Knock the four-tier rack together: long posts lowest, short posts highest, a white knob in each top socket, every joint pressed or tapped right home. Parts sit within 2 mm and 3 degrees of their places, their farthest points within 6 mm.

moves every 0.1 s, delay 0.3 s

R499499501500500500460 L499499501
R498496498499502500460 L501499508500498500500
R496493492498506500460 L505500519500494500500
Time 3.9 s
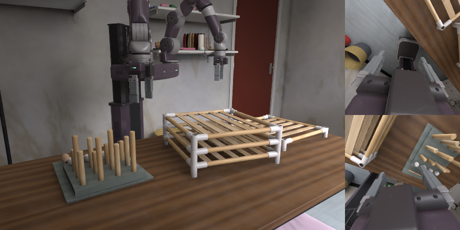C512 R473537477500600499462499407094e467426520 L569532616501600500462500407094e534417634

R492491484498510499471 L508500532500489500500
R489492477497514499500 L509499544500485500500
R486493473496517499500 L506499552500483500500
R484495473496518499500 L503500555500482500500
R484496473496519499500 L499500556501481500500
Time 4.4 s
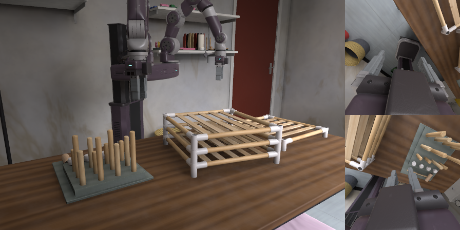C512 R470535470501600496449497414032e465426519 L572532629500600499477499403094e535417641

R483497473496518499500 L495499556501481500500
R481497473495518499500 L490499555501481500500
R481498473495519499500 L487500553501481500500
R480499474496518499500 L483500551502481500500
R479500475496518499500 L479500549502481500500
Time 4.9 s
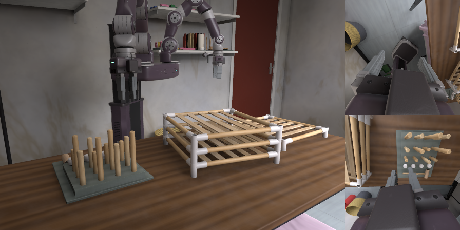C512 R461533454501599489422494437032e460430513 L571532658500600498512498401094e535415657

R479501476495518498500 L476500546501481500500
R478501476495518498500 L473500544501481501500
R477502477496518498500 L469500542501481501500
R477503478496518498500 L467500539501481501500
R477505478495518498500 L465499534501481501500
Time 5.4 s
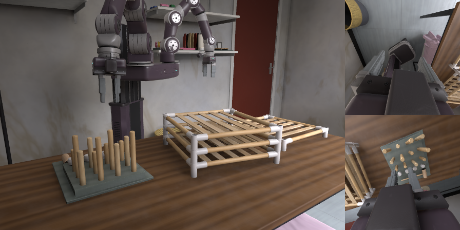C512 R449533440499598482405493468032e455436507 L560532684501600499546499411094e529414669

R476507478495518498500 L463499532501480501500
R476509480496518498500 L461500528501481501500
R476512481496517498500 L461500524501482501500
R480517485496514498500 L465500519501483501500
R486522490497510499500 L469500514501486501500
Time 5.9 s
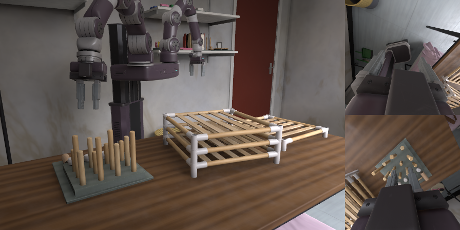C512 R436537428497597476400497503032e449446500 L541532702501600499575499434094e519413678

R493522494498506500500 L477500510500490501500
R498517498 L485500507500493501500
R501510501499500500500 L492501504501496502500
L497501502
hold
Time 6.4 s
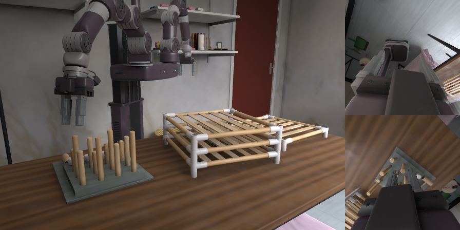C512 R429547423495596473402500519032e445456496 L526531709501600500588499453094e511413681

R500499501 L500500501500500500500
hold
hold
hold
L501500501
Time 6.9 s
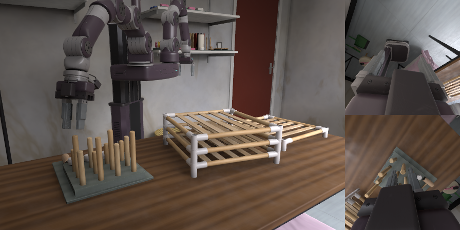C512 R429549423495596473402500519032e445456496 L525532709500600500589500454094e511413681

hold
R501498501 L502500502
hold
R501498501
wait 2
R500506499500502500500
R500514498500503500500
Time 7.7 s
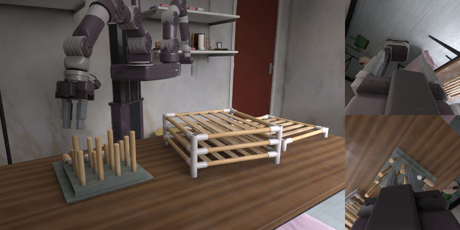C512 R430548423495596473402500519032e445456496 L525532710500600500589500454094e511413681

R500519499500502500500
R501520500
R501516501
R500510501
R500504501
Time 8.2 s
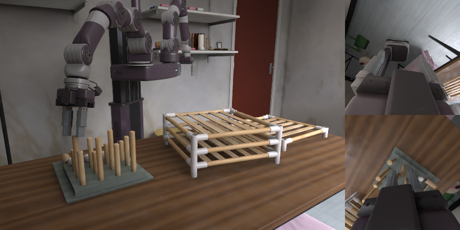C512 R430556422494596473402500522032e445462494 L525532710500600500589500454094e511413681

hold
hold
R501499501500500500468
hold
hold
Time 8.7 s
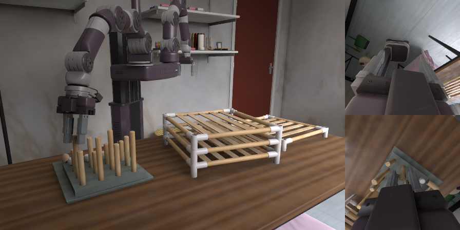C512 R430559422494596473402500522032e445465494 L525532710500600500589500454094e511413681

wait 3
R500488501
R500474501
R500460501
R502451502
R506447504500499500500
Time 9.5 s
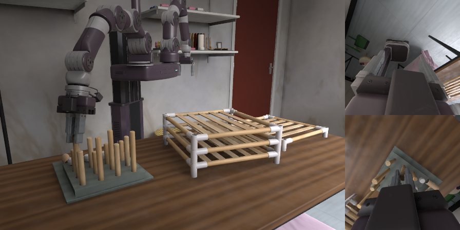C512 R429556422494596473402500522015e445461495 L525532710500600501589500454094e511413681

R513448507500498500500
R523453512500496500500
R533459517501494500500
R540466522501493500500
R543471524501492500500
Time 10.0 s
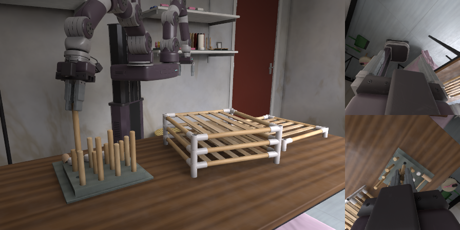C512 R433530424495596472402500520015e449441502 L525532710500600501589500454094e511413681

R545476527501491500500
R545480529501490499500
R544483531501490499500
R544485533501490500500
R544488535501489500500
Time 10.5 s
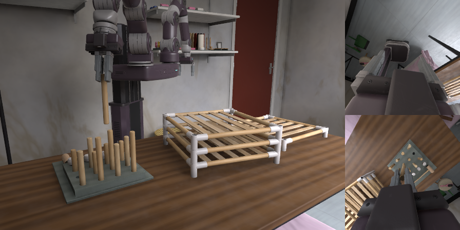C512 R455514437498596472400499505015e460425516 L525532710500600501589500454094e511413681

R544490536501488499500
R542491537501488499500
R541493538501487500500
R541494539501486500500
R540496541501486499500
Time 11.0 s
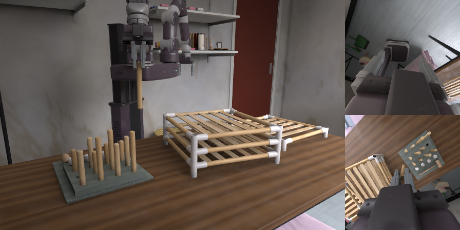C512 R479507455504596472401500485015e468416531 L526532710500600501589500454094e511413681

R539498542501486499500
R538499542501485499500
R538500543501484500500
R537502543501483500500
R537504544501483499500e506493513 Le500500499
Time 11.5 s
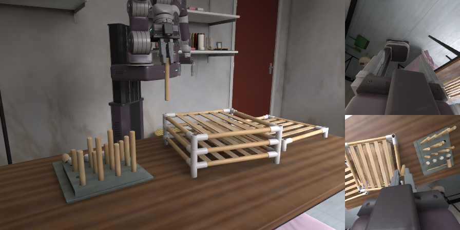C512 R501505477510596474408499461015e471411545 L526532710500600500589500454094e511413681

R536506544501483499500e508493509 Le500500498
R536508543501482499500
R537510543501482499500
R537512542501482499500
R537514543501482500500
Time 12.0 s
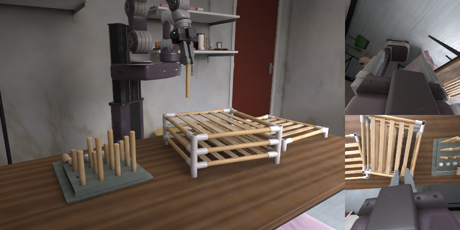C512 R521507500518596478425499434015e475408553 L526532710500600500589500454094e511413681

R536514542501482500500
R536515541501483499500
R536517540501484499500
R535519540501484499500
R534521540501485499500
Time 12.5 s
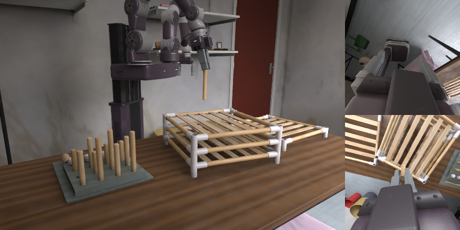C512 R541514523523596485450498413015e485411555 L526532710500600500589500454094e511413681

R533522540501486499500
R532523541501486499500
R530526540501487499500
R527529537501489499500
R523532533501491500500
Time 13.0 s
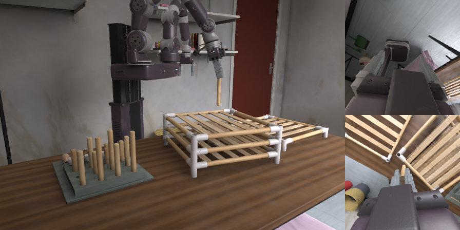C512 R560525545526596492476499403015e501419559 L526532710500600500589500454094e511413681

R516532524501493500500
R509530514501496499500
R503523507501498499500
R500516502
R499508500
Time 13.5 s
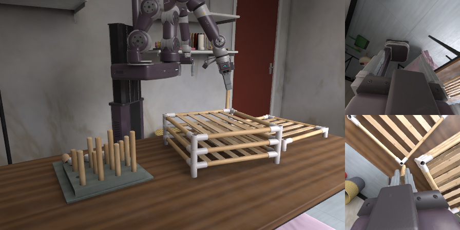C512 R573541561527596497492500400015e516432564 L526532710500600500589500454094e511413681

hold
hold
hold
hold
R498500498
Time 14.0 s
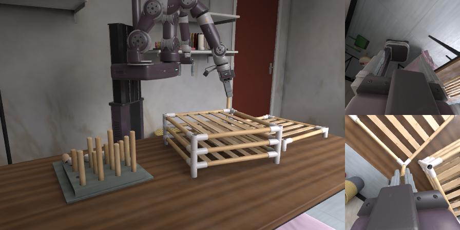C512 R574547563527596498493500400015e518435564 L526532710500600500589500454094e511413681

hold
hold
R499499499
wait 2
R499502500
R500506500500499499500
R500506500
R499505500500499500500
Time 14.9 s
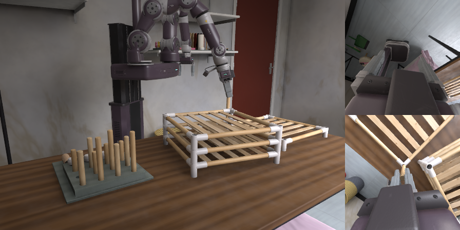C512 R573548562527596498493500400015e518436564 L526532710500600500589500454094e511413681

hold
hold
R498503499
R498506499500500501500
R498508499
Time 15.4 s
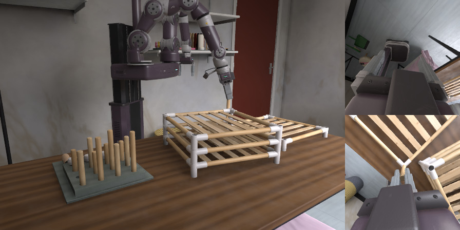C512 R574550563528596499495500400015e519437564 L526532710500600500589500454094e511413681

R498510499
R498512499
R498513499500500502500
R497515499
R497517498501500502500
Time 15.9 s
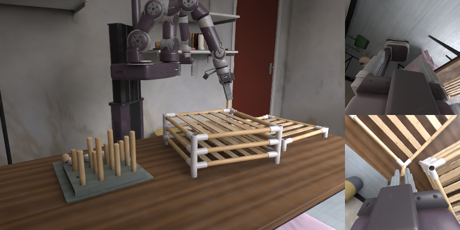C512 R574551563528596498495500400015e520438564 L525532710500600500589500454094e511413681

R497518498
R497518499
R497516499
hold
hold
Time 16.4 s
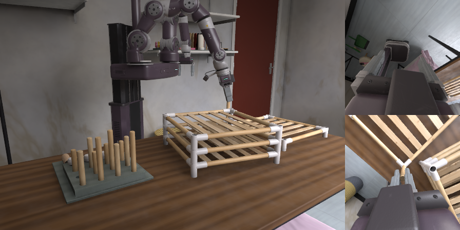C512 R574554563528596499495500400015e521440564 L525532710500600500589500454094e511413681

R496514499
R496516499
R497517499
R501500498500500500500
hold
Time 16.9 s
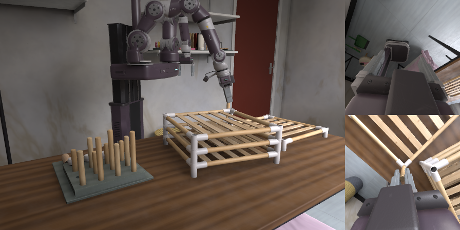C512 R574555563528596499495500400015e522441564 L525532710500600500589500454094e511413681

hold
hold
hold
hold
R499499500
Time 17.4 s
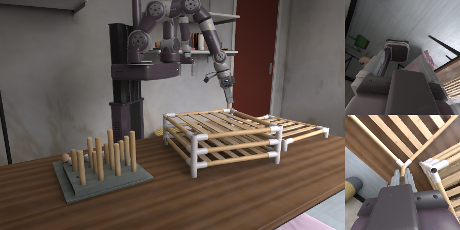C512 R574555562528596499495500400015e522441564 L526532710500600500589500454094e511413681

hold
R499501499
R499503499
R498505499500500501500
R498507499
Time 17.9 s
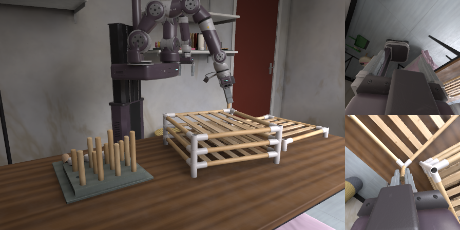C512 R574555562528596499495500400015e522441564 L526532710500600500589500454094e511413681

R497510499500500502500
R497513499
R497514499
R497514499501500502500
hold
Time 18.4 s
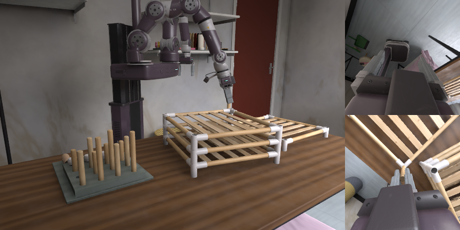C512 R574555562527596498495500400015e522441564 L525532710500600500589500454094e511413681

hold
hold
hold
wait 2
R497509499501500501500
R497506499501500500500
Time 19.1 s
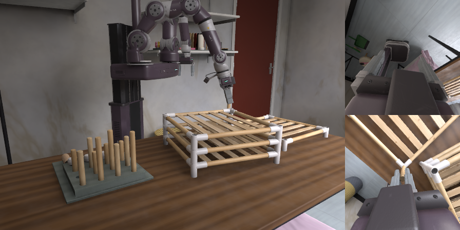C512 R574556562527596499495500400015e523442564 L525532710500600500589500454094e511413681

R498503500500500500500
R499501500500500500517
R499500500
hold
hold
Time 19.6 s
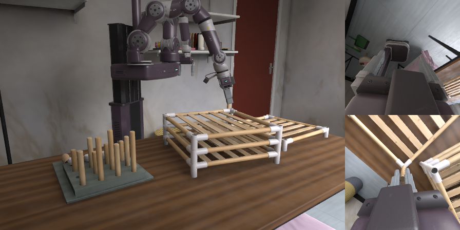C512 R574556562528596499495500400017e522441564 L526532710500600500589500454094e511413681

R499498499
R499489499
R498480499
R495475496500501500500
R492474491500502500500
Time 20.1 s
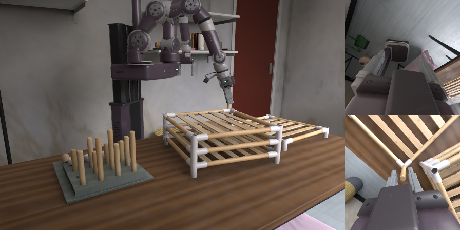C512 R574554562528596499495500400032e521440564 L526532710500600500589500454094e511413681

R484478480500505500500
R476483469500509499500
R470487462500511499500
R466490459500513499500
R464492458500514499500
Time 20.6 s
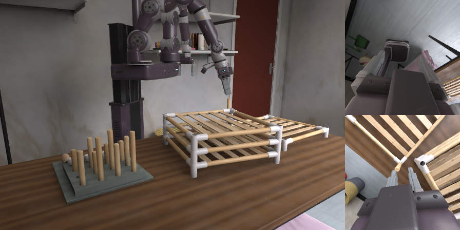C512 R568542554529596497487501401032e512429560 L526532710500600500589500454094e511413681

R463493457499514500500
R462494457499515500500
R462495457499516499500
R462496456499517499500
R462497454499517499500
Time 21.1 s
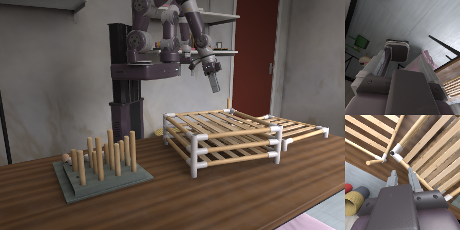C512 R549537533529595489462501407032e500422551 L526532710500600500589500454094e511413681

R462498453499517499500
R462499452499518499500
R463499451499518499500
R464500451499517499500
R464501450499517500500
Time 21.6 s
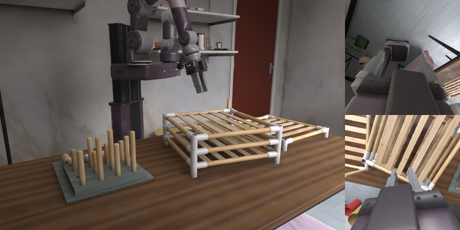C512 R530535510526594479435501424032e489420543 L526532710500600500589500454094e511413681

R464502451498517500500
R465502452498516500500
R465502452498515500500
R464502452498515500500
R463502452498514500500
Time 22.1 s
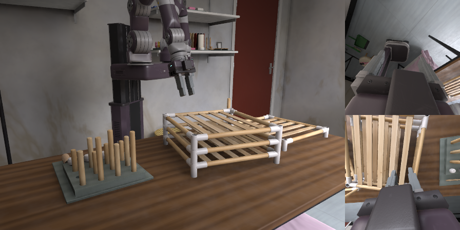C512 R512535485519594470415501447032e482423533 L526532710500600500589500454094e511413681

R463503454498514500500
R463503455498513500500
R462503456498512500500
R462503458498512500500
R461503458498511500500
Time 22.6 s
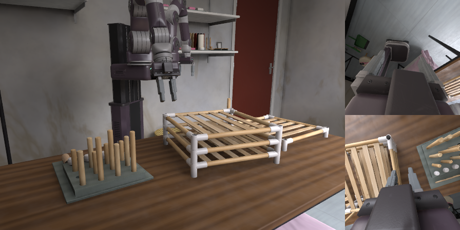C512 R494536460512593464404501471032e475427520 L526532710500600500589500454094e511413681

R460504459499511501500
R460504462499510501500
R460505463498510500500
R459505464498510500500
R458506466498509501500
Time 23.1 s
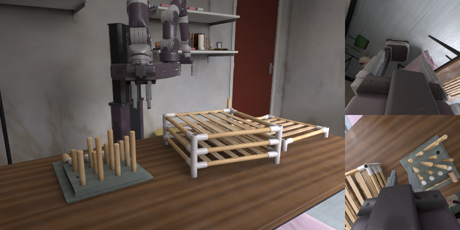C512 R473538438504592462400501490032e466436508 L526532710500600500589500454094e511413681

R461507470498508501500
R466508474499507501500
R474510481499505501500
R483513489499504500500
R492514495499502500500
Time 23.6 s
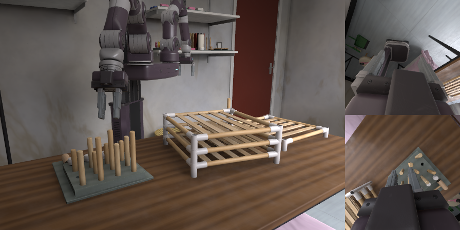C512 R452542421498592460400500506032e456447499 L525532710500600500589500454094e511413681

R498511499
R500506501
hold
hold
hold
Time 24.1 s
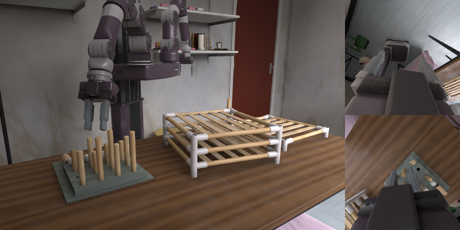C512 R447548418497591460400500509032e454454496 L525532710500600500589500454094e511413681

hold
R501499501
hold
R501499502
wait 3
R501507500
R501515500500501500500
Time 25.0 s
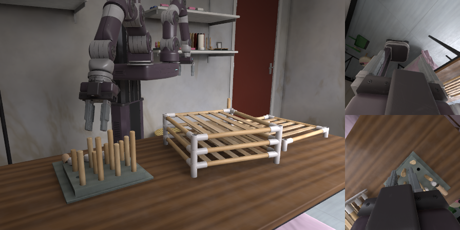C512 R448548418497591459400500509032e454453496 L525532710500600500589500454094e511413681

R500519500
R500519500
R500515501
R500509501
R500504501
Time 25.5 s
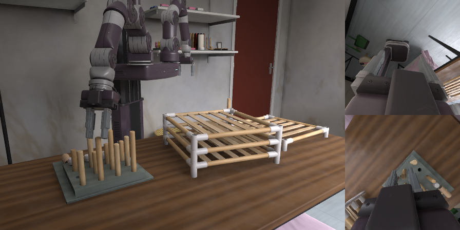C512 R448556418496591460401500510032e454459494 L525532710500600500589500454094e511413681

hold
R501499501
R501499501500500500468
hold
R500499501
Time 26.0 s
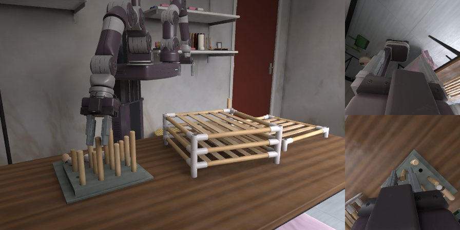C512 R448559418496591459401500510032e454461493 L525532710500600500589500454094e511413681

hold
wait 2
R500489501
R501480501
R502475500
R505476499500499500500
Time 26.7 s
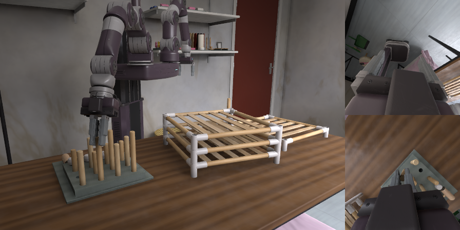C512 R448559418496591460401500510015e454460494 L525532710500600500589500454094e511413681

R517481494500496500500
R529486488500494500500
R538493485500493500500
R543498485500492500500
R538500487500493500500
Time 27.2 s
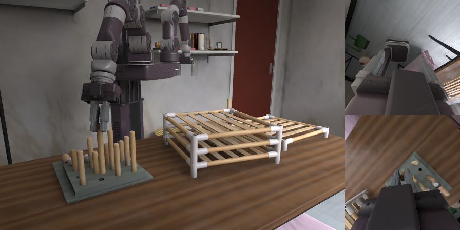C512 R453547416498591459400500506015e458455495 L525532710500600500589500454094e511413681

R531500491499494500500
R522500495499496499500
R514500497499498499500
R507500499
R502499500500499500500
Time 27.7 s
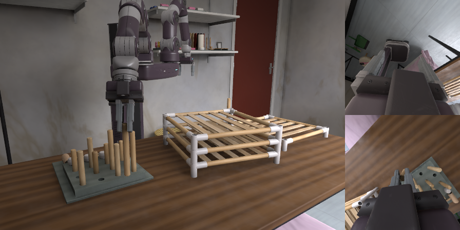C512 R472547409502591460400500494015e466461492 L526532710500600500589500454094e511413681

hold
R499499501
hold
hold
B502501501
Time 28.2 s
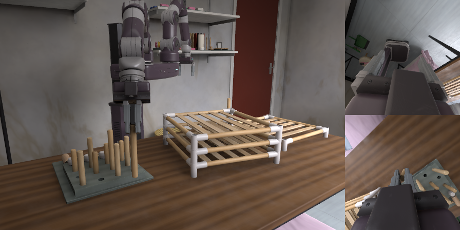C512 R475547408504591459400500492015e467461492 L525532710500600500589500454094e511413681

B507505506
B515511512
B524517518
B532522524
B538526529
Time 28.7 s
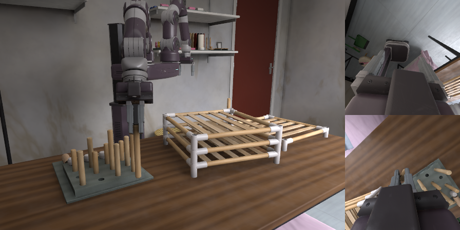C512 R481548409505591460400501490015e473461493 L526531711500600501590500456094e514413683

B543530533
B547534537
B551537540
L501501502 B553539541
B554540542
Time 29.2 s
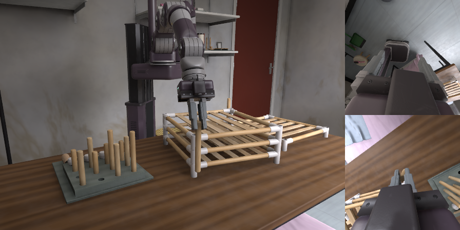C512 R532548419509591460402501479015e513461501 L541532725500600501594500466094e531413695

B554539543
B553538542
B551537540
B547534537
B543530533
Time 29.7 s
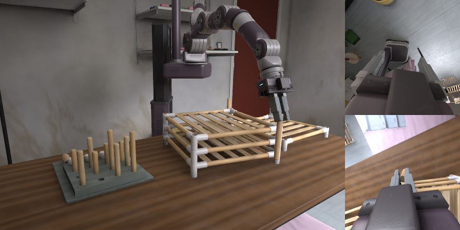C512 R598547442515591462407500464015e566461520 L559532746500600500598500482094e553413714

B537526528
B530521523
B522516518
B514510511
B507505505
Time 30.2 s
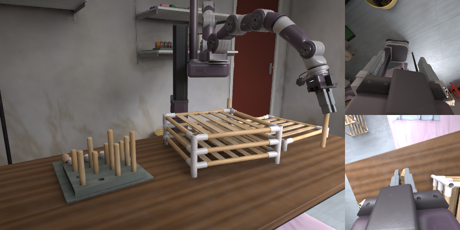C512 R644547467519591464412500453015e603461540 L569532763499600500600501494094e567413731

hold
hold
hold
hold
hold
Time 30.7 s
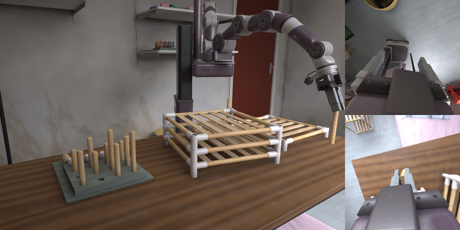C512 R651547471520591465413500451015e609461544 L570532766500600500600500496094e569413734

hold
hold
hold
hold
hold
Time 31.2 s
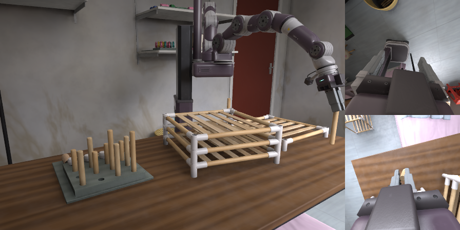C512 R652547471520591465413500451015e609461544 L570532766500600500600500496094e569413734

hold
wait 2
R505497509500498500500
R512495518500496500500
R519492529500495500500
R524491538500493500500
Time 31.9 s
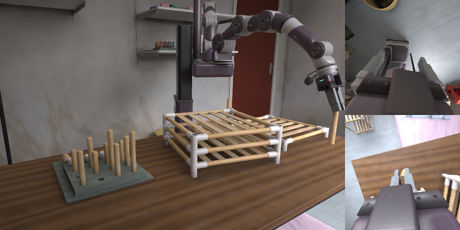C512 R652547472521591465414500450015e610461545 L570532766500600500600500496094e569413734

R525490543500492500500
R525491544501491500500
R525491545501490500500
R524492546501490500500
R523492547501491500500
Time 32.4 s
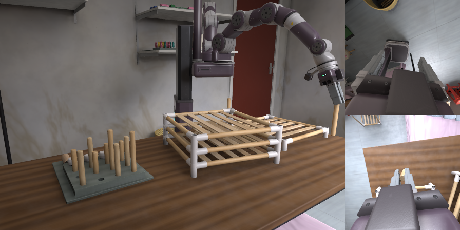C512 R665543492525591468421500439015e615450555 L570532766500600500600500496094e569413734

R522493548501490500500
R521495548500490500500
R520497547500490500500
R518500544501490500500
R515504538501492500500
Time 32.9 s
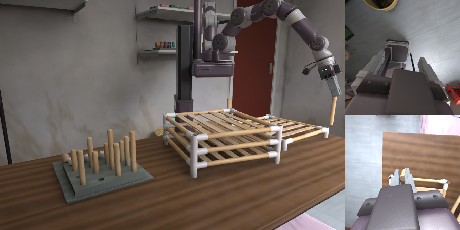C512 R678540517531591473433500426015e620442567 L570532766500600500600500496094e569413734

R510510527501494500500
R505515517501496500500
R502515508
R500511502
R499506500
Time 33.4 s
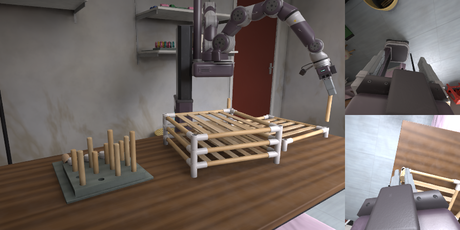C512 R685544535533592478444500417015e625442574 L570532766500600500600500496094e569413734

hold
hold
hold
hold
hold
hold
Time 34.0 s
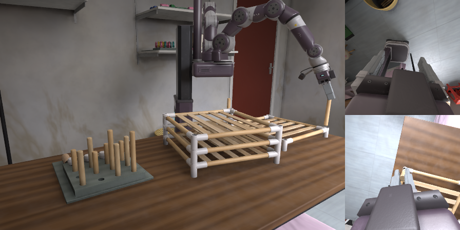C512 R686547535534592478444501417015e626444574 L570532766500600500600500496094e569413734

hold
R500502498499499499500
R502505497
R501504498
R500503500
R499504501
R499504500
hold
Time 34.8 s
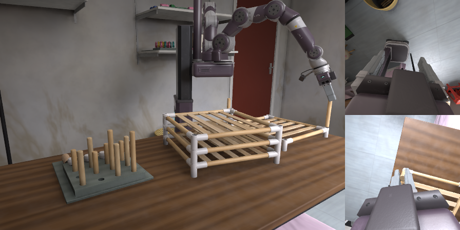C512 R686549535535591477445500417015e627446573 L570532766500600500600500496094e569413734

hold
hold
R500503500500500501500
R499506500
R499509500
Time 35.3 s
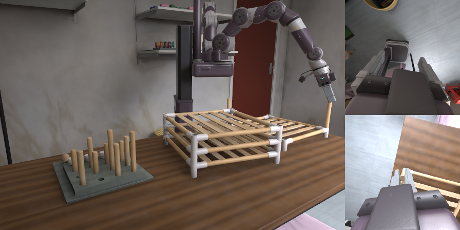C512 R686550535535591478445501417015e627447573 L570532767500600500600500496094e569413734

R498511500501500501500
R499513500
R498515500501500502500
R498516500
R498519500
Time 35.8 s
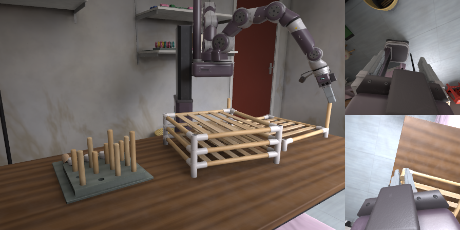C512 R686551535534591478445500417015e628448573 L570532767500600500600500496094e569413734

R498521500
R498522501
hold
hold
hold
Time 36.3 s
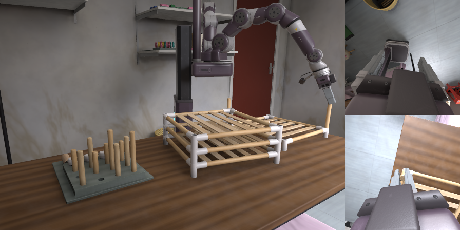C512 R686553535535591477445500417015e628450572 L569532767500600500600500496094e569413734

R497518500
R497520500
hold
hold
hold
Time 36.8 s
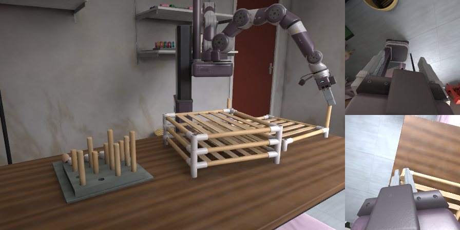C512 R686554535535591477445500417015e629451572 L569532767500600500600500496094e569413734

R497516501
R497517501
hold
R498516500502500503500
hold
R497516501
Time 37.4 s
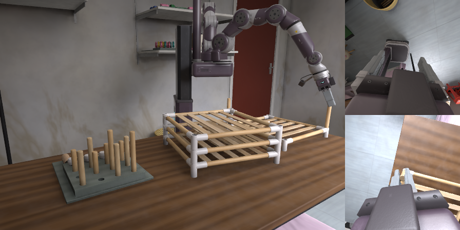C512 R686555535535591477445500417015e629451572 L569532767500600500600500496094e569413734

R497515501
R497511501501500501500
R497507501500500500500
R498504500500500500500
R499501500500500500517
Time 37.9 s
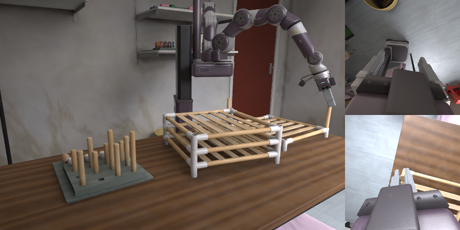C512 R687555535534591477445500417015e629451572 L569532767500600500600500496094e569413734

R500500499
hold
R499499500
R498498501
R499491501
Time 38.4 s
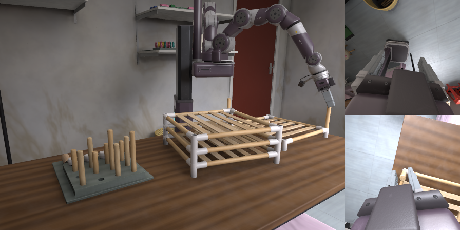C512 R687555534535591477445500417032e628450572 L570532766500600500600500496094e569413734

R499483500
R499477499
R498476497
R492481489500503500500
R486486480500505500500
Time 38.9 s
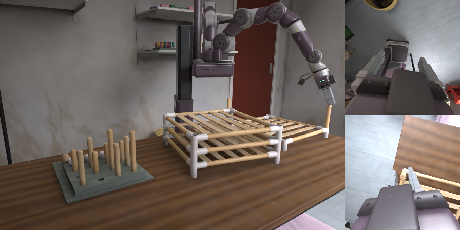C512 R686550535535591477445500417032e626446573 L570532766500600500600500496094e569413734

R480493473500507500500
R477497470500508500500
R478500473500507500500
R481501478500506500500
R486502485500505501500
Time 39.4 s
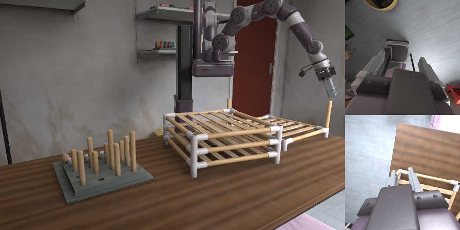C512 R679543525533591474438500422032e621442569 L570532766500600500600500496094e569413734

R491501491
R495500496499501500500
hold
hold
hold
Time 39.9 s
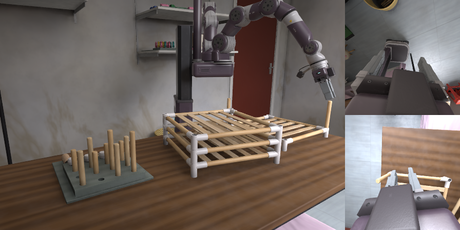C512 R672543516531591472432500427032e618442566 L570532766500600500600500496094e569413734

B500500497
B499498489
B499497477
B498495465
B497494453
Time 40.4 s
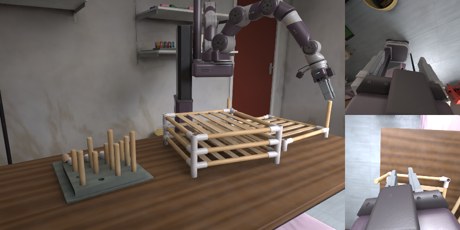C512 R669543514530591470430500428032e617442565 L572532766500600500600500494094e570413734

B497493444
B496492437
B496490431
B496490427
B495490424
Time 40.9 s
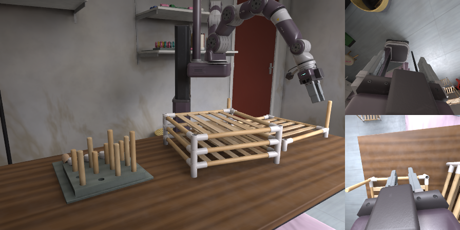C512 R639543492524591466418500443032e597442551 L590532757500600500597500476094e583413726

B495490424
B495490426
B496491431
B496492437
B497493446
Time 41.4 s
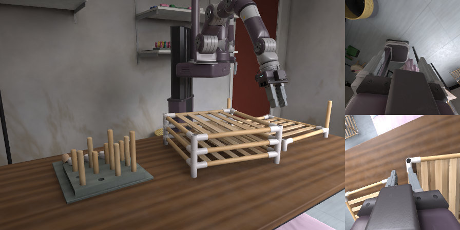C512 R587544469514591460405500468032e563442538 L615532738500600501586500449094e599413710

B497494455
B498496466
B499497478
B500498490
B499493498
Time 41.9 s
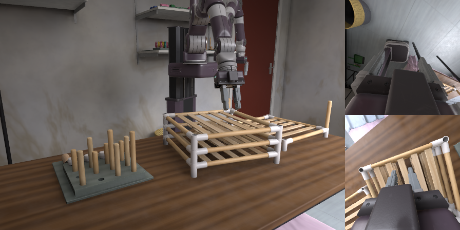C512 R548544463506591458401500487032e538442535 L627532721500600501575500434094e607413697

B499479500
B498464500
B497454500
B497453500
B498460500
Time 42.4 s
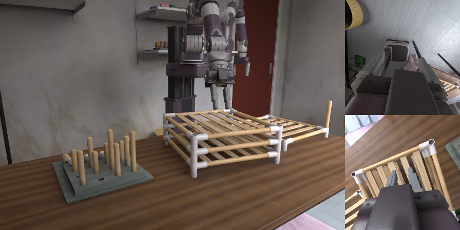C512 R541542458504590458401499489032e531442529 L625533714499600500574500432094e602413689

B499473500
B499489500
hold
hold
hold
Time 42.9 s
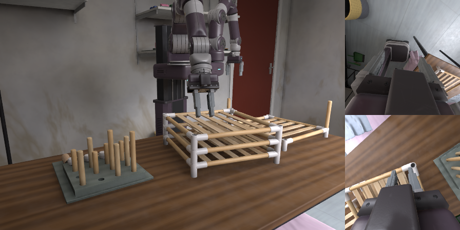C512 R527544442505591458401500489032e519441515 L611531698500600501574500432094e590413676

hold
hold
hold
hold
hold
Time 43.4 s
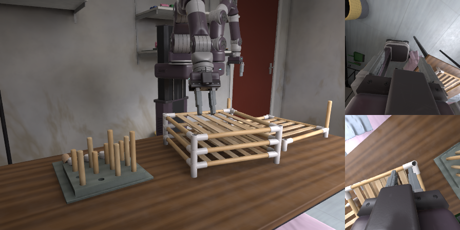C512 R527544443505591458401500489032e519442515 L611532699500600501574500432094e590413676

hold
hold
hold
hold
hold
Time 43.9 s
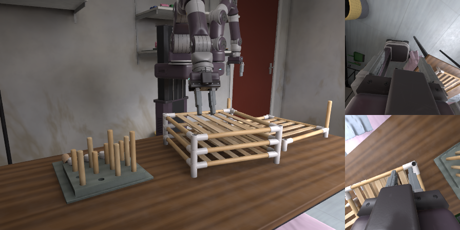C512 R528543443505591458401500489032e519442515 L612532700500600500574500432094e590413676

R491497498500502500500
R480495496500504500500
R467493493500507500500
R457492490500509500500
R453492489500510500500
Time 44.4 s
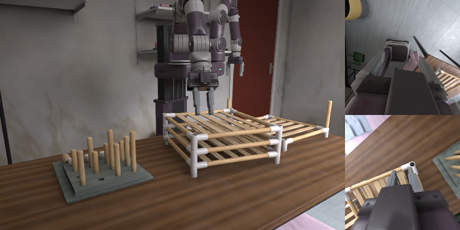C512 R524543442503591458400500492032e517442515 L612532700500600500574500432094e590413676

R451493489500510500500
R450494490501510500500
R449496491501510500500
R450498492500510501500
R452500493500510501500
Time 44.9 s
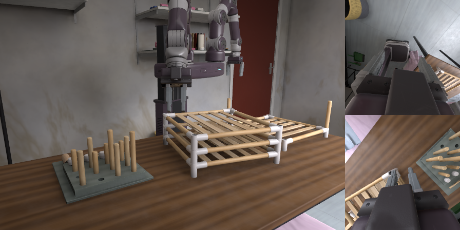C512 R498539436497591459400501510032e505443513 L612532700500600500574500432094e590413676

R457503494500509501500
R463508495500507500500
R475514497500504500500
R487517499499502501500
R496515500499501501500
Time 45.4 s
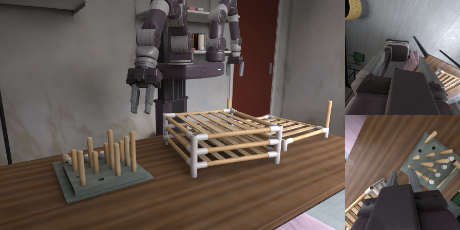C512 R473541432490592461403501526032e493450511 L611532700500600500574500432094e590413676

R500511500
R501505501
hold
R500499501
hold
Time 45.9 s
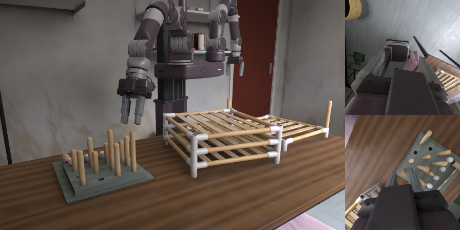C512 R469548432489591461404500528032e491456509 L612532700500600500574500432094e590413676

R500500500
R500507500500501500500
R500514500
R500518500
R500520500
R500516500
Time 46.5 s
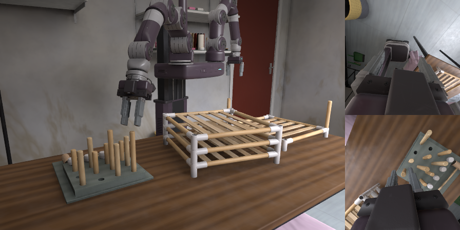C512 R469550432489591461404500529032e491458508 L611532700500600500574500432094e590413676

R501510501500500500500
R501504502
hold
hold
R500499500500500500468
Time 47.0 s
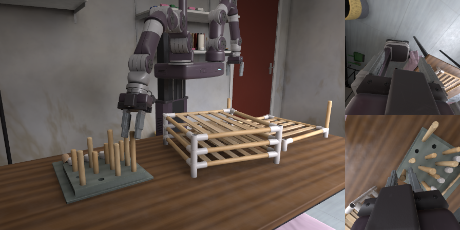C512 R469559431489591461404500529032e491464507 L611532700500600500574500432094e590413676

hold
hold
R501499501
hold
hold
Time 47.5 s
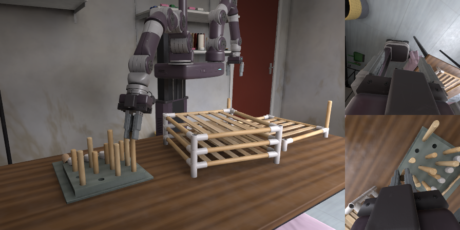C512 R469559431489591461404500529015e491464507 L611532700500600500574500432094e590413676

hold
hold
hold
R501499501
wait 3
R501488501
R501475501
R505462502
R511454504500499500500
R522454508500496500500
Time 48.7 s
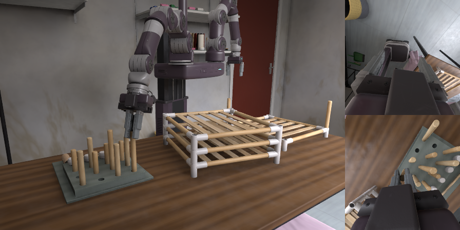C512 R469556431489591461404500529015e491460508 L611532700500600501574500432094e590413676

R532457510500494500500
R540464513501493500500
R544469515501492500500
R547473516501491500500
R548476518501490499500
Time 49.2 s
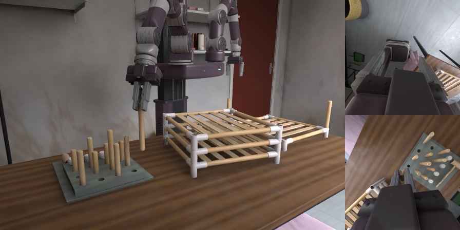C512 R480533435491591460403500523015e499441515 L611532700500600501574500432094e590413676

R549479519501490499500
R550482520501489500500
R551485521500489500500
R551486522500488499500
R551488522501488499500
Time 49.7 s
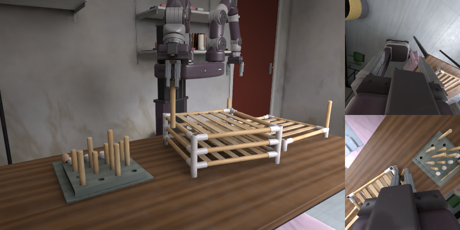C512 R506520444498591459400500506015e511427525 L612532700500600501574500432094e590413676

R551490523501488499500
R552492523501487500500
R552493523501486500500
R552496523500486499500
R552498523500487499500
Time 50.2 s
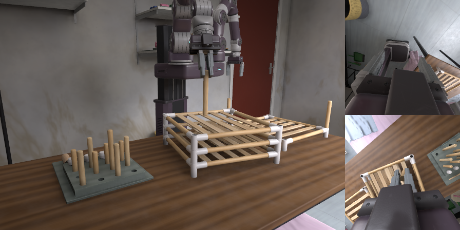C512 R534514456506591460401500484015e521420535 L612532700500600501574500432094e590413676

R552500523501487499500
R552501523501486499500
R551504523500486499500
R551507523500486499500
R551510523500487500500
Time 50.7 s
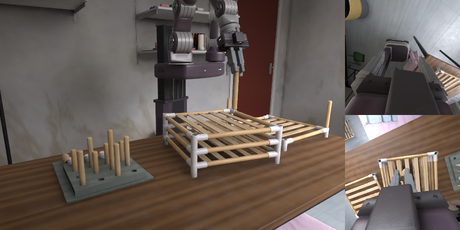C512 R563512468516592463408500460015e531419540 L612532700500600500574500432094e590413676

R551512522500487500500
R550516522501487499500
R548520522501488499500
R546524521500489499500
R543528520500490499500
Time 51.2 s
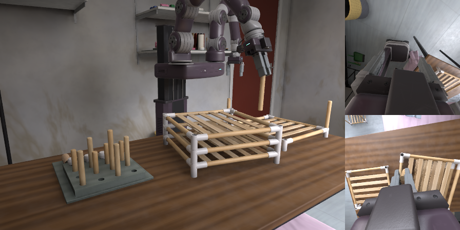C512 R591517480524592468421499439015e543424541 L612532700500600500574500432094e590413676

R536533517500492499500
R529538514500493499500
R519537510500495499500
R510533505
R503525502500499499500
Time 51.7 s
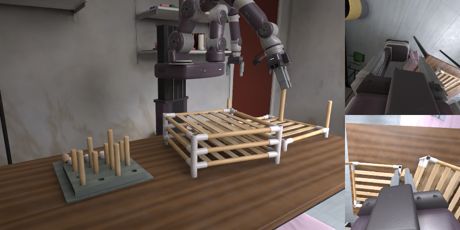C512 R613533490529592473433500426015e558437539 L612532700500600500574500432094e590413676

R500516501
R499507501
hold
hold
hold
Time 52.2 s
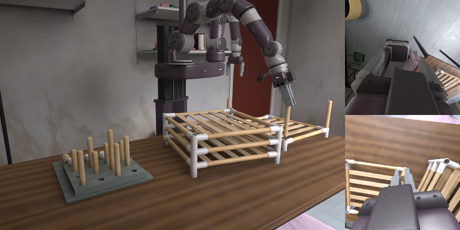C512 R618547492531592474436500424015e562445537 L612532700500600500574500432094e590413676

hold
R498500500
R497500499
hold
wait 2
R499502500
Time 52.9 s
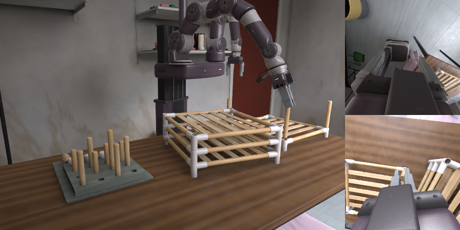C512 R617547492531592474436500423015e562445537 L612532700500600500574500432094e590413676

R499505500
R499506500
R499505500
hold
hold
R498502500
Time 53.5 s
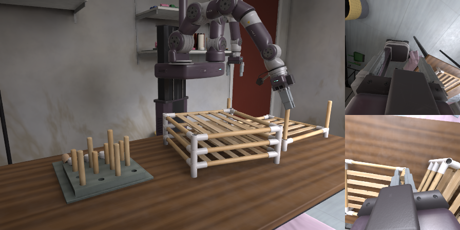C512 R617550492531592474436500424015e563447536 L612532700500600500574500432094e590413676

R498505500
R498507500
R499509500501500501500
R499511500
R498513501
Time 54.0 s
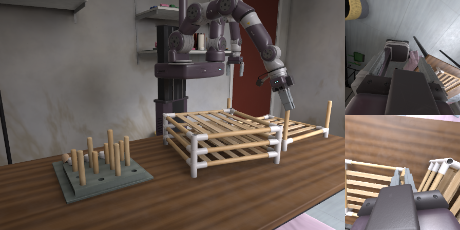C512 R617550492531591474436500424015e563447536 L612532700500600500574500432094e590413676

R498514501501500501500
R498516501
R497518501502500502500
R497520501
R497521501
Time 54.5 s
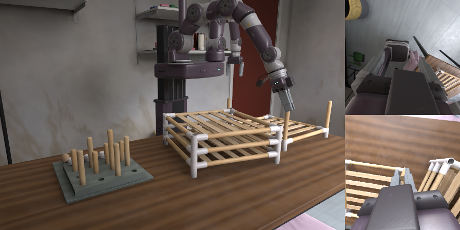C512 R618551492531591474436500424015e563448536 L611532700500600500574500432094e590413676

R497521501
hold
hold
hold
R497517501
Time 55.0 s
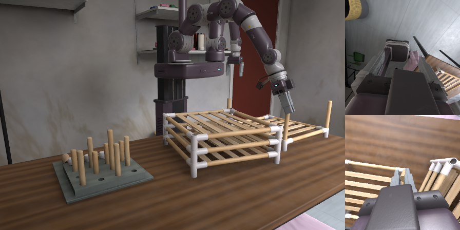C512 R618554492531592474436500424015e564450535 L611532700500600500574500432094e590413676

R497519501
hold
hold
hold
R497516501
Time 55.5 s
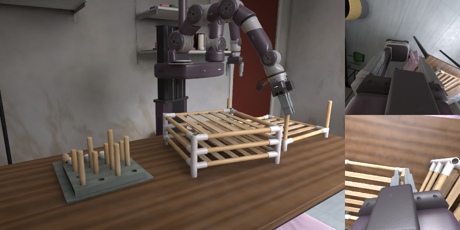C512 R618555492531592474436500424015e564451535 L611532700500600500574500432094e590413676

hold
R497516501
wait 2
R497511501501500501500
R498507501501500500500
R498504500501500500500
R499501500500500500517
R499500500
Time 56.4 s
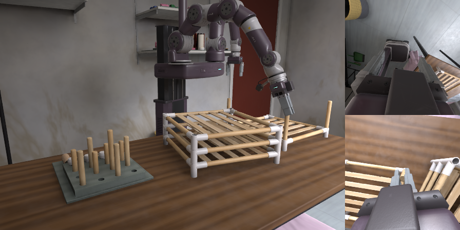C512 R617555492531591474436500424015e564451535 L612532700500600500574500432094e590413676

hold
hold
R499497501
R499488501
R498479500
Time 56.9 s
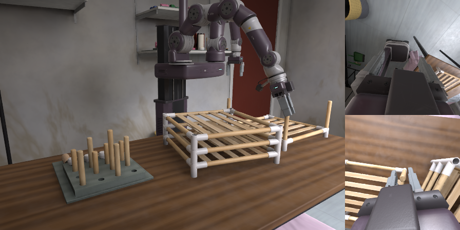C512 R618555492531591474436500424032e564451535 L612532700500600500574500432094e590413676

R493475497500501500500
R487474493500503500500
R474478487500506500500
R461483480500508500500
R454487477500510500500
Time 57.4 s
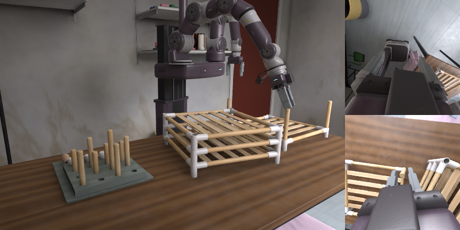C512 R615545490531591473434500425032e560443537 L612532700500600500574500432094e590413676

R450489476500512500500
R447491476500513500500
R446493477500513501500
R447494478500512501500
R447495478500513500500
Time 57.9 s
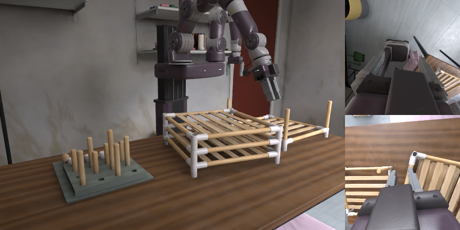C512 R591538479526591468421501439032e547434534 L612532700500600500574500432094e590413676

R445496478500514500500
R445497479500513501500
R445498480500513501500
R444498481500514501500
R445498481500514501500
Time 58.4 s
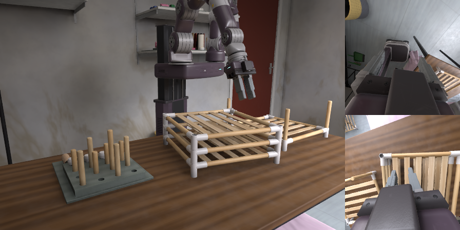C512 R562535467517591463409501460032e533430530 L612532700500600500574500432094e590413676

R444499481499514501500
R444500481499514500500
R445500482500513500500
R444500482500513501500
R444501482500513501500
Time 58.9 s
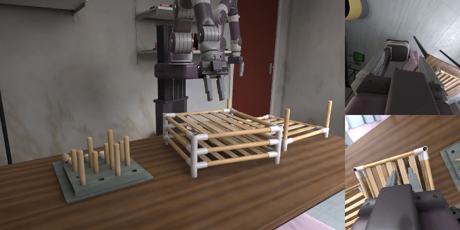C512 R532535457507591460401501484032e520430526 L612532700500600500574500432094e590413676

R444501482499513501500
R444502483499513501500
R445502484500512501500
R445503485500511501500
R445504485499511501500
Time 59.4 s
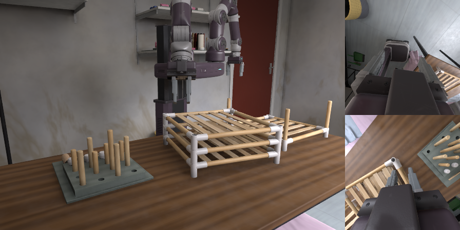C512 R502535448497591459400500508032e507434521 L612532700500600500574500432094e590413676

R445505486499511500500
R444505487499511500500
R445507488500510501500
R450508489500509501500
R456510491499508501500
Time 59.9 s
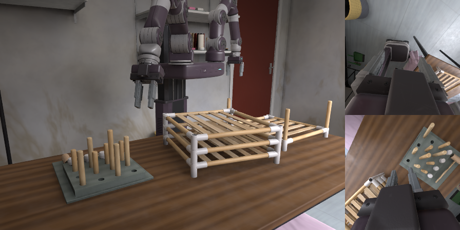C512 R472538440489591460404501528032e493443515 L612532700500600500574500432094e590413676

R467512494499506501500
R479514497499504501500
R490514499
R497512499
R500507500
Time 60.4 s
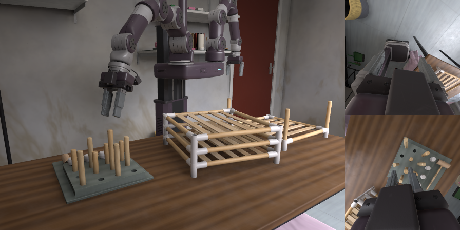C512 R451544436484591462408500540032e483455512 L611532700500600500574500432094e590413676

hold
hold
hold
hold
hold
R502498501
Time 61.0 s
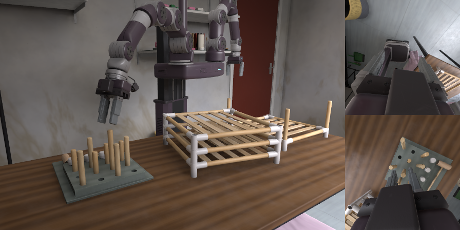C512 R450548435484591462408500540032e483458511 L611532700500600500574500432094e590413676

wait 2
R501499501
hold
R501501501
R501507501501500500500
R501515501
R500520500
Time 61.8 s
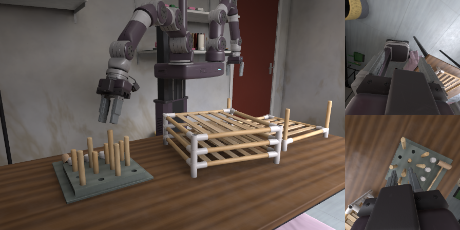C512 R451548436484591462408500540032e483457511 L611532700500600500574500432094e590413676

R500521500
R500516501
R501510501
R501504501
hold
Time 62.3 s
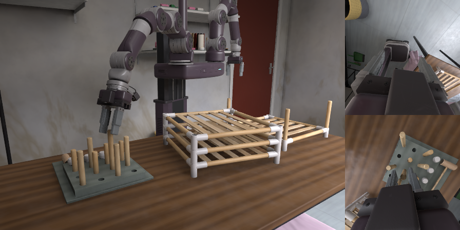C512 R451558435484591463408500540032e482465509 L611532700500600500574500432094e590413676

hold
R500499501500500500468
hold
hold
hold
hold
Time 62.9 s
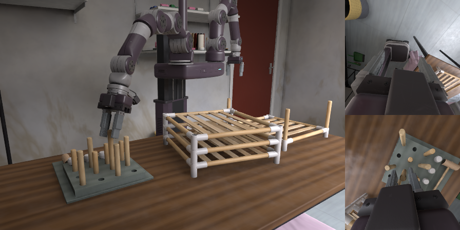C512 R451559436484591463408500540015e482466509 L611532700500600500574500432094e590413676

hold
R501487500
R501474500
R502460501
R503451502
R507446504501499500500
R513446505501498500500
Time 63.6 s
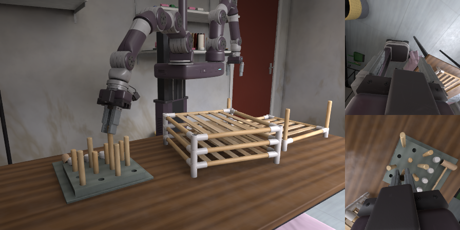C512 R451552435484591463408500540015e483459511 L611532700500600501574500432094e590413676

R520449506500496499500
R527452508500495499500
R535457511501495500500
R540462514501494500500
R544467517500492500500
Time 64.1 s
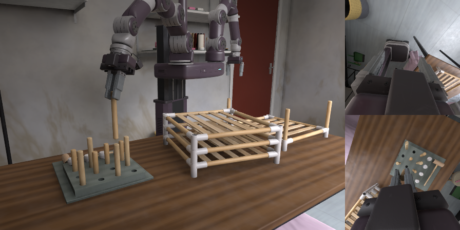C512 R458524438485591462407500536015e489438518 L611532700500600501574500432094e590413676

R546471519501492499500
R547474520501491499500
R548477521501490499500
R549481524501490499500
R549483526501490500500
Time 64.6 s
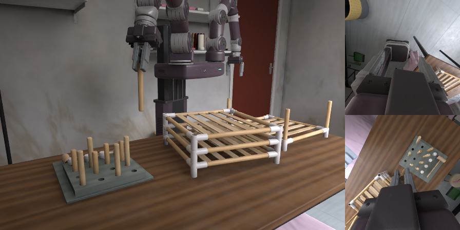C512 R481506446490591460403500524015e501422531 L612532700500600501574500432094e590413676

R548485528500489500500
R548487530500489499500
R547490531501488499500
R546491532501487499500
R545493534501487499500
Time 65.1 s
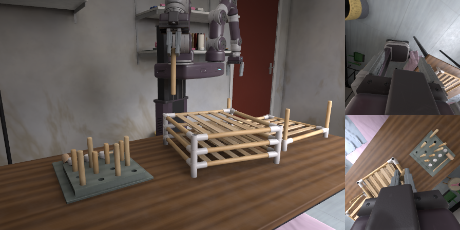C512 R507496459497591459400499505015e511412546 L612532700500600501574500432094e590413676

R545495536501487499500
R544497537501486499500
R543499538501485499500
R542501539501484499500
R542502540501483500500
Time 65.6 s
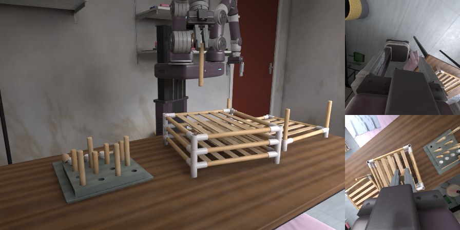C512 R532492478507591459402499481015e516407562 L612532700500600501574500432094e590413676

R541504540501483500500
R540506541501483499500
R540508541502482499500
R540510541502481499500
R540512541501481499500
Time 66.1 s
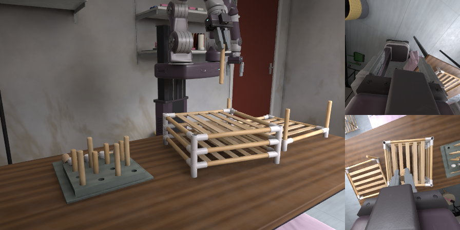C512 R555493499518591463412499453015e515406573 L612532700500600500574500432094e590413676

R539513540501481499500
R540515540501481499500
R540516540501481499500
R539516539501481499500
R539517539501482499500
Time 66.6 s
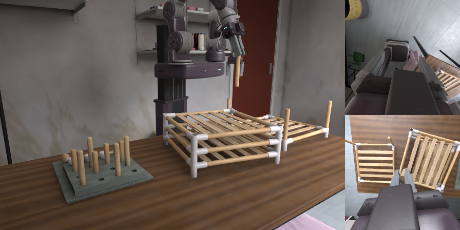C512 R576500521529591472432499426015e518407573 L612532700500600500574500432094e590413676

R539518539501483499500
R539518540501484499500
R538518540501484499500
R537518540501485499500
R535519541501486499500
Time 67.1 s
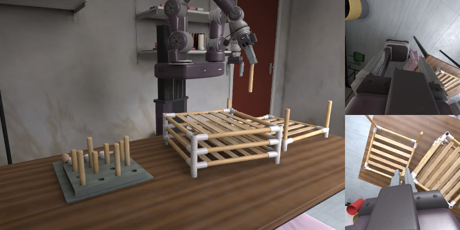C512 R598509542537592483460499408015e531410571 L612532700500600500574500432094e590413676

R534519543501486499500
R532520543501487500500
R532520543501487500500
R530520544501488499500
R529520545501489499500
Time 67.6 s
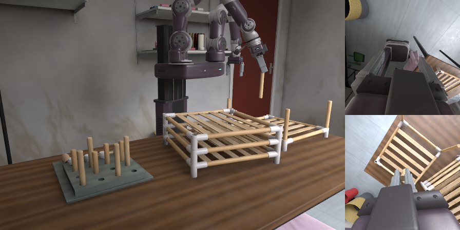C512 R618519564539592494485500401015e549418574 L612532700500600500574500432094e590413676

R527521546501489499500
R525522546501489499500
R523523544501490499500
R520525541501491499500
R514526533501493499500
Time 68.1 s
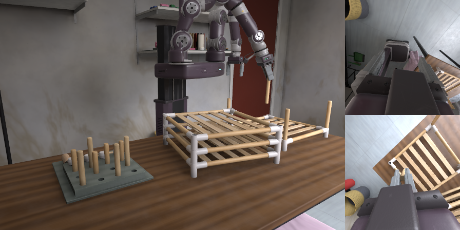C512 R634531588539592502506500400015e565430583 L612532700500600500574500432094e590413676

R509525523501495499500
R505520512
R501514504
R499508500
hold
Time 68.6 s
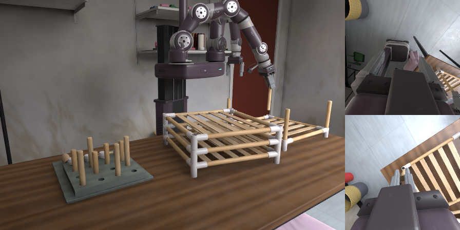C512 R643544606539592508519501402015e574442591 L612532700500600500574500432094e590413676

hold
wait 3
R498499499
hold
hold
hold
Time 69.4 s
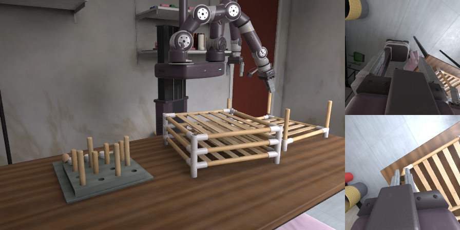C512 R643548606540591509519501402015e574443591 L612532700500600500574500432094e590413676

R499503499499499500500
R500506499
R500507499
R499505499
R499502499
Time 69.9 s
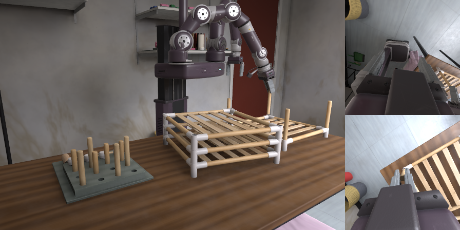C512 R643549606539592508520500402015e575445591 L612532700500600500574500432094e590413676

R498501499
hold
hold
R499504499
R498507499500500501500
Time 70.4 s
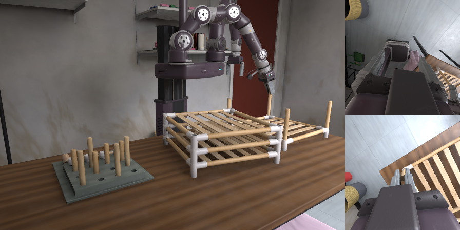C512 R643550606540591508520500402015e575445591 L612532700500600500574500432094e590413676

R498510499
R498512499
R498513499499500502500
R497515499
R497518498500500502500
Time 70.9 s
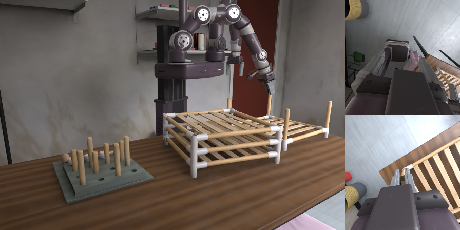C512 R643551606540591508520500402015e576446591 L611532700500600500574500432094e590413676

R496519498
R496520498500500503500
R496521498
hold
hold
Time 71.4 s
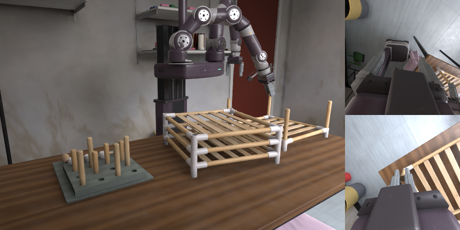C512 R644553606540592508520500402015e577448592 L611532700500600500574500432094e590413676

hold
R496515498
R496517498
hold
hold
hold
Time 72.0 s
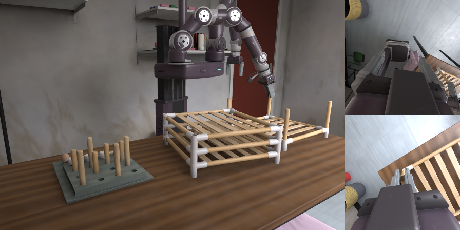C512 R644555606539592508520500402015e578450592 L611532700500600500574500432094e590413676

R495515498
hold
hold
hold
R496510498500500501500
R496507498501500500500
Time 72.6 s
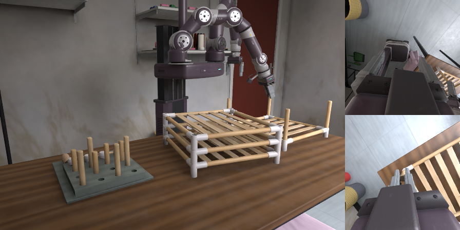C512 R644556606539592508520500402015e578450592 L611532700500600500574500432094e590413676

R497504498
R498501499500500500517
hold
hold
R499499499
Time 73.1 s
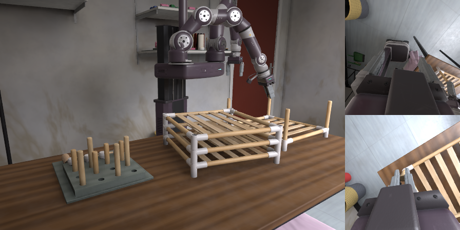C512 R643556606541591509520500402015e577449592 L612532700500600500574500432094e590413676

R499497499
R499488499
R499479499
R497476495500501500500
R494477488500502501500
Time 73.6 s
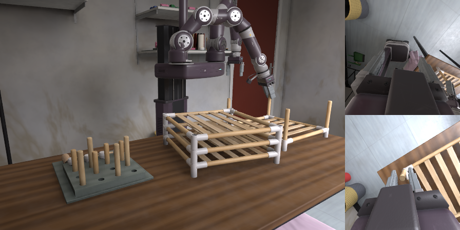C512 R643555606540591508520500402032e576448592 L612532700500600500574500432094e590413676

R489481474500505501500
R483485461500508500500
R478489453500510500500
R475492450500511501500
R473494450500511502500
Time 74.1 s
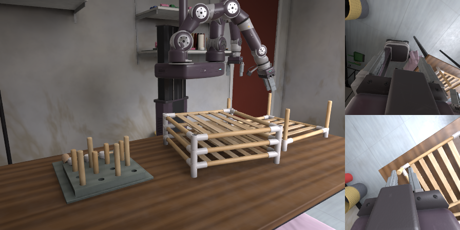C512 R640543598540591506514500401032e570437586 L612532700500600500574500432094e590413676

R471495449499512502500
R469496450499512501500
R467497450500513501500
R466498450500514501500
R465498451500514501500
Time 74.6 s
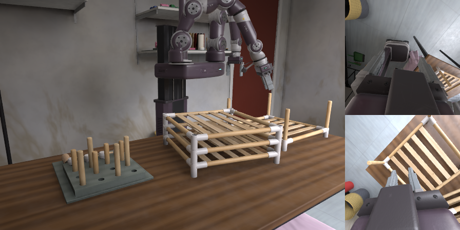C512 R626539572540592498494500400032e562429574 L612532700500600500574500432094e590413676

R463498451500514502500e475497482 Le500500501
R462498452500515502500e473499483 Le500500501
R460499453500516501500e477497483 Le500500501
R459500453500516501500
R458500453500517501500
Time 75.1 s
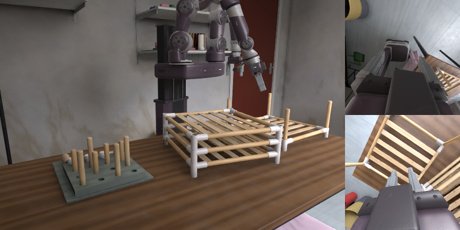C512 R607538547536593488468500405032e550426564 L612532700500600500574500432094e590413676

R457500454500517502500
R456501454500518502500
R455501454500518501500
R455501455500518501500
R455502455501518501500
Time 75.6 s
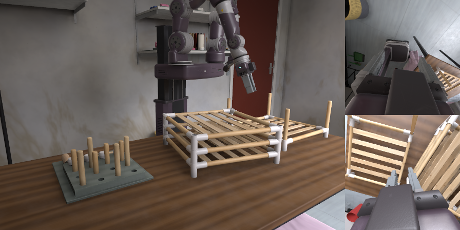C512 R586538525529593479441500420032e541424556 L612532700500600500574500432094e590413676

R454502456501518501500
R453503457500518501500
R453503458500518501500
R453503458500518501500
R452503460501517501500
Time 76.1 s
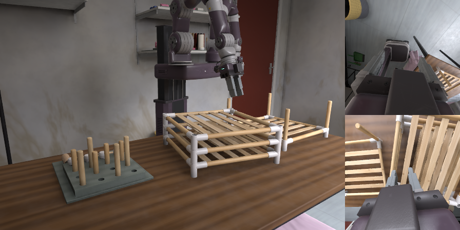C512 R564539502519594472417500444032e532425546 L612532700500600500574500432094e590413676

R453503461501516501500
R452504462500515501500
R452503464500515501500
R452503466500515501500
R452504467500514502500
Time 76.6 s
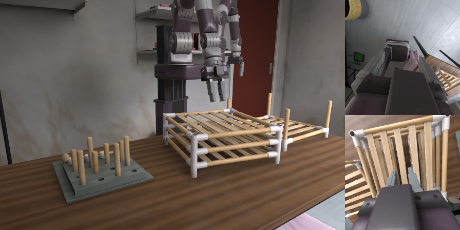C512 R540541481509595470404501472032e523429534 L612532700500600500574500432094e590413676

R450504469500513501500
R450504470500513501500
R450504472500513501500
R450504474500512501500
R448505475500511501500
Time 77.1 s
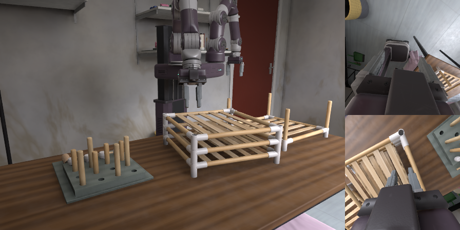C512 R513543464501595470400500498032e511435524 L612532700500600500574500432094e590413676

R448505477500511501500
R447506479500511501500
R448507481500511501500
R452507484500509500500
R457508487500508500500
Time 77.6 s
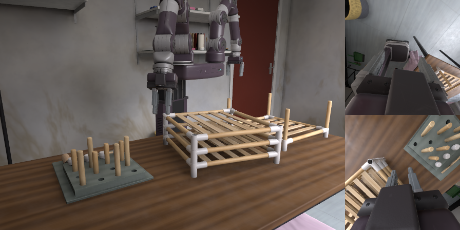C512 R486546450494596472402500519032e497445516 L612532700500600500574500432094e590413676

R468510491499506501500
R479512494499504501500
R489513497
R497512499
R500507500
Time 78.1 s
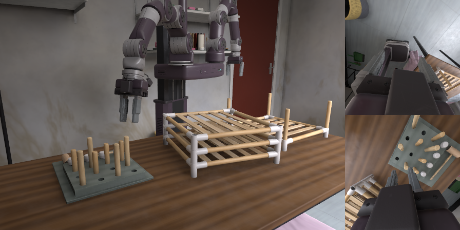C512 R463551443491596474406500533032e487456511 L611532700500600500574500432094e590413676

hold
hold
hold
hold
R501499501
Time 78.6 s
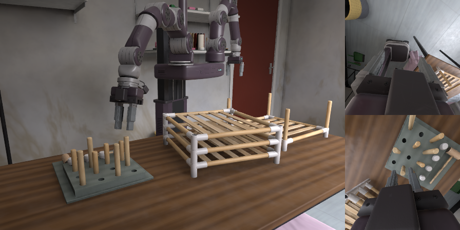C512 R462555443490596473406500534032e486459511 L611532700500600500574500432094e590413676

R502499502
hold
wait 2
R501507501501501500500
R502516501
R501521501
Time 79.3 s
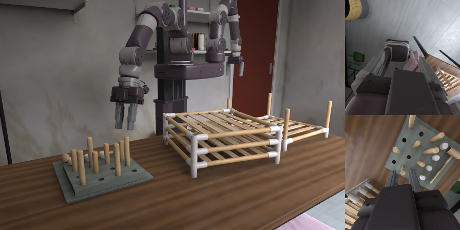C512 R462555443490596473406500534032e487459511 L611532700500600500574500432094e590413676

R501521501
R500516500
R500510500
R500505501
hold
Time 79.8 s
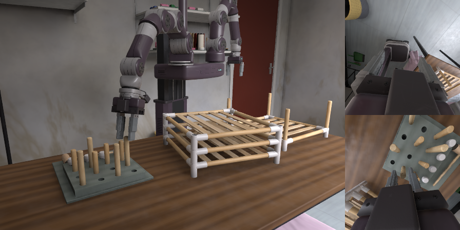C512 R462565443490596475406499535032e486467509 L611532700500600500574500432094e590413676

R501499501
R501499501500500500468
hold
hold
hold
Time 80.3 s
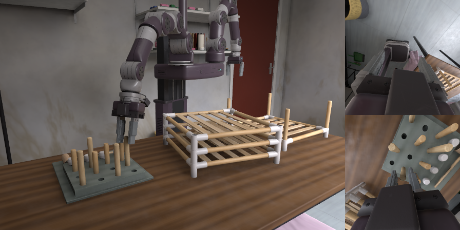C512 R462567443490596474406499535023e486468508 L611532700500600500574500432094e590413676

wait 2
R500488500
R501477501
R503469505
R505464511
R510463521500499500500
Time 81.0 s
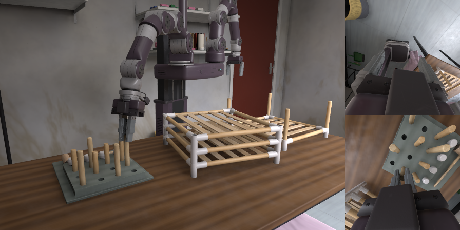C512 R462562443490596474406500535015e486464509 L611532700500600501574500432094e590413676

R516465531
R519468538501499499500
R520472542501499499500
R520475544501498499500
R520477545
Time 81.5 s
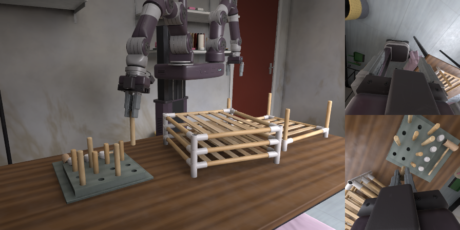C512 R468544455490596473406500534015e491442520 L611532700500600501574500432094e590413676

R520480545501499500500
R520481546501499500500
R519483546501498499500
R519485548
R519488548502499500500
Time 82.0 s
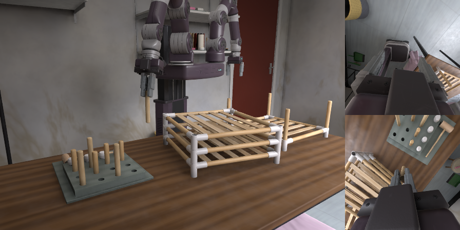C512 R479532479491596473405500531015e498424538 L611532700500600501574500432094e590413676

R518490547502498500500e511479530 Le500499500
R517494543e507480522 Le500500499
R514500538501499499500e505485516 Le500500499
R510508528
R506512517
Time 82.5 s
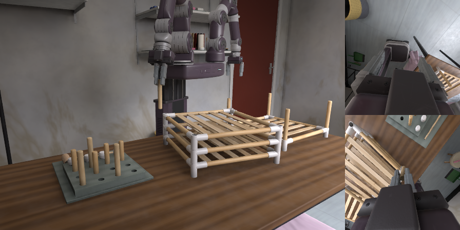C512 R489525505492596473404500529015e505412556 L612532700500600500574500432094e590413676

R503513508
R501512503
R500507500
R500502499
hold
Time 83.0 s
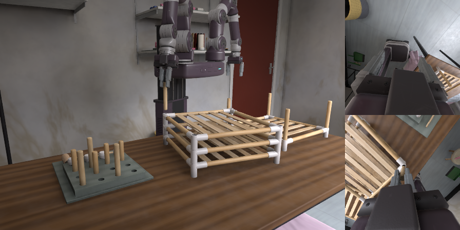C512 R492531513493596474404500528015e505413557 L612532700500600500574500432094e590413676

hold
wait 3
R499500499
hold
R500500500
hold
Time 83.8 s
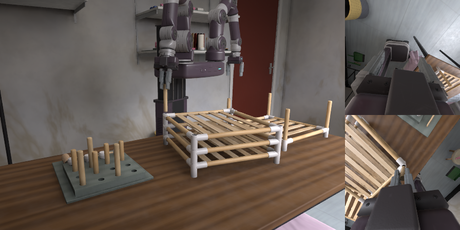C512 R492532513493596474404500528015e505414557 L612532700500600500574500432094e590413676

hold
R500503499 Le496504495
R500505498500500501500e498503492 Le496504494
R500506499
R500505499
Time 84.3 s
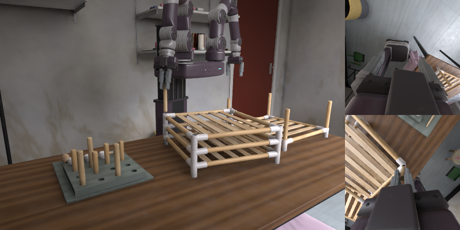C512 R492533513493596474404500528015e505415557 L612532700500600500574500432094e590413675

R500503500
hold
hold
hold
R501503500e501503501
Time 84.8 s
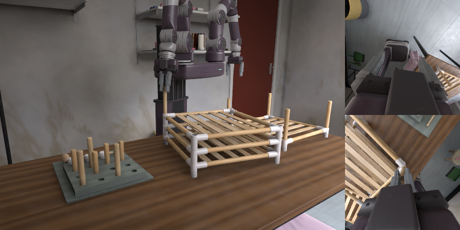C512 R492535513492596473404500528015e504415553 L612532700500600500574500432094e589414675

R501506501e500506501 Le501499501
R501508501501500500500e500507499
R501509501502500499500e499506494
R501511501e498506493
R501512501e498508494 Le499500500
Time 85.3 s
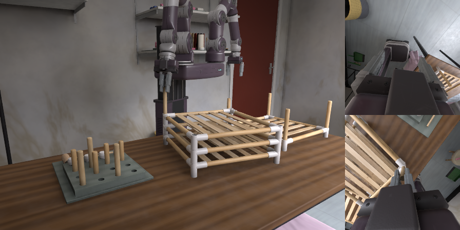C512 R492535513492596473404500528015e504416554 L612532700500600500574500432094e589414675

R501513501e498510494 Le500500501
R501514501
R501515501
R501515501
hold
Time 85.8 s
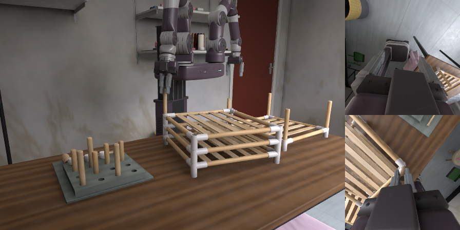C512 R492537513492596473404500528015e504419554 L612532700500600500574500432094e589414675

hold
hold
R501510501
R501511501
Re496505489
hold
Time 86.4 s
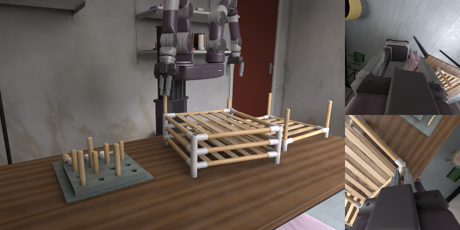C512 R492539513492596473404500528015e504420554 L612532700500600500574500432094e589414675

hold
hold
R500507499503500499500
R500505498
R500502498
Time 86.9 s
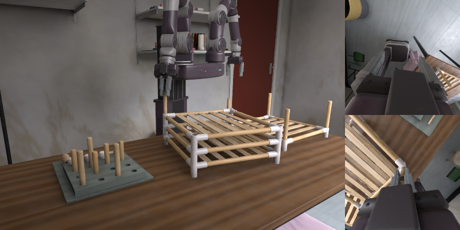C512 R492539513492596473404500528015e504420552 L612532700500600500574500432094e589413675

R500501499500500499517
R500500499
hold
hold
R500498500
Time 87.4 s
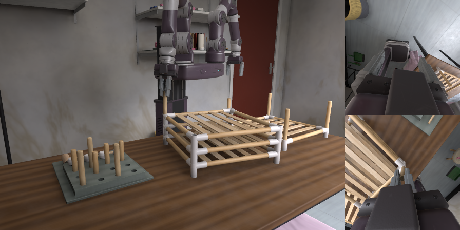C512 R492540513493597475404500528032e504420551 L612532700500600500574500432094e589413675

R500490500
R500482499
R498480496
R496482492500500500500
R490488480499501500500
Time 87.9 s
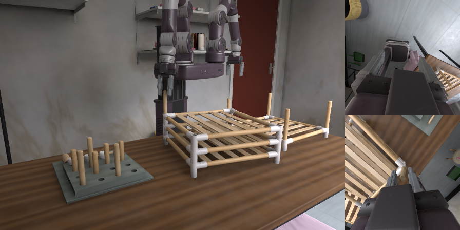C512 R492536513493597475404500528032e504416552 L612532700500600500574500432094e589413675

R484494469498503500500
R485498473498503501500
R490500482
R493500487499501500500
R493500488499501500500
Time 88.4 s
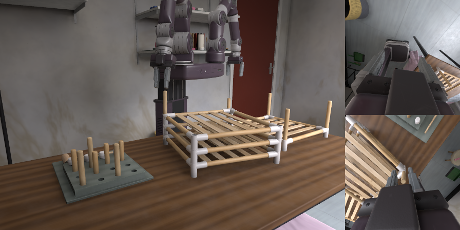C512 R487529503492596474405500531032e502414550 L612532700500600500574500432094e589413675

R492500488499501500500
R492500488499501500500
R493501488499501500500
R489501481499502501500
R479503468498503501500
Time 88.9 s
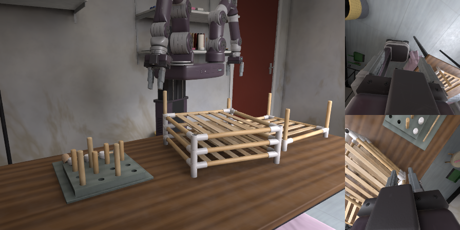C512 R482530496491596472405500533032e500416545 L612532700500600500574500432094e589413675

R472505458497504501500
R468506456497504501500
R467507457497504502500
R466508458497504502500
R465509460497504502500
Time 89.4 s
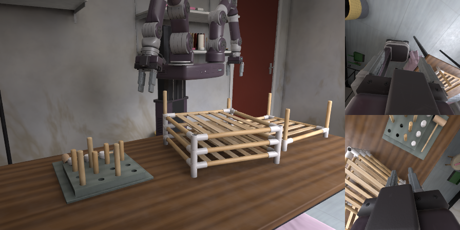C512 R472531480488595470407500537032e493423535 L612532700500600500574500432094e589413675

R463510461497504502500
R463512462496504502500
R463515463496504502500
R464517465497504501500
R465520468497503501500
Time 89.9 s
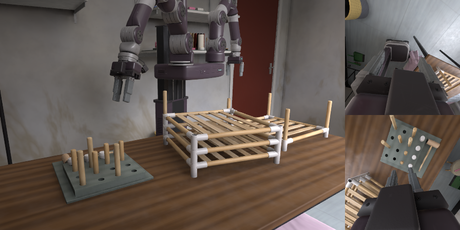C512 R452537457484593468410500544032e483439521 L611532700500600500574500432094e589413675

R470523475497503502500
R480525484
R490523492
R497517497
R500510500
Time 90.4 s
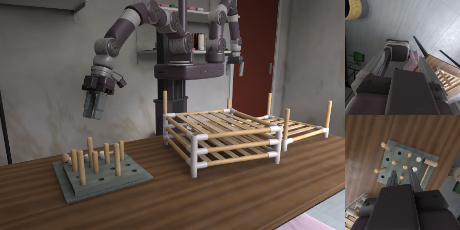C512 R434548441480592465413500550032e474462512 L611532700500600500574500432094e589413675

hold
R501501501
hold
hold
hold
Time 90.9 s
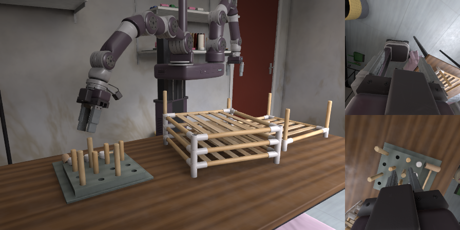C512 R432555439480591465413500550032e473467512 L611532700500600500574500432094e589413675

hold
R501497501
hold
hold
R501499501
hold
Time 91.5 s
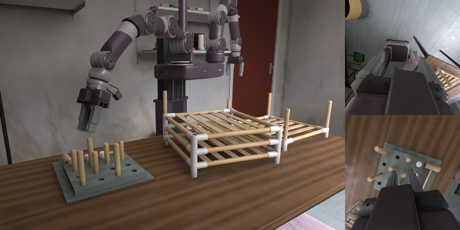C512 R432555440480591464413500550032e473467512 L611532700500600500574500432094e589413675

R501500501
R501506501
R502513502
R502518501
R501520501
R500517501
R500510500
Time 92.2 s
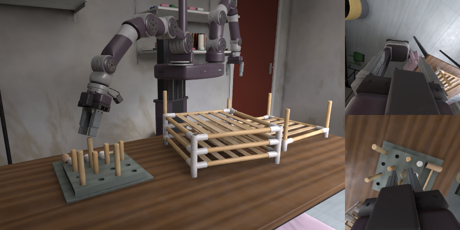C512 R433561440480591465413500550032e473471511 L611532700500600500574500432094e589413675

R501504501
hold
R501499501
R501499500500501500468
hold
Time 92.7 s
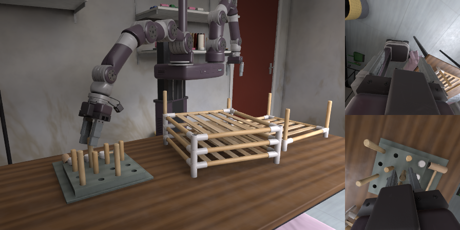C512 R433566440480591464413500550032e473475511 L611532700500600500574500432094e589413675

hold
hold
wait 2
R500488501
R501476501
R506466500500499500500
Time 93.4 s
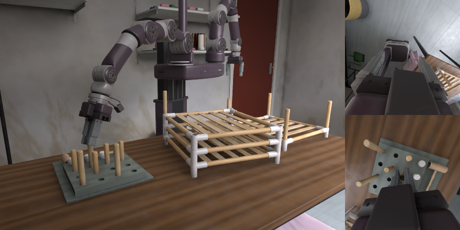C512 R433567440480591465414500550015e473476510 L611532700500600500574500432094e589413675

R513460499500497500500
R525461496500495500500
R538466494500493500500
R546471493501492500500
R550476494501491500500
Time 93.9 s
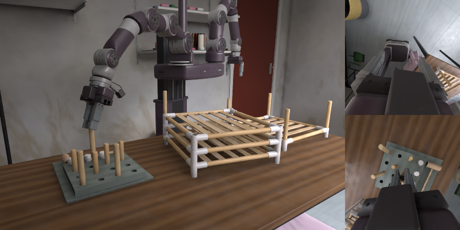C512 R438549439481591463412500547015e477460512 L611532700500600500574500432094e589413675

R552480495500491499500
R553482496500490499500
R554485497501490499500
R554487498500490500500
R555488500500489500500
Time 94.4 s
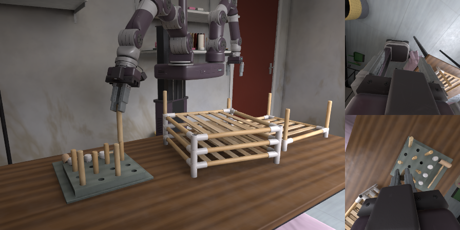C512 R465537435487591461405500532015e490446513 L611532700500600501574500432094e589413675

R556489501500489499500
R555490502500489499500
R555491503500489499500
R555492505501489500500
R555493506501488500500
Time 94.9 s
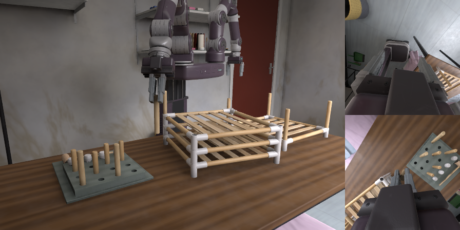C512 R494531435494591459401500513015e504438515 L612532700500600501574500432094e589413675

R555493507500488499500
R555494509500489499500
R555495511500488499500
R554495511500488499500
R554496512500488500500
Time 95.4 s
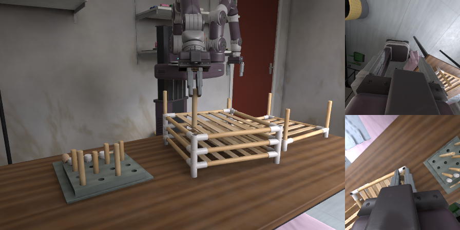C512 R524527438503591459400500492015e517434518 L612532700500600501574500432094e589413675

R554497514500488500500
R554497515501488499500
R553497516501488499500
R552498517500488499500
R552499518500489499500
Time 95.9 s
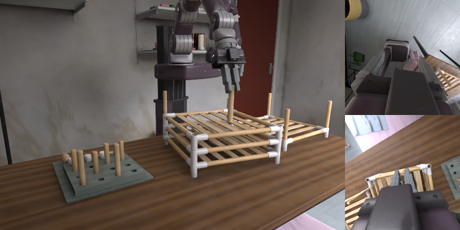C512 R554525445512591461404500470015e529433521 L612532700500600500574500432094e589413675

R551500520500489500500
R550502521500489500500
R545503520500490499500
R540504518500491499500
R530506514500493499500
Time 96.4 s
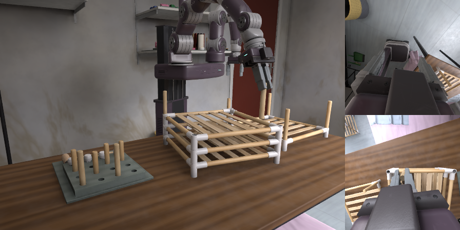C512 R582525455519591464413499451015e542435525 L612532700500600500574500432094e589413675

R519508510500495499500
R509510505
R502511502
hold
R499501500
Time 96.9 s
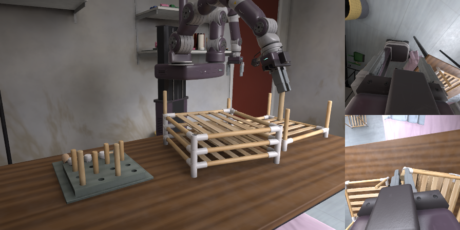C512 R597530461524591467419500442015e549438526 L612532700500600500574500432094e589413675

hold
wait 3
R498499500
R497499500
hold
hold
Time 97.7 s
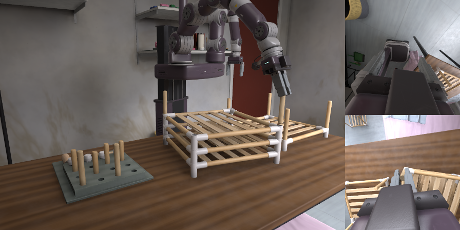C512 R597531461524591467419500442015e549439526 L612532700500600500574500432094e589413675

hold
R499503500
R499506500
R499507500500500501500
R499505500
hold
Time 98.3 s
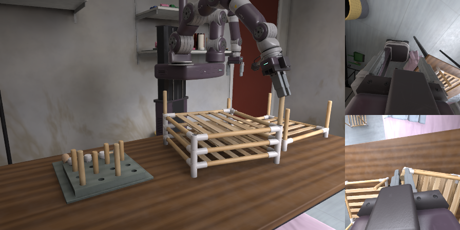C512 R596533461524591467419500442015e549440526 L612532700500600500574500432094e589413675

hold
R499504500
R499507500501500500500
R499510500
R499512500501500501500
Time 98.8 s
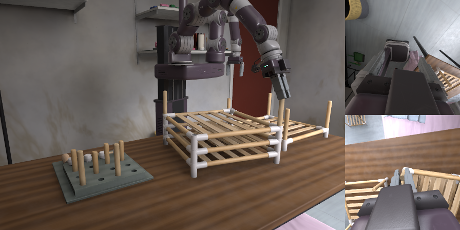C512 R596534461523591467419500442015e550441525 L612532700500600500574500432094e589413675

R499514500
R499517500502500501500
R498518500
R498520500
R498523500
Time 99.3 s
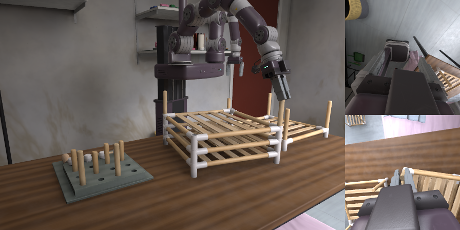C512 R597535461523591467419500442015e550442524 L612532701500600500574500432094e590413675

R498523501
R498521501503500502500
hold
hold
hold
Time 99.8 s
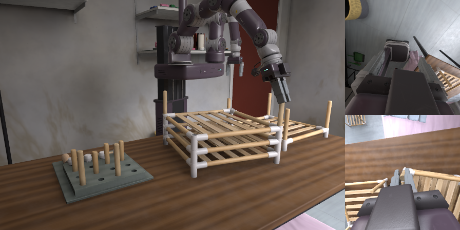C512 R597538460524591467419500442015e551444524 L611532700500600500574500432094e589413675

R498518501
R498520501
R498520501
hold
hold
hold
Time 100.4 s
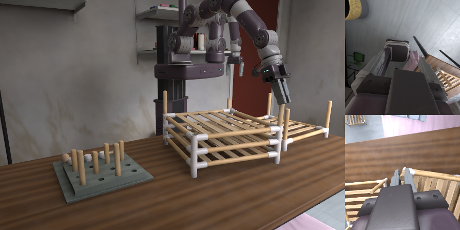C512 R597539460523591467419500442015e551445523 L611532701500600500574500432094e590414675

R497518501
hold
R498518501
hold
hold
hold
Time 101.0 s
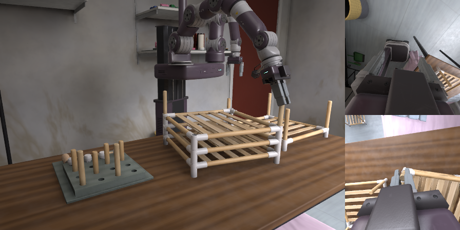C512 R597539460523591467419500442015e551445523 L611532701500600500574500432094e589413675

R497512502501500500500
R497508502500500499500
R498504501500500500500
R499501500501500501517
hold
R499499500500500500500
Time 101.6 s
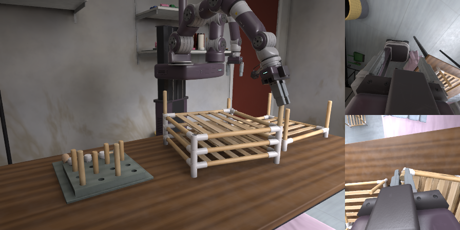C512 R596539461525591466419500442015e550444524 L612532700500600500574500432094e589414675

hold
R499497501
R499490501
R499482500
R498477500
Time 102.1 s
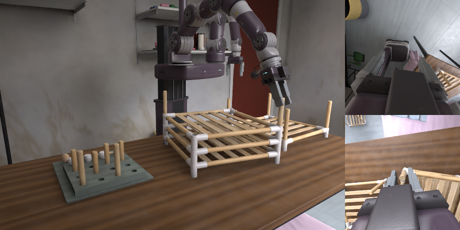C512 R596540461524591466419500442032e550444524 L612532700500600500574500432094e589413675

R495476500
R485480497500503500500
R473486494500505500500
R463493493500507500500
R457497493500508500500
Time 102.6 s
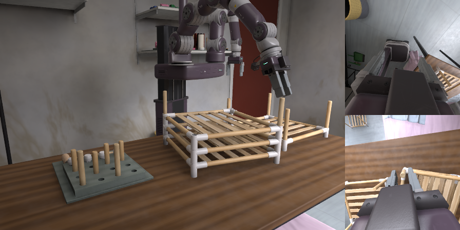C512 R595529460524591466418500442032e547437527 L612532700500600500574500432094e589413675

R461500495500507500500
R469502497500506501500
R477501498500505501500
R485501500
R493501500500501500500
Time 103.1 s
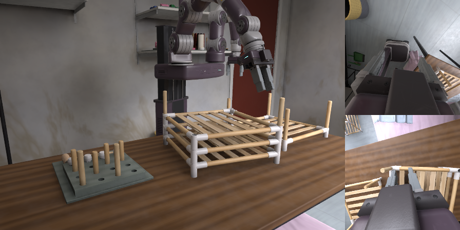C512 R575527457520591463412500453032e538432527 L612532700500600500574500432094e589413675

R498500500
hold
hold
hold
B500499499
B501494491
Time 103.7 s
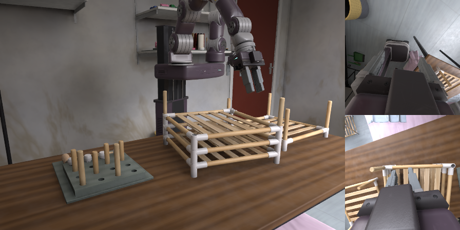C512 R570528457518591462410500456032e536431526 L612532700500600500574500432094e589413675

B503485475
B504474459
B505466446
B505461438
B505459435
B505461438
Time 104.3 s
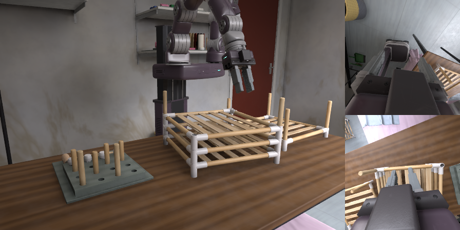C512 R551527447514591461406499465032e520432517 L615532685500600500567500426094e589413658

B504466446
B503474458
B502485474
hold
hold
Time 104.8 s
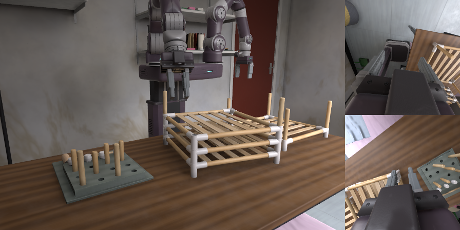C512 R498528428506591459401500486032e486431506 L613532646500600501549501413094e585413629

hold
hold
hold
hold
hold
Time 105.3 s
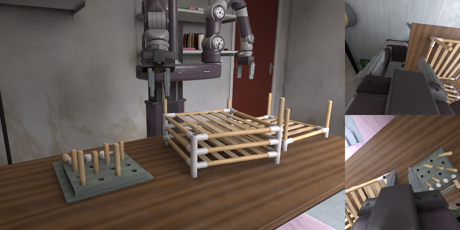C512 R492527428504591458401500489032e484431505 L614532643500600500546500411094e584413627

hold
hold
hold
hold
R490503499501502500500
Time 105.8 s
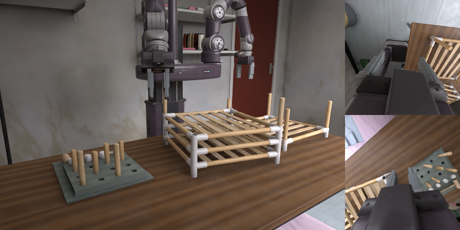C512 R492528428504591458401500489032e484431505 L613532642500600500546500411094e584413627

R479508498503505500500
R468514497504507500500
R460519496505509500500
R456522497506510500500
R456525498505510500500
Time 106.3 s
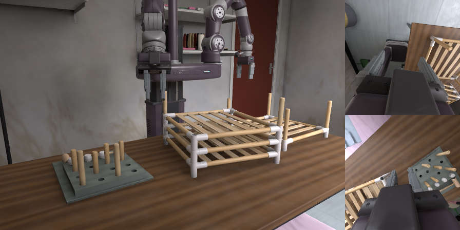C512 R486530427502592461400500494032e480434502 L614532642500600500546500411094e584413627

R461528499504509500500
R467530500504507500500
R478529500503505501500
R488526500501503501500
R495520501
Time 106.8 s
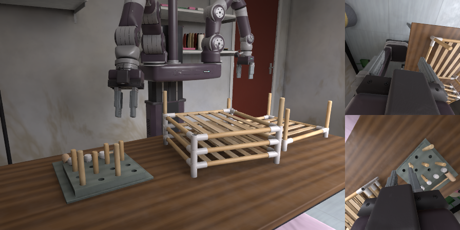C512 R463544425497596470401501511032e470446495 L613532642500600500546500411094e584413627

R499513501
hold
hold
R500499501
hold
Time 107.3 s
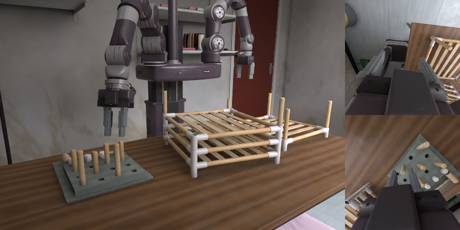C512 R458556425496596473401500515032e468453492 L613532642500600500546500411094e584413627

hold
hold
hold
R501499501
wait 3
R499507500
R499515500500501499500
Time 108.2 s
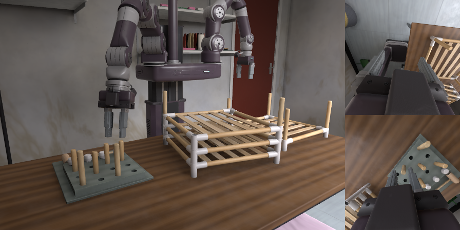C512 R459556425496596472401500515032e468453492 L613532642500600500546500411094e584413627

R499520501
R500520500
R500515501
R500509501
R500505501
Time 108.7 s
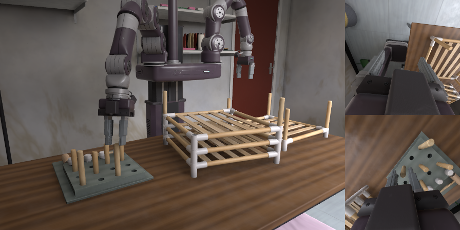C512 R459564425496596473401501516032e467460489 L613532642500600500546500411094e584413627

hold
hold
R500498501500500500468
hold
hold
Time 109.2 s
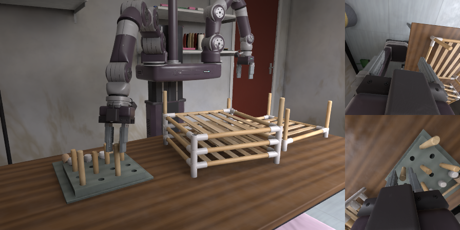C512 R459567425496596473401501516032e467462489 L613532642500600500546500411094e584413627

hold
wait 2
R500489501
R501477501
R504466503500499500500
R509458506500498500500
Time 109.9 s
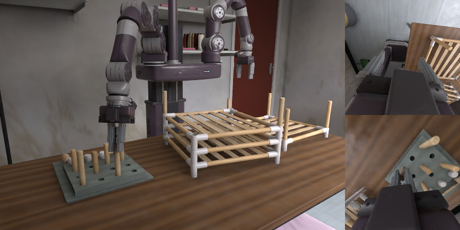C512 R459565425496596472401501516015e467461489 L613532642500600500546500411094e584413627

R519458511501496500500
R529461517501494500500
R535468522500493500500
R539473525501492500500
R541477527501491499500
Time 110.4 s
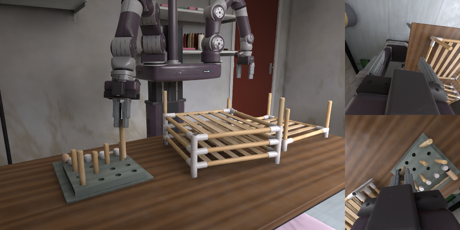C512 R467545429497596472401500510015e472443497 L613532642500600501546500411094e584413627

R542481529501490499500
R541484531501489500500
R541485532501489500500
R540486534501489499500
R539487536500488499500
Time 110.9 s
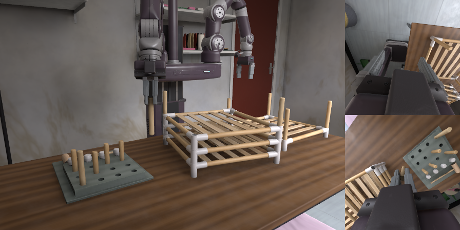C512 R489533444502596472400500493015e483429509 L613532642500600501546500411094e584413627

R538490537501487499500
R538491538501487500500
R537491538501487500500
R536492540501486499500
R535493542501485499500
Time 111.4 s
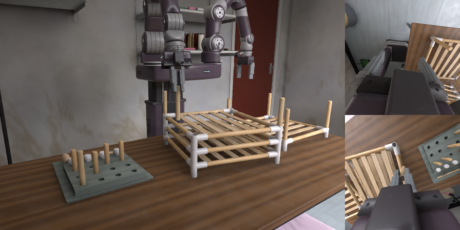C512 R510527463508596473404500471015e491420522 L614532642500600500546500411094e584413627

R535494542501485499500
R534495542501484499500
R533496543501483499500
R533497543501483500500
R533498543501483500500
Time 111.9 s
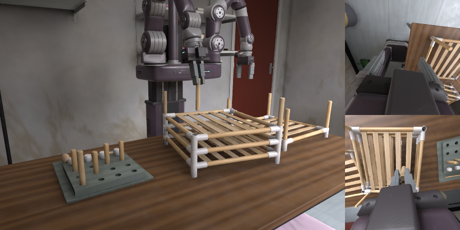C512 R529523485515596476416500446015e496415535 L614532642500600500546500411094e584413627

R533500544501482499500
R533501545501482499500
R533502544501482499500
R533502543501482499500
R533504543501482500500
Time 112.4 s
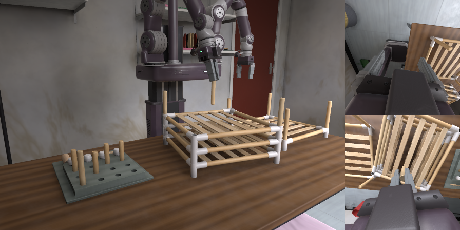C512 R548523509521596482437499422015e501413545 L614532642500600500546500411094e584413627

R531505543501483500500
R529507540501485499500
R525508535502487499500
R518509527502490499500
R512510518501494499500
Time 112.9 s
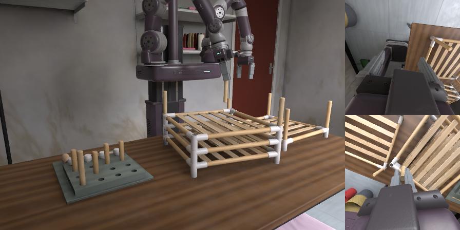C512 R565525531525596489464499407015e510415551 L614532643500600500546500411094e584413627

R506512509500497500500
R501511503
R499506500
hold
hold
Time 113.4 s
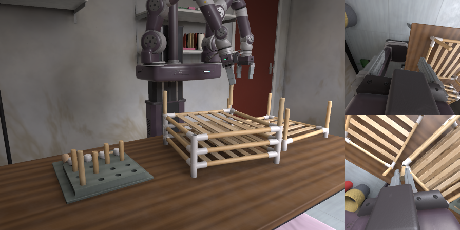C512 R571531540526596493474500403015e517419553 L614532642500600500546500411094e584413627

hold
hold
R499500499
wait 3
R499502499500499499500
R500505499
R500505499
R499503499
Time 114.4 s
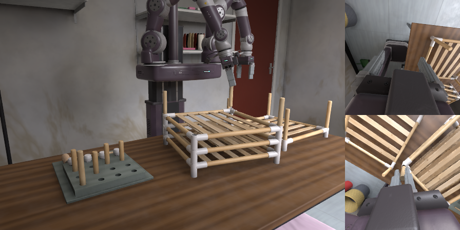C512 R571532540527596493474500403015e517420552 L614532642500600500546500411094e584413627

R499503499
R499504500
R499503500
hold
hold
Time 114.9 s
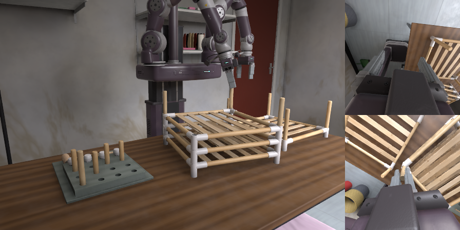C512 R572534539527596493475501403015e519421552 L614532642500600500546500411094e584413627

R499504500
R498506500
R498508500501500501500
R498510499
R498512500
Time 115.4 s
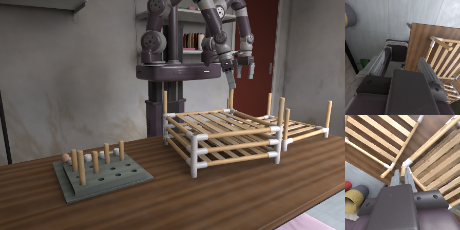C512 R572535540528596493475500403015e519421552 L614532643500600500546500411094e584413627

R497513500500500502500
R497515500
R497517500
R497517499
R497517499
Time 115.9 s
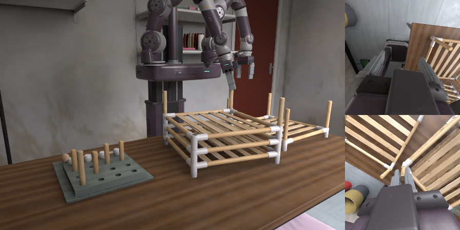C512 R572536540527596493475500403015e521423552 L613532643500600500546500411094e584413627

hold
hold
hold
R497514499
R497516499
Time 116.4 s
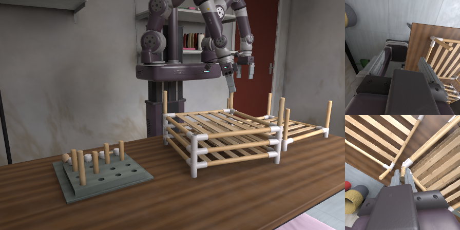C512 R572539540527596493475500403015e522424551 L613532643500600500546500411094e584414627

R497515500
hold
hold
hold
R497509499501500501500
R498506499
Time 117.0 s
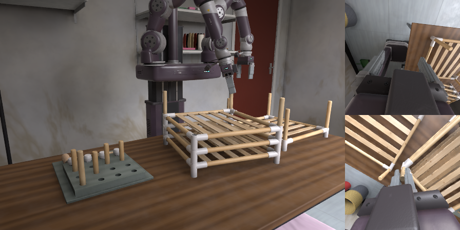C512 R572540540527596493475500403015e523425551 L613532643500600500546500411094e584413627

R498503499500500500500
R498501500500500500517
hold
hold
R499499499
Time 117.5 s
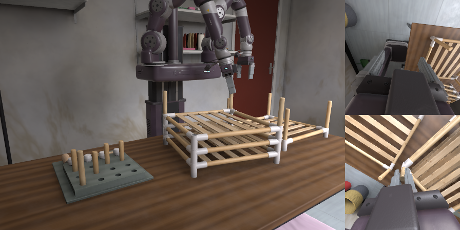C512 R572540540527596493475500403016e522425551 L614532643500600500546500411094e584414627

R499497499
R499488500
R499479499
R496476495500501500500
R492477489500503500500
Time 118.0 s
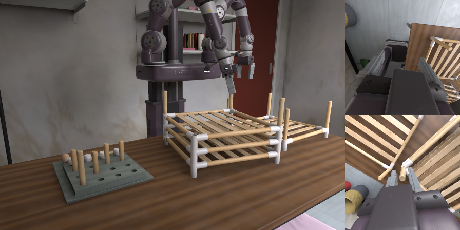C512 R571539540527596494475501403032e521423551 L614532642500600500546500411094e584413627

R485480476500508499500
R477485464500513499500
R470490457500516500500
R465493454499517500500
R463495455499518499500
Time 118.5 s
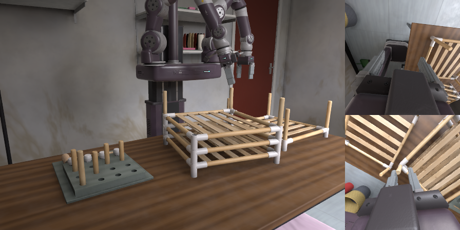C512 R567527532528596491467501406032e510416550 L614532643500600500546500411094e584413627

R462497456499519499500
R459499457498519500500
R457499458498519500500
R456500459498519500500
R455501460498520500500
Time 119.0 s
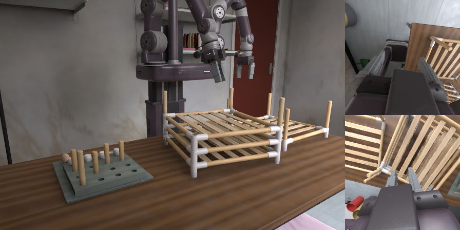C512 R548524509525595482438502422032e500414543 L614532642500600500546500411094e584413627

R455502461499519500500
R454503461499519500500
R454504461498519501500
R453505462498518501500
R453505461498517500500
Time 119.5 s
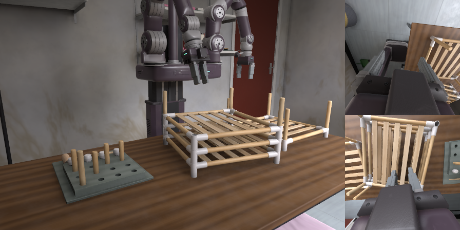C512 R525524487518595473414502448032e492414536 L614532642500600500546500411094e584413627

R453506462498516500500
R453507463498516501500
R454508463498515501500
R455508463497514501500
R455508462497513501500
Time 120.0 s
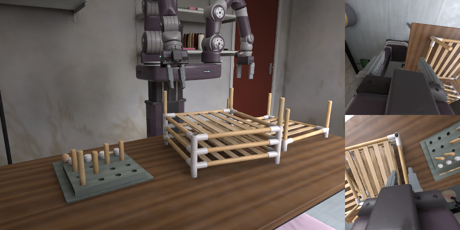C512 R500527467509594467403502478032e485418525 L614532642500600500546500411094e584413627

R455509463498512501500
R455509463498511501500
R456510463498510501500
R457511463498510500500
R458512463498509500500
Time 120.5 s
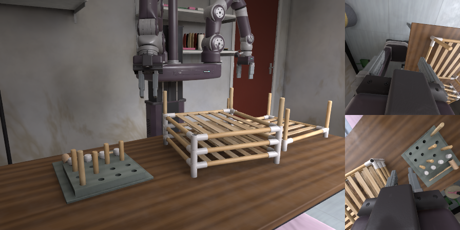C512 R477532447500593463400501502032e476426512 L614532642500600500546500411094e584413627

R458513464498508501500
R459515464498508501500
R461516464498507501500
R463519465498506501500
R467523469498505501500
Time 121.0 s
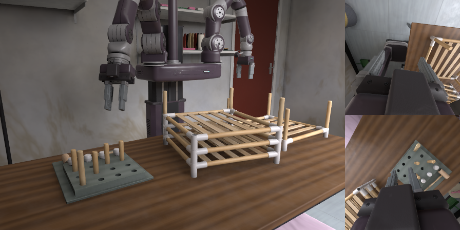C512 R454538427494592462402501518032e465441499 L613532642500600500546500411094e584413627

R476525477498503501500
R485526486498502501500
R493521494
R498515498
hold
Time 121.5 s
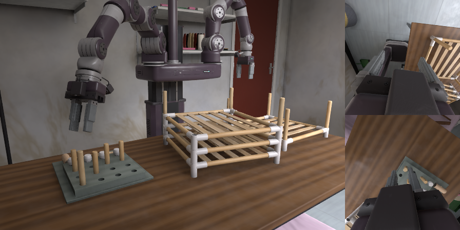C512 R437550411490591461404501527032e458462490 L613532642500600500546500411094e584413627

R501502501
hold
hold
R500499501
hold
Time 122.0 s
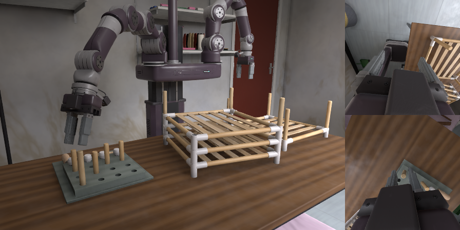C512 R436556410489591460404500527032e457465489 L613532642500600500546500411094e584413627

hold
R501498502
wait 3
R500507502501500500500
R501515503501501500500
R501519502
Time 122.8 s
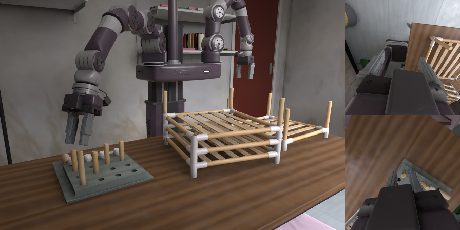C512 R436556410489591460404500527032e457465489 L613532642500600500546500411094e584413627

R500518501
R500515501
R500510501
R500504501
hold
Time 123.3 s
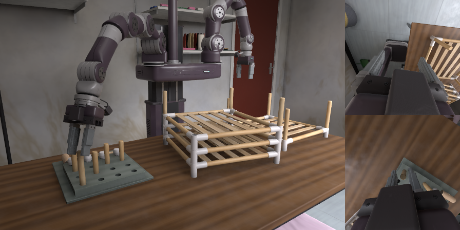C512 R436565411489592461404500528032e457472488 L613532642500600500546500411094e584413627

hold
R500498501500500500468
hold
hold
hold
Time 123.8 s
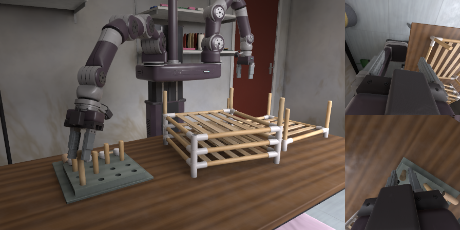C512 R436567411489591461404500528023e457473488 L613532642500600500546500411094e584413627

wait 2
R500488501
R501475501
R505465502500499500500
R512459504500498500500
R525459508500496500500
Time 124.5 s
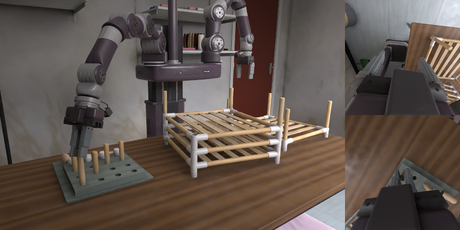C512 R436561411489591461404500528015e458469488 L613532642500600501546500411094e584413627

R537463511501494500500
R545469513501492499500
R549474515500491499500
R551478516500490500500
R551479517501490500500
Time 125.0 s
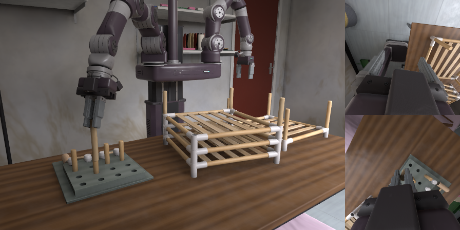C512 R451542415492591460402500519015e466449494 L613532642500600501546500411094e584413627

R552482518501489499500
R552484518501489499500
R553486518501489499500
R553487518500488499500
R554490518500487500500
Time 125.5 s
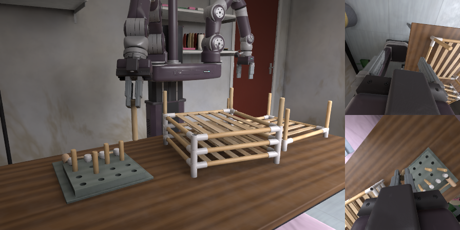C512 R479531424500591459400500501015e479436502 L613532642500600501546500411094e584413627

R553492518501488500500
R549495517501489499500
R543498514500490499500
R533503511500492499500
R523507508500494499500
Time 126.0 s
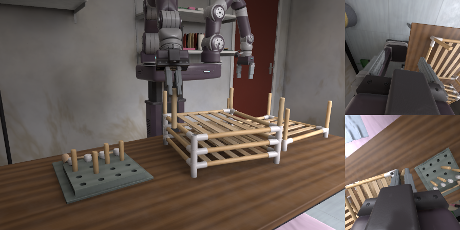C512 R508526433508591460402500479015e490430508 L614532642500600500546500411094e584413627

R511511504
R503512501500499500500
R500507501
hold
R499499501
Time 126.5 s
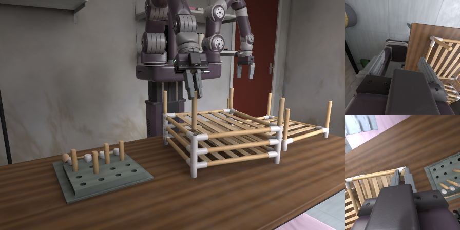C512 R518530436512591461404500471015e495432508 L614532642500600500546500411094e584413627

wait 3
R499500500
hold
R499499500
hold
hold
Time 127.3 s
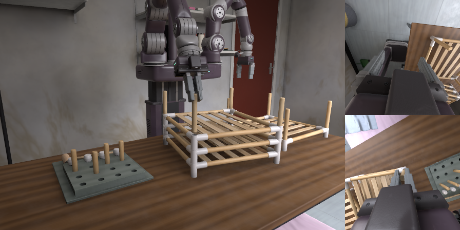C512 R518531436512591461404500471015e495432507 L614532642500600500546500411094e584413627

hold
R499504500
R499508499
R499507499500499500500
R499505500
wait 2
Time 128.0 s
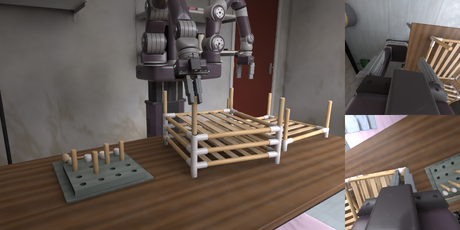C512 R518534435512591461405500470015e496434506 L614532642500600500546500411094e584413627

R499502500
hold
hold
R499505500
R499507500501500500500
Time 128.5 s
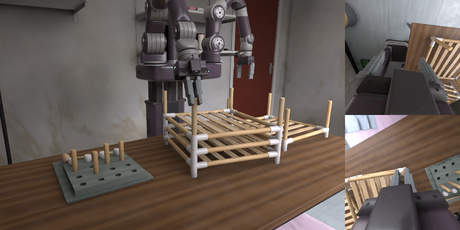C512 R518534435513591461405500470015e496434506 L614532642500600500546500411094e584413627

R499510500
R499512501501500501500
R499514501
R499516501502500501500
R498518501
R498520501
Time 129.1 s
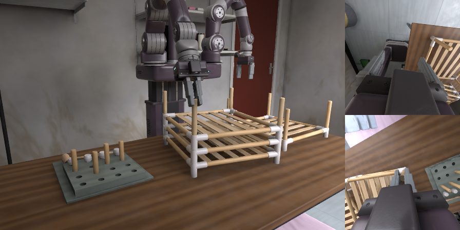C512 R518535435512591461405500470015e496435505 L614532643500600500546500411094e584413627

R498521501
R498521501
R498520501
hold
hold
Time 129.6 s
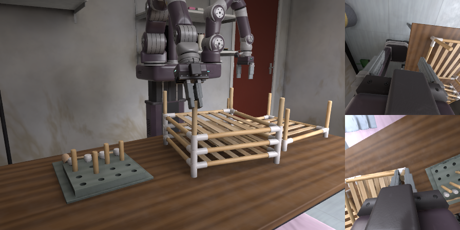C512 R519537435512591461405500470015e496437504 L613532643500600500546500411094e584413627

hold
R498517502
R498520502
hold
hold
hold
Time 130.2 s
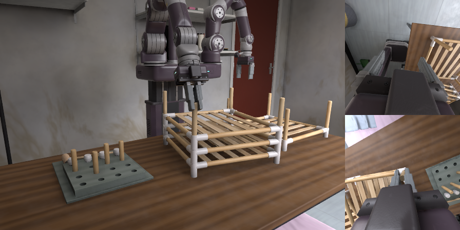C512 R519538435512591461405500470015e496438504 L614532643500600500546500411094e584413627

R498516502
hold
R498516502
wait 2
R498512502501500500500
R497508503500500499500
R498504502500500499500
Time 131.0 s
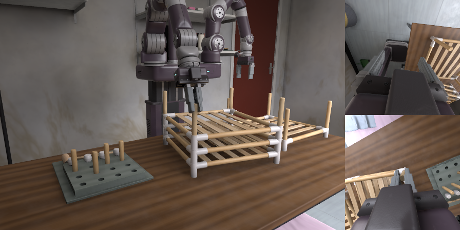C512 R519539435512591461405500470015e497438503 L614532643500600500546500411094e584413627

R499501501500500500517
R499500501
hold
hold
R499498501 L499499499500501500460
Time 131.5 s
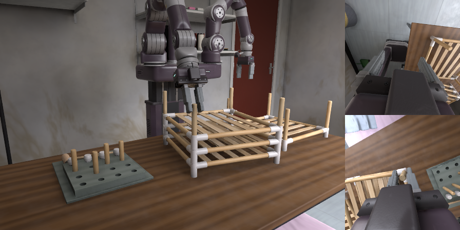C512 R518540435513590459405500470032e496437504 L614532642500600500546500411094e584414627

R499489501 L501497491500503500460
R499478500 L503495480500507500460
R496473502501501500500 L504494467500512500482
R490473506502502500500 L504495457499516500500
R476476513503504501500 L504497452499517500500
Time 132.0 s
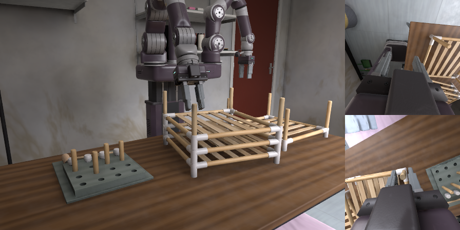C512 R518535436513590459405500470032e495434506 L614531638500600501541501409052e583413624

R462481520505506502500 L503498452499518500500
R454488525506509502500 L501498452499519500500
R450493527506510501500 L500499452499519500500
R449496528507511501500 L499500451498519500500
R449498528507512501500 L498500450498518500500
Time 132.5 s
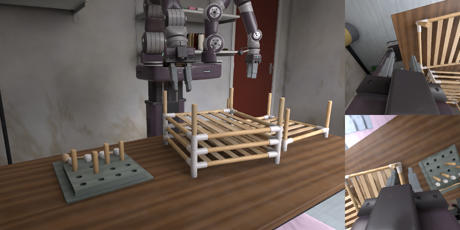C512 R503523444508593464402500479032e488424515 L617529612500600502510502400043e582411612

R450500530506513501500 L497501449498518500500
R451501531506513501500 L495501448498519500500
R452501533506514501500 L493501447499518500500
R452502535506514501500 L490502447499517500500
R455503536506515500500 L488502448498517501500
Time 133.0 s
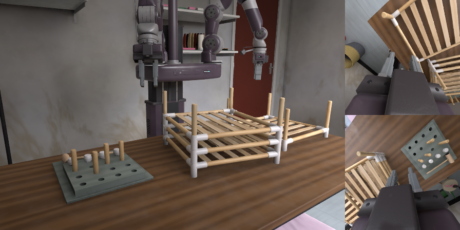C512 R477522459501596473400501501032e477418523 L615529584500600501475501403043e583412600

R456503538506516500500 L486502448498516501500
R458503541506516500500 L483503449499515500500
R460503543506517499500 L480503449499514500500
R464504544505517499500 L478503451498514501500
R467505547505518499500 L476503453498514501500
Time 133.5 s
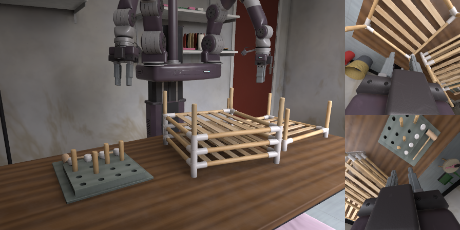C512 R452524479496599484404501529032e468415531 L608531555501600502446502416043e582416585

R470505549505518498500 L473503454499513501500
R473505548505518498500 L471504455499512501500
R478505547505518498500 L468504457499512501500
R483506545505517498500 L467504459499511500500
R487506540504515498500 L465505460498511500500
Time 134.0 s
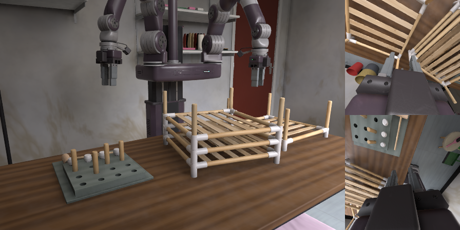C512 R435526503496600493419501559032e461413540 L594533529501600501427501432043e576422570

R491506533503513499500 L463505461499511501500
R495506523502509499500 L461505464499510501500
R498505515502506500500 L459506465499510501500
R499503508501503500500 L458507467499510501500
L458508470499510501500
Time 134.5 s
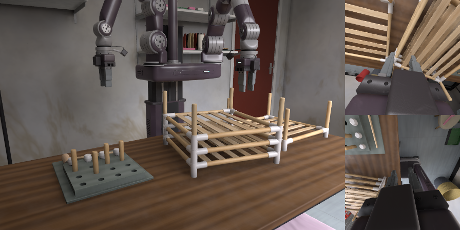C512 R428530522499600499437501577032e457413546 L574535508501600501415501448043e566430557

R501499502 L457509473499509501500
L459510476499508501500
L466512481499507501500
L474514487499505501500
L485513493
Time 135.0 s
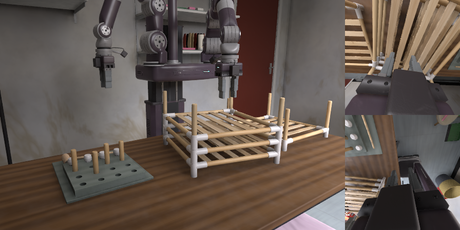C512 R428531524499600499439500579032e457414546 L551540491501600501407501464043e554441547

L494512498499501500500
L499507501
hold
hold
L500499501
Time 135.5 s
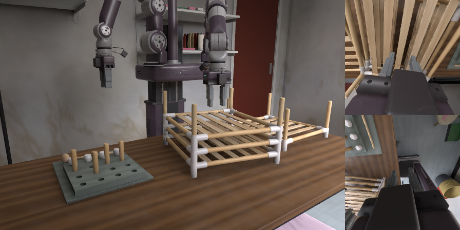C512 R428531524499600500439500579032e457414546 L543547488501600500405501469043e549448543

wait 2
R501500502 L500499501
hold
R501499502
L500499502
hold
L500499501
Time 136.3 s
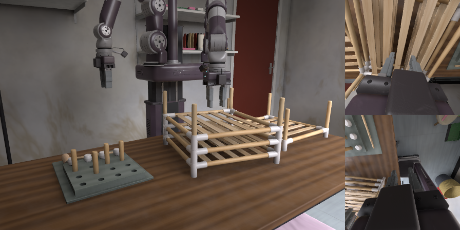C512 R428531524499600500439500579032e457414546 L543547487500600500405500469043e549448543

L501503501
L502511502500500501500
L503521503
L502529503
L501531502
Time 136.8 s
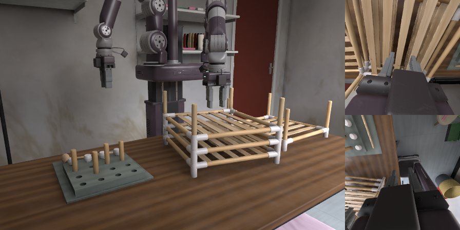C512 R428531524499600500439500579032e457414546 L543549488500600500405500469043e549449543

L501528501
L501521501
L500514501
L500507502
L500502502
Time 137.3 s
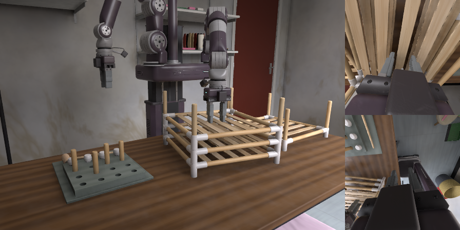C512 R428531524499600500439500579032e457414546 L544564488500600500405500469043e549460539

hold
hold
L500499501499501500460
L501499501499501500460
L501499501500500500463
hold
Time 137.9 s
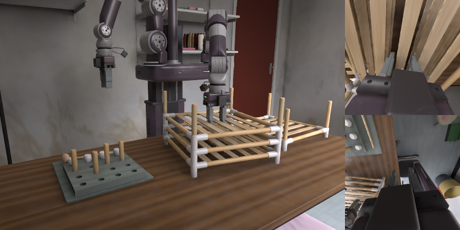C512 R428531524499600500439500579032e457414546 L544566488500600500405499469037e549461539

L500499501
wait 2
L501489501
L503477501500501500500
L511466503500504500500
L521459506500507500500
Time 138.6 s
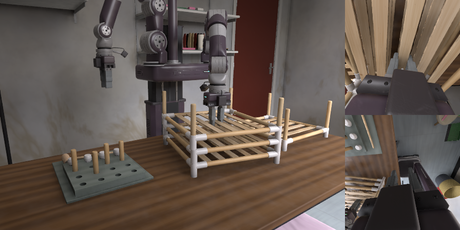C512 R428531524499600500439500579032e457414546 L544565488500600500405500469024e549460539

L532461509500510500500
L540468511500513500500
L545474513501515500500
L547478516501516500500
L548482519500516499500
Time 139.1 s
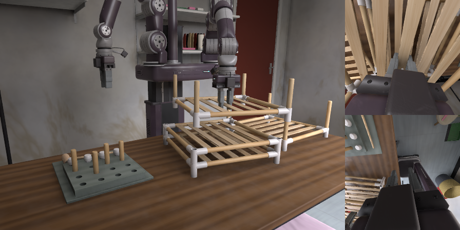C512 R428531524499600500439500579032e457414546 L557547491499600499401499486024e557445545

L548486522500516499500
L547488525500517499500
L546490527501516499500
L545492529501516500500
L543493530500517500500
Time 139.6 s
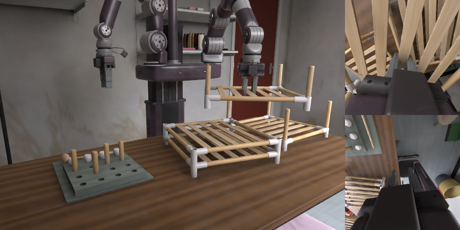C512 R428531524499600500439500579032e456414546 L582538501499600499402499520024e571435553

L542495532500517499500
L540496535501516499500
L538497538501516499500
L536499539500517499500
L533501540500517500500
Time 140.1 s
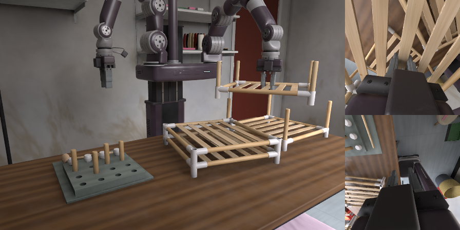C512 R428531524499600500439500579032e456414546 L605536517499600499414499552024e583430562

L531502541501516500500
L527503541501515499500
L523505538501514499500
L517506531500511500500
L512508524500507500500
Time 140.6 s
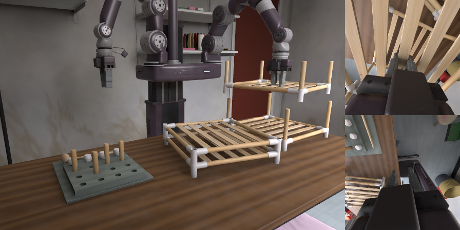C512 R428531524499600500439500579032e456414546 L623537538499600499436500577024e593428573

L506510514501504499500
L502510506
L500505501
hold
hold
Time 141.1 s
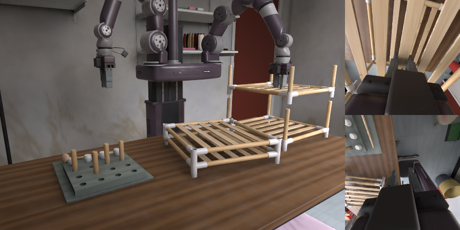C512 R428531524499600499439500579032e456414546 L629542548500600500447500585024e598429576

hold
L499503501
L499508502
L500508502499500500500
L500506501
L499504501
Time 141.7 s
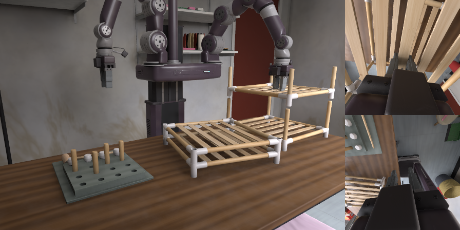C512 R428531524499600499439500579032e456414546 L628544548500600500447500585024e598431575

L499502500
L500501500
hold
L500499501
hold
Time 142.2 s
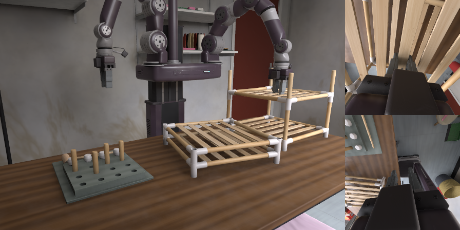C512 R428531524499600499439500579032e456414546 L628547548500600499447500585024e600433575

hold
L500502501
L500507501
L500509501
L500509501
L500506501
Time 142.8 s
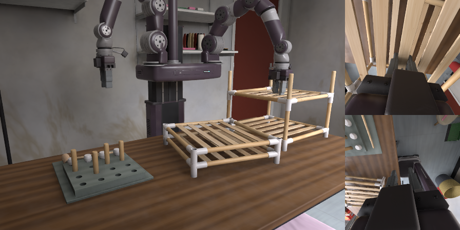C512 R428531524499600499439500579032e456414546 L629549548500600499447501585024e600434574

L500504501
hold
hold
hold
L499501501
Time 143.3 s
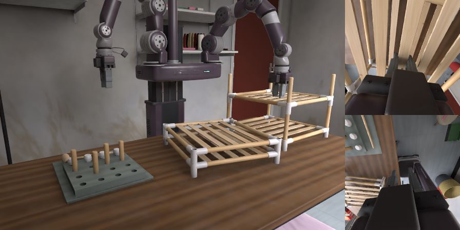C512 R428531524499600499439500579032e456414546 L629552548500600499447501585024e601436573

L499500501500500500519
hold
hold
hold
R500500499500499500500 L500497501
R502502492500496501500 L500488501
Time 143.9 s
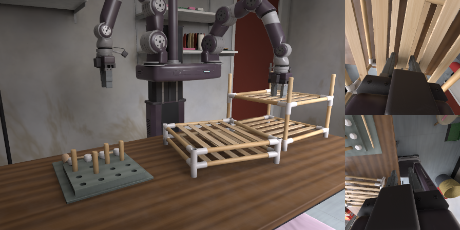C512 R428531524499600500439500579032e456414546 L629552548500600499447501585043e601435573

R504505481499493501500 L500477502500499500500
R507508468498488501500 L500468506500496500500
R509511457498484502500 L500463511500492500500
R512513451497484502500 L499468517500487501500
R514514449496484502500 L499475523500483501500
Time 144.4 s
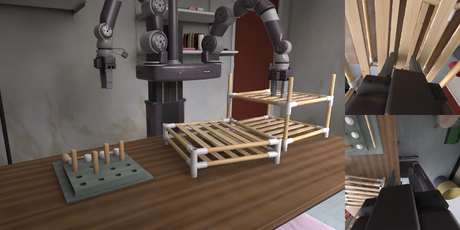C512 R430532518498600499433500574032e456416540 L629545549500600499446501584043e598429577

R516514449496484501500 L499481525500482500500
R518514450497486501500 L499486525501481500500
R520515451496487501500 L498489526501481501500
R522515452496487500500 L498490525501481501500
R523516453497488500500 L497491524500481500500
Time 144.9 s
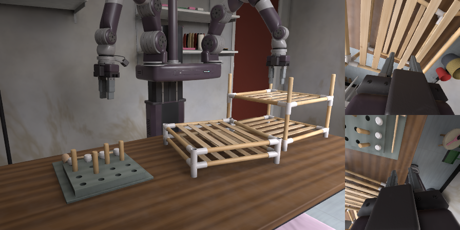C512 R437540491496600494414499551032e457424522 L628530559501600498425502566043e592419588

R524518455497489500500 L497493523500481500500
R525521459496490500500 L496494523501481500500
R524523464497491500500 L496494523501482500500
R518525474498493500500 L496495523501482500500
R510525485498496500500 L496496523501481500500
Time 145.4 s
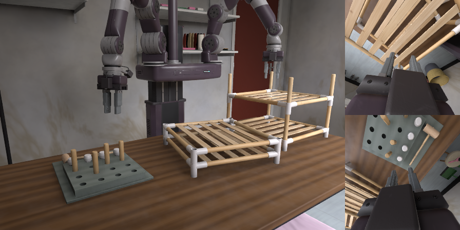C512 R449550465496599490405500530032e462436506 L627526572500600499406501534043e588415596

R505520493498498500500 L495496522500481500500
R501513498 L494496522500481501500
R500506501 L495496521500481501500
L495497520501482500500
L495498520501482500500
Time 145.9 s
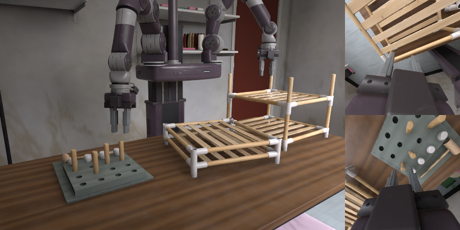C512 R456563454497599487402500522032e465448498 L624523584501600499400501499043e583412602

L495498520500481500500
L495498519500481500500
L494498519501482500500
L495499518501482500500
L495499518500481500500
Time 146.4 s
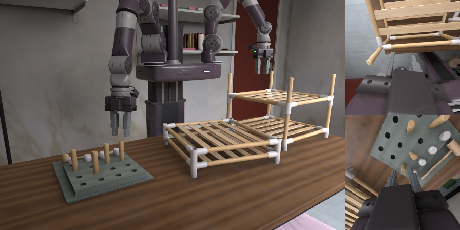C512 R456564455497599487402500522032e465448498 L622522595501600499407500463043e580410607

L495499518500481500500
L495500518501482501500e500496505
L495500518501482501500
L495500518500481500500
L495501517500481500500
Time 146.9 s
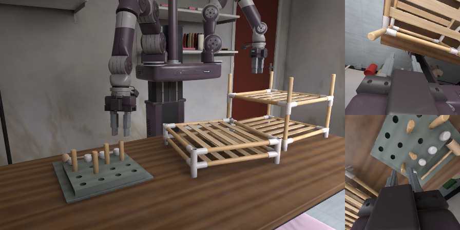C512 R456564455497599487402500522032e465448498 L619522604501600499426500433043e577409610

L496501517501482500500
L496501517501482500500
L496501517500481500500
L496502518500481500500
L497503518501482500500
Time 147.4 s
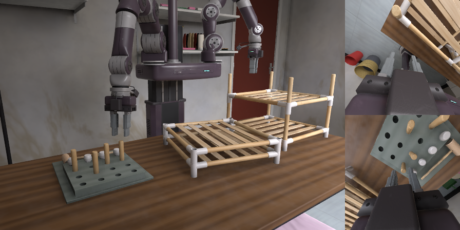C512 R456564455497599487402500522032e465448498 L616522613501600500454500411043e576408613

L498503518501482500500
L498503518500482500500
L498503519500481500500
L498503519501481500500
L498504520501481500500
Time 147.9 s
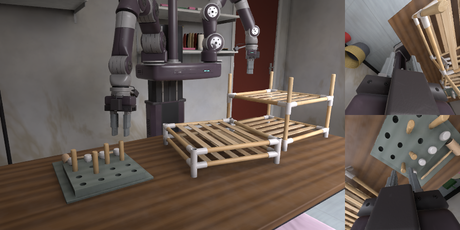C512 R456564455497599487402500522032e465448498 L615524623501600500488500401043e577409617

L499506521501482500500
L500507521500482500500
L500507521500483500500
L499507520501485500500
L499508517501488500500
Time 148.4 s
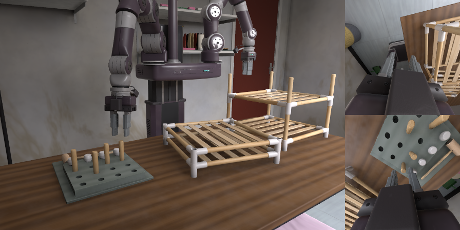C512 R456564455497599487402500522032e465448498 L614527633501600500524500403043e580410621

L500507512501492500500
L500507508500495501500
L500504504500497500500
hold
hold
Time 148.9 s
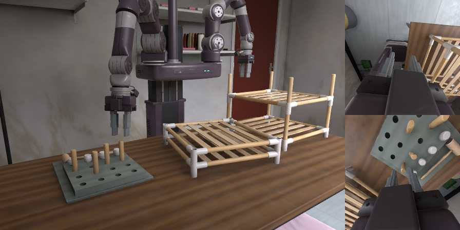C512 R456564455497599487402500522032e465448498 L614531642500600500546500411043e584413626

hold
hold
R499507500
R498514500499500500500
R498519500
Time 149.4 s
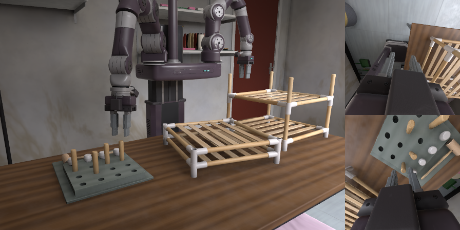C512 R456564455497599487402500522032e465448498 L613531642501600501547500412043e584413627

R499519500
R500515501
R500510501
R500504500
hold
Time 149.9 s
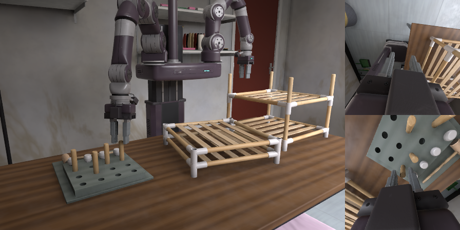C512 R455573455497599486402500522032e464455495 L613531642501600501547500412043e584413627

hold
R500499501500500500468
hold
hold
hold
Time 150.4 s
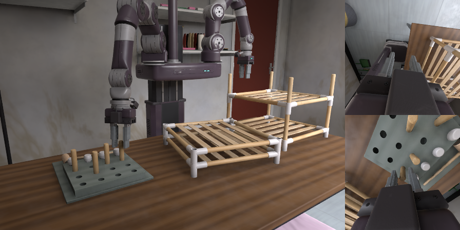C512 R455575454497599486402500522032e464456494 L614531642501600501547500412043e584413627

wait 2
R500489500
R501477501
R506470503500499500500
R513468504500497500500
R526469508501493500500
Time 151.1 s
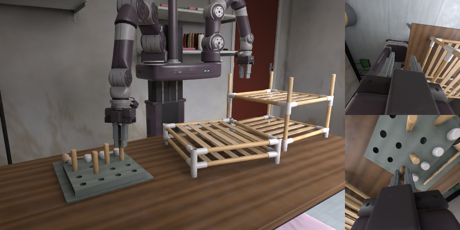C512 R455571454497599486402500522015e464452496 L613531642501600501547500412043e584413627

R539474512501490499500 L501500501
R547479516500488499500
R549483518500486500500
R549486521501485500500
R549488523501485499500
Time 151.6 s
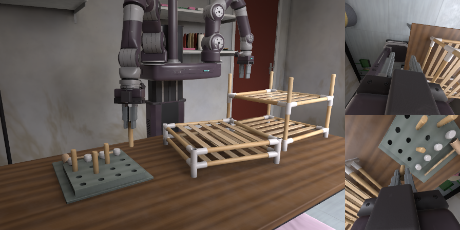C512 R469556458499599485401500510015e474438503 L614532642501600501547500412043e584413627

R548490524501485499500
R548491526501484499500
R548492528501483499500
R547493530500483499500
R545494531500483499500
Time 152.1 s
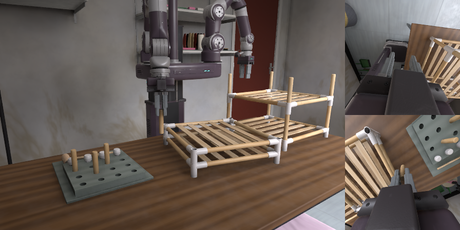C512 R496549470502599486402499482015e490430511 L614532643501600501547500412043e584413627

R544494532501482499500
R544495534501481499500
R543496535501481499500
R542497536501482499500
R541497537501481499500
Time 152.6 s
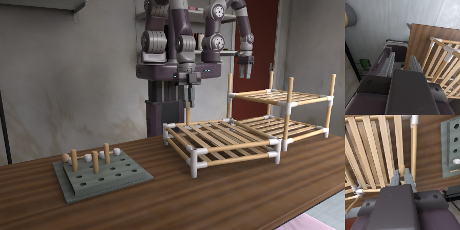C512 R521545486507599487413500451015e503426522 L614532643501600501547500412043e584413627

R540498538501481499500
R539499539501481499500
R539499540501481499500
R538500541501482499500
R536501543501482499500
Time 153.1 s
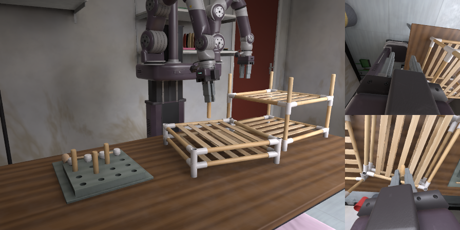C512 R544544506511599490435500424015e515425533 L614532643501600501547500412043e584413627

R534502543501482499500
R530504540501484500500
R525505535501487500500
R518507527501490499500
R512509519501493499500
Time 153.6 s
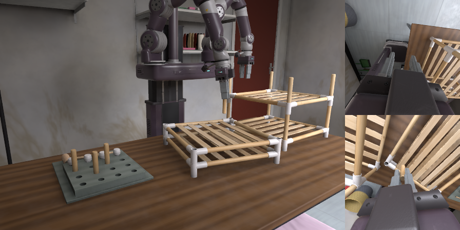C512 R564544529513599495463500407015e525428545 L614532643500600501547500412043e584413627

R507511510500496499500
R502511503
R499507500
hold
R499500500
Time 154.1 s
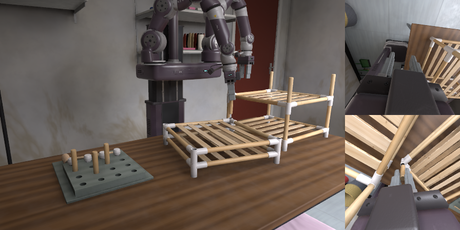C512 R572549540514599497476500403015e531432549 L614532643500600500547500412043e584413627

hold
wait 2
R498499499
R498499498
hold
hold
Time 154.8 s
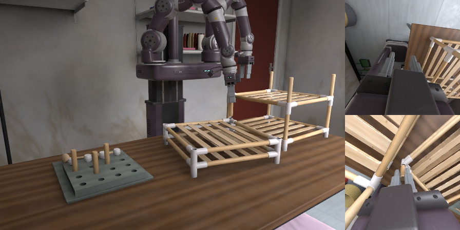C512 R572551540514599497477500403015e531433549 L614532643500600500547500412043e584413627

hold
R499504501500501500500
R498508502
R498508501
R499505500
R499502499
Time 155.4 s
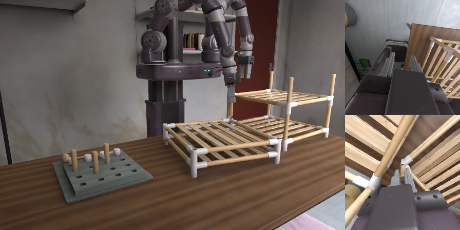C512 R571552540514599497476500403015e532434549 L614532643500600500547500412043e584413627

hold
R499501500
hold
hold
R499504500501500501500
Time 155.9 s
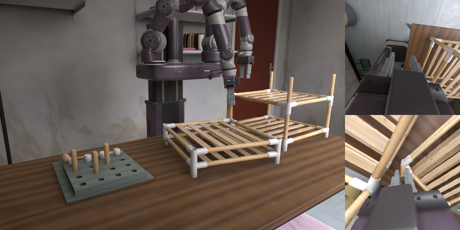C512 R571554540514599497476500403015e533435549 L614532643500600500547500412043e584413627

R498506500
R498508500
R498510500500500501500
R498511500
R497513500
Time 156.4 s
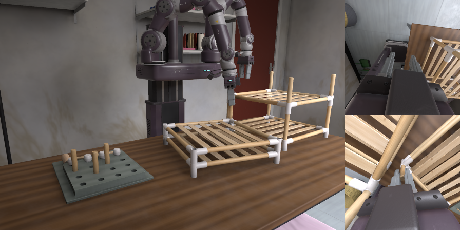C512 R571554540514599497476500403015e533436548 L614532643500600500547500412043e584413627

R496515500501500501500
R496516500
R497517500
R497516500
hold
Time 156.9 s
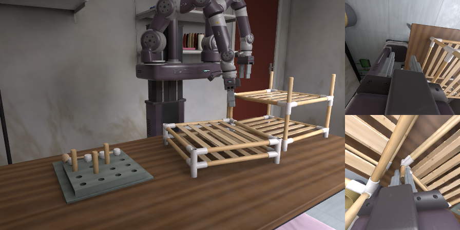C512 R571556540513599497476500403015e535437548 L614532643501600500547500412043e584413627

hold
hold
R497513500
R497515500
R497514500
hold
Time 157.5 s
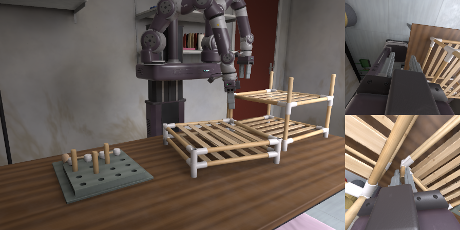C512 R572558540513599497476500403015e536439548 L614532643501600500547500412043e584413627

hold
hold
R497508500501500500500
R497505500501500499500
R498503500
R498501501500500500517
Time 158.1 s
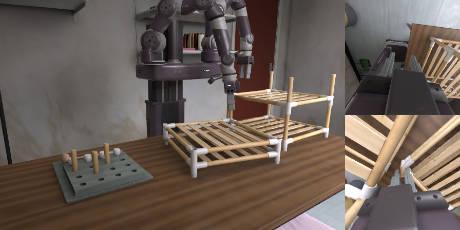C512 R572560540513599497476500403015e536440548 L614532643501600500547500412043e584413627

hold
R499500500
hold
R499497500
R499489500
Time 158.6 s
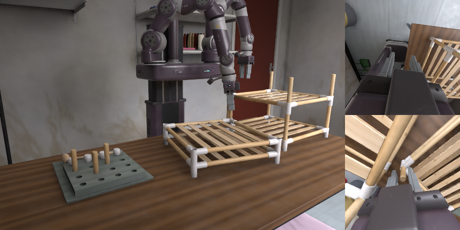C512 R571560540514599497476501403032e536440548 L614532643500600500547500412043e584413626

R498480499
R496476495500502500500
R493475489500504499500
R484479476500508499500
R476485463499513499500
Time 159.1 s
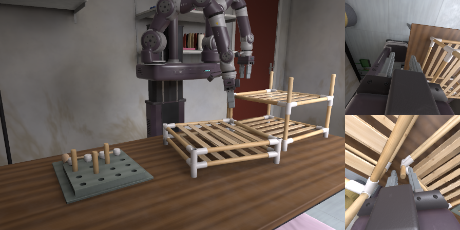C512 R571554539514599497475501403032e532434548 L614532643500600500547500412043e584413626

R471490457499516498500
R468493455499517498500
R466495455498518498500
R465498456498518498500
R463499456497518498500
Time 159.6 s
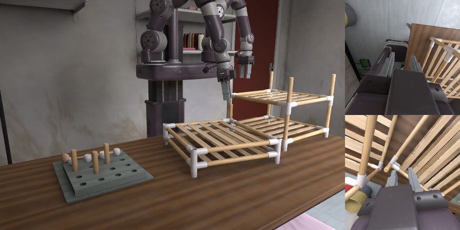C512 R560545523517598493455501411032e520426539 L614532643500600500547500412043e584413627

R461500455497518499500
R461501456497518499500
R460502456497518498500
R458503457497518498500
R457503457497518499500
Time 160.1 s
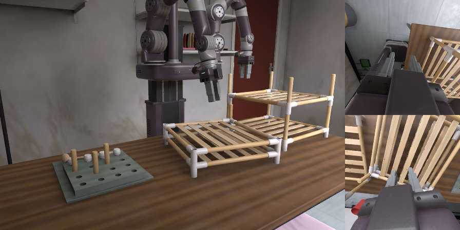C512 R541543499516597484428501431032e509425528 L614532643500600500547500412043e584413627

R456504458497518499500
R454504459497517499500
R453505460497516499500
R452505461497516500500
R452506463497515500500
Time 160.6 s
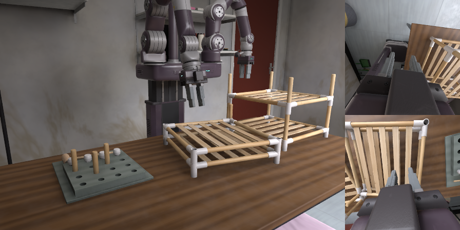C512 R520545477513596475409501458032e498428518 L614532643500600500547500412043e584413627

R451506465497514500500
R450506466497514500500
R449506467497514500500
R449506469497513500500
R449507471497512501500
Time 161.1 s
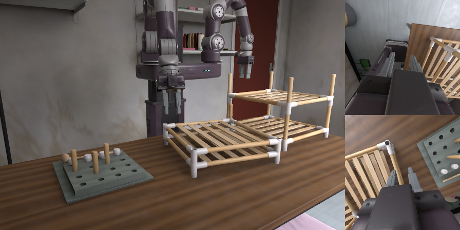C512 R496548457505595468401501485032e485433508 L614532643500600500547500412043e584413627

R448507472497512501500
R447508473497512501500
R447509475497512501500
R448509477497511501500
R452510481497509501500
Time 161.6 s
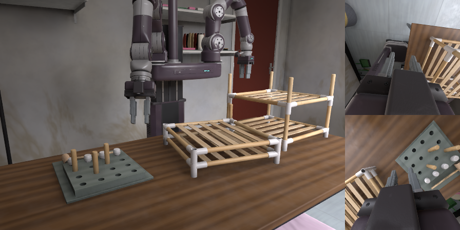C512 R469551441497593464400500509032e472442500 L614532642500600500547500412043e584413627

R457511484498508501500
R467513488498507501500
R478515493
R488515497499502501500
R496513499
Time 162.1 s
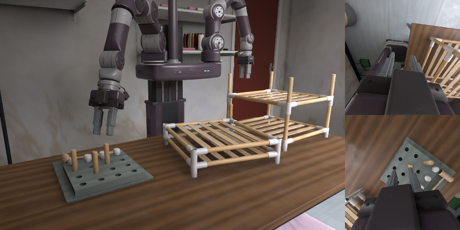C512 R444557430490592462403500526032e460452495 L614531642501600500547500412043e584413627

R500507500
hold
hold
hold
hold
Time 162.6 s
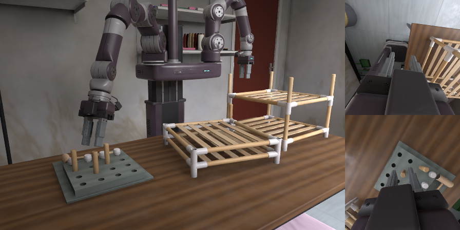C512 R440564428488591461404500529032e458458494 L614532642501600501547500412043e584413627

R501499501
R501499502
hold
hold
hold
R500506500500500499500
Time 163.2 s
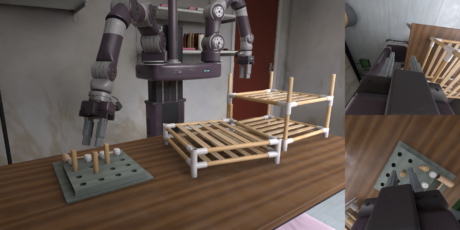C512 R440564429488591461404500529032e458457494 L614532642501600501547500412043e584413627

R501514499
R501519500
R500519500499499500500
R500515501
R500509501
R501504501
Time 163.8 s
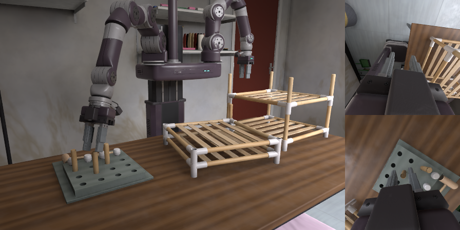C512 R440570428489591461404501528032e458464492 L614532642501600501547500412043e584413627

hold
hold
R500499501500500500468
hold
hold
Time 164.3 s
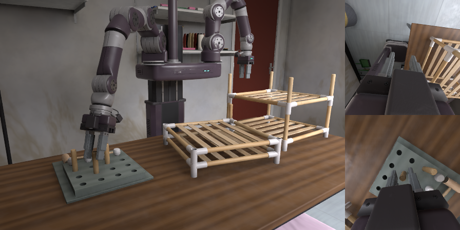C512 R440574428489591460404501528032e458466492 L614532642501600501547500412043e584413627

hold
hold
R500499500
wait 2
R500489501
R501478501
R504471500
R509467499500498500500
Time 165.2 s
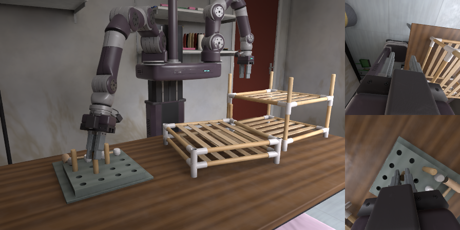C512 R440574429489591461404501528015e458465492 L614532642501600501547500412043e584413627

R522467497500495500500
R535470495500493500500
R543474495501491500500
R548478497501490500500
R550481498500490500500
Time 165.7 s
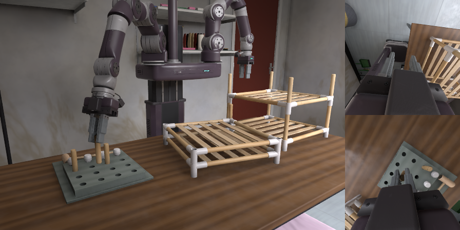C512 R447557427491591459403501523015e464451495 L614531643501600501547500412043e584413627

R551484500500490499500
R552486502500489499500
R552488504500489499500
R552490507500488500500
R552492509500488500500
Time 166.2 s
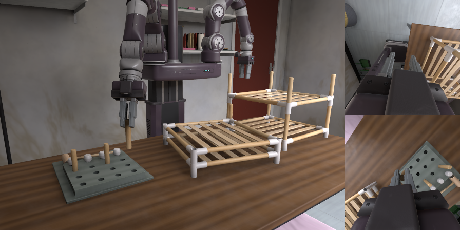C512 R473547426498591459400500505015e477443497 L614532642501600501547500412043e584413627

R552495511500489499500
R551497513500489499500
R546500513500490500500
R540505513500491500500
R529511511500493499500
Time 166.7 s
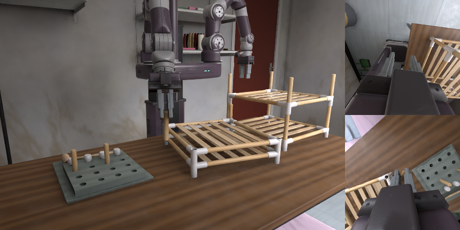C512 R502543430507591459401500484015e490440501 L614532642501600501547500412043e584413627

R518515508500495499500
R508514504
R502511501
R500507501
hold
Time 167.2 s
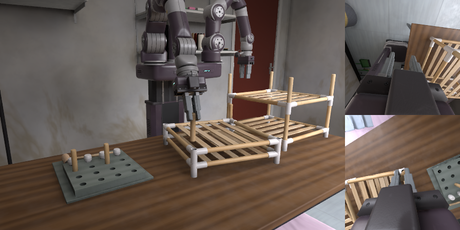C512 R518548435512591460404500471015e497443501 L614532642500600501547500412043e584413627

R499499501
hold
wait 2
R499499500
R498499500
hold
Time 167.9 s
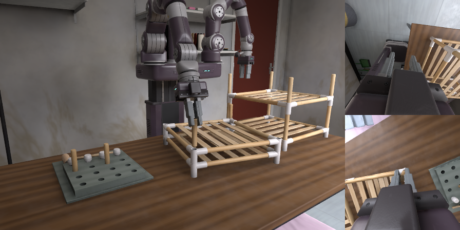C512 R519550435512591460404500471015e498444500 L614532642500600501547500412043e584413627

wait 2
R499503501
R499507501500499500500
R499507500
R500505500
hold
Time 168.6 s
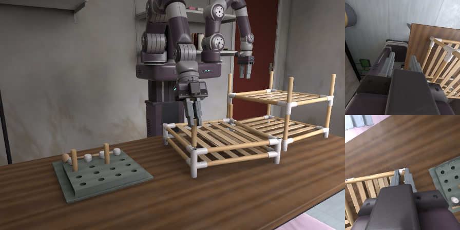C512 R518551435512591461404500471015e498446500 L614532643500600501547500412043e584413627

R499501501
R499501501501500500500
hold
hold
R499503501
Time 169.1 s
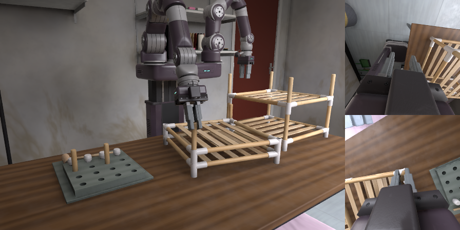C512 R518553435513591460404500470015e498447499 L614532643500600500547500412043e584413627

R499506502
R499509502501500500500
R499511502
R499513502502500501500 L499499499
R499514502
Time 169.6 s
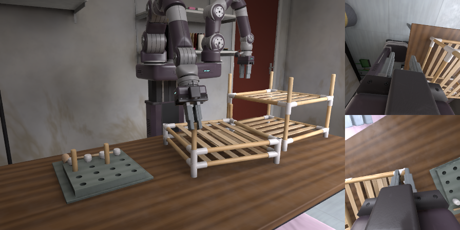C512 R518554435513591460404500470015e498447499 L614532643500600500547500412043e584413627

R498516502
R498518502503500500500
R498519502
R499519502
R499517502
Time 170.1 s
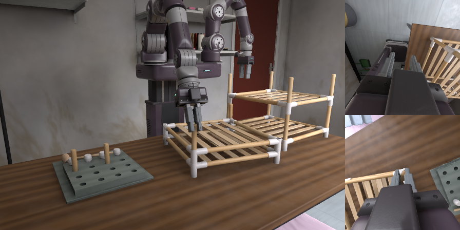C512 R519555435512591461404500470015e498449498 L614532643500600500547500412043e584413627

hold
hold
hold
R498513502
hold
hold
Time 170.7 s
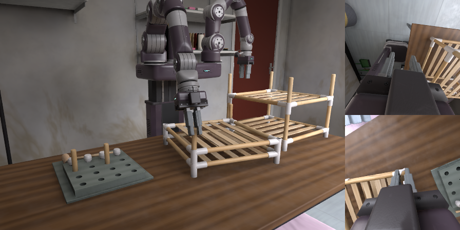C512 R519558435512591461404500470015e498451497 L614532643500600500547500412043e584413627

hold
R499509503500500500500
R499506503499500500500
R499503502500500500500
R499500501501500500517
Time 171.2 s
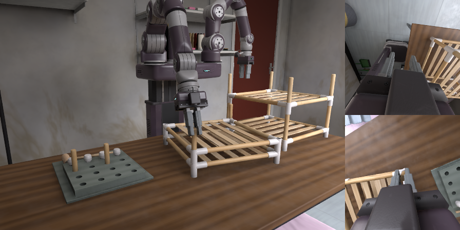C512 R518558435513591460404500470015e498451497 L614532643500600500547500412043e584413627

hold
R500499500
hold
R500497501
R499489501
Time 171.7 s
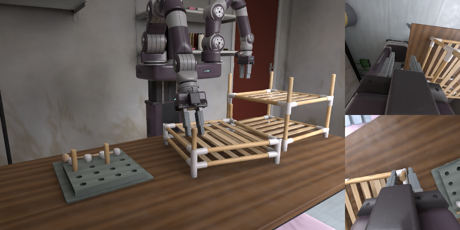C512 R518558435513591460404500470032e498450498 L614531642500600501547500412043e584413626

R498480501
R494474500500501500500
R488473499500502500500
R474476498500506500500
R460481497500509500500
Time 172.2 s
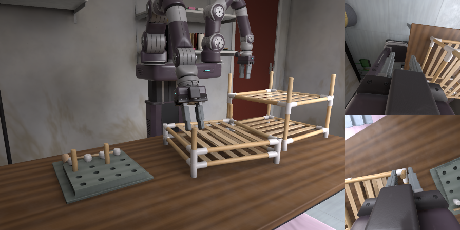C512 R518551435513591460404500471032e497444500 L614532642500600501547500412043e584413627

R450487497500511500500
R445492497500512500500
R444495498500512500500
R444498499501512501500
R444500500501513501500
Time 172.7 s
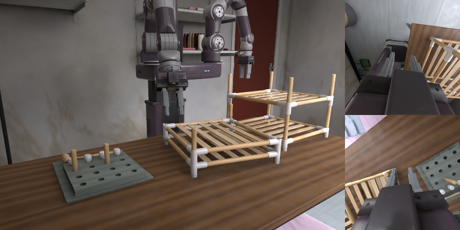C512 R496541434506591458401501487032e486437503 L614532642500600501547500412043e584413627

R443502500500513500500
R443504500500513500500
R443505500500513501500
R444508500500512501500
R445510500500512501500
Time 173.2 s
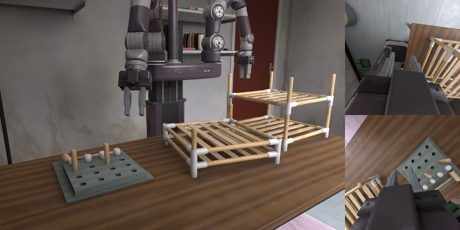C512 R466542434497591459401501511032e472437502 L614532642500600500547500412043e584413627

R446513500500512501500
R447515499500511501500
R450519499500510500500
R455523499500509500500
R469526500500506501500
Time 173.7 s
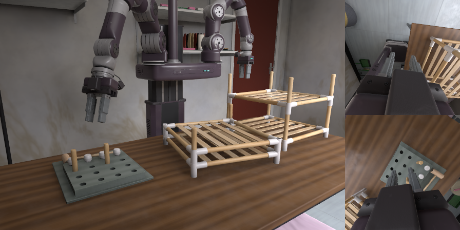C512 R437548433487591461405500532032e458444500 L614531642500600500547500412043e584413627

R482526500500504501500
R492521500
R498515500
R500507501
hold
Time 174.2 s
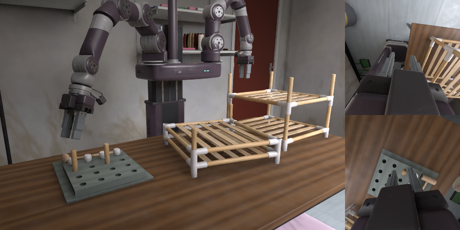C512 R422561433484592463409500541032e449457497 L613531642501600501547500412043e584413627

hold
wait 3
R501499500
hold
R501499501
hold
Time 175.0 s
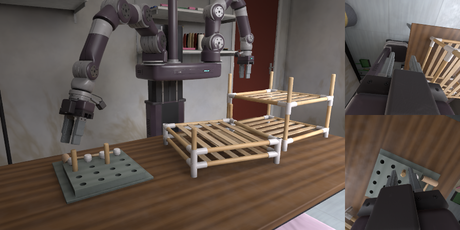C512 R422563433483591463409500541032e449458496 L614531642501600501547500412043e584413627

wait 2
R501507500499499500500
R501515500
R500520501
R500520501
R500516501
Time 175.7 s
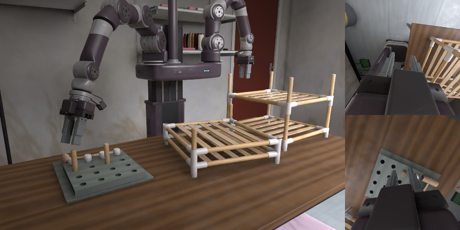C512 R422565433484591462409501541032e449461496 L614531643501600501547500412043e584413627

R500510501
R500504500
hold
R501499501
R501499501500500500468
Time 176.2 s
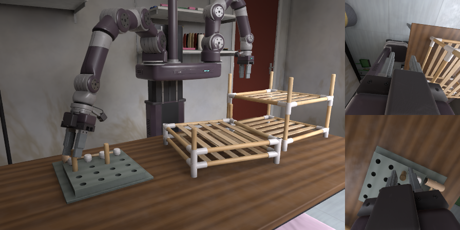C512 R422574433484591462409501541032e448468494 L614531642501600501547500412043e584413627

hold
hold
hold
hold
hold
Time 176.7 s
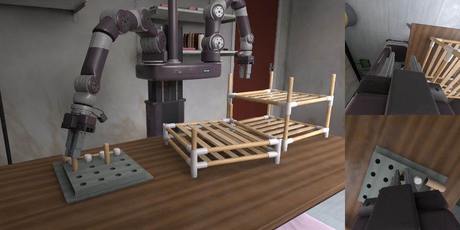C512 R422574433484591462409501541015e448468494 L614531642501600501547500412043e584413627

R500490501
R500481501
R501477501
R504477499500499500500
R514480495500497500500
R524486491500495500500
R532492488500493500500
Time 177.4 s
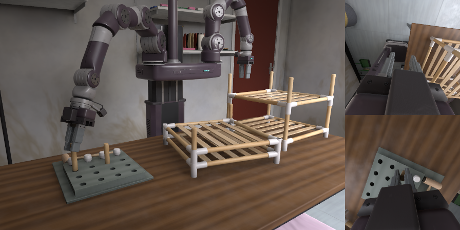C512 R422567433484591462409501540015e449460496 L614531642501600501547500412043e584413627

R537497488500492500500
R535500490500493500500
R529501492500494500500
R520501495499495500500
R512500498499497499500
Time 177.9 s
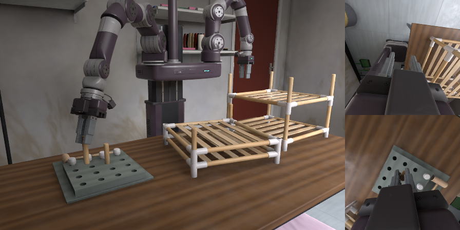C512 R437562427488591461405500530015e458457494 L614531642501600501547500412043e584413627

R506500499
R502499500
hold
R500499501
hold
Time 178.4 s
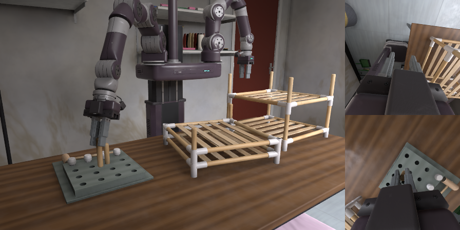C512 R445563425491591460403501524015e461458493 L614531642501600501547500412043e584413627

hold
B500504500
B500515500
B500530499
R504496503500500501500 B500544499
R505495504 B499553499
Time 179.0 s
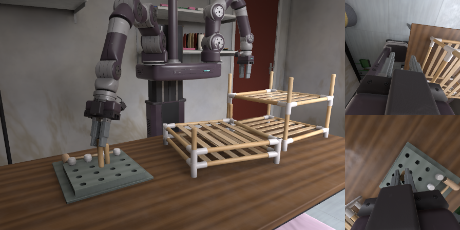C512 R447563426491591460403501524015e463458494 L615531643501600501547500412043e586413628

B499554499
B500550499
B500542499
B499528500
B500512500
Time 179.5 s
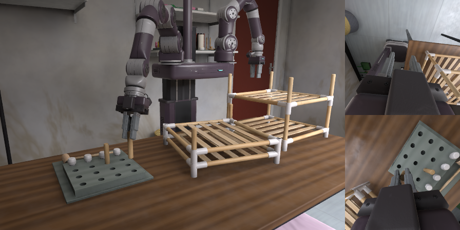C512 R470562442490591460403500525015e486458509 L640532659500600500547500412043e609413642

hold
hold
hold
hold
hold
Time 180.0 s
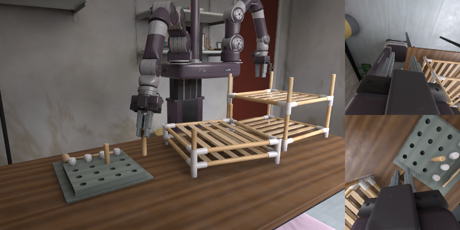C512 R475563445490591460403501525015e492458513 L644531662501600501547500412043e615413646

hold
hold
hold
hold
hold
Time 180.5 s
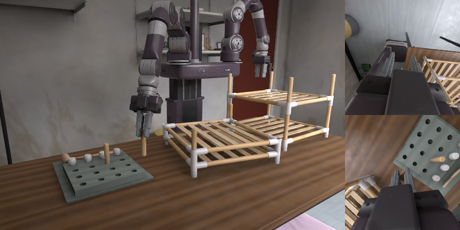C512 R476562445490591460403500525015e492458513 L645532662500600500547500412043e615413646

R502497501
R507491501500499500500
R515485502500497500500
R529481503500494500500
R541480504500492500500
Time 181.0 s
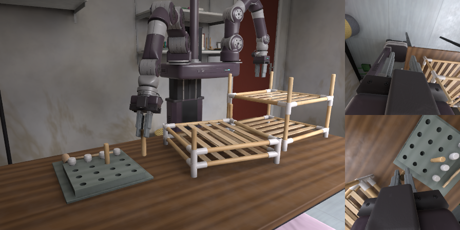C512 R477561445490591460403500524015e493456513 L645531662501600501547500412043e615413646

R548481505500490500500
R552483505500489499500
R553485506501489499500
R553487506501489500500
R554488506500488500500
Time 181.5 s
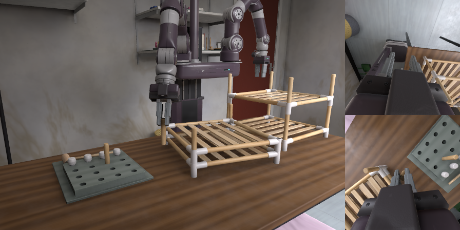C512 R499551447496591458400500509015e504446516 L645532662501600501547500412043e615413646

R554489507500488499500
R554489507500488499500
R554490507500488499500
R554491507501488499500
R554492507501489500500
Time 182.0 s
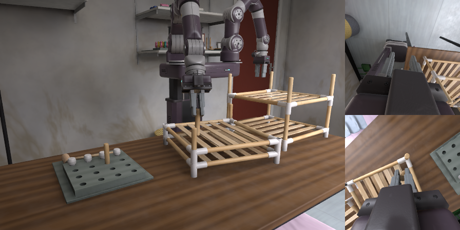C512 R528545450505591459401500488015e518441520 L645532662501600501547500412043e615413646

R555494508500489500500
R555495508500488499500
R553496508500488499500
R553497509500489499500
R553499510500489499500
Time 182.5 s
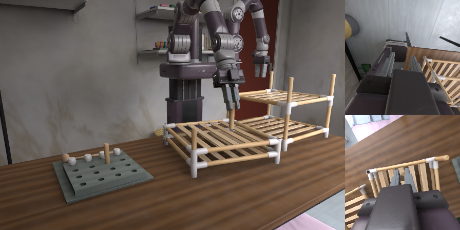C512 R557541454514591461406500467015e531441522 L645532662500600501547500412043e615413646

R552501510500489499500
R549506511500490499500
R544509509500492499500
R532513507500494499500
R520517505500496499500
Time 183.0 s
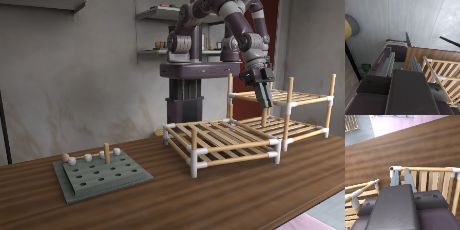C512 R586542459521591465414500449015e545446524 L645532662500600501547500412043e615413646

R509516503
R502512501
R499506501
hold
hold
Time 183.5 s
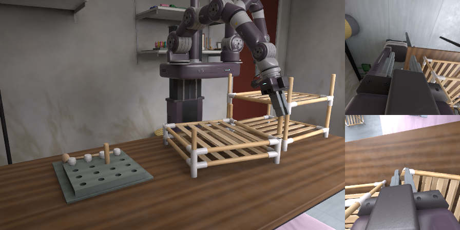C512 R597550461524591467418501443015e551454524 L645532662500600501547500412043e615413646

hold
hold
hold
R498499500
R497499500
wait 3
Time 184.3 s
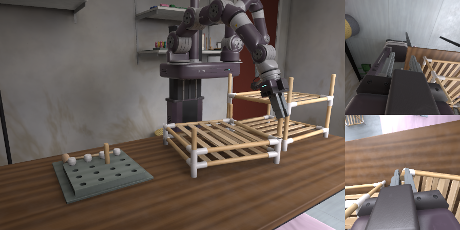C512 R596550461524591467418501443015e551454524 L645532662500600501547500412043e615413646

R499503501499499501500
R499507501
R500507501
R499505501
hold
hold
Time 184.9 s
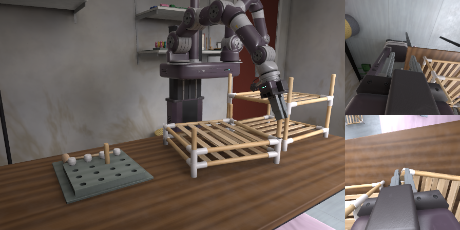C512 R596553461523591466418500443015e551456523 L645532662500600501547500412043e615413646

R499503500
R499506500501500501500
R499508501
R498510501
R498512501
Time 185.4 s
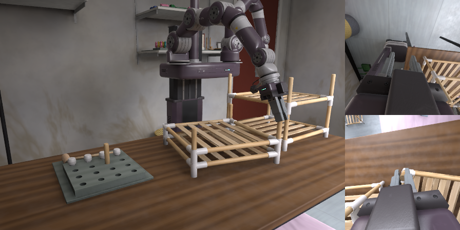C512 R596553461524591466418500443015e551457523 L645532662500600500547500412043e615413646

R498514501502500501500
R498515501
R498517501
R498519501502500501500
R497521502
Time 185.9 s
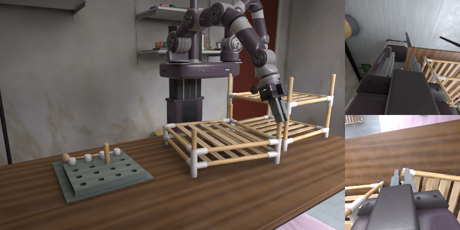C512 R597554461523591466418500443015e552458523 L645532663501600500547500412043e615413646

R497522502
R497522502
hold
hold
hold
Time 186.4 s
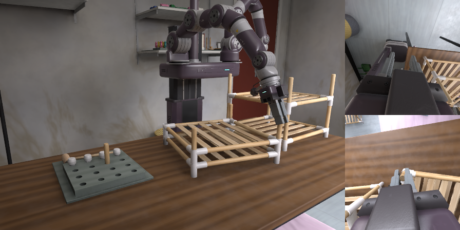C512 R597557460523591466418499443015e552460522 L645532663501600500547500412043e615413646

R497519502
R497521502
hold
hold
hold
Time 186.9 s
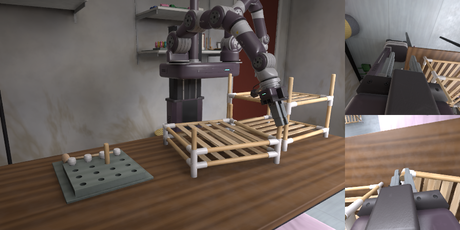C512 R597558460523591466418500443015e552461522 L645532663501600500547500412043e615413646

R497518502
hold
R497518502
hold
hold
hold
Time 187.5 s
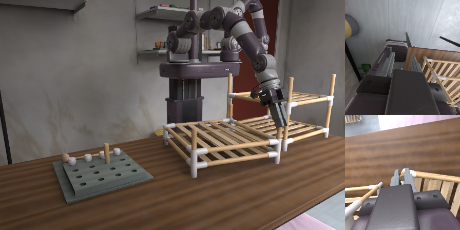C512 R597559460523591466418500443015e552462522 L645532663501600500547500412043e615413646

R497512502501500500500
R497508502500500499500
R498504502500500499500
R499501501500500500517
R499500501
hold
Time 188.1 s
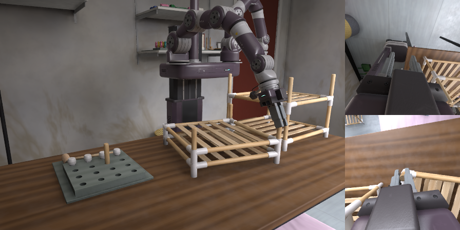C512 R596559461525590465418500443015e552460522 L645532662500600500547500412043e615413646

hold
R499497501
R499489501
R498480500
R495475500
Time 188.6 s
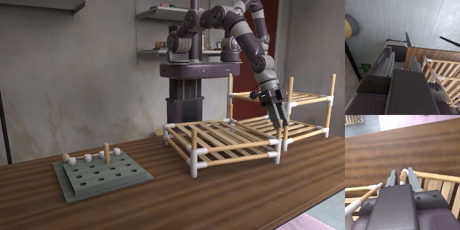C512 R597559461524590465418500443032e552460523 L645531662500600501547500412043e615413646

R490474498500501500500
R476478495501504500500
R462484492501507501500
R452490490501509501500
R448494490501510501500
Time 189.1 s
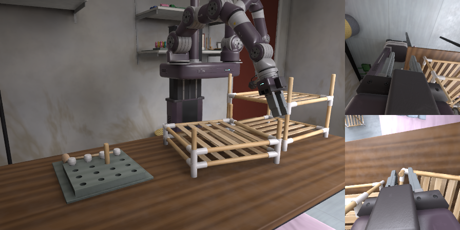C512 R591547460523591465417500445032e548450524 L645532662500600500547500412043e615413646

R446496491502511501500
R445497492502511501500
R445499492501511501500
R445501493501511501500
R445502493502512501500
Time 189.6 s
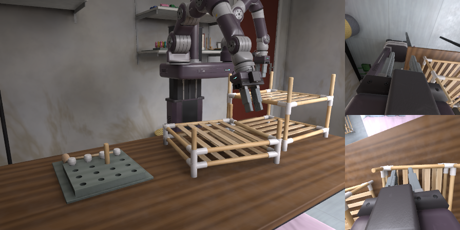C512 R564543455516592463408500461032e534443522 L645532662500600501547500412043e615413646

R445502493502512501500
R445503494501512501500
R445504495501512501500
R445504495502512501500
R445504495502512501500
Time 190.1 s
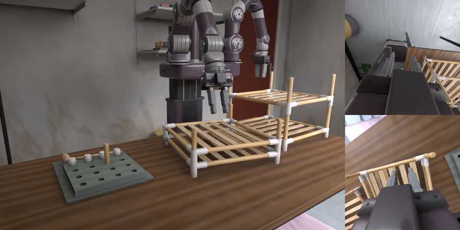C512 R534545451507593464402500482032e521441519 L645532662500600501547500412043e615413646

R445505496502512501500
R446506496502512501500
R446506496501511501500
R446506496501511500500
R446507497501512500500
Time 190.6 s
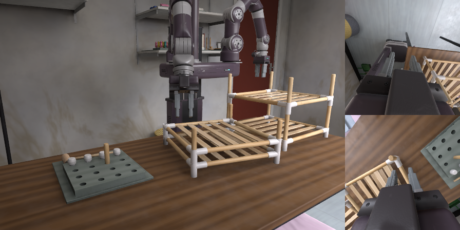C512 R504547448499594467400500504032e507444516 L645531662500600500547500412043e615413646

R446508498501511501500
R446508498501511501500
R447508499501511500500
R447508499501510500500
R448509500501510500500
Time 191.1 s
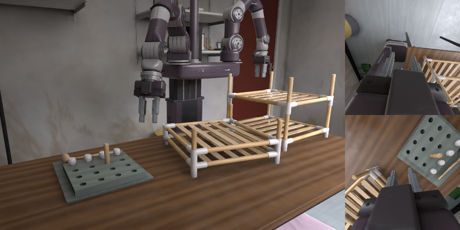C512 R475552447492595470403500525032e492451514 L645531662501600500547500412043e615413646

R453509500501509500500
R461510501501508501500
R472511501501506501500
R482512501
R491512500499501501500
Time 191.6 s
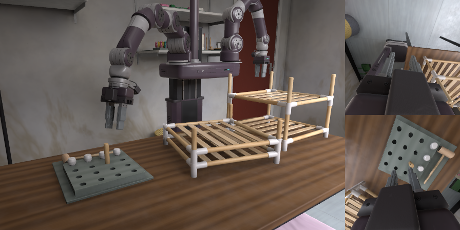C512 R449557447488596475409500541032e478462514 L645531662501600500547500412043e615413646

R498512501
hold
R501501501500500500500
hold
hold
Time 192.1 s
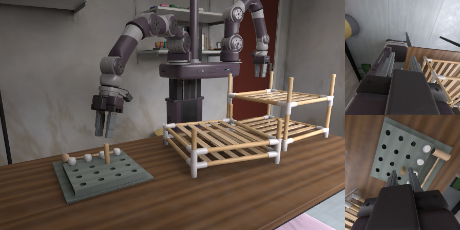C512 R444563447487596475410499544032e476468513 L645531662501600501547500412043e615413646

hold
hold
hold
R502499501
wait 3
R500507501500501500500
R500515501500501499500
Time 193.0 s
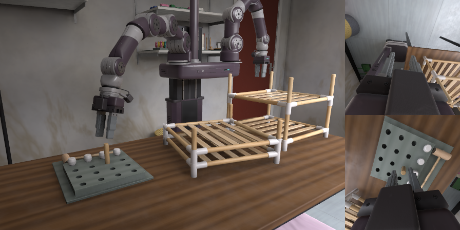C512 R444563447487596475410499543032e476468513 L645531662501600501547500412043e615413646

R500520500
R500520500
R501516501
R501510501
hold
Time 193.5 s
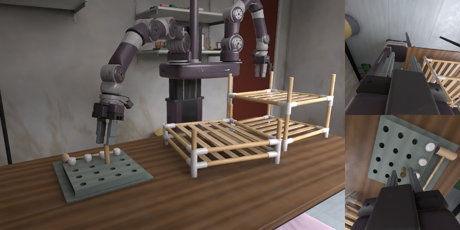C512 R444571447488596475410500544032e475476512 L645531662501600501547500412043e615413646

R500500500
R500499501500500500468
hold
hold
hold
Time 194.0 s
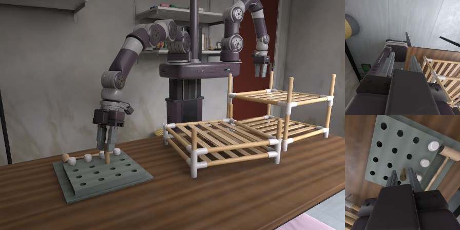C512 R444574447488596475410500544026e475478512 L645531662501600501547500412043e615413646

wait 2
R500489501
R501477501
R504469503
R509467508500499500500
R518467518500498500500
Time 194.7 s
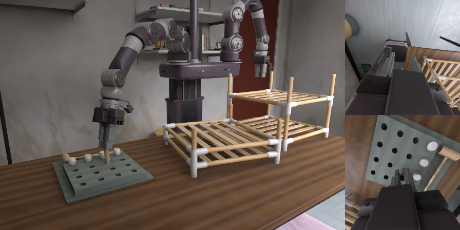C512 R444570447488596475410500544015e475474513 L645531662501600501547500412043e615413646

R527469527501497500500
R532473534501497500500
R533478537501497499500
R534482540501496499500
R533485541501496499500
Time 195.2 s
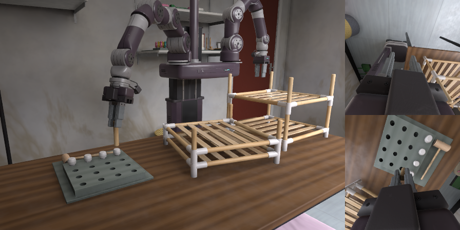C512 R455553458488596474409500541015e481450519 L645531662501600501547500412043e615413646

R533487542501496499500
R532488543501496500500
R531490544501496500500
R529492544501496499500
R528495546501496499500
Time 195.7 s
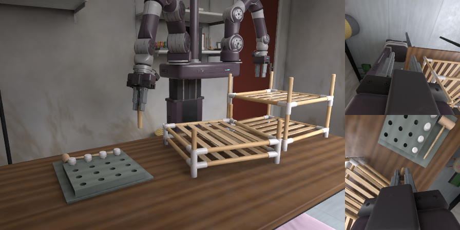C512 R473545480490596473406500534015e491432531 L645531662501600501547500412043e615413646

R527497546501496500500
R524501544501496500500e510488513 Le499500500
R521505539501497500500e507494507
R515510529501498499500e504502501
R510515519501498499500e500509494
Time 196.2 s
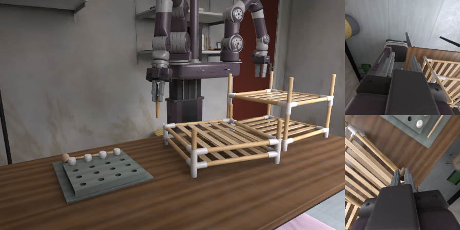C512 R488543504492596473404500527015e498423542 L645532662501600501547500412043e615413646

R505515509e499512490
R501513503e498510490
hold
R499502500
hold
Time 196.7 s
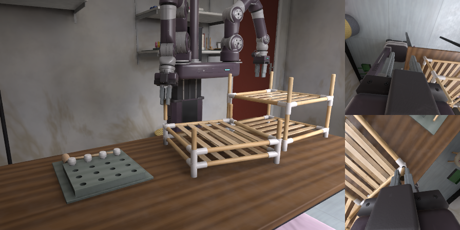C512 R492550513494596473403500524015e499427540 L645532662501600500547500412043e615414646

hold
R500499500
hold
hold
R500500499
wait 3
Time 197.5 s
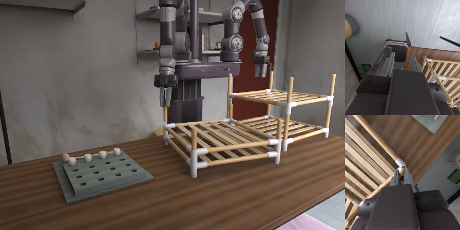C512 R492551513494596473403500525015e498427539 L645532662501600500547500412043e615414646

R499502499500501500500
R498504499
R499504499499501500500
R500503500
R500504500
R500504500
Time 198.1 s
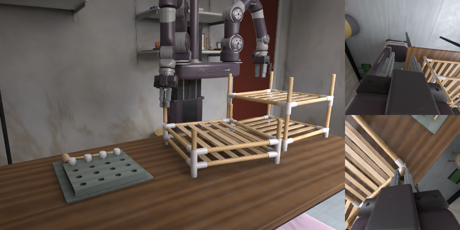C512 R492552513493596473403500526015e498428538 L645532662501600500547500412043e615414646

R500503500501500500500
hold
hold
R500503501
R499505501
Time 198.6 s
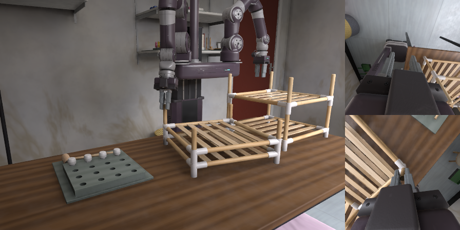C512 R492554512493596473403500526015e498430537 L645532662501600500547500412043e615414646

R499508501
R500509501
R500511501502500500500
R500512501
R500513501502500499500
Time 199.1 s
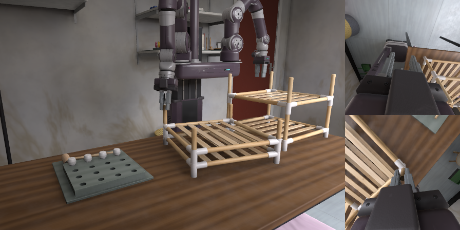C512 R492555513493596472403500526015e497431536 L645532662500600500547500412043e615414646

R500515501
R499516501
R499515500
hold
R500510500
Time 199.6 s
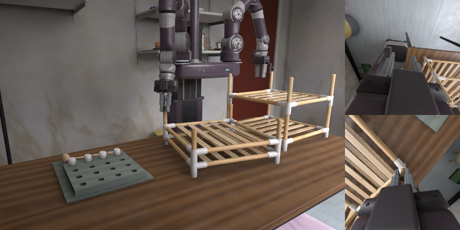C512 R492557513493596473403501526015e497433534 L645532663500600500547500412043e615414646

hold
hold
R500512500
R500514500
hold
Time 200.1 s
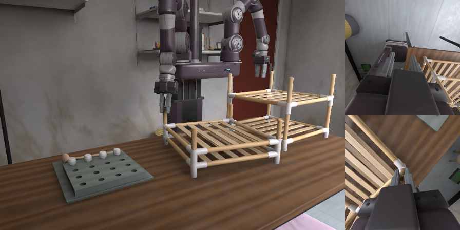C512 R492558513493596473403500526015e497434534 L645532663500600500547500412043e615414646

hold
hold
R499507500
R499505500
R499503499501500500500
R500501499501500500517
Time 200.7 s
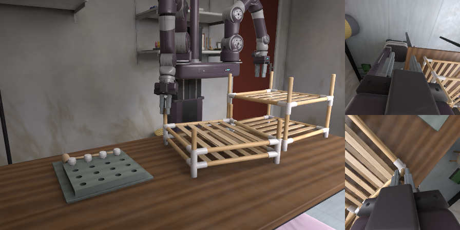C512 R492559513493596474403501526015e497435533 L645532663500600500547500412043e615414646

hold
R499500500
hold
R500497500499500501511
R500490500
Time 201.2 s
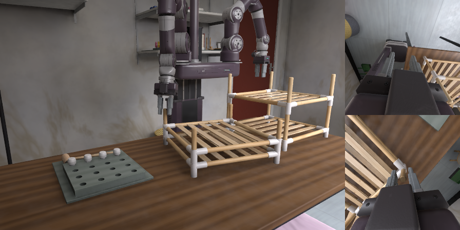C512 R492559513494596475403501526032e497435533 L645531662501600501547500412043e614414646

R501481500
R502475499501499499500
R506475495502497499500
R515478485503493499500
R525483477505489499500e517488497 Le499500500
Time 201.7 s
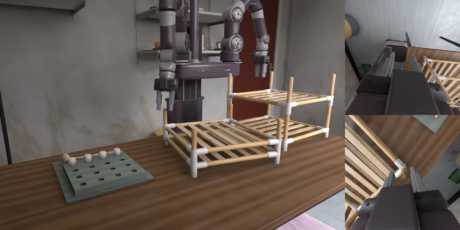C512 R492552512493596474403500526043e498428538 L645531662501600501547500412043e614414646

R531490475506488499500
R532496476506488499500
R535499477506488500500
R542501477506487500500
R547504479506485500500
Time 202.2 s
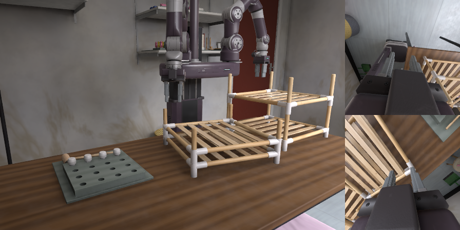C512 R505544502499598482400500507043e506423537 L645531662501600501547500412043e614414646

R549507482506485500500
R548510485506486500500
R546514488506487500500
R540517491505489500500
R531519495503492500500
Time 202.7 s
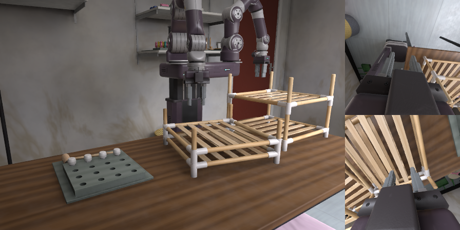C512 R530547491500600494402499481043e521430529 L645532662501600501547500412043e614414646

R520519498501495499500
R509516499500497499500
R502512500
hold
hold
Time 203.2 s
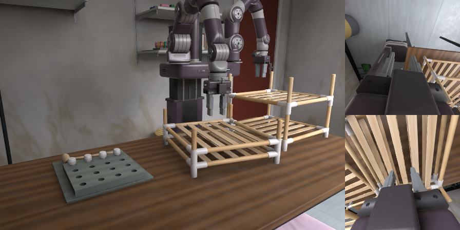C512 R544556488500600500405500468043e531440522 L645532662500600501547500412043e614414646

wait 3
R499500500
hold
R499500501
hold
hold
R499507500
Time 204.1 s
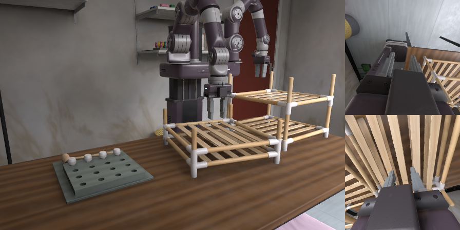C512 R544558488500600500405500468043e531441522 L645532662500600501547500412043e614414646

R499517500501501500500
R499526501
R499531501
R499530501
R499525501
R499517500
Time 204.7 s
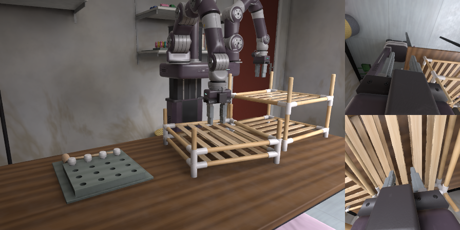C512 R544567488500600501405500469043e532450518 L645532662500600500547500412043e614414646

R499511501
R499505501
hold
hold
R500499500500500500460
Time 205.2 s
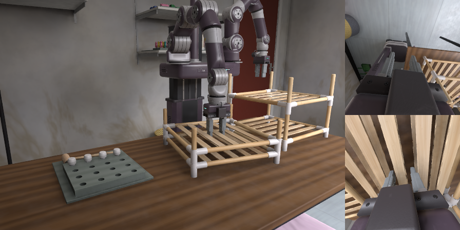C512 R544578488500600501405500469043e533457515 L645532662500600501547500412043e614414646

R500499500500500500460
R499499501500500500460
R499499501500500500490
R499499500500500500490
R499499500500500500490
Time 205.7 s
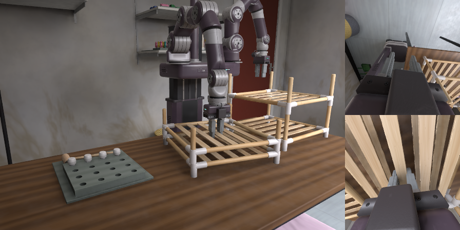C512 R544578488500600501405500469024e533457515 L645532662500600501547500412043e614414646

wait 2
R500492501
R500486501
R500485500
R499487501
R499491501
hold
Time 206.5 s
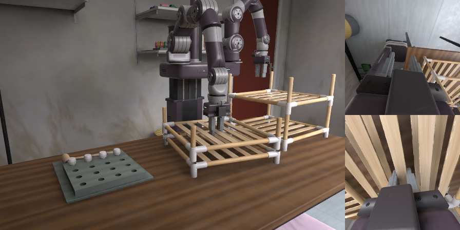C512 R544574488500600501405500469024e533454516 L645532662500600501547500412043e614414646

hold
hold
R499497500 L499498501
R499491501e500492500 L499493501e500493500
R499484501e500484500 L499485501e501486500
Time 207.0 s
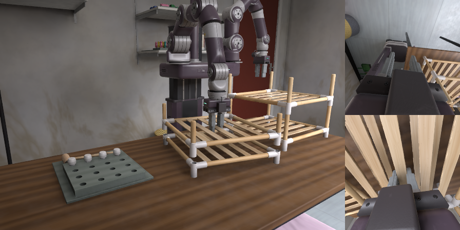C512 R544572488500600501405500469024e533452517 L645532662500600501547500412043e614414646

R500478500e500479501 L499479501e500480500
R499473501e499475502 L499475501e497477498
R499473501e499474502 L499475501e497477499
R499476501e500477501 L499477501e499478499
R500478501e500479500 L500478501e500479500
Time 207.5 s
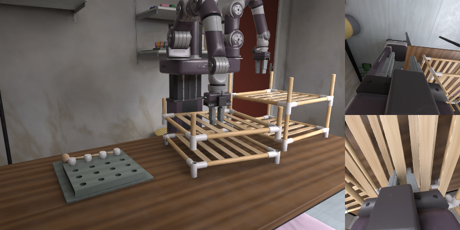C512 R544563488500600501405500469024e532444517 L645523662500600501547500412043e613405645

R500479501e500479500 L500480501e501480501
R499479501e500479500 L499480501e501480501
R499477501e500478500 L499478501e500479500
R499477501e500478500 L499478501e500479500
R499478500e500479500 L499479501e501479500
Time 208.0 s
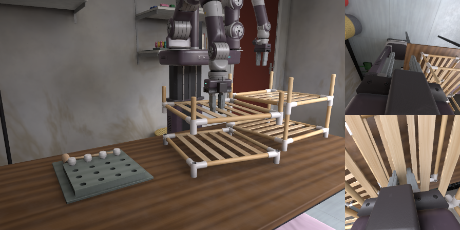C512 R544551488500600501405500469024e532432517 L645511662500600501547500412043e613394645

R499482501e500482499 L499483501e504481502
R500488501e501488499 L499490501e505487503
hold
L500499501
hold
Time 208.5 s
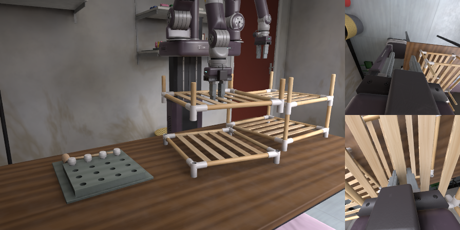C512 R544542488500600501405500469024e533422517 L645501662501600501547500412043e615383646

hold
hold
R499487501499499500500
R501474501499498500500
R506462501500495500500
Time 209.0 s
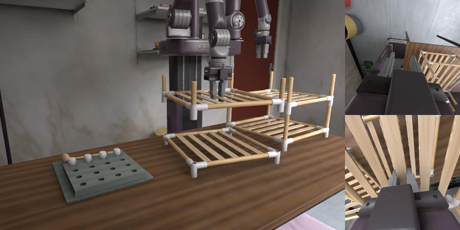C512 R544542488500600501405500469024e533422517 L645501662500600501547500412043e615383646

R511454501501490500500
R515455502501486500500
R520460502500483500500
R522468503500482499500
R524473503500482499500
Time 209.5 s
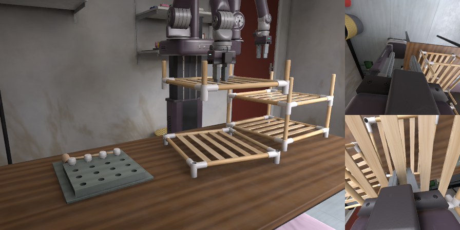C512 R549522488500600500411500455024e533408524 L645501662500600501547500412043e615383646

R525478505500482500500
R526480506500482500500
R526483508500483499500
R527485509500483499500
R529487510500482500500
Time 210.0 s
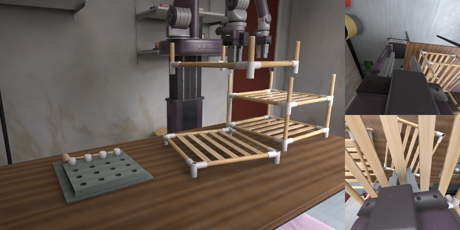C512 R562508490500600500432500426024e538401531 L645501662500600501547500412043e615383646

R529489512500482500500
R530490514500482499500
R531491516500483499500
R531492519500483499500
R532493521500482499500
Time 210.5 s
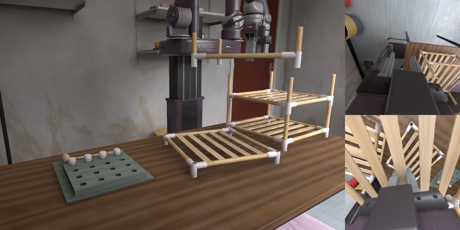C512 R579502496500600500463500407024e546400537 L645501662500600501547500412043e614383646

R533494524501482499500
R533495527501483499500
R533497530500483500500
R534498532500482500500
R533499536500482499500
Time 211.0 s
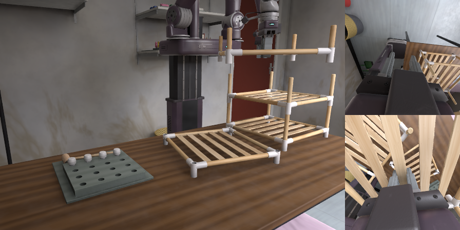C512 R597500508500600501497501400024e555401543 L645501662500600501547500412043e614383646

R532501539500483499500
R531503542500483499500
R529505544501483499500
R525507543501485499500
R521511541501487499500 L498499500
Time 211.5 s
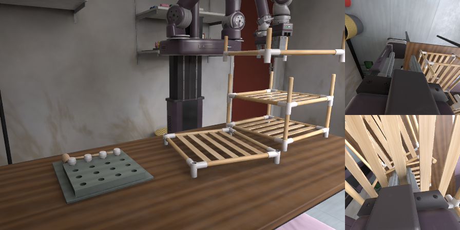C512 R617501529499600500532500405024e566405554 L645501662500600501547500412043e614383646

R516514534500489499500
R511516525500492499500
R505515514
R500512505501499500500
R498506501
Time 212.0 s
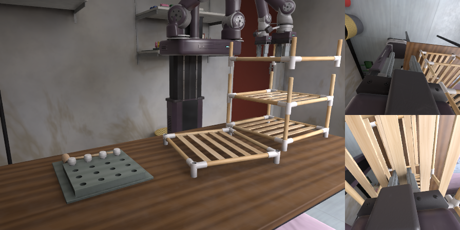C512 R628508549499600500554500416024e574411563 L645501662500600501547500412043e614383646

hold
hold
hold
hold
hold
R498498500
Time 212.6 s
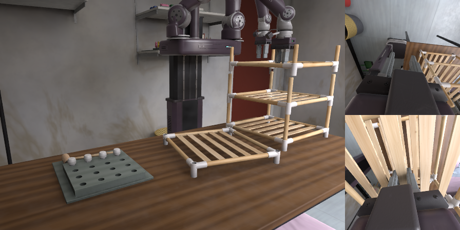C512 R629512550499600501555501416024e575413564 L645501662500600500547500412043e614383646

hold
R498498500
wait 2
R497501500499501500500
R496504500498501500500
R497504501
R498503501
R498503500
R498503500
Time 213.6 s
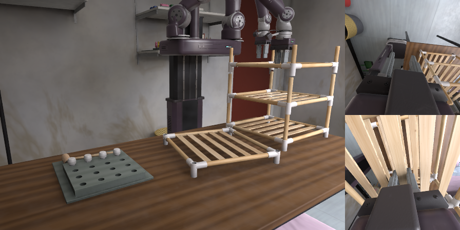C512 R628513550499600499554500416024e575414564 L645501662500600501547500412043e614383646

R498503500
R498504500
hold
R498500500500500500500
hold
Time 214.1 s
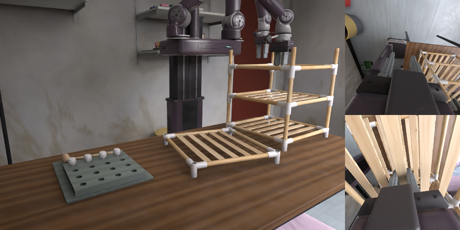C512 R628515550499600499553500415024e576415564 L645501662500600500547500412043e614383646

hold
R499503500
R499507500
R498508500
R498508500
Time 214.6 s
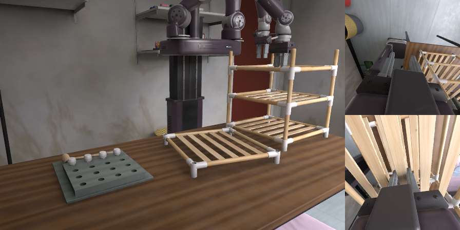C512 R628517550500600499553500415024e576416564 L645501662500600501547500412043e614383646

R498507500
R498504500
hold
hold
R498501500
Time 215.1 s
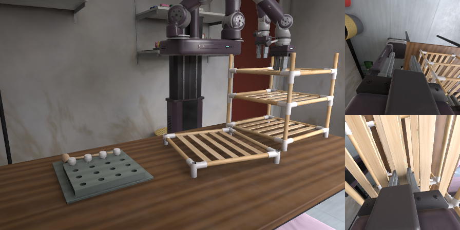C512 R628520550500600499554500416024e577418564 L645501662500600500547500412043e614383646

R498500500500500500519
R498499500
hold
hold
R498497500
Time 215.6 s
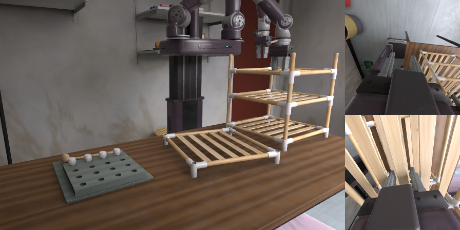C512 R628520550500600499554500416043e577418564 L645501662500600500547500412043e614383646

R499488500
R499478500
R496468497500502499500
R492462491500504499500
R485466479499507499500
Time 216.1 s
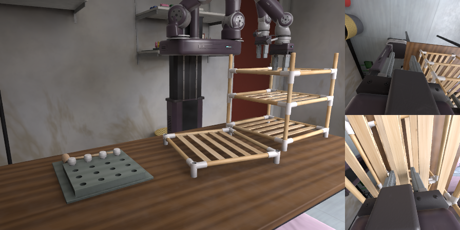C512 R628515550500600499554499416043e576415564 L645501662500600500547500412043e614383646

R478474469499511500500
R472483462500514499500
R469490458500517499500
R466497458499518499500
R464502459499518499500
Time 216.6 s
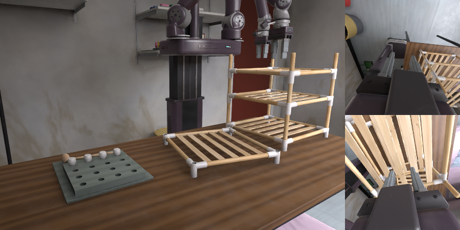C512 R619500537502600498539498408043e566402559 L645501662500600500547500412043e614383646

R463504461499518499500
R462507462499518499500
R461509464498518498500
R460510465498519498500
R460511467499518499500
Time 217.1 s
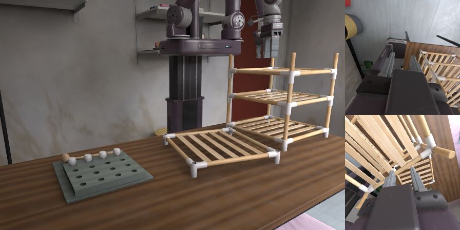C512 R600501515504600497506497400043e555399548 L645501662500600500547500412043e614383646

R459513469499518499500
R459515471498519499500
R459515472498518499500
R458516473499518499500
R458516475498519499500
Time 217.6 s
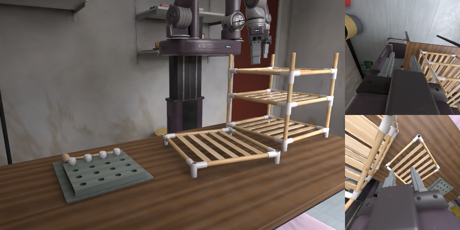C512 R579508497505600493471495405043e545400538 L645501662500600500547500412043e615383646

R458516476498518499500
R456517477498518499500
R456518479498519499500
R456518480498519499500
R455519481498518499500
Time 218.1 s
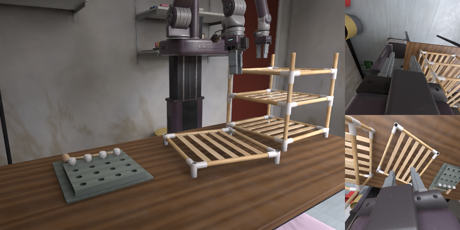C512 R556517483505599489440494420043e534405528 L645501662500600500547500412043e614383646

R455519482498518499500
R454520484498519499500
R453520485498519499500
R453521486498518500500
R452521488498518500500
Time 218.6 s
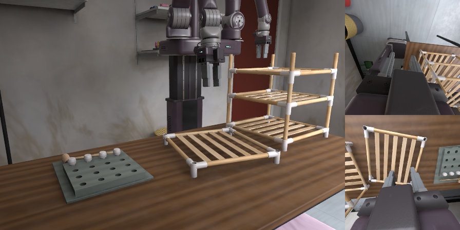C512 R532527473503599485416495446043e522412519 L645501662500600500547500412043e614383646

R452521490498518499500
R451522490498519499500
R451523492498519500500
R451523494498518500500
R450523495497518500500
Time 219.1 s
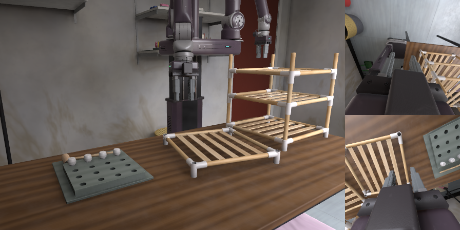C512 R505539467500598482403496478043e506423513 L645501662500600500547500412043e614383646

R450523496497518500500
R450523498498518499500
R450524499498517499500
R451525501498517500500
R452526503497517500500
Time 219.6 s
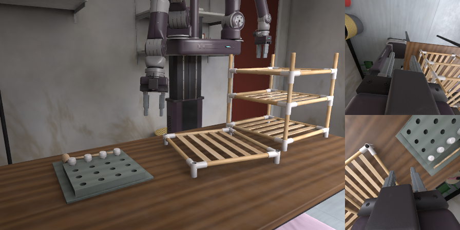C512 R479552464495598480401498512043e490436511 L645501662500600500547500412043e614383646

R455527504497515500500
R459527504498514501500
R469527504499511501500
R480525503499507500500
R490520502
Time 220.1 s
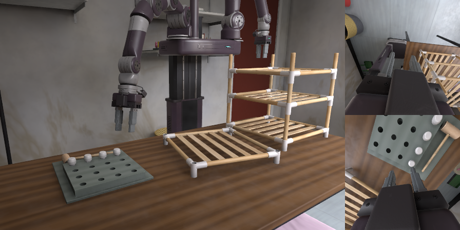C512 R453566465490597479408500540043e476454514 L645501662501600500547500412043e614383646

R498514502499501501500
R501507501
hold
hold
R500499501
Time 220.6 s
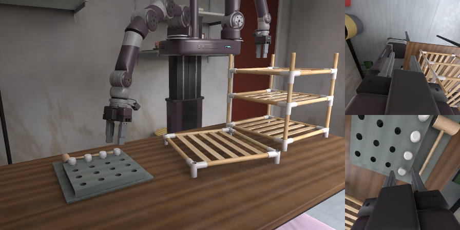C512 R448576466489597479411500546043e474465516 L645501662501600501547500412043e614383646

R500501501
R501509500
R503518500500501500500
R502519500
R501515500
R500507500
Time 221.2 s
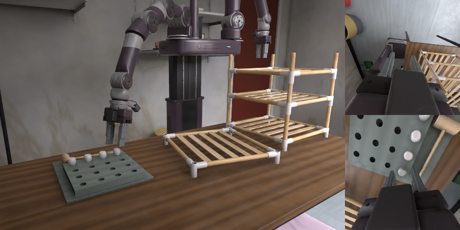C512 R448579466489597479411500546043e474470516 L645501662501600501547500412043e614383646

R501502501
hold
R501499501500500500460
R500499501500500500460
R500499501500500500460
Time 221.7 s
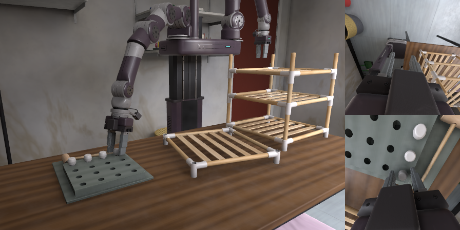C512 R448585466488597479412500547043e475475517 L645501662501600501547500412043e614383646

R500499501500500500490
R500499500500500500490
R501499500500500500490
hold
hold
R500499501
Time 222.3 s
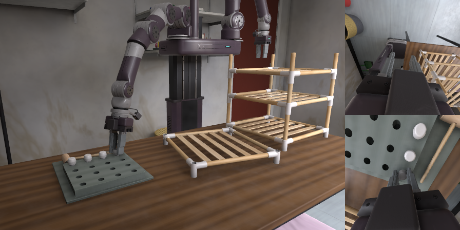C512 R448585466489597479412500547025e475475517 L645501662501600501547500412043e614383646

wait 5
R502499500
hold
R501499501
hold
hold
R501489501
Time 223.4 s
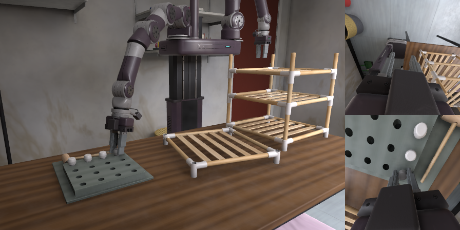C512 R449585466489597479412500547025e475475517 L645501662501600501547500412043e614383646

R501478501
R501469501
R503465503
R512466509500498499500
R522470517500497499500
R530476525500496500500
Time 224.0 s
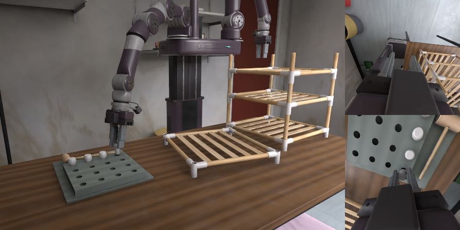C512 R449575466488597478412500547025e474461515 L645501662501600501547500412043e614383646

R536482531501495500500e513465499 Le499500500
R538488535501495500500e513471496 Le498500500
R538492536500495500500e514479498 Le498500500
R537497538500494499500
R536500540500494499500
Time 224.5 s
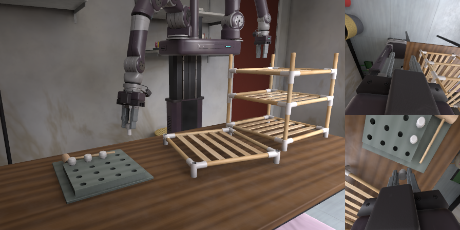C512 R463562478490597477409500541025e480440514 L645501662501600501547500412043e614383646

R534502541500495499500
R531505541500495500500
R527510540500494500500
R523514536501495500500
R517517527501497499500
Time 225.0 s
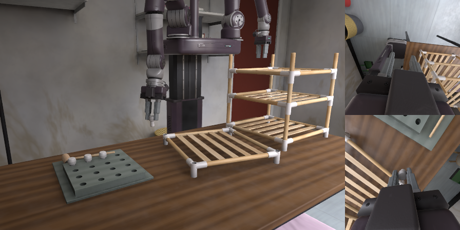C512 R483561499493597476405501531025e488437515 L645501662501600501547500412043e614384646

R510520517500498499500
R504517508
R501512503
R500506500
hold
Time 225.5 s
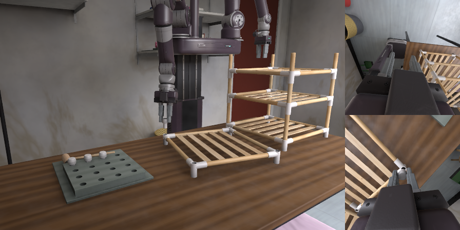C512 R493571514495597476403501525025e492448515 L645501662501600500547500412043e614384646

hold
hold
R499502500500500501500
R498505499
R498504499
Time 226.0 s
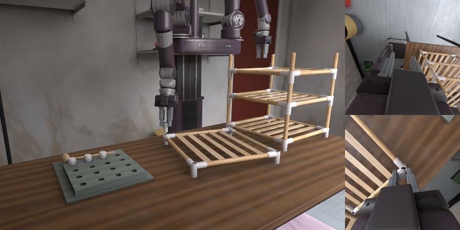C512 R493573514495597476403501525025e492449515 L645501662501600500547500412043e614384646

R499503500
R500503501
R500504501
R500505501
R500505501
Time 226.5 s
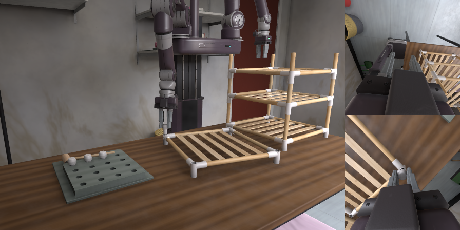C512 R492575513494597476403500525025e492452515 L645501662501600501547500412043e614384646

R500504501501500500500
hold
hold
R500506501
R500509502
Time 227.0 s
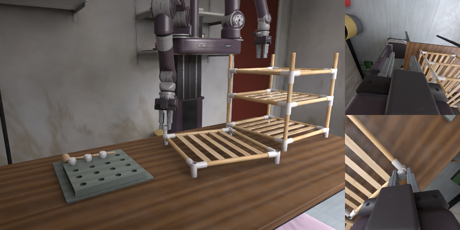C512 R492576513494597476403500525025e492453515 L645501662500600500547500412043e614384646

R500510502
R500511502502500499500
R500512502
R500513502
R500513502
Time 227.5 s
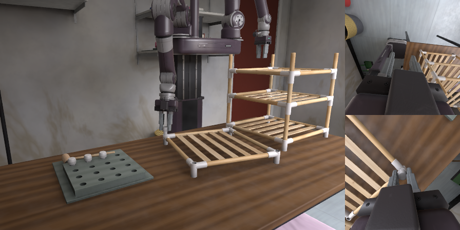C512 R492578513494597476403500525025e492455515 L645501662500600500547500412043e614384646

R500512502
hold
R500509502
hold
hold
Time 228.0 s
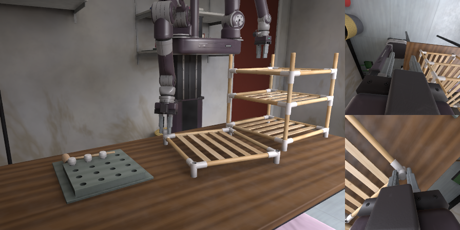C512 R492581513494597476403500525025e492457515 L645501663500600500547500412043e614384646

R500507502501500500500
R500504501
R500502501
R500501501500500500518
R500500501
hold
R500499500
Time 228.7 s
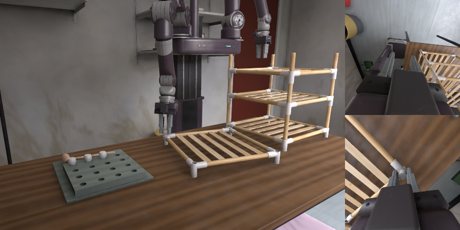C512 R492581513494597476403500525043e492457515 L645501662501600501547500412043e614384646

R500498500
R500489500
R499480500
R496476494499501500500
R491476485498502501500
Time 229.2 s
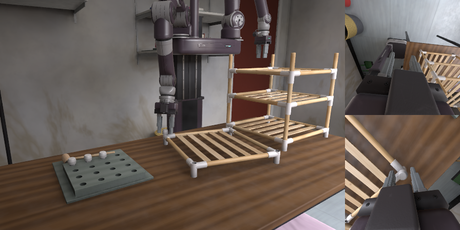C512 R492579513494597476403500525043e492455515 L645501662501600501547500412043e614384646

R482479472497503501500
R474483461496505501500
R469487456495506502500
R467490456494506502500
R465493458494506502500
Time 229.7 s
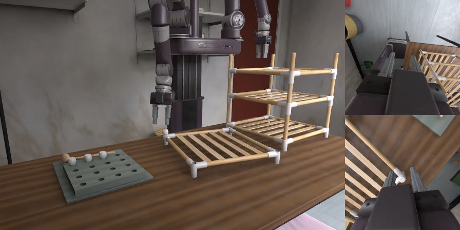C512 R484567502492596472404500530043e488443515 L645501662500600500547500412043e614384646

R462496460495506502500
R460497461495506503500
R459499463494506503500
R458501465494506503500
R457504466495505503500
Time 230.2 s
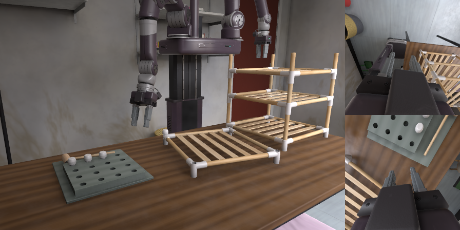C512 R464564479484592464408500540043e480444515 L645501662501600500547500412043e614384646

R459507470495505503500
R463510476495505502500
R473515484497503502500
R484518490498502502500
R493517496
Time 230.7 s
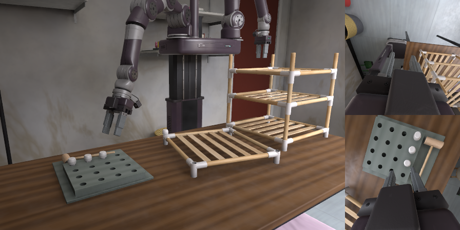C512 R441567461477588458413500549043e472457516 L645501662501600500547500412043e614384646

R499514500
R501508502
hold
R501499501
hold
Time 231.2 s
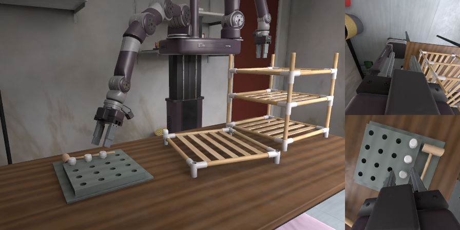C512 R437575459475587457414500551043e471468518 L645501662501600501547500412043e614384646

R501501500
R501509500
R502518500
R502519500
R501515500
R501507501
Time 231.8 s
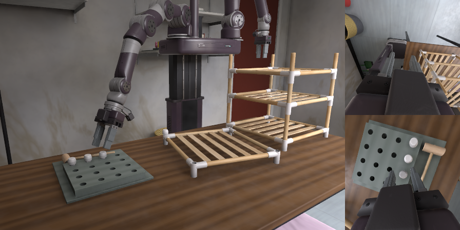C512 R437578459475587457414500551043e472473518 L645501662501600501547500412043e614384646

R501501501500500500500
hold
R501499500499500500460
R500499501499500500460
R500499501500500500469e499499499
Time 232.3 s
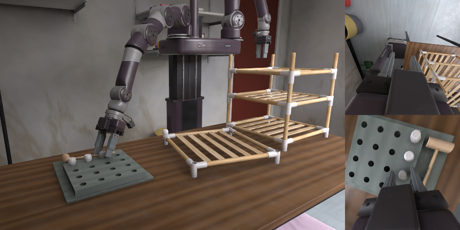C512 R437584458475587457414500551043e472478519 L645501662501600501547500412043e614384646

Re498498497 Le500500501
hold
hold
hold
hold
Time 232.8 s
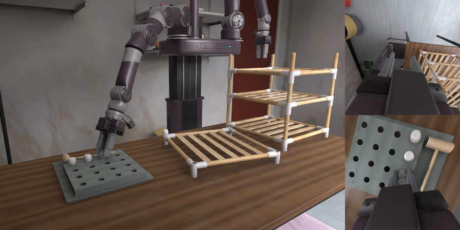C512 R437583458475586457414500551025e472477519 L645501662501600501547500412043e614383646

R500488500
R501477501
R502470501
R506468501500499500500
R518471500500496500500
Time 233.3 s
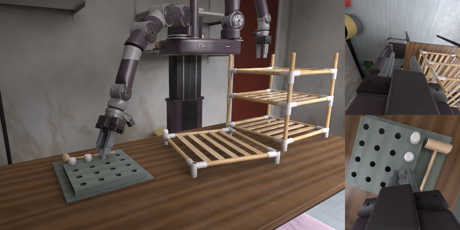C512 R437579458474586456414500551025e471472518 L645501662501600501547500412043e614384646

R533478499500493499500
R545483498500491499500
R553486498500490500500
R556489500500489500500
R558491501501488500500
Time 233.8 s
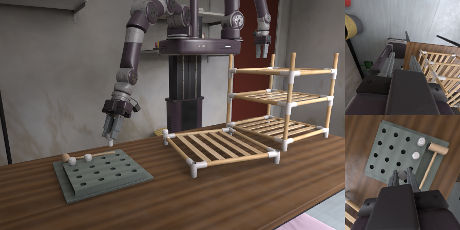C512 R450566458479586454410501543025e476454514 L645501662501600501547500412043e614384646

R558493502500488499500
R557494503500488499500
R556494503500487500500
R557495504500487500500
R557496504500487499500
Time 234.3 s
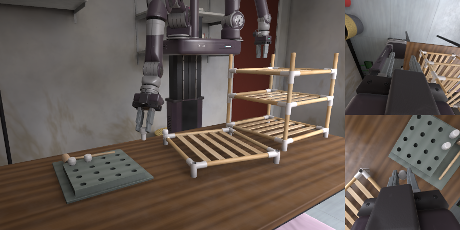C512 R481561458488586451403500523025e492446509 L645501662501600501547500412043e614384646

R557497504500486499500
R557497504500486499500
R558498504500486499500
R558499504500486499500
R557500503500486499500
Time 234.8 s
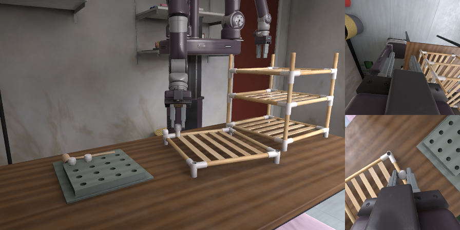C512 R511559460501586450400500499025e510443508 L645501662501600501547500412043e614384646

R557501503500487500500
R557501502500487500500
R557501501500487499500
R556502502500487499500
R556503502499488499500
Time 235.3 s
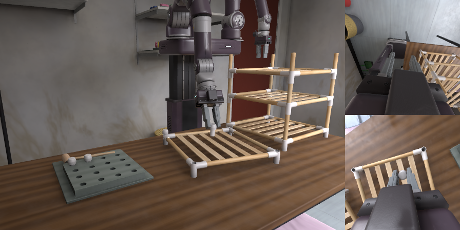C512 R543560461512587451403500474025e529444511 L645501662501600501547500412043e614384646

R556504501500488499500
R556505501500489499500
R555506502500489500500
R551507503500490500500
R546509503500492499500
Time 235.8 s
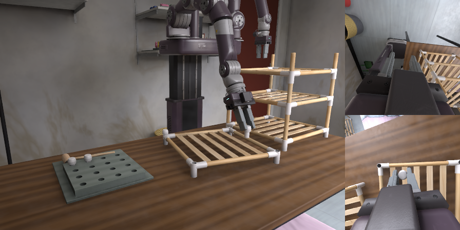C512 R573562461523586455411500454025e544451515 L645501662500600501547500412043e614384646

R535512502499494499500
R524513502499495499500
R514513502
R504511502
R500506501
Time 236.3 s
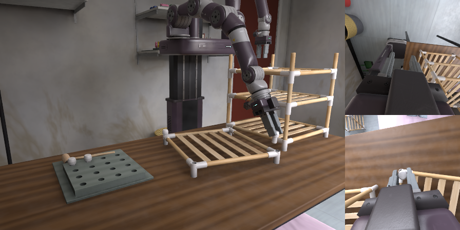C512 R595568462529586459418500442025e553463520 L645501662500600501547500412043e614384646

R499502501
hold
hold
hold
hold
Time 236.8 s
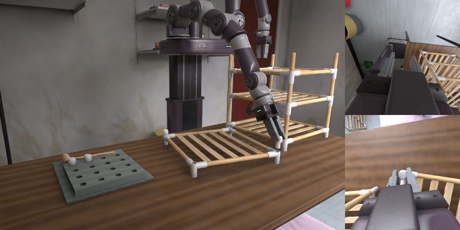C512 R596572462530586459419500442025e553468521 L645501662500600501547500412043e614384646

R499499500e498503502 Le499500500
R498499499e497502501
Re498501500
hold
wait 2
R499503500
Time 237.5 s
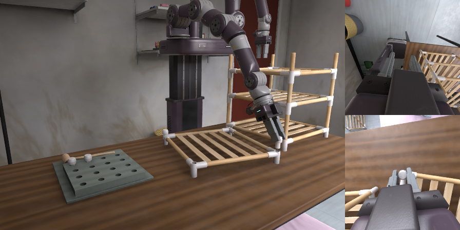C512 R596571461530586459419500442025e553468521 L645501662500600501547500412043e614384646

R498506500500501500500
R498506500
R498506500
R499506500500500500500
R499506501501500500500
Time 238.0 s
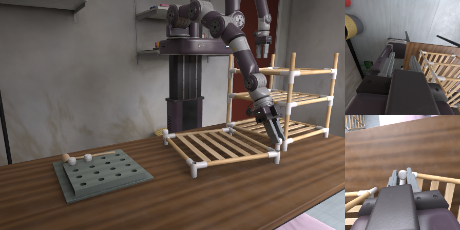C512 R596574461529586459418500442025e552471521 L645501662500600501547500412043e614384646

hold
hold
hold
R498508502501500501500
R498511502
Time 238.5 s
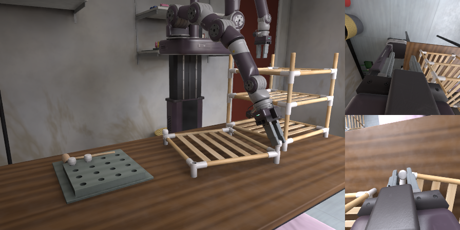C512 R596575461530586459418500442025e552473522 L645501662500600500547500412043e614384646

R498512502501500501500
R498513502502500501500
R498515502
R498515502
R498514502
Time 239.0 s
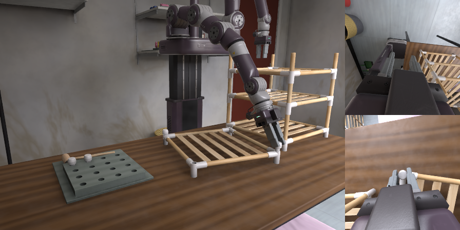C512 R596577461529587459418500442025e552477522 L645501663501600500547500412043e614384646

R498513502
R497514502
hold
hold
R498510502502500501500
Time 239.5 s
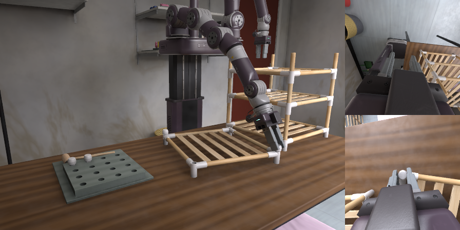C512 R596580461529586459418500442025e551481523 L645501663501600500547500412043e614384646

R498506502
R499503501501500500500
R499501501500500500518
R499500501
hold
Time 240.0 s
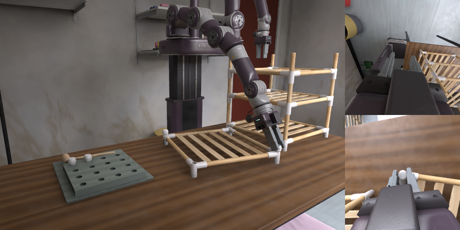C512 R596580461529586459418500442025e551479523 L645501662500600500547500412043e614384646

hold
R499497501
R499490501
R498482501
R495479500
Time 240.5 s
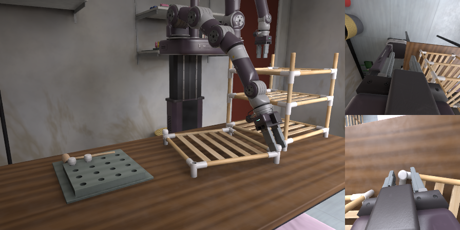C512 R596580461529586459418500442043e551479523 L645501662500600501547500412043e614384646

R489481501500502500500
R475485502500504500500e497470488
R461489503500506500500e490471487 Le499500500
R455494505500507500500
R453499507500507500500
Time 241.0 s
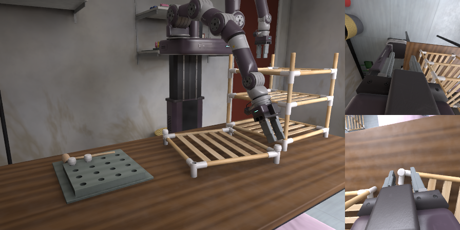C512 R591570462528586458417500445043e552464519 L645501662500600501547500412043e614384646

R459501507501507500500
R467502506501506500500
R477502505500504501500
R485501505
R492500503500501500500
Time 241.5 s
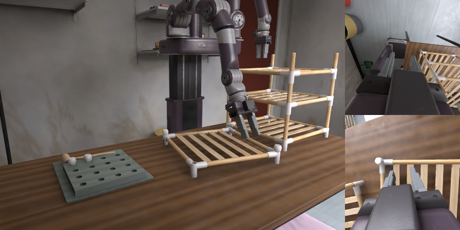C512 R569570465523586455411501455043e543456514 L645501662500600501547500412043e614384646

hold
hold
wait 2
B500499500
B500493500
B500480500
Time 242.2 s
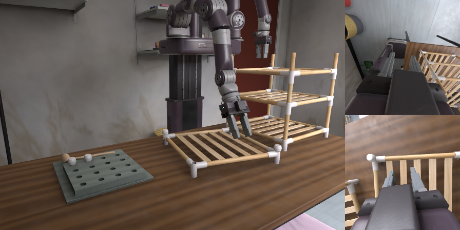C512 R565570466522586455410501457043e541455514 L645501662500600501547500412043e614384646

B500466500
B500455500
B500446499
B500441499
B500440499
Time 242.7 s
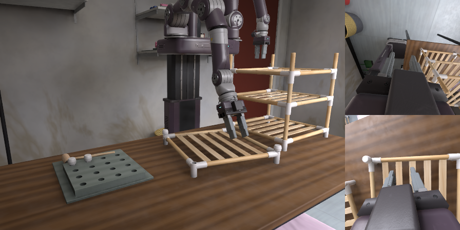C512 R557570461522586454410500457043e529456507 L637502657500600500547500412043e602383638

B500443500
B500449500
B500459499
B500471499
B500484500
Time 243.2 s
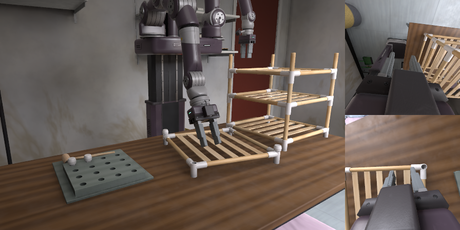C512 R528570443522586455410501457043e503455490 L609501639501600501547500411043e576384622

hold
hold
hold
hold
hold
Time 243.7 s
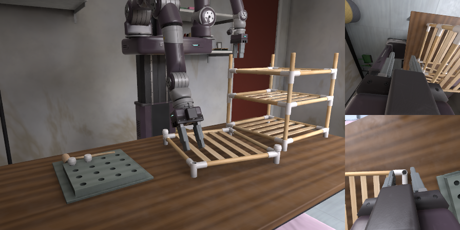C512 R519570438522586455410501457043e496455486 L600501633501600501546500411043e569384617

hold
hold
hold
hold
hold
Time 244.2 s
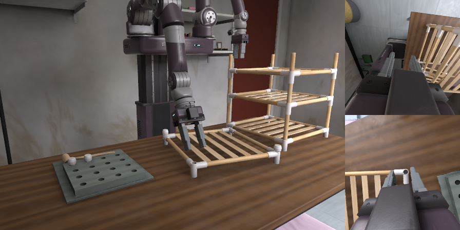C512 R519570438522586455409501457043e496455486 L600501633501600501546500411043e569384617

hold
hold
hold
hold
hold
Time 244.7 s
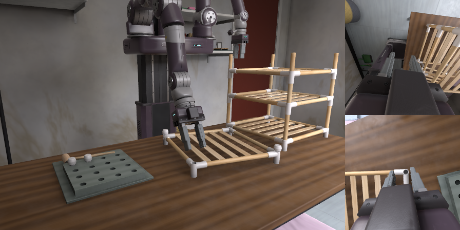C512 R520570438522586455409501457043e496455486 L601501633500600501546500411043e569384617

hold
R488498500500502500500
R474496500500505500500
R460494501500508500500
R450493502500511500500
R445493503500512500500
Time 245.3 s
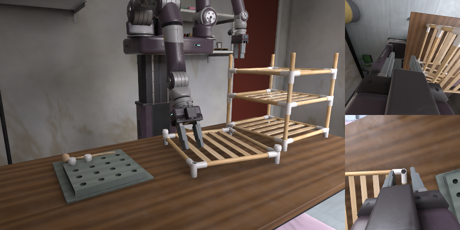C512 R514569438520586454408501461043e493454485 L601501633500600501546500411043e569384617

R443493504500513500500
R442493506500514501500
R443493507500514501500
R444494508500514500500
R443496510500515501500
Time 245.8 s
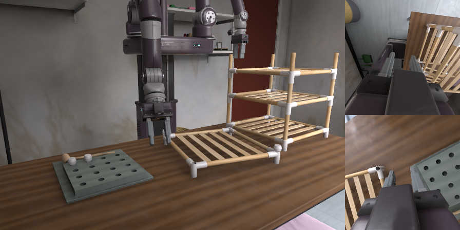C512 R485566439510586451402501482043e477448481 L600501633500600501546500411043e569384617

R443496511500515501500
R443497511500515501500
R443500513500516501500
R444502514500516501500
R448506514500515500500
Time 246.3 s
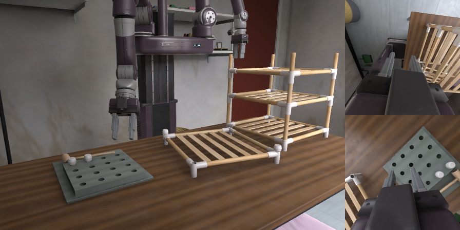C512 R454564445496586450400501509043e457445482 L600501633500600500546500411043e569384617

R455511513500513500500
R467518509501509501500
R481522506501505501500
R492519503500503501500
R498514501
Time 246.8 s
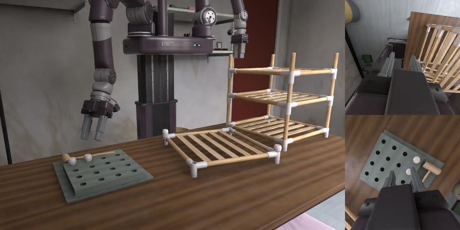C512 R428569451484587453406501533043e440450486 L600501634501600500546500411043e569384617

R500507501
hold
hold
hold
R501500500
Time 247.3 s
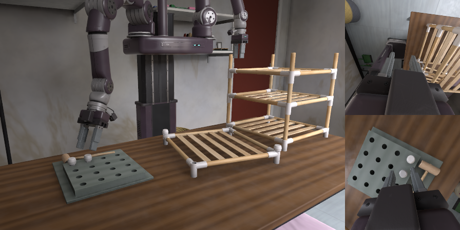C512 R426575452482587453406500535043e439457486 L600501633501600501546500411043e569384617

hold
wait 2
R501509501
R501519500500499500500
R501519500
R500514500
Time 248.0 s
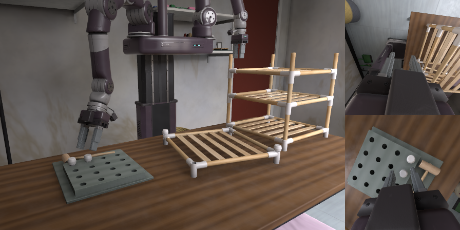C512 R426576452482586453406500535043e439459486 L600501633501600501546500411043e569384617

R500507500
hold
hold
R500499501500500500460
R500499501500500500460
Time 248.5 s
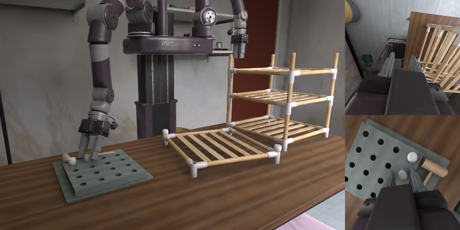C512 R427584452483587453406500534043e439465487 L600501633501600501546500411043e569384617

R500499501500500500460
R500500500500500500490
R500500500500500500490
R501499501500500500490
hold
hold
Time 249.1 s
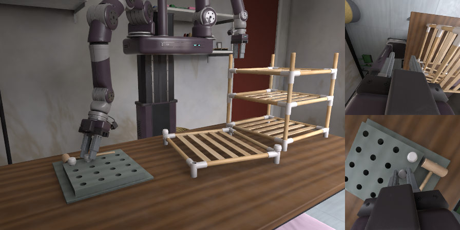C512 R427584452483587453406500534025e439465487 L600501633501600501546500411043e569384617

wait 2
R500489500
R500477500
R502470501
R506469501500498500500
R519473502500495500500
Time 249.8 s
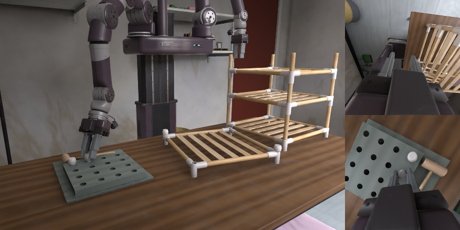C512 R427581452483587453406500534024e439460486 L600501633501600501546500411043e569384617

R534479504500492500500
R545485507500488500500
R552488509500486499500
R555490512500485499500
R555492515500484499500
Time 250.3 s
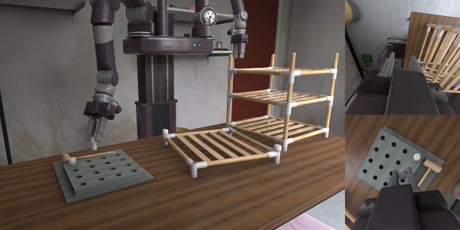C512 R437567453487586451403500526024e448447485 L600501633501600501546500411043e569384617

R554494517500483499500
R554494519500483499500
R553495521500482499500
R553496523500481499500
R552497526500481500500
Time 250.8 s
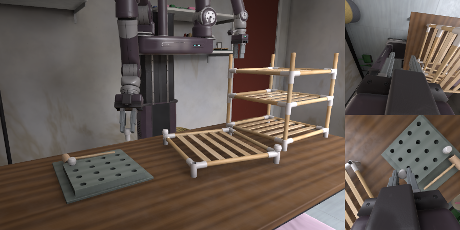C512 R467562460501587450400500497024e468443485 L600501633501600501546500411043e569384617

R550496527499481499500
R549497529500481499500e540501514
R548498530501481499500e540501517
R547499531500481499500e538501520
R546500532500480499500e537501524
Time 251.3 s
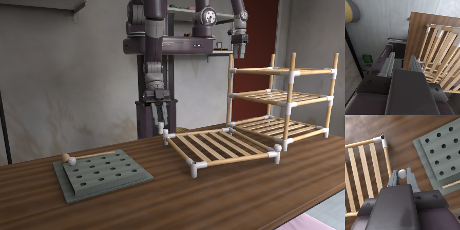C512 R496560474518586453407500464024e491442491 L600501633501600501546500411043e569383617

R545500533501480499500e535501526
R544500534501481499500e533500528
R543501535500481500500e532501530
R543502536500480500500e530501532
R543502538501481499500e528501532
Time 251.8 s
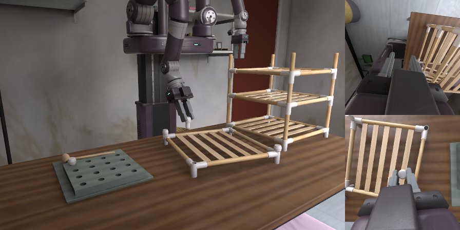C512 R522559490534586462425500434024e512442505 L601501633500600501546500411043e570383617

R542502539501482499500
R541503540501482499500
R540505540501482499500
R539506541500483499500
R536506542500484500500
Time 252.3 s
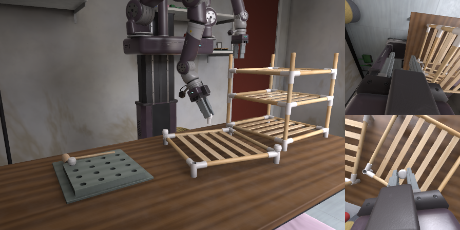C512 R545561511544586476452500412024e527443523 L601501634500600501546500411043e569384617

R533508541501486500500
R529510537501488500500
R522511529501490499500
R514513520501493499500
R507514510
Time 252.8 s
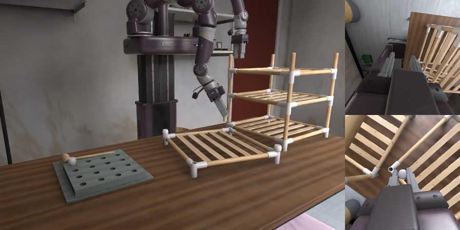C512 R566565533549586489479500402024e535447541 L601501634500600501546500411043e569384617

R501512503500499500500
R498507500
R499502500
hold
hold
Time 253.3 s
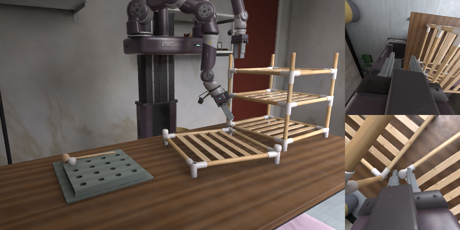C512 R571572540550586494487500401024e536453544 L600501634500600500546500411043e569384617

hold
hold
hold
R498499499
hold
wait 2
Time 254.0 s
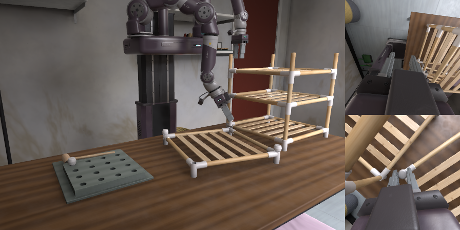C512 R571572540550586494487500401024e536453544 L601501634500600500546500411043e569384617

R499503500
R499507500
R499507500500501500500
R499506500
R499505500500500501500
R498505500
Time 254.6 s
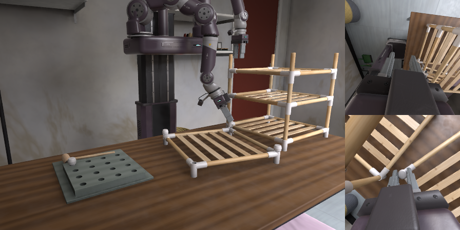C512 R571574540550586493486500401024e536456544 L600501634500600500546500411043e569384617

R498505500
hold
hold
R498506500
R497509500
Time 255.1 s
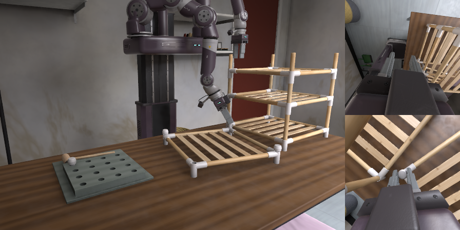C512 R571575540550586493486500401024e536457544 L600501634501600500546500411043e569384617

R497511500501500502500
R497512500
R497513500
R497513500
R497512500
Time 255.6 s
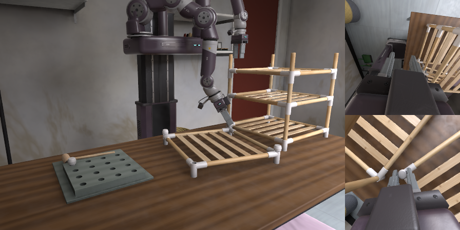C512 R571578540550587493486500401024e536459544 L600501634501600500546500411043e569384617

R497512500
hold
hold
hold
R497507500
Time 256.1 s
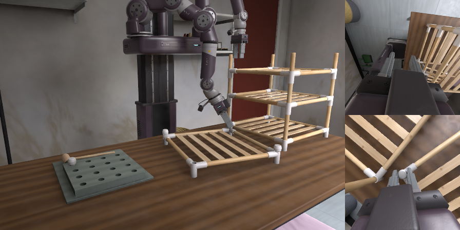C512 R571580540550586493486500401025e535462544 L600501634501600500546500411043e569384617

R498505500500500501500
R498503500
R499501500500500500518
hold
R499500500
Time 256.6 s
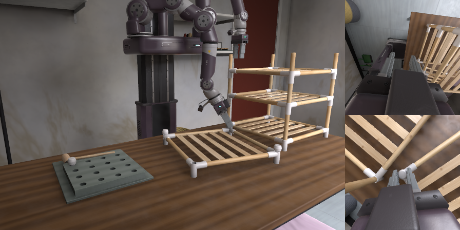C512 R571580540550586493486500401024e536462544 L600501634500600500546500411043e569384617

hold
R498498500
R498490500
R498481499
R495479494500502500500
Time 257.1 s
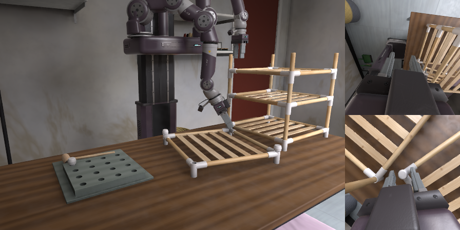C512 R571580540550586493486500401043e535462544 L601501634500600500546500411043e569384617

R491481486500504501500
R482484474500508501500
R473487463501511502500
R468489458501513502500
R465491457500515502500
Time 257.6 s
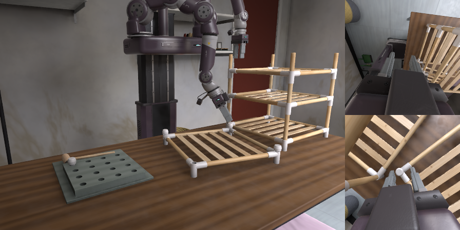C512 R567570534549587490480500402043e535451540 L601501634500600500546500411043e569384617

R462493458500516502500
R461494459501517502500
R459495460501517503500
R458495461501518503500
R457495461501518503500
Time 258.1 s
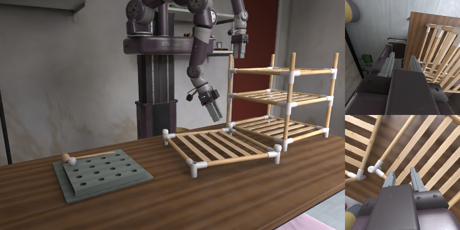C512 R548565511542589480454501411043e526445521 L601501634500600500546500411043e569384617

R455496463501518503500
R455497464501519502500
R454497466502519502500
R454498467502519503500
R453498468502519503500
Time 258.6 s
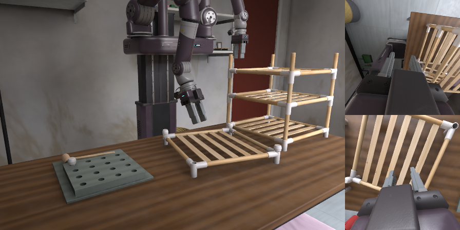C512 R524563490529591471427501432043e511442503 L601501633500600500546500411043e569384617

R453498469502519502500
R452499470502519502500
R451500470502519502500
R451500471502519502500
R450500474502518501500
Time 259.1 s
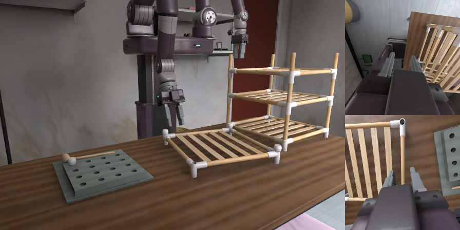C512 R499562473515593467408501461043e491439489 L600501633500600500546500411043e569384617

R450500475502517501500
R449502476502517501500
R448502477502517501500
R447503480502516501500
R447503482502515501500
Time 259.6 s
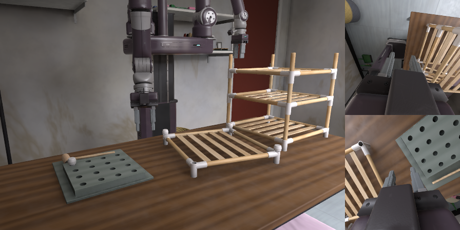C512 R471563459503595469400501493043e469439483 L600501633500600500546500411043e569384617

R447504484502515501500
R447505485502515500500
R446506487502514500500
R446507489502513500500
R449509491501512500500
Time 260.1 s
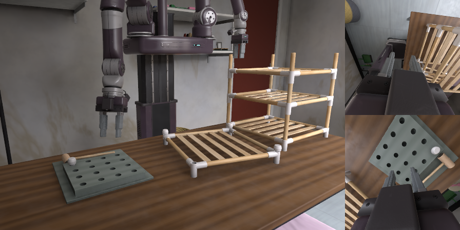C512 R443565449495596473402501521043e449442482 L600501633500600500546500411043e569384617

R455511494501510500500
R465514497501507500500
R477517499500505500500
R488516500
R496512501
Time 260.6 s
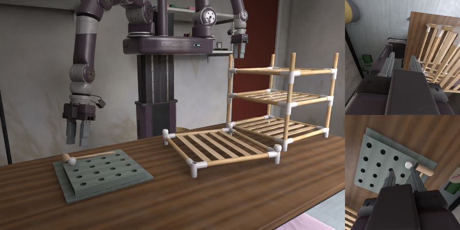C512 R418571445491597478408500540043e434452484 L600501633501600500546500411043e569384617

R499507501
hold
hold
R501499501
hold
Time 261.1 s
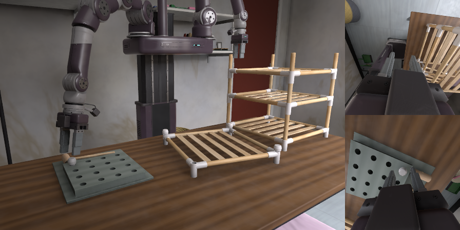C512 R415577445490597478409500542043e433458485 L600501633501600501546500411043e569384617

hold
R501499501
hold
R501499501
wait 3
R501509501
R501519501
R501519501
R500513500
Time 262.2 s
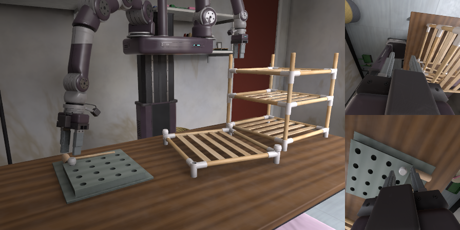C512 R415577445490597478409500542043e433460485 L600501633501600501546500411043e569384617

R500507501
hold
hold
R501499501500500500460
R501499501500500500460
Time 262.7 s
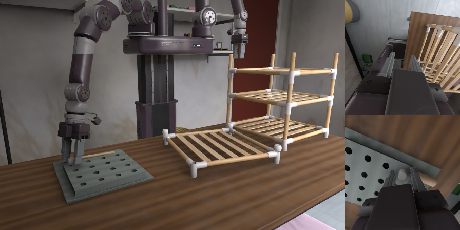C512 R415585445490597478409500542043e433466486 L600501633501600501546500411043e569384617

R500499500500500500474
hold
hold
hold
R500489501
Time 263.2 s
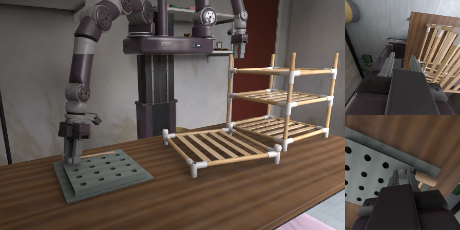C512 R416585445490597478409500542025e433466486 L600501633501600501546500411043e569384617

R501478501
R501470500
R504467500500499500500
R516469498500496500500
R528474494501493500500
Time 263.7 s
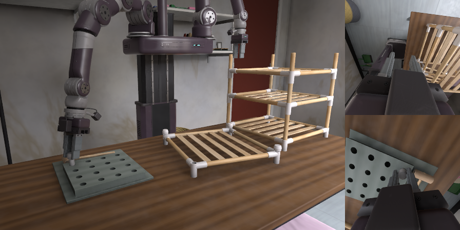C512 R416577445490597477409500542024e433458485 L600501633501600501546500411043e569384617

R540479492501490500500
R549483491500488500500
R552486492500487500500
R554488493500487500500
R555491494500487500500
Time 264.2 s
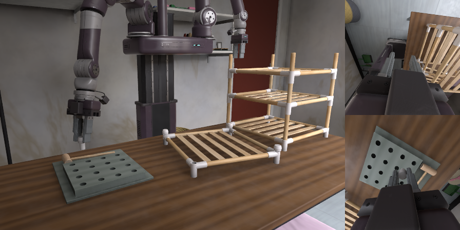C512 R432564442493597476404500528024e443444482 L600501633501600501546500411043e569384617

R556493495500487500500
R556494496500487500500
R556495497500486500500
R556497499500486500500
R557499499500487500500
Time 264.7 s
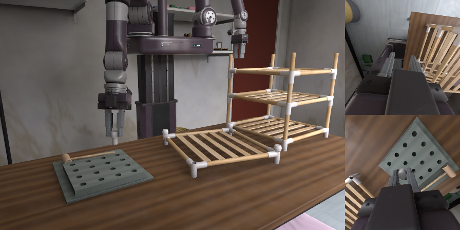C512 R461559439499597475400500504024e462440480 L600501633501600501546500411043e569384617

R556500499500487500500
R555502500499487499500
R555505501499487499500
R554507500500488499500
R551511500500489499500
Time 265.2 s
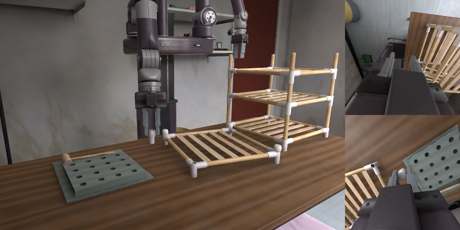C512 R490559437505597476402499479024e480441481 L600501633501600501546500411043e569384617

R546515500500490499500
R533520500500493499500
R520522501499495499500
R510519501
R503513500
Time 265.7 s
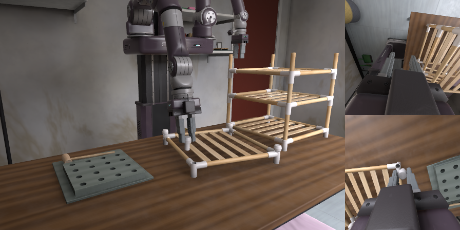C512 R515566437509597478408500461024e495452484 L601501633500600501546500411043e569384617

R500506500500500500500
R499502501
hold
hold
hold
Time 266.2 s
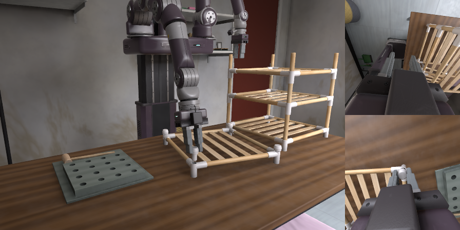C512 R518573437510597477409500459024e496459485 L600501633500600501546500411043e569384617

hold
R498499501
hold
R498499500
hold
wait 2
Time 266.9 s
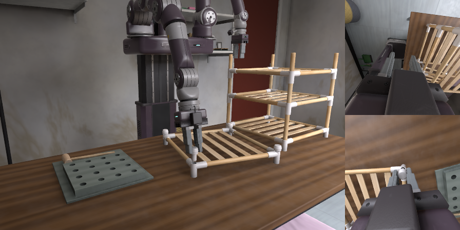C512 R518573437510597477409500459024e496459485 L600501633500600501546500411043e569384617

R499502501
R500506501
R500507501
R499506501
R499505501500500500500
R499505501501500500500
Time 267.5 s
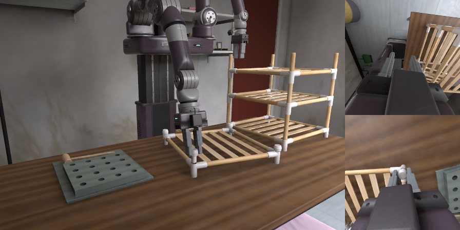C512 R518575437510597477409500459024e496462485 L600501633500600501546500411043e569384617

R499505501
hold
hold
R499507501
R499511502501500500500
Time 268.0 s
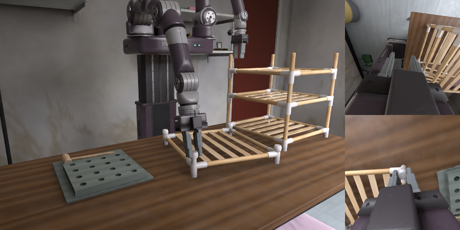C512 R518576437510597478409500459024e495463485 L600501634500600500546500411043e569384617

R498512502
R498514502
R498515502502500501500
R498515502
R499514502
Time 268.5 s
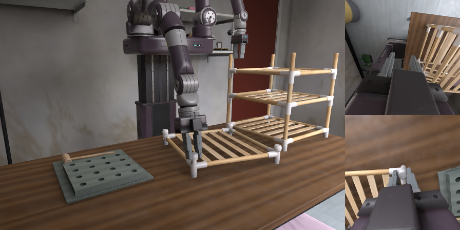C512 R518578437510597478409500459024e495466485 L600501634501600500546500411043e569384617

R498514502
R498513502
hold
hold
R499509502501500500500
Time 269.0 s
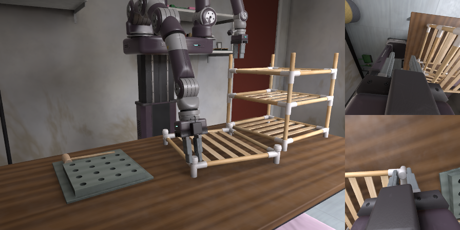C512 R518580437510597478409500459024e495469486 L600501635501600500546500411043e569384617

R499506502
R499503502501500500500
R499501501500500500518
R499500501
hold
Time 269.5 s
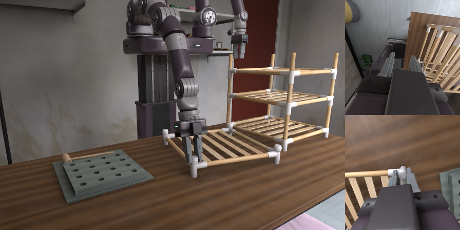C512 R518581437510597478409500459024e495468486 L600501634500600500546500411043e569384617

hold
R499497501 L499499499
R499489501 L501498491500503500500
R498480501 L504497480500507500500
R492475502501501500500 L507497467500512500500
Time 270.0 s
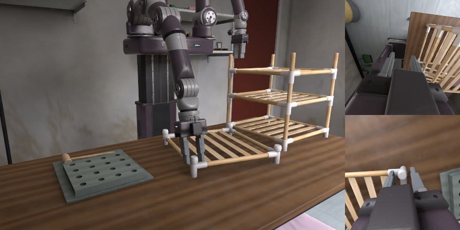C512 R518580437510597478409500459042e495468486 L600501633500600501546500411043e569384617

R483473504501503500500 L509496457499516500500
R470473508501506500500 L508496452499517500500
R460473512502508501500 L506496451499518499500
R455474515502509501500 L504497451499518499500
R452475517502509501500 L503498450499518500500
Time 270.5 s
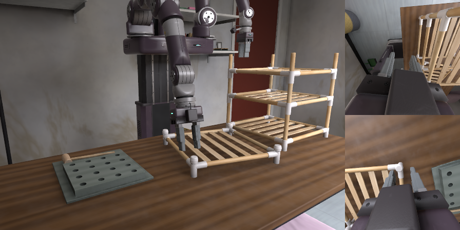C512 R511567439509597478407500463042e492451483 L605499614500600501524501403043e569382608

R452477519503510501500 L501500449498519500500
R453478520503511501500 L499501449498519500500
R454478521502511501500 L497502449498518500500
R455478523502511500500 L495502449498518500500
R455477525503511500500 L492503448499518500500
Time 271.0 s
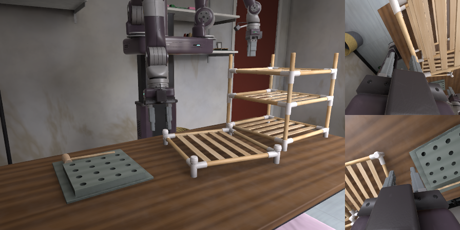C512 R487554448504598480402500481042e479433483 L606499586501600501490501401043e570383596

R455477526503511500500 L490504448499517500500
R456477528503512500500 L487505449498517501500
R458476529503513500500 L485506450498517501500
R460476531503513500500 L482507451499516500500
R462476532503514500500 L480508452499515500500
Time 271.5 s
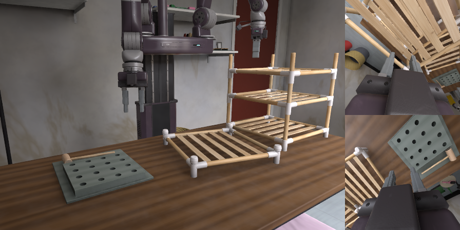C512 R463542461500598483400501501042e463418488 L601501557501600501458501409043e571386582

R463475533504514500500 L478508453498515501500
R464474534504515500500 L476509455498515501500
R465473536503516500500 L473511456499514500500
R467472536503516499500 L471513458499513500500
R468472537504516499500 L469513460499513501500
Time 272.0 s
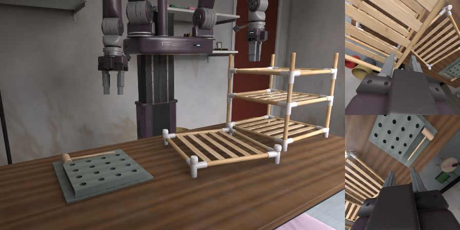C512 R444529479497599488404501527042e449404499 L590506531501600501433501425043e568392566

R469471536503517498500 L467514461499513501500
R471470537503518498500 L466516463498513501500
R472471537503518498500 L465518466498512501500
R474472536503517498500 L464520469499511501500
R477474533503516498500 L464523470499511500500
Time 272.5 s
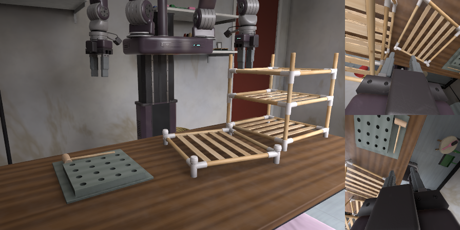C512 R427514498497600494417501556042e440390518 L572514508501600501417501444043e560402550

R481478528503514499500e506490529 L465526473499510500500e489515486
R485481523503512499500 L465530476499509501500
R490486517502509499500 L469536479499508501500
R493491511502506500500 L473541483499507500500
R496496506 L481547490499505500500
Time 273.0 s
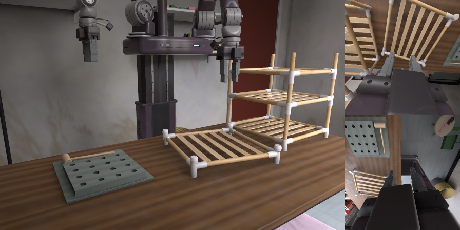C512 R416501513500600498435501576042e441382535 L553527493501600501408501461043e549416537

L490549494499503501500
R501499502500500500500 L496550498
L500548501
L501541502
L501534502
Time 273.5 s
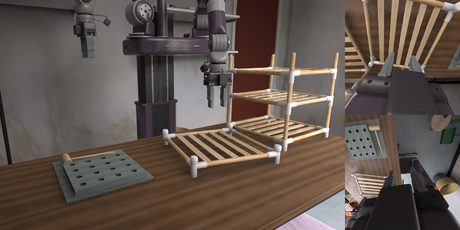C512 R414499516500600500439500580042e441381537 L543552487500600501405501469043e543440529

L501524501
L501515501
R500499501 L501507501
hold
hold
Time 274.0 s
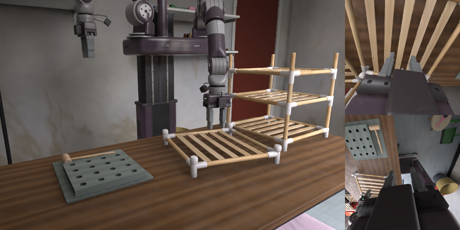C512 R414499516500600500439500580042e441381537 L544569487500600500405500469043e543455528

hold
hold
hold
R501499502
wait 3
L500508503
L500518504
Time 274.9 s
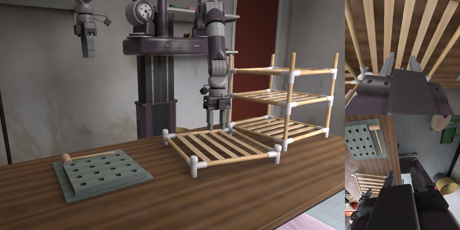C512 R414499516500600500439500580042e441381537 L544569487500600500405500469043e544456528

L501527504499500500500
L501532504
L501531503
L500525501
L500518501
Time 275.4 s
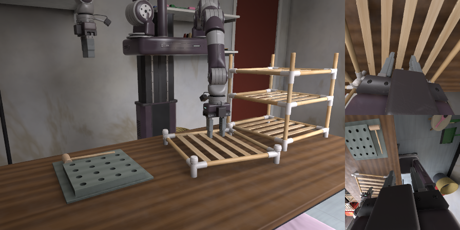C512 R414499516500600500439500580042e441381537 L544581488500600500405500469043e544467529

L500512502
L500505501
hold
hold
L501499501500500500460
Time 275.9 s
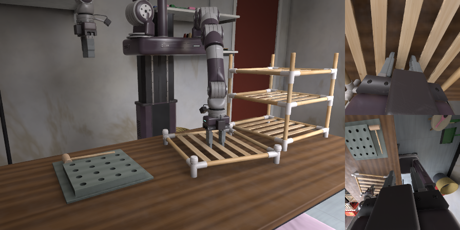C512 R414499516500600500439500580042e441381537 L544590488500600499405500469043e544477531

L501499501500500500460
L500499501500500500460
L500499501500500500490
L500499501500500500490
L500499501500500500490
hold
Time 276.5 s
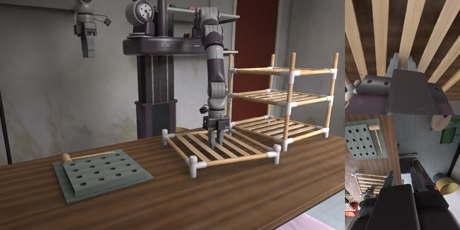C512 R414499516500600500439500580042e441381537 L544590488500600499405500469024e544478531

hold
L500487501
L500474501
L499461502
L498452505
L497445506500499500500
L496444508
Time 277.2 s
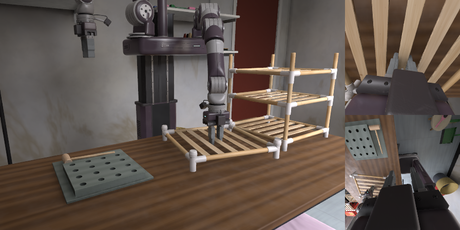C512 R414499516500600500439500580042e441381537 L544581488500600499405500469024e543466529

L495444510501498500500
L494445511501497501500
L495446512501497501500
L496445514501496500500
L498445516501494500500
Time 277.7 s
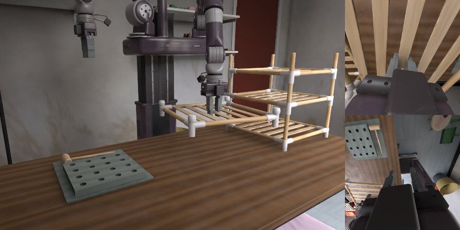C512 R414499516500600500439500580042e441381537 L541552492500600498406499466024e542435531

L500446516501493500500
L504447516501491500500
R501499502 L509447516500489500500
L516448516500487500500
L521451516501485500500
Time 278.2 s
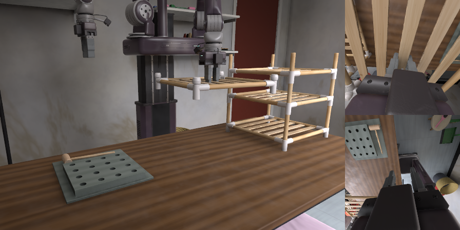C512 R414499516500600500439500580042e441381537 L541523500500600499411499454024e542409542

L526455514501483500500
L529460513501482500500
L532465512500481500500
L534470511500481499500
L535474511500482499500
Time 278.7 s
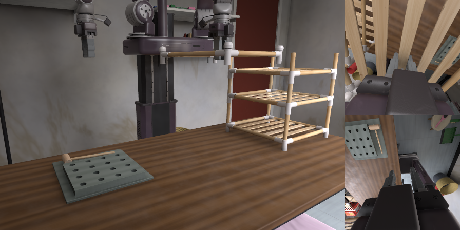C512 R414499516500600500439500580042e441381537 L552498508500600499429499430024e548392557

L536476512500482500500
L537480513500482500500
L538482514500482499500
L539484515500482499500
L539485516500481500500
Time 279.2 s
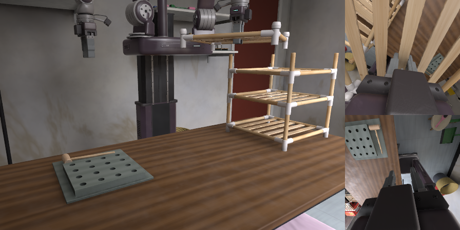C512 R414499516500600500439500580042e441381537 L571485513500600499458499409024e555385566

L539487518500481500500
L539489520500482499500
L539490521500482499500
L539492523501482499500
L538494525501482499500
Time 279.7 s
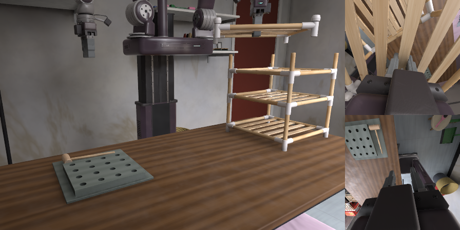C512 R414499516500600500439500580042e441381537 L592479522500600499492499400024e563383573

L537496526500482499500
L537499529500481499500
L536502531500481499500
L534507532500482500500
L531511531500484500500
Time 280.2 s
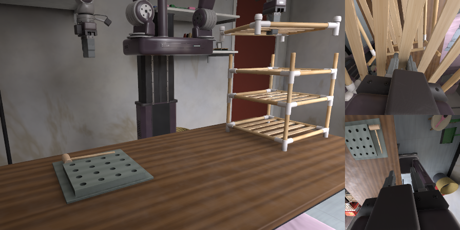C512 R414499516500600500439500580042e441381537 L613477535500600499528499404024e571383577

L524517525501488499500
L516521518501492499500
L508518509500495499500
L502513503
L500506502
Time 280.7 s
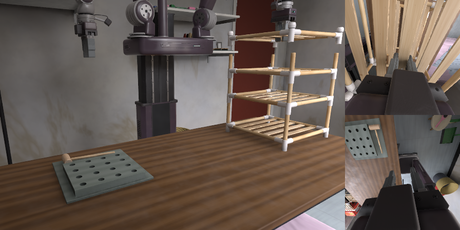C512 R414499516500600500439500580042e441381537 L627485549500600500552500414024e580387580

hold
L499498501
hold
hold
hold
L499503500
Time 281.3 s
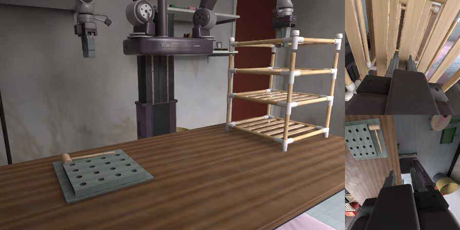C512 R414499516500600500439500580042e441381537 L628489550501600500553499415024e582389580

L499508500500500501500
L499508500
L500505500
L500503501
L500503501
L500504501
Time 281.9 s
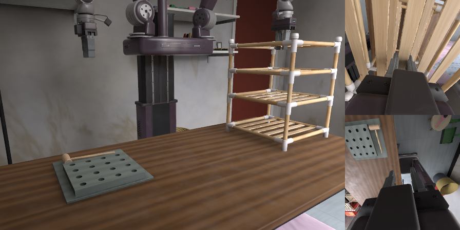C512 R414499516500600500439500580042e441381537 L628492550500600500553500415024e583390579

hold
hold
hold
L499503501
L499507501
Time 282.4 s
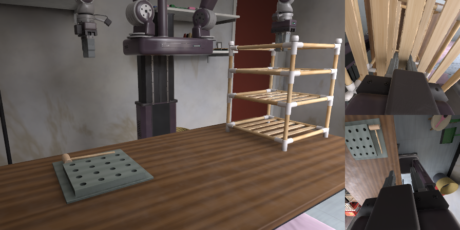C512 R414499516500600500439500580042e441381537 L628494550500600500553500415024e584391578

L500509501
L500509501
L500506500
L500504500
hold
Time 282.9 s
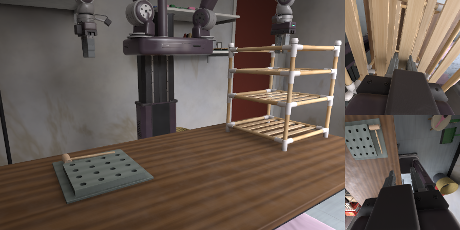C512 R414499516500600500439500580042e441381537 L628497550500600500553500415024e585393577

hold
hold
L500501501
L500500501500500500519
hold
hold
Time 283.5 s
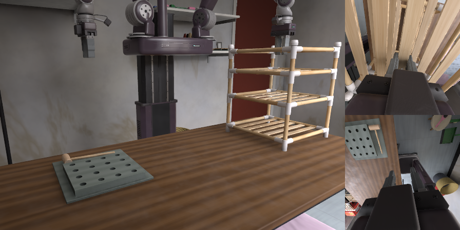C512 R414499516500600500439500580042e441381537 L628498550500600500553500415024e585393577

hold
L500497501
L500489500
L499480501
L496472503
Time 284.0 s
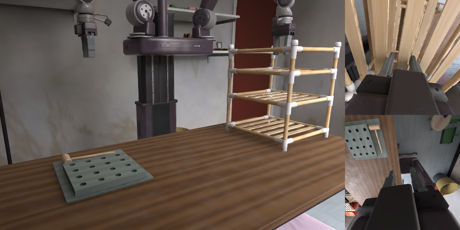C512 R414499516500600500439500580042e441381537 L628498550500600500553500415043e585393577

L493467505
L484464511
L475464517
L471468520
L470474520
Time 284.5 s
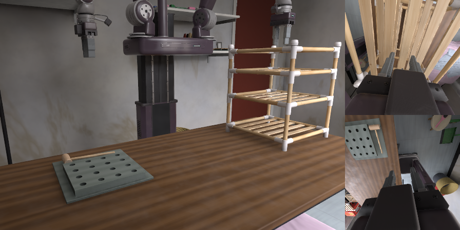C512 R414499516500600500439500580042e441381537 L624482552501600500553499415043e577385583

L473481518e474484517
L477486515e478487514
Re500501501 L484491511e485492509
L490495507e490496506
L496497504e496498502
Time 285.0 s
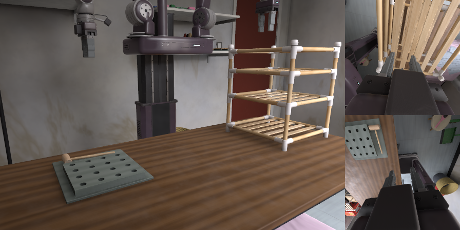C512 R414499516500600500439500580042e440380536 L610469562501600499553499415043e560375594

Le499499500
hold
hold
L500500500
hold
hold
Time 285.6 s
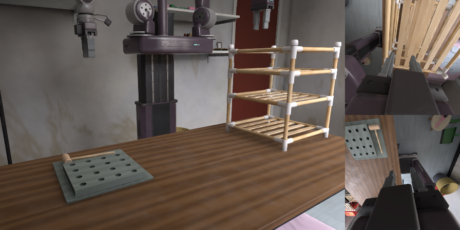C512 R414499516500600500439500580042e441381537 L607468564500600500553500415043e558374595

L500500500
hold
L501500500
L501500500
hold
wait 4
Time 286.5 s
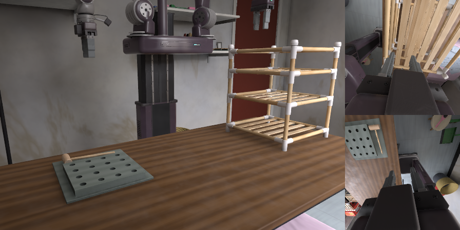C512 R414499516500600500439500580042e441380537 L607468563500600500553500415043e558374595

hold
hold
hold
hold
hold
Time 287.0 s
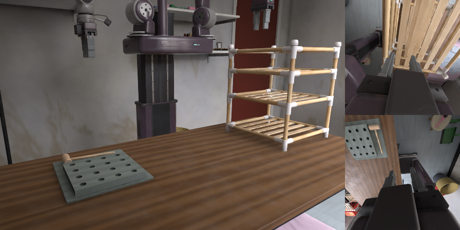C512 R414499516500600500439500580042e441380537 L607468563500600500553500415043e558374595

done
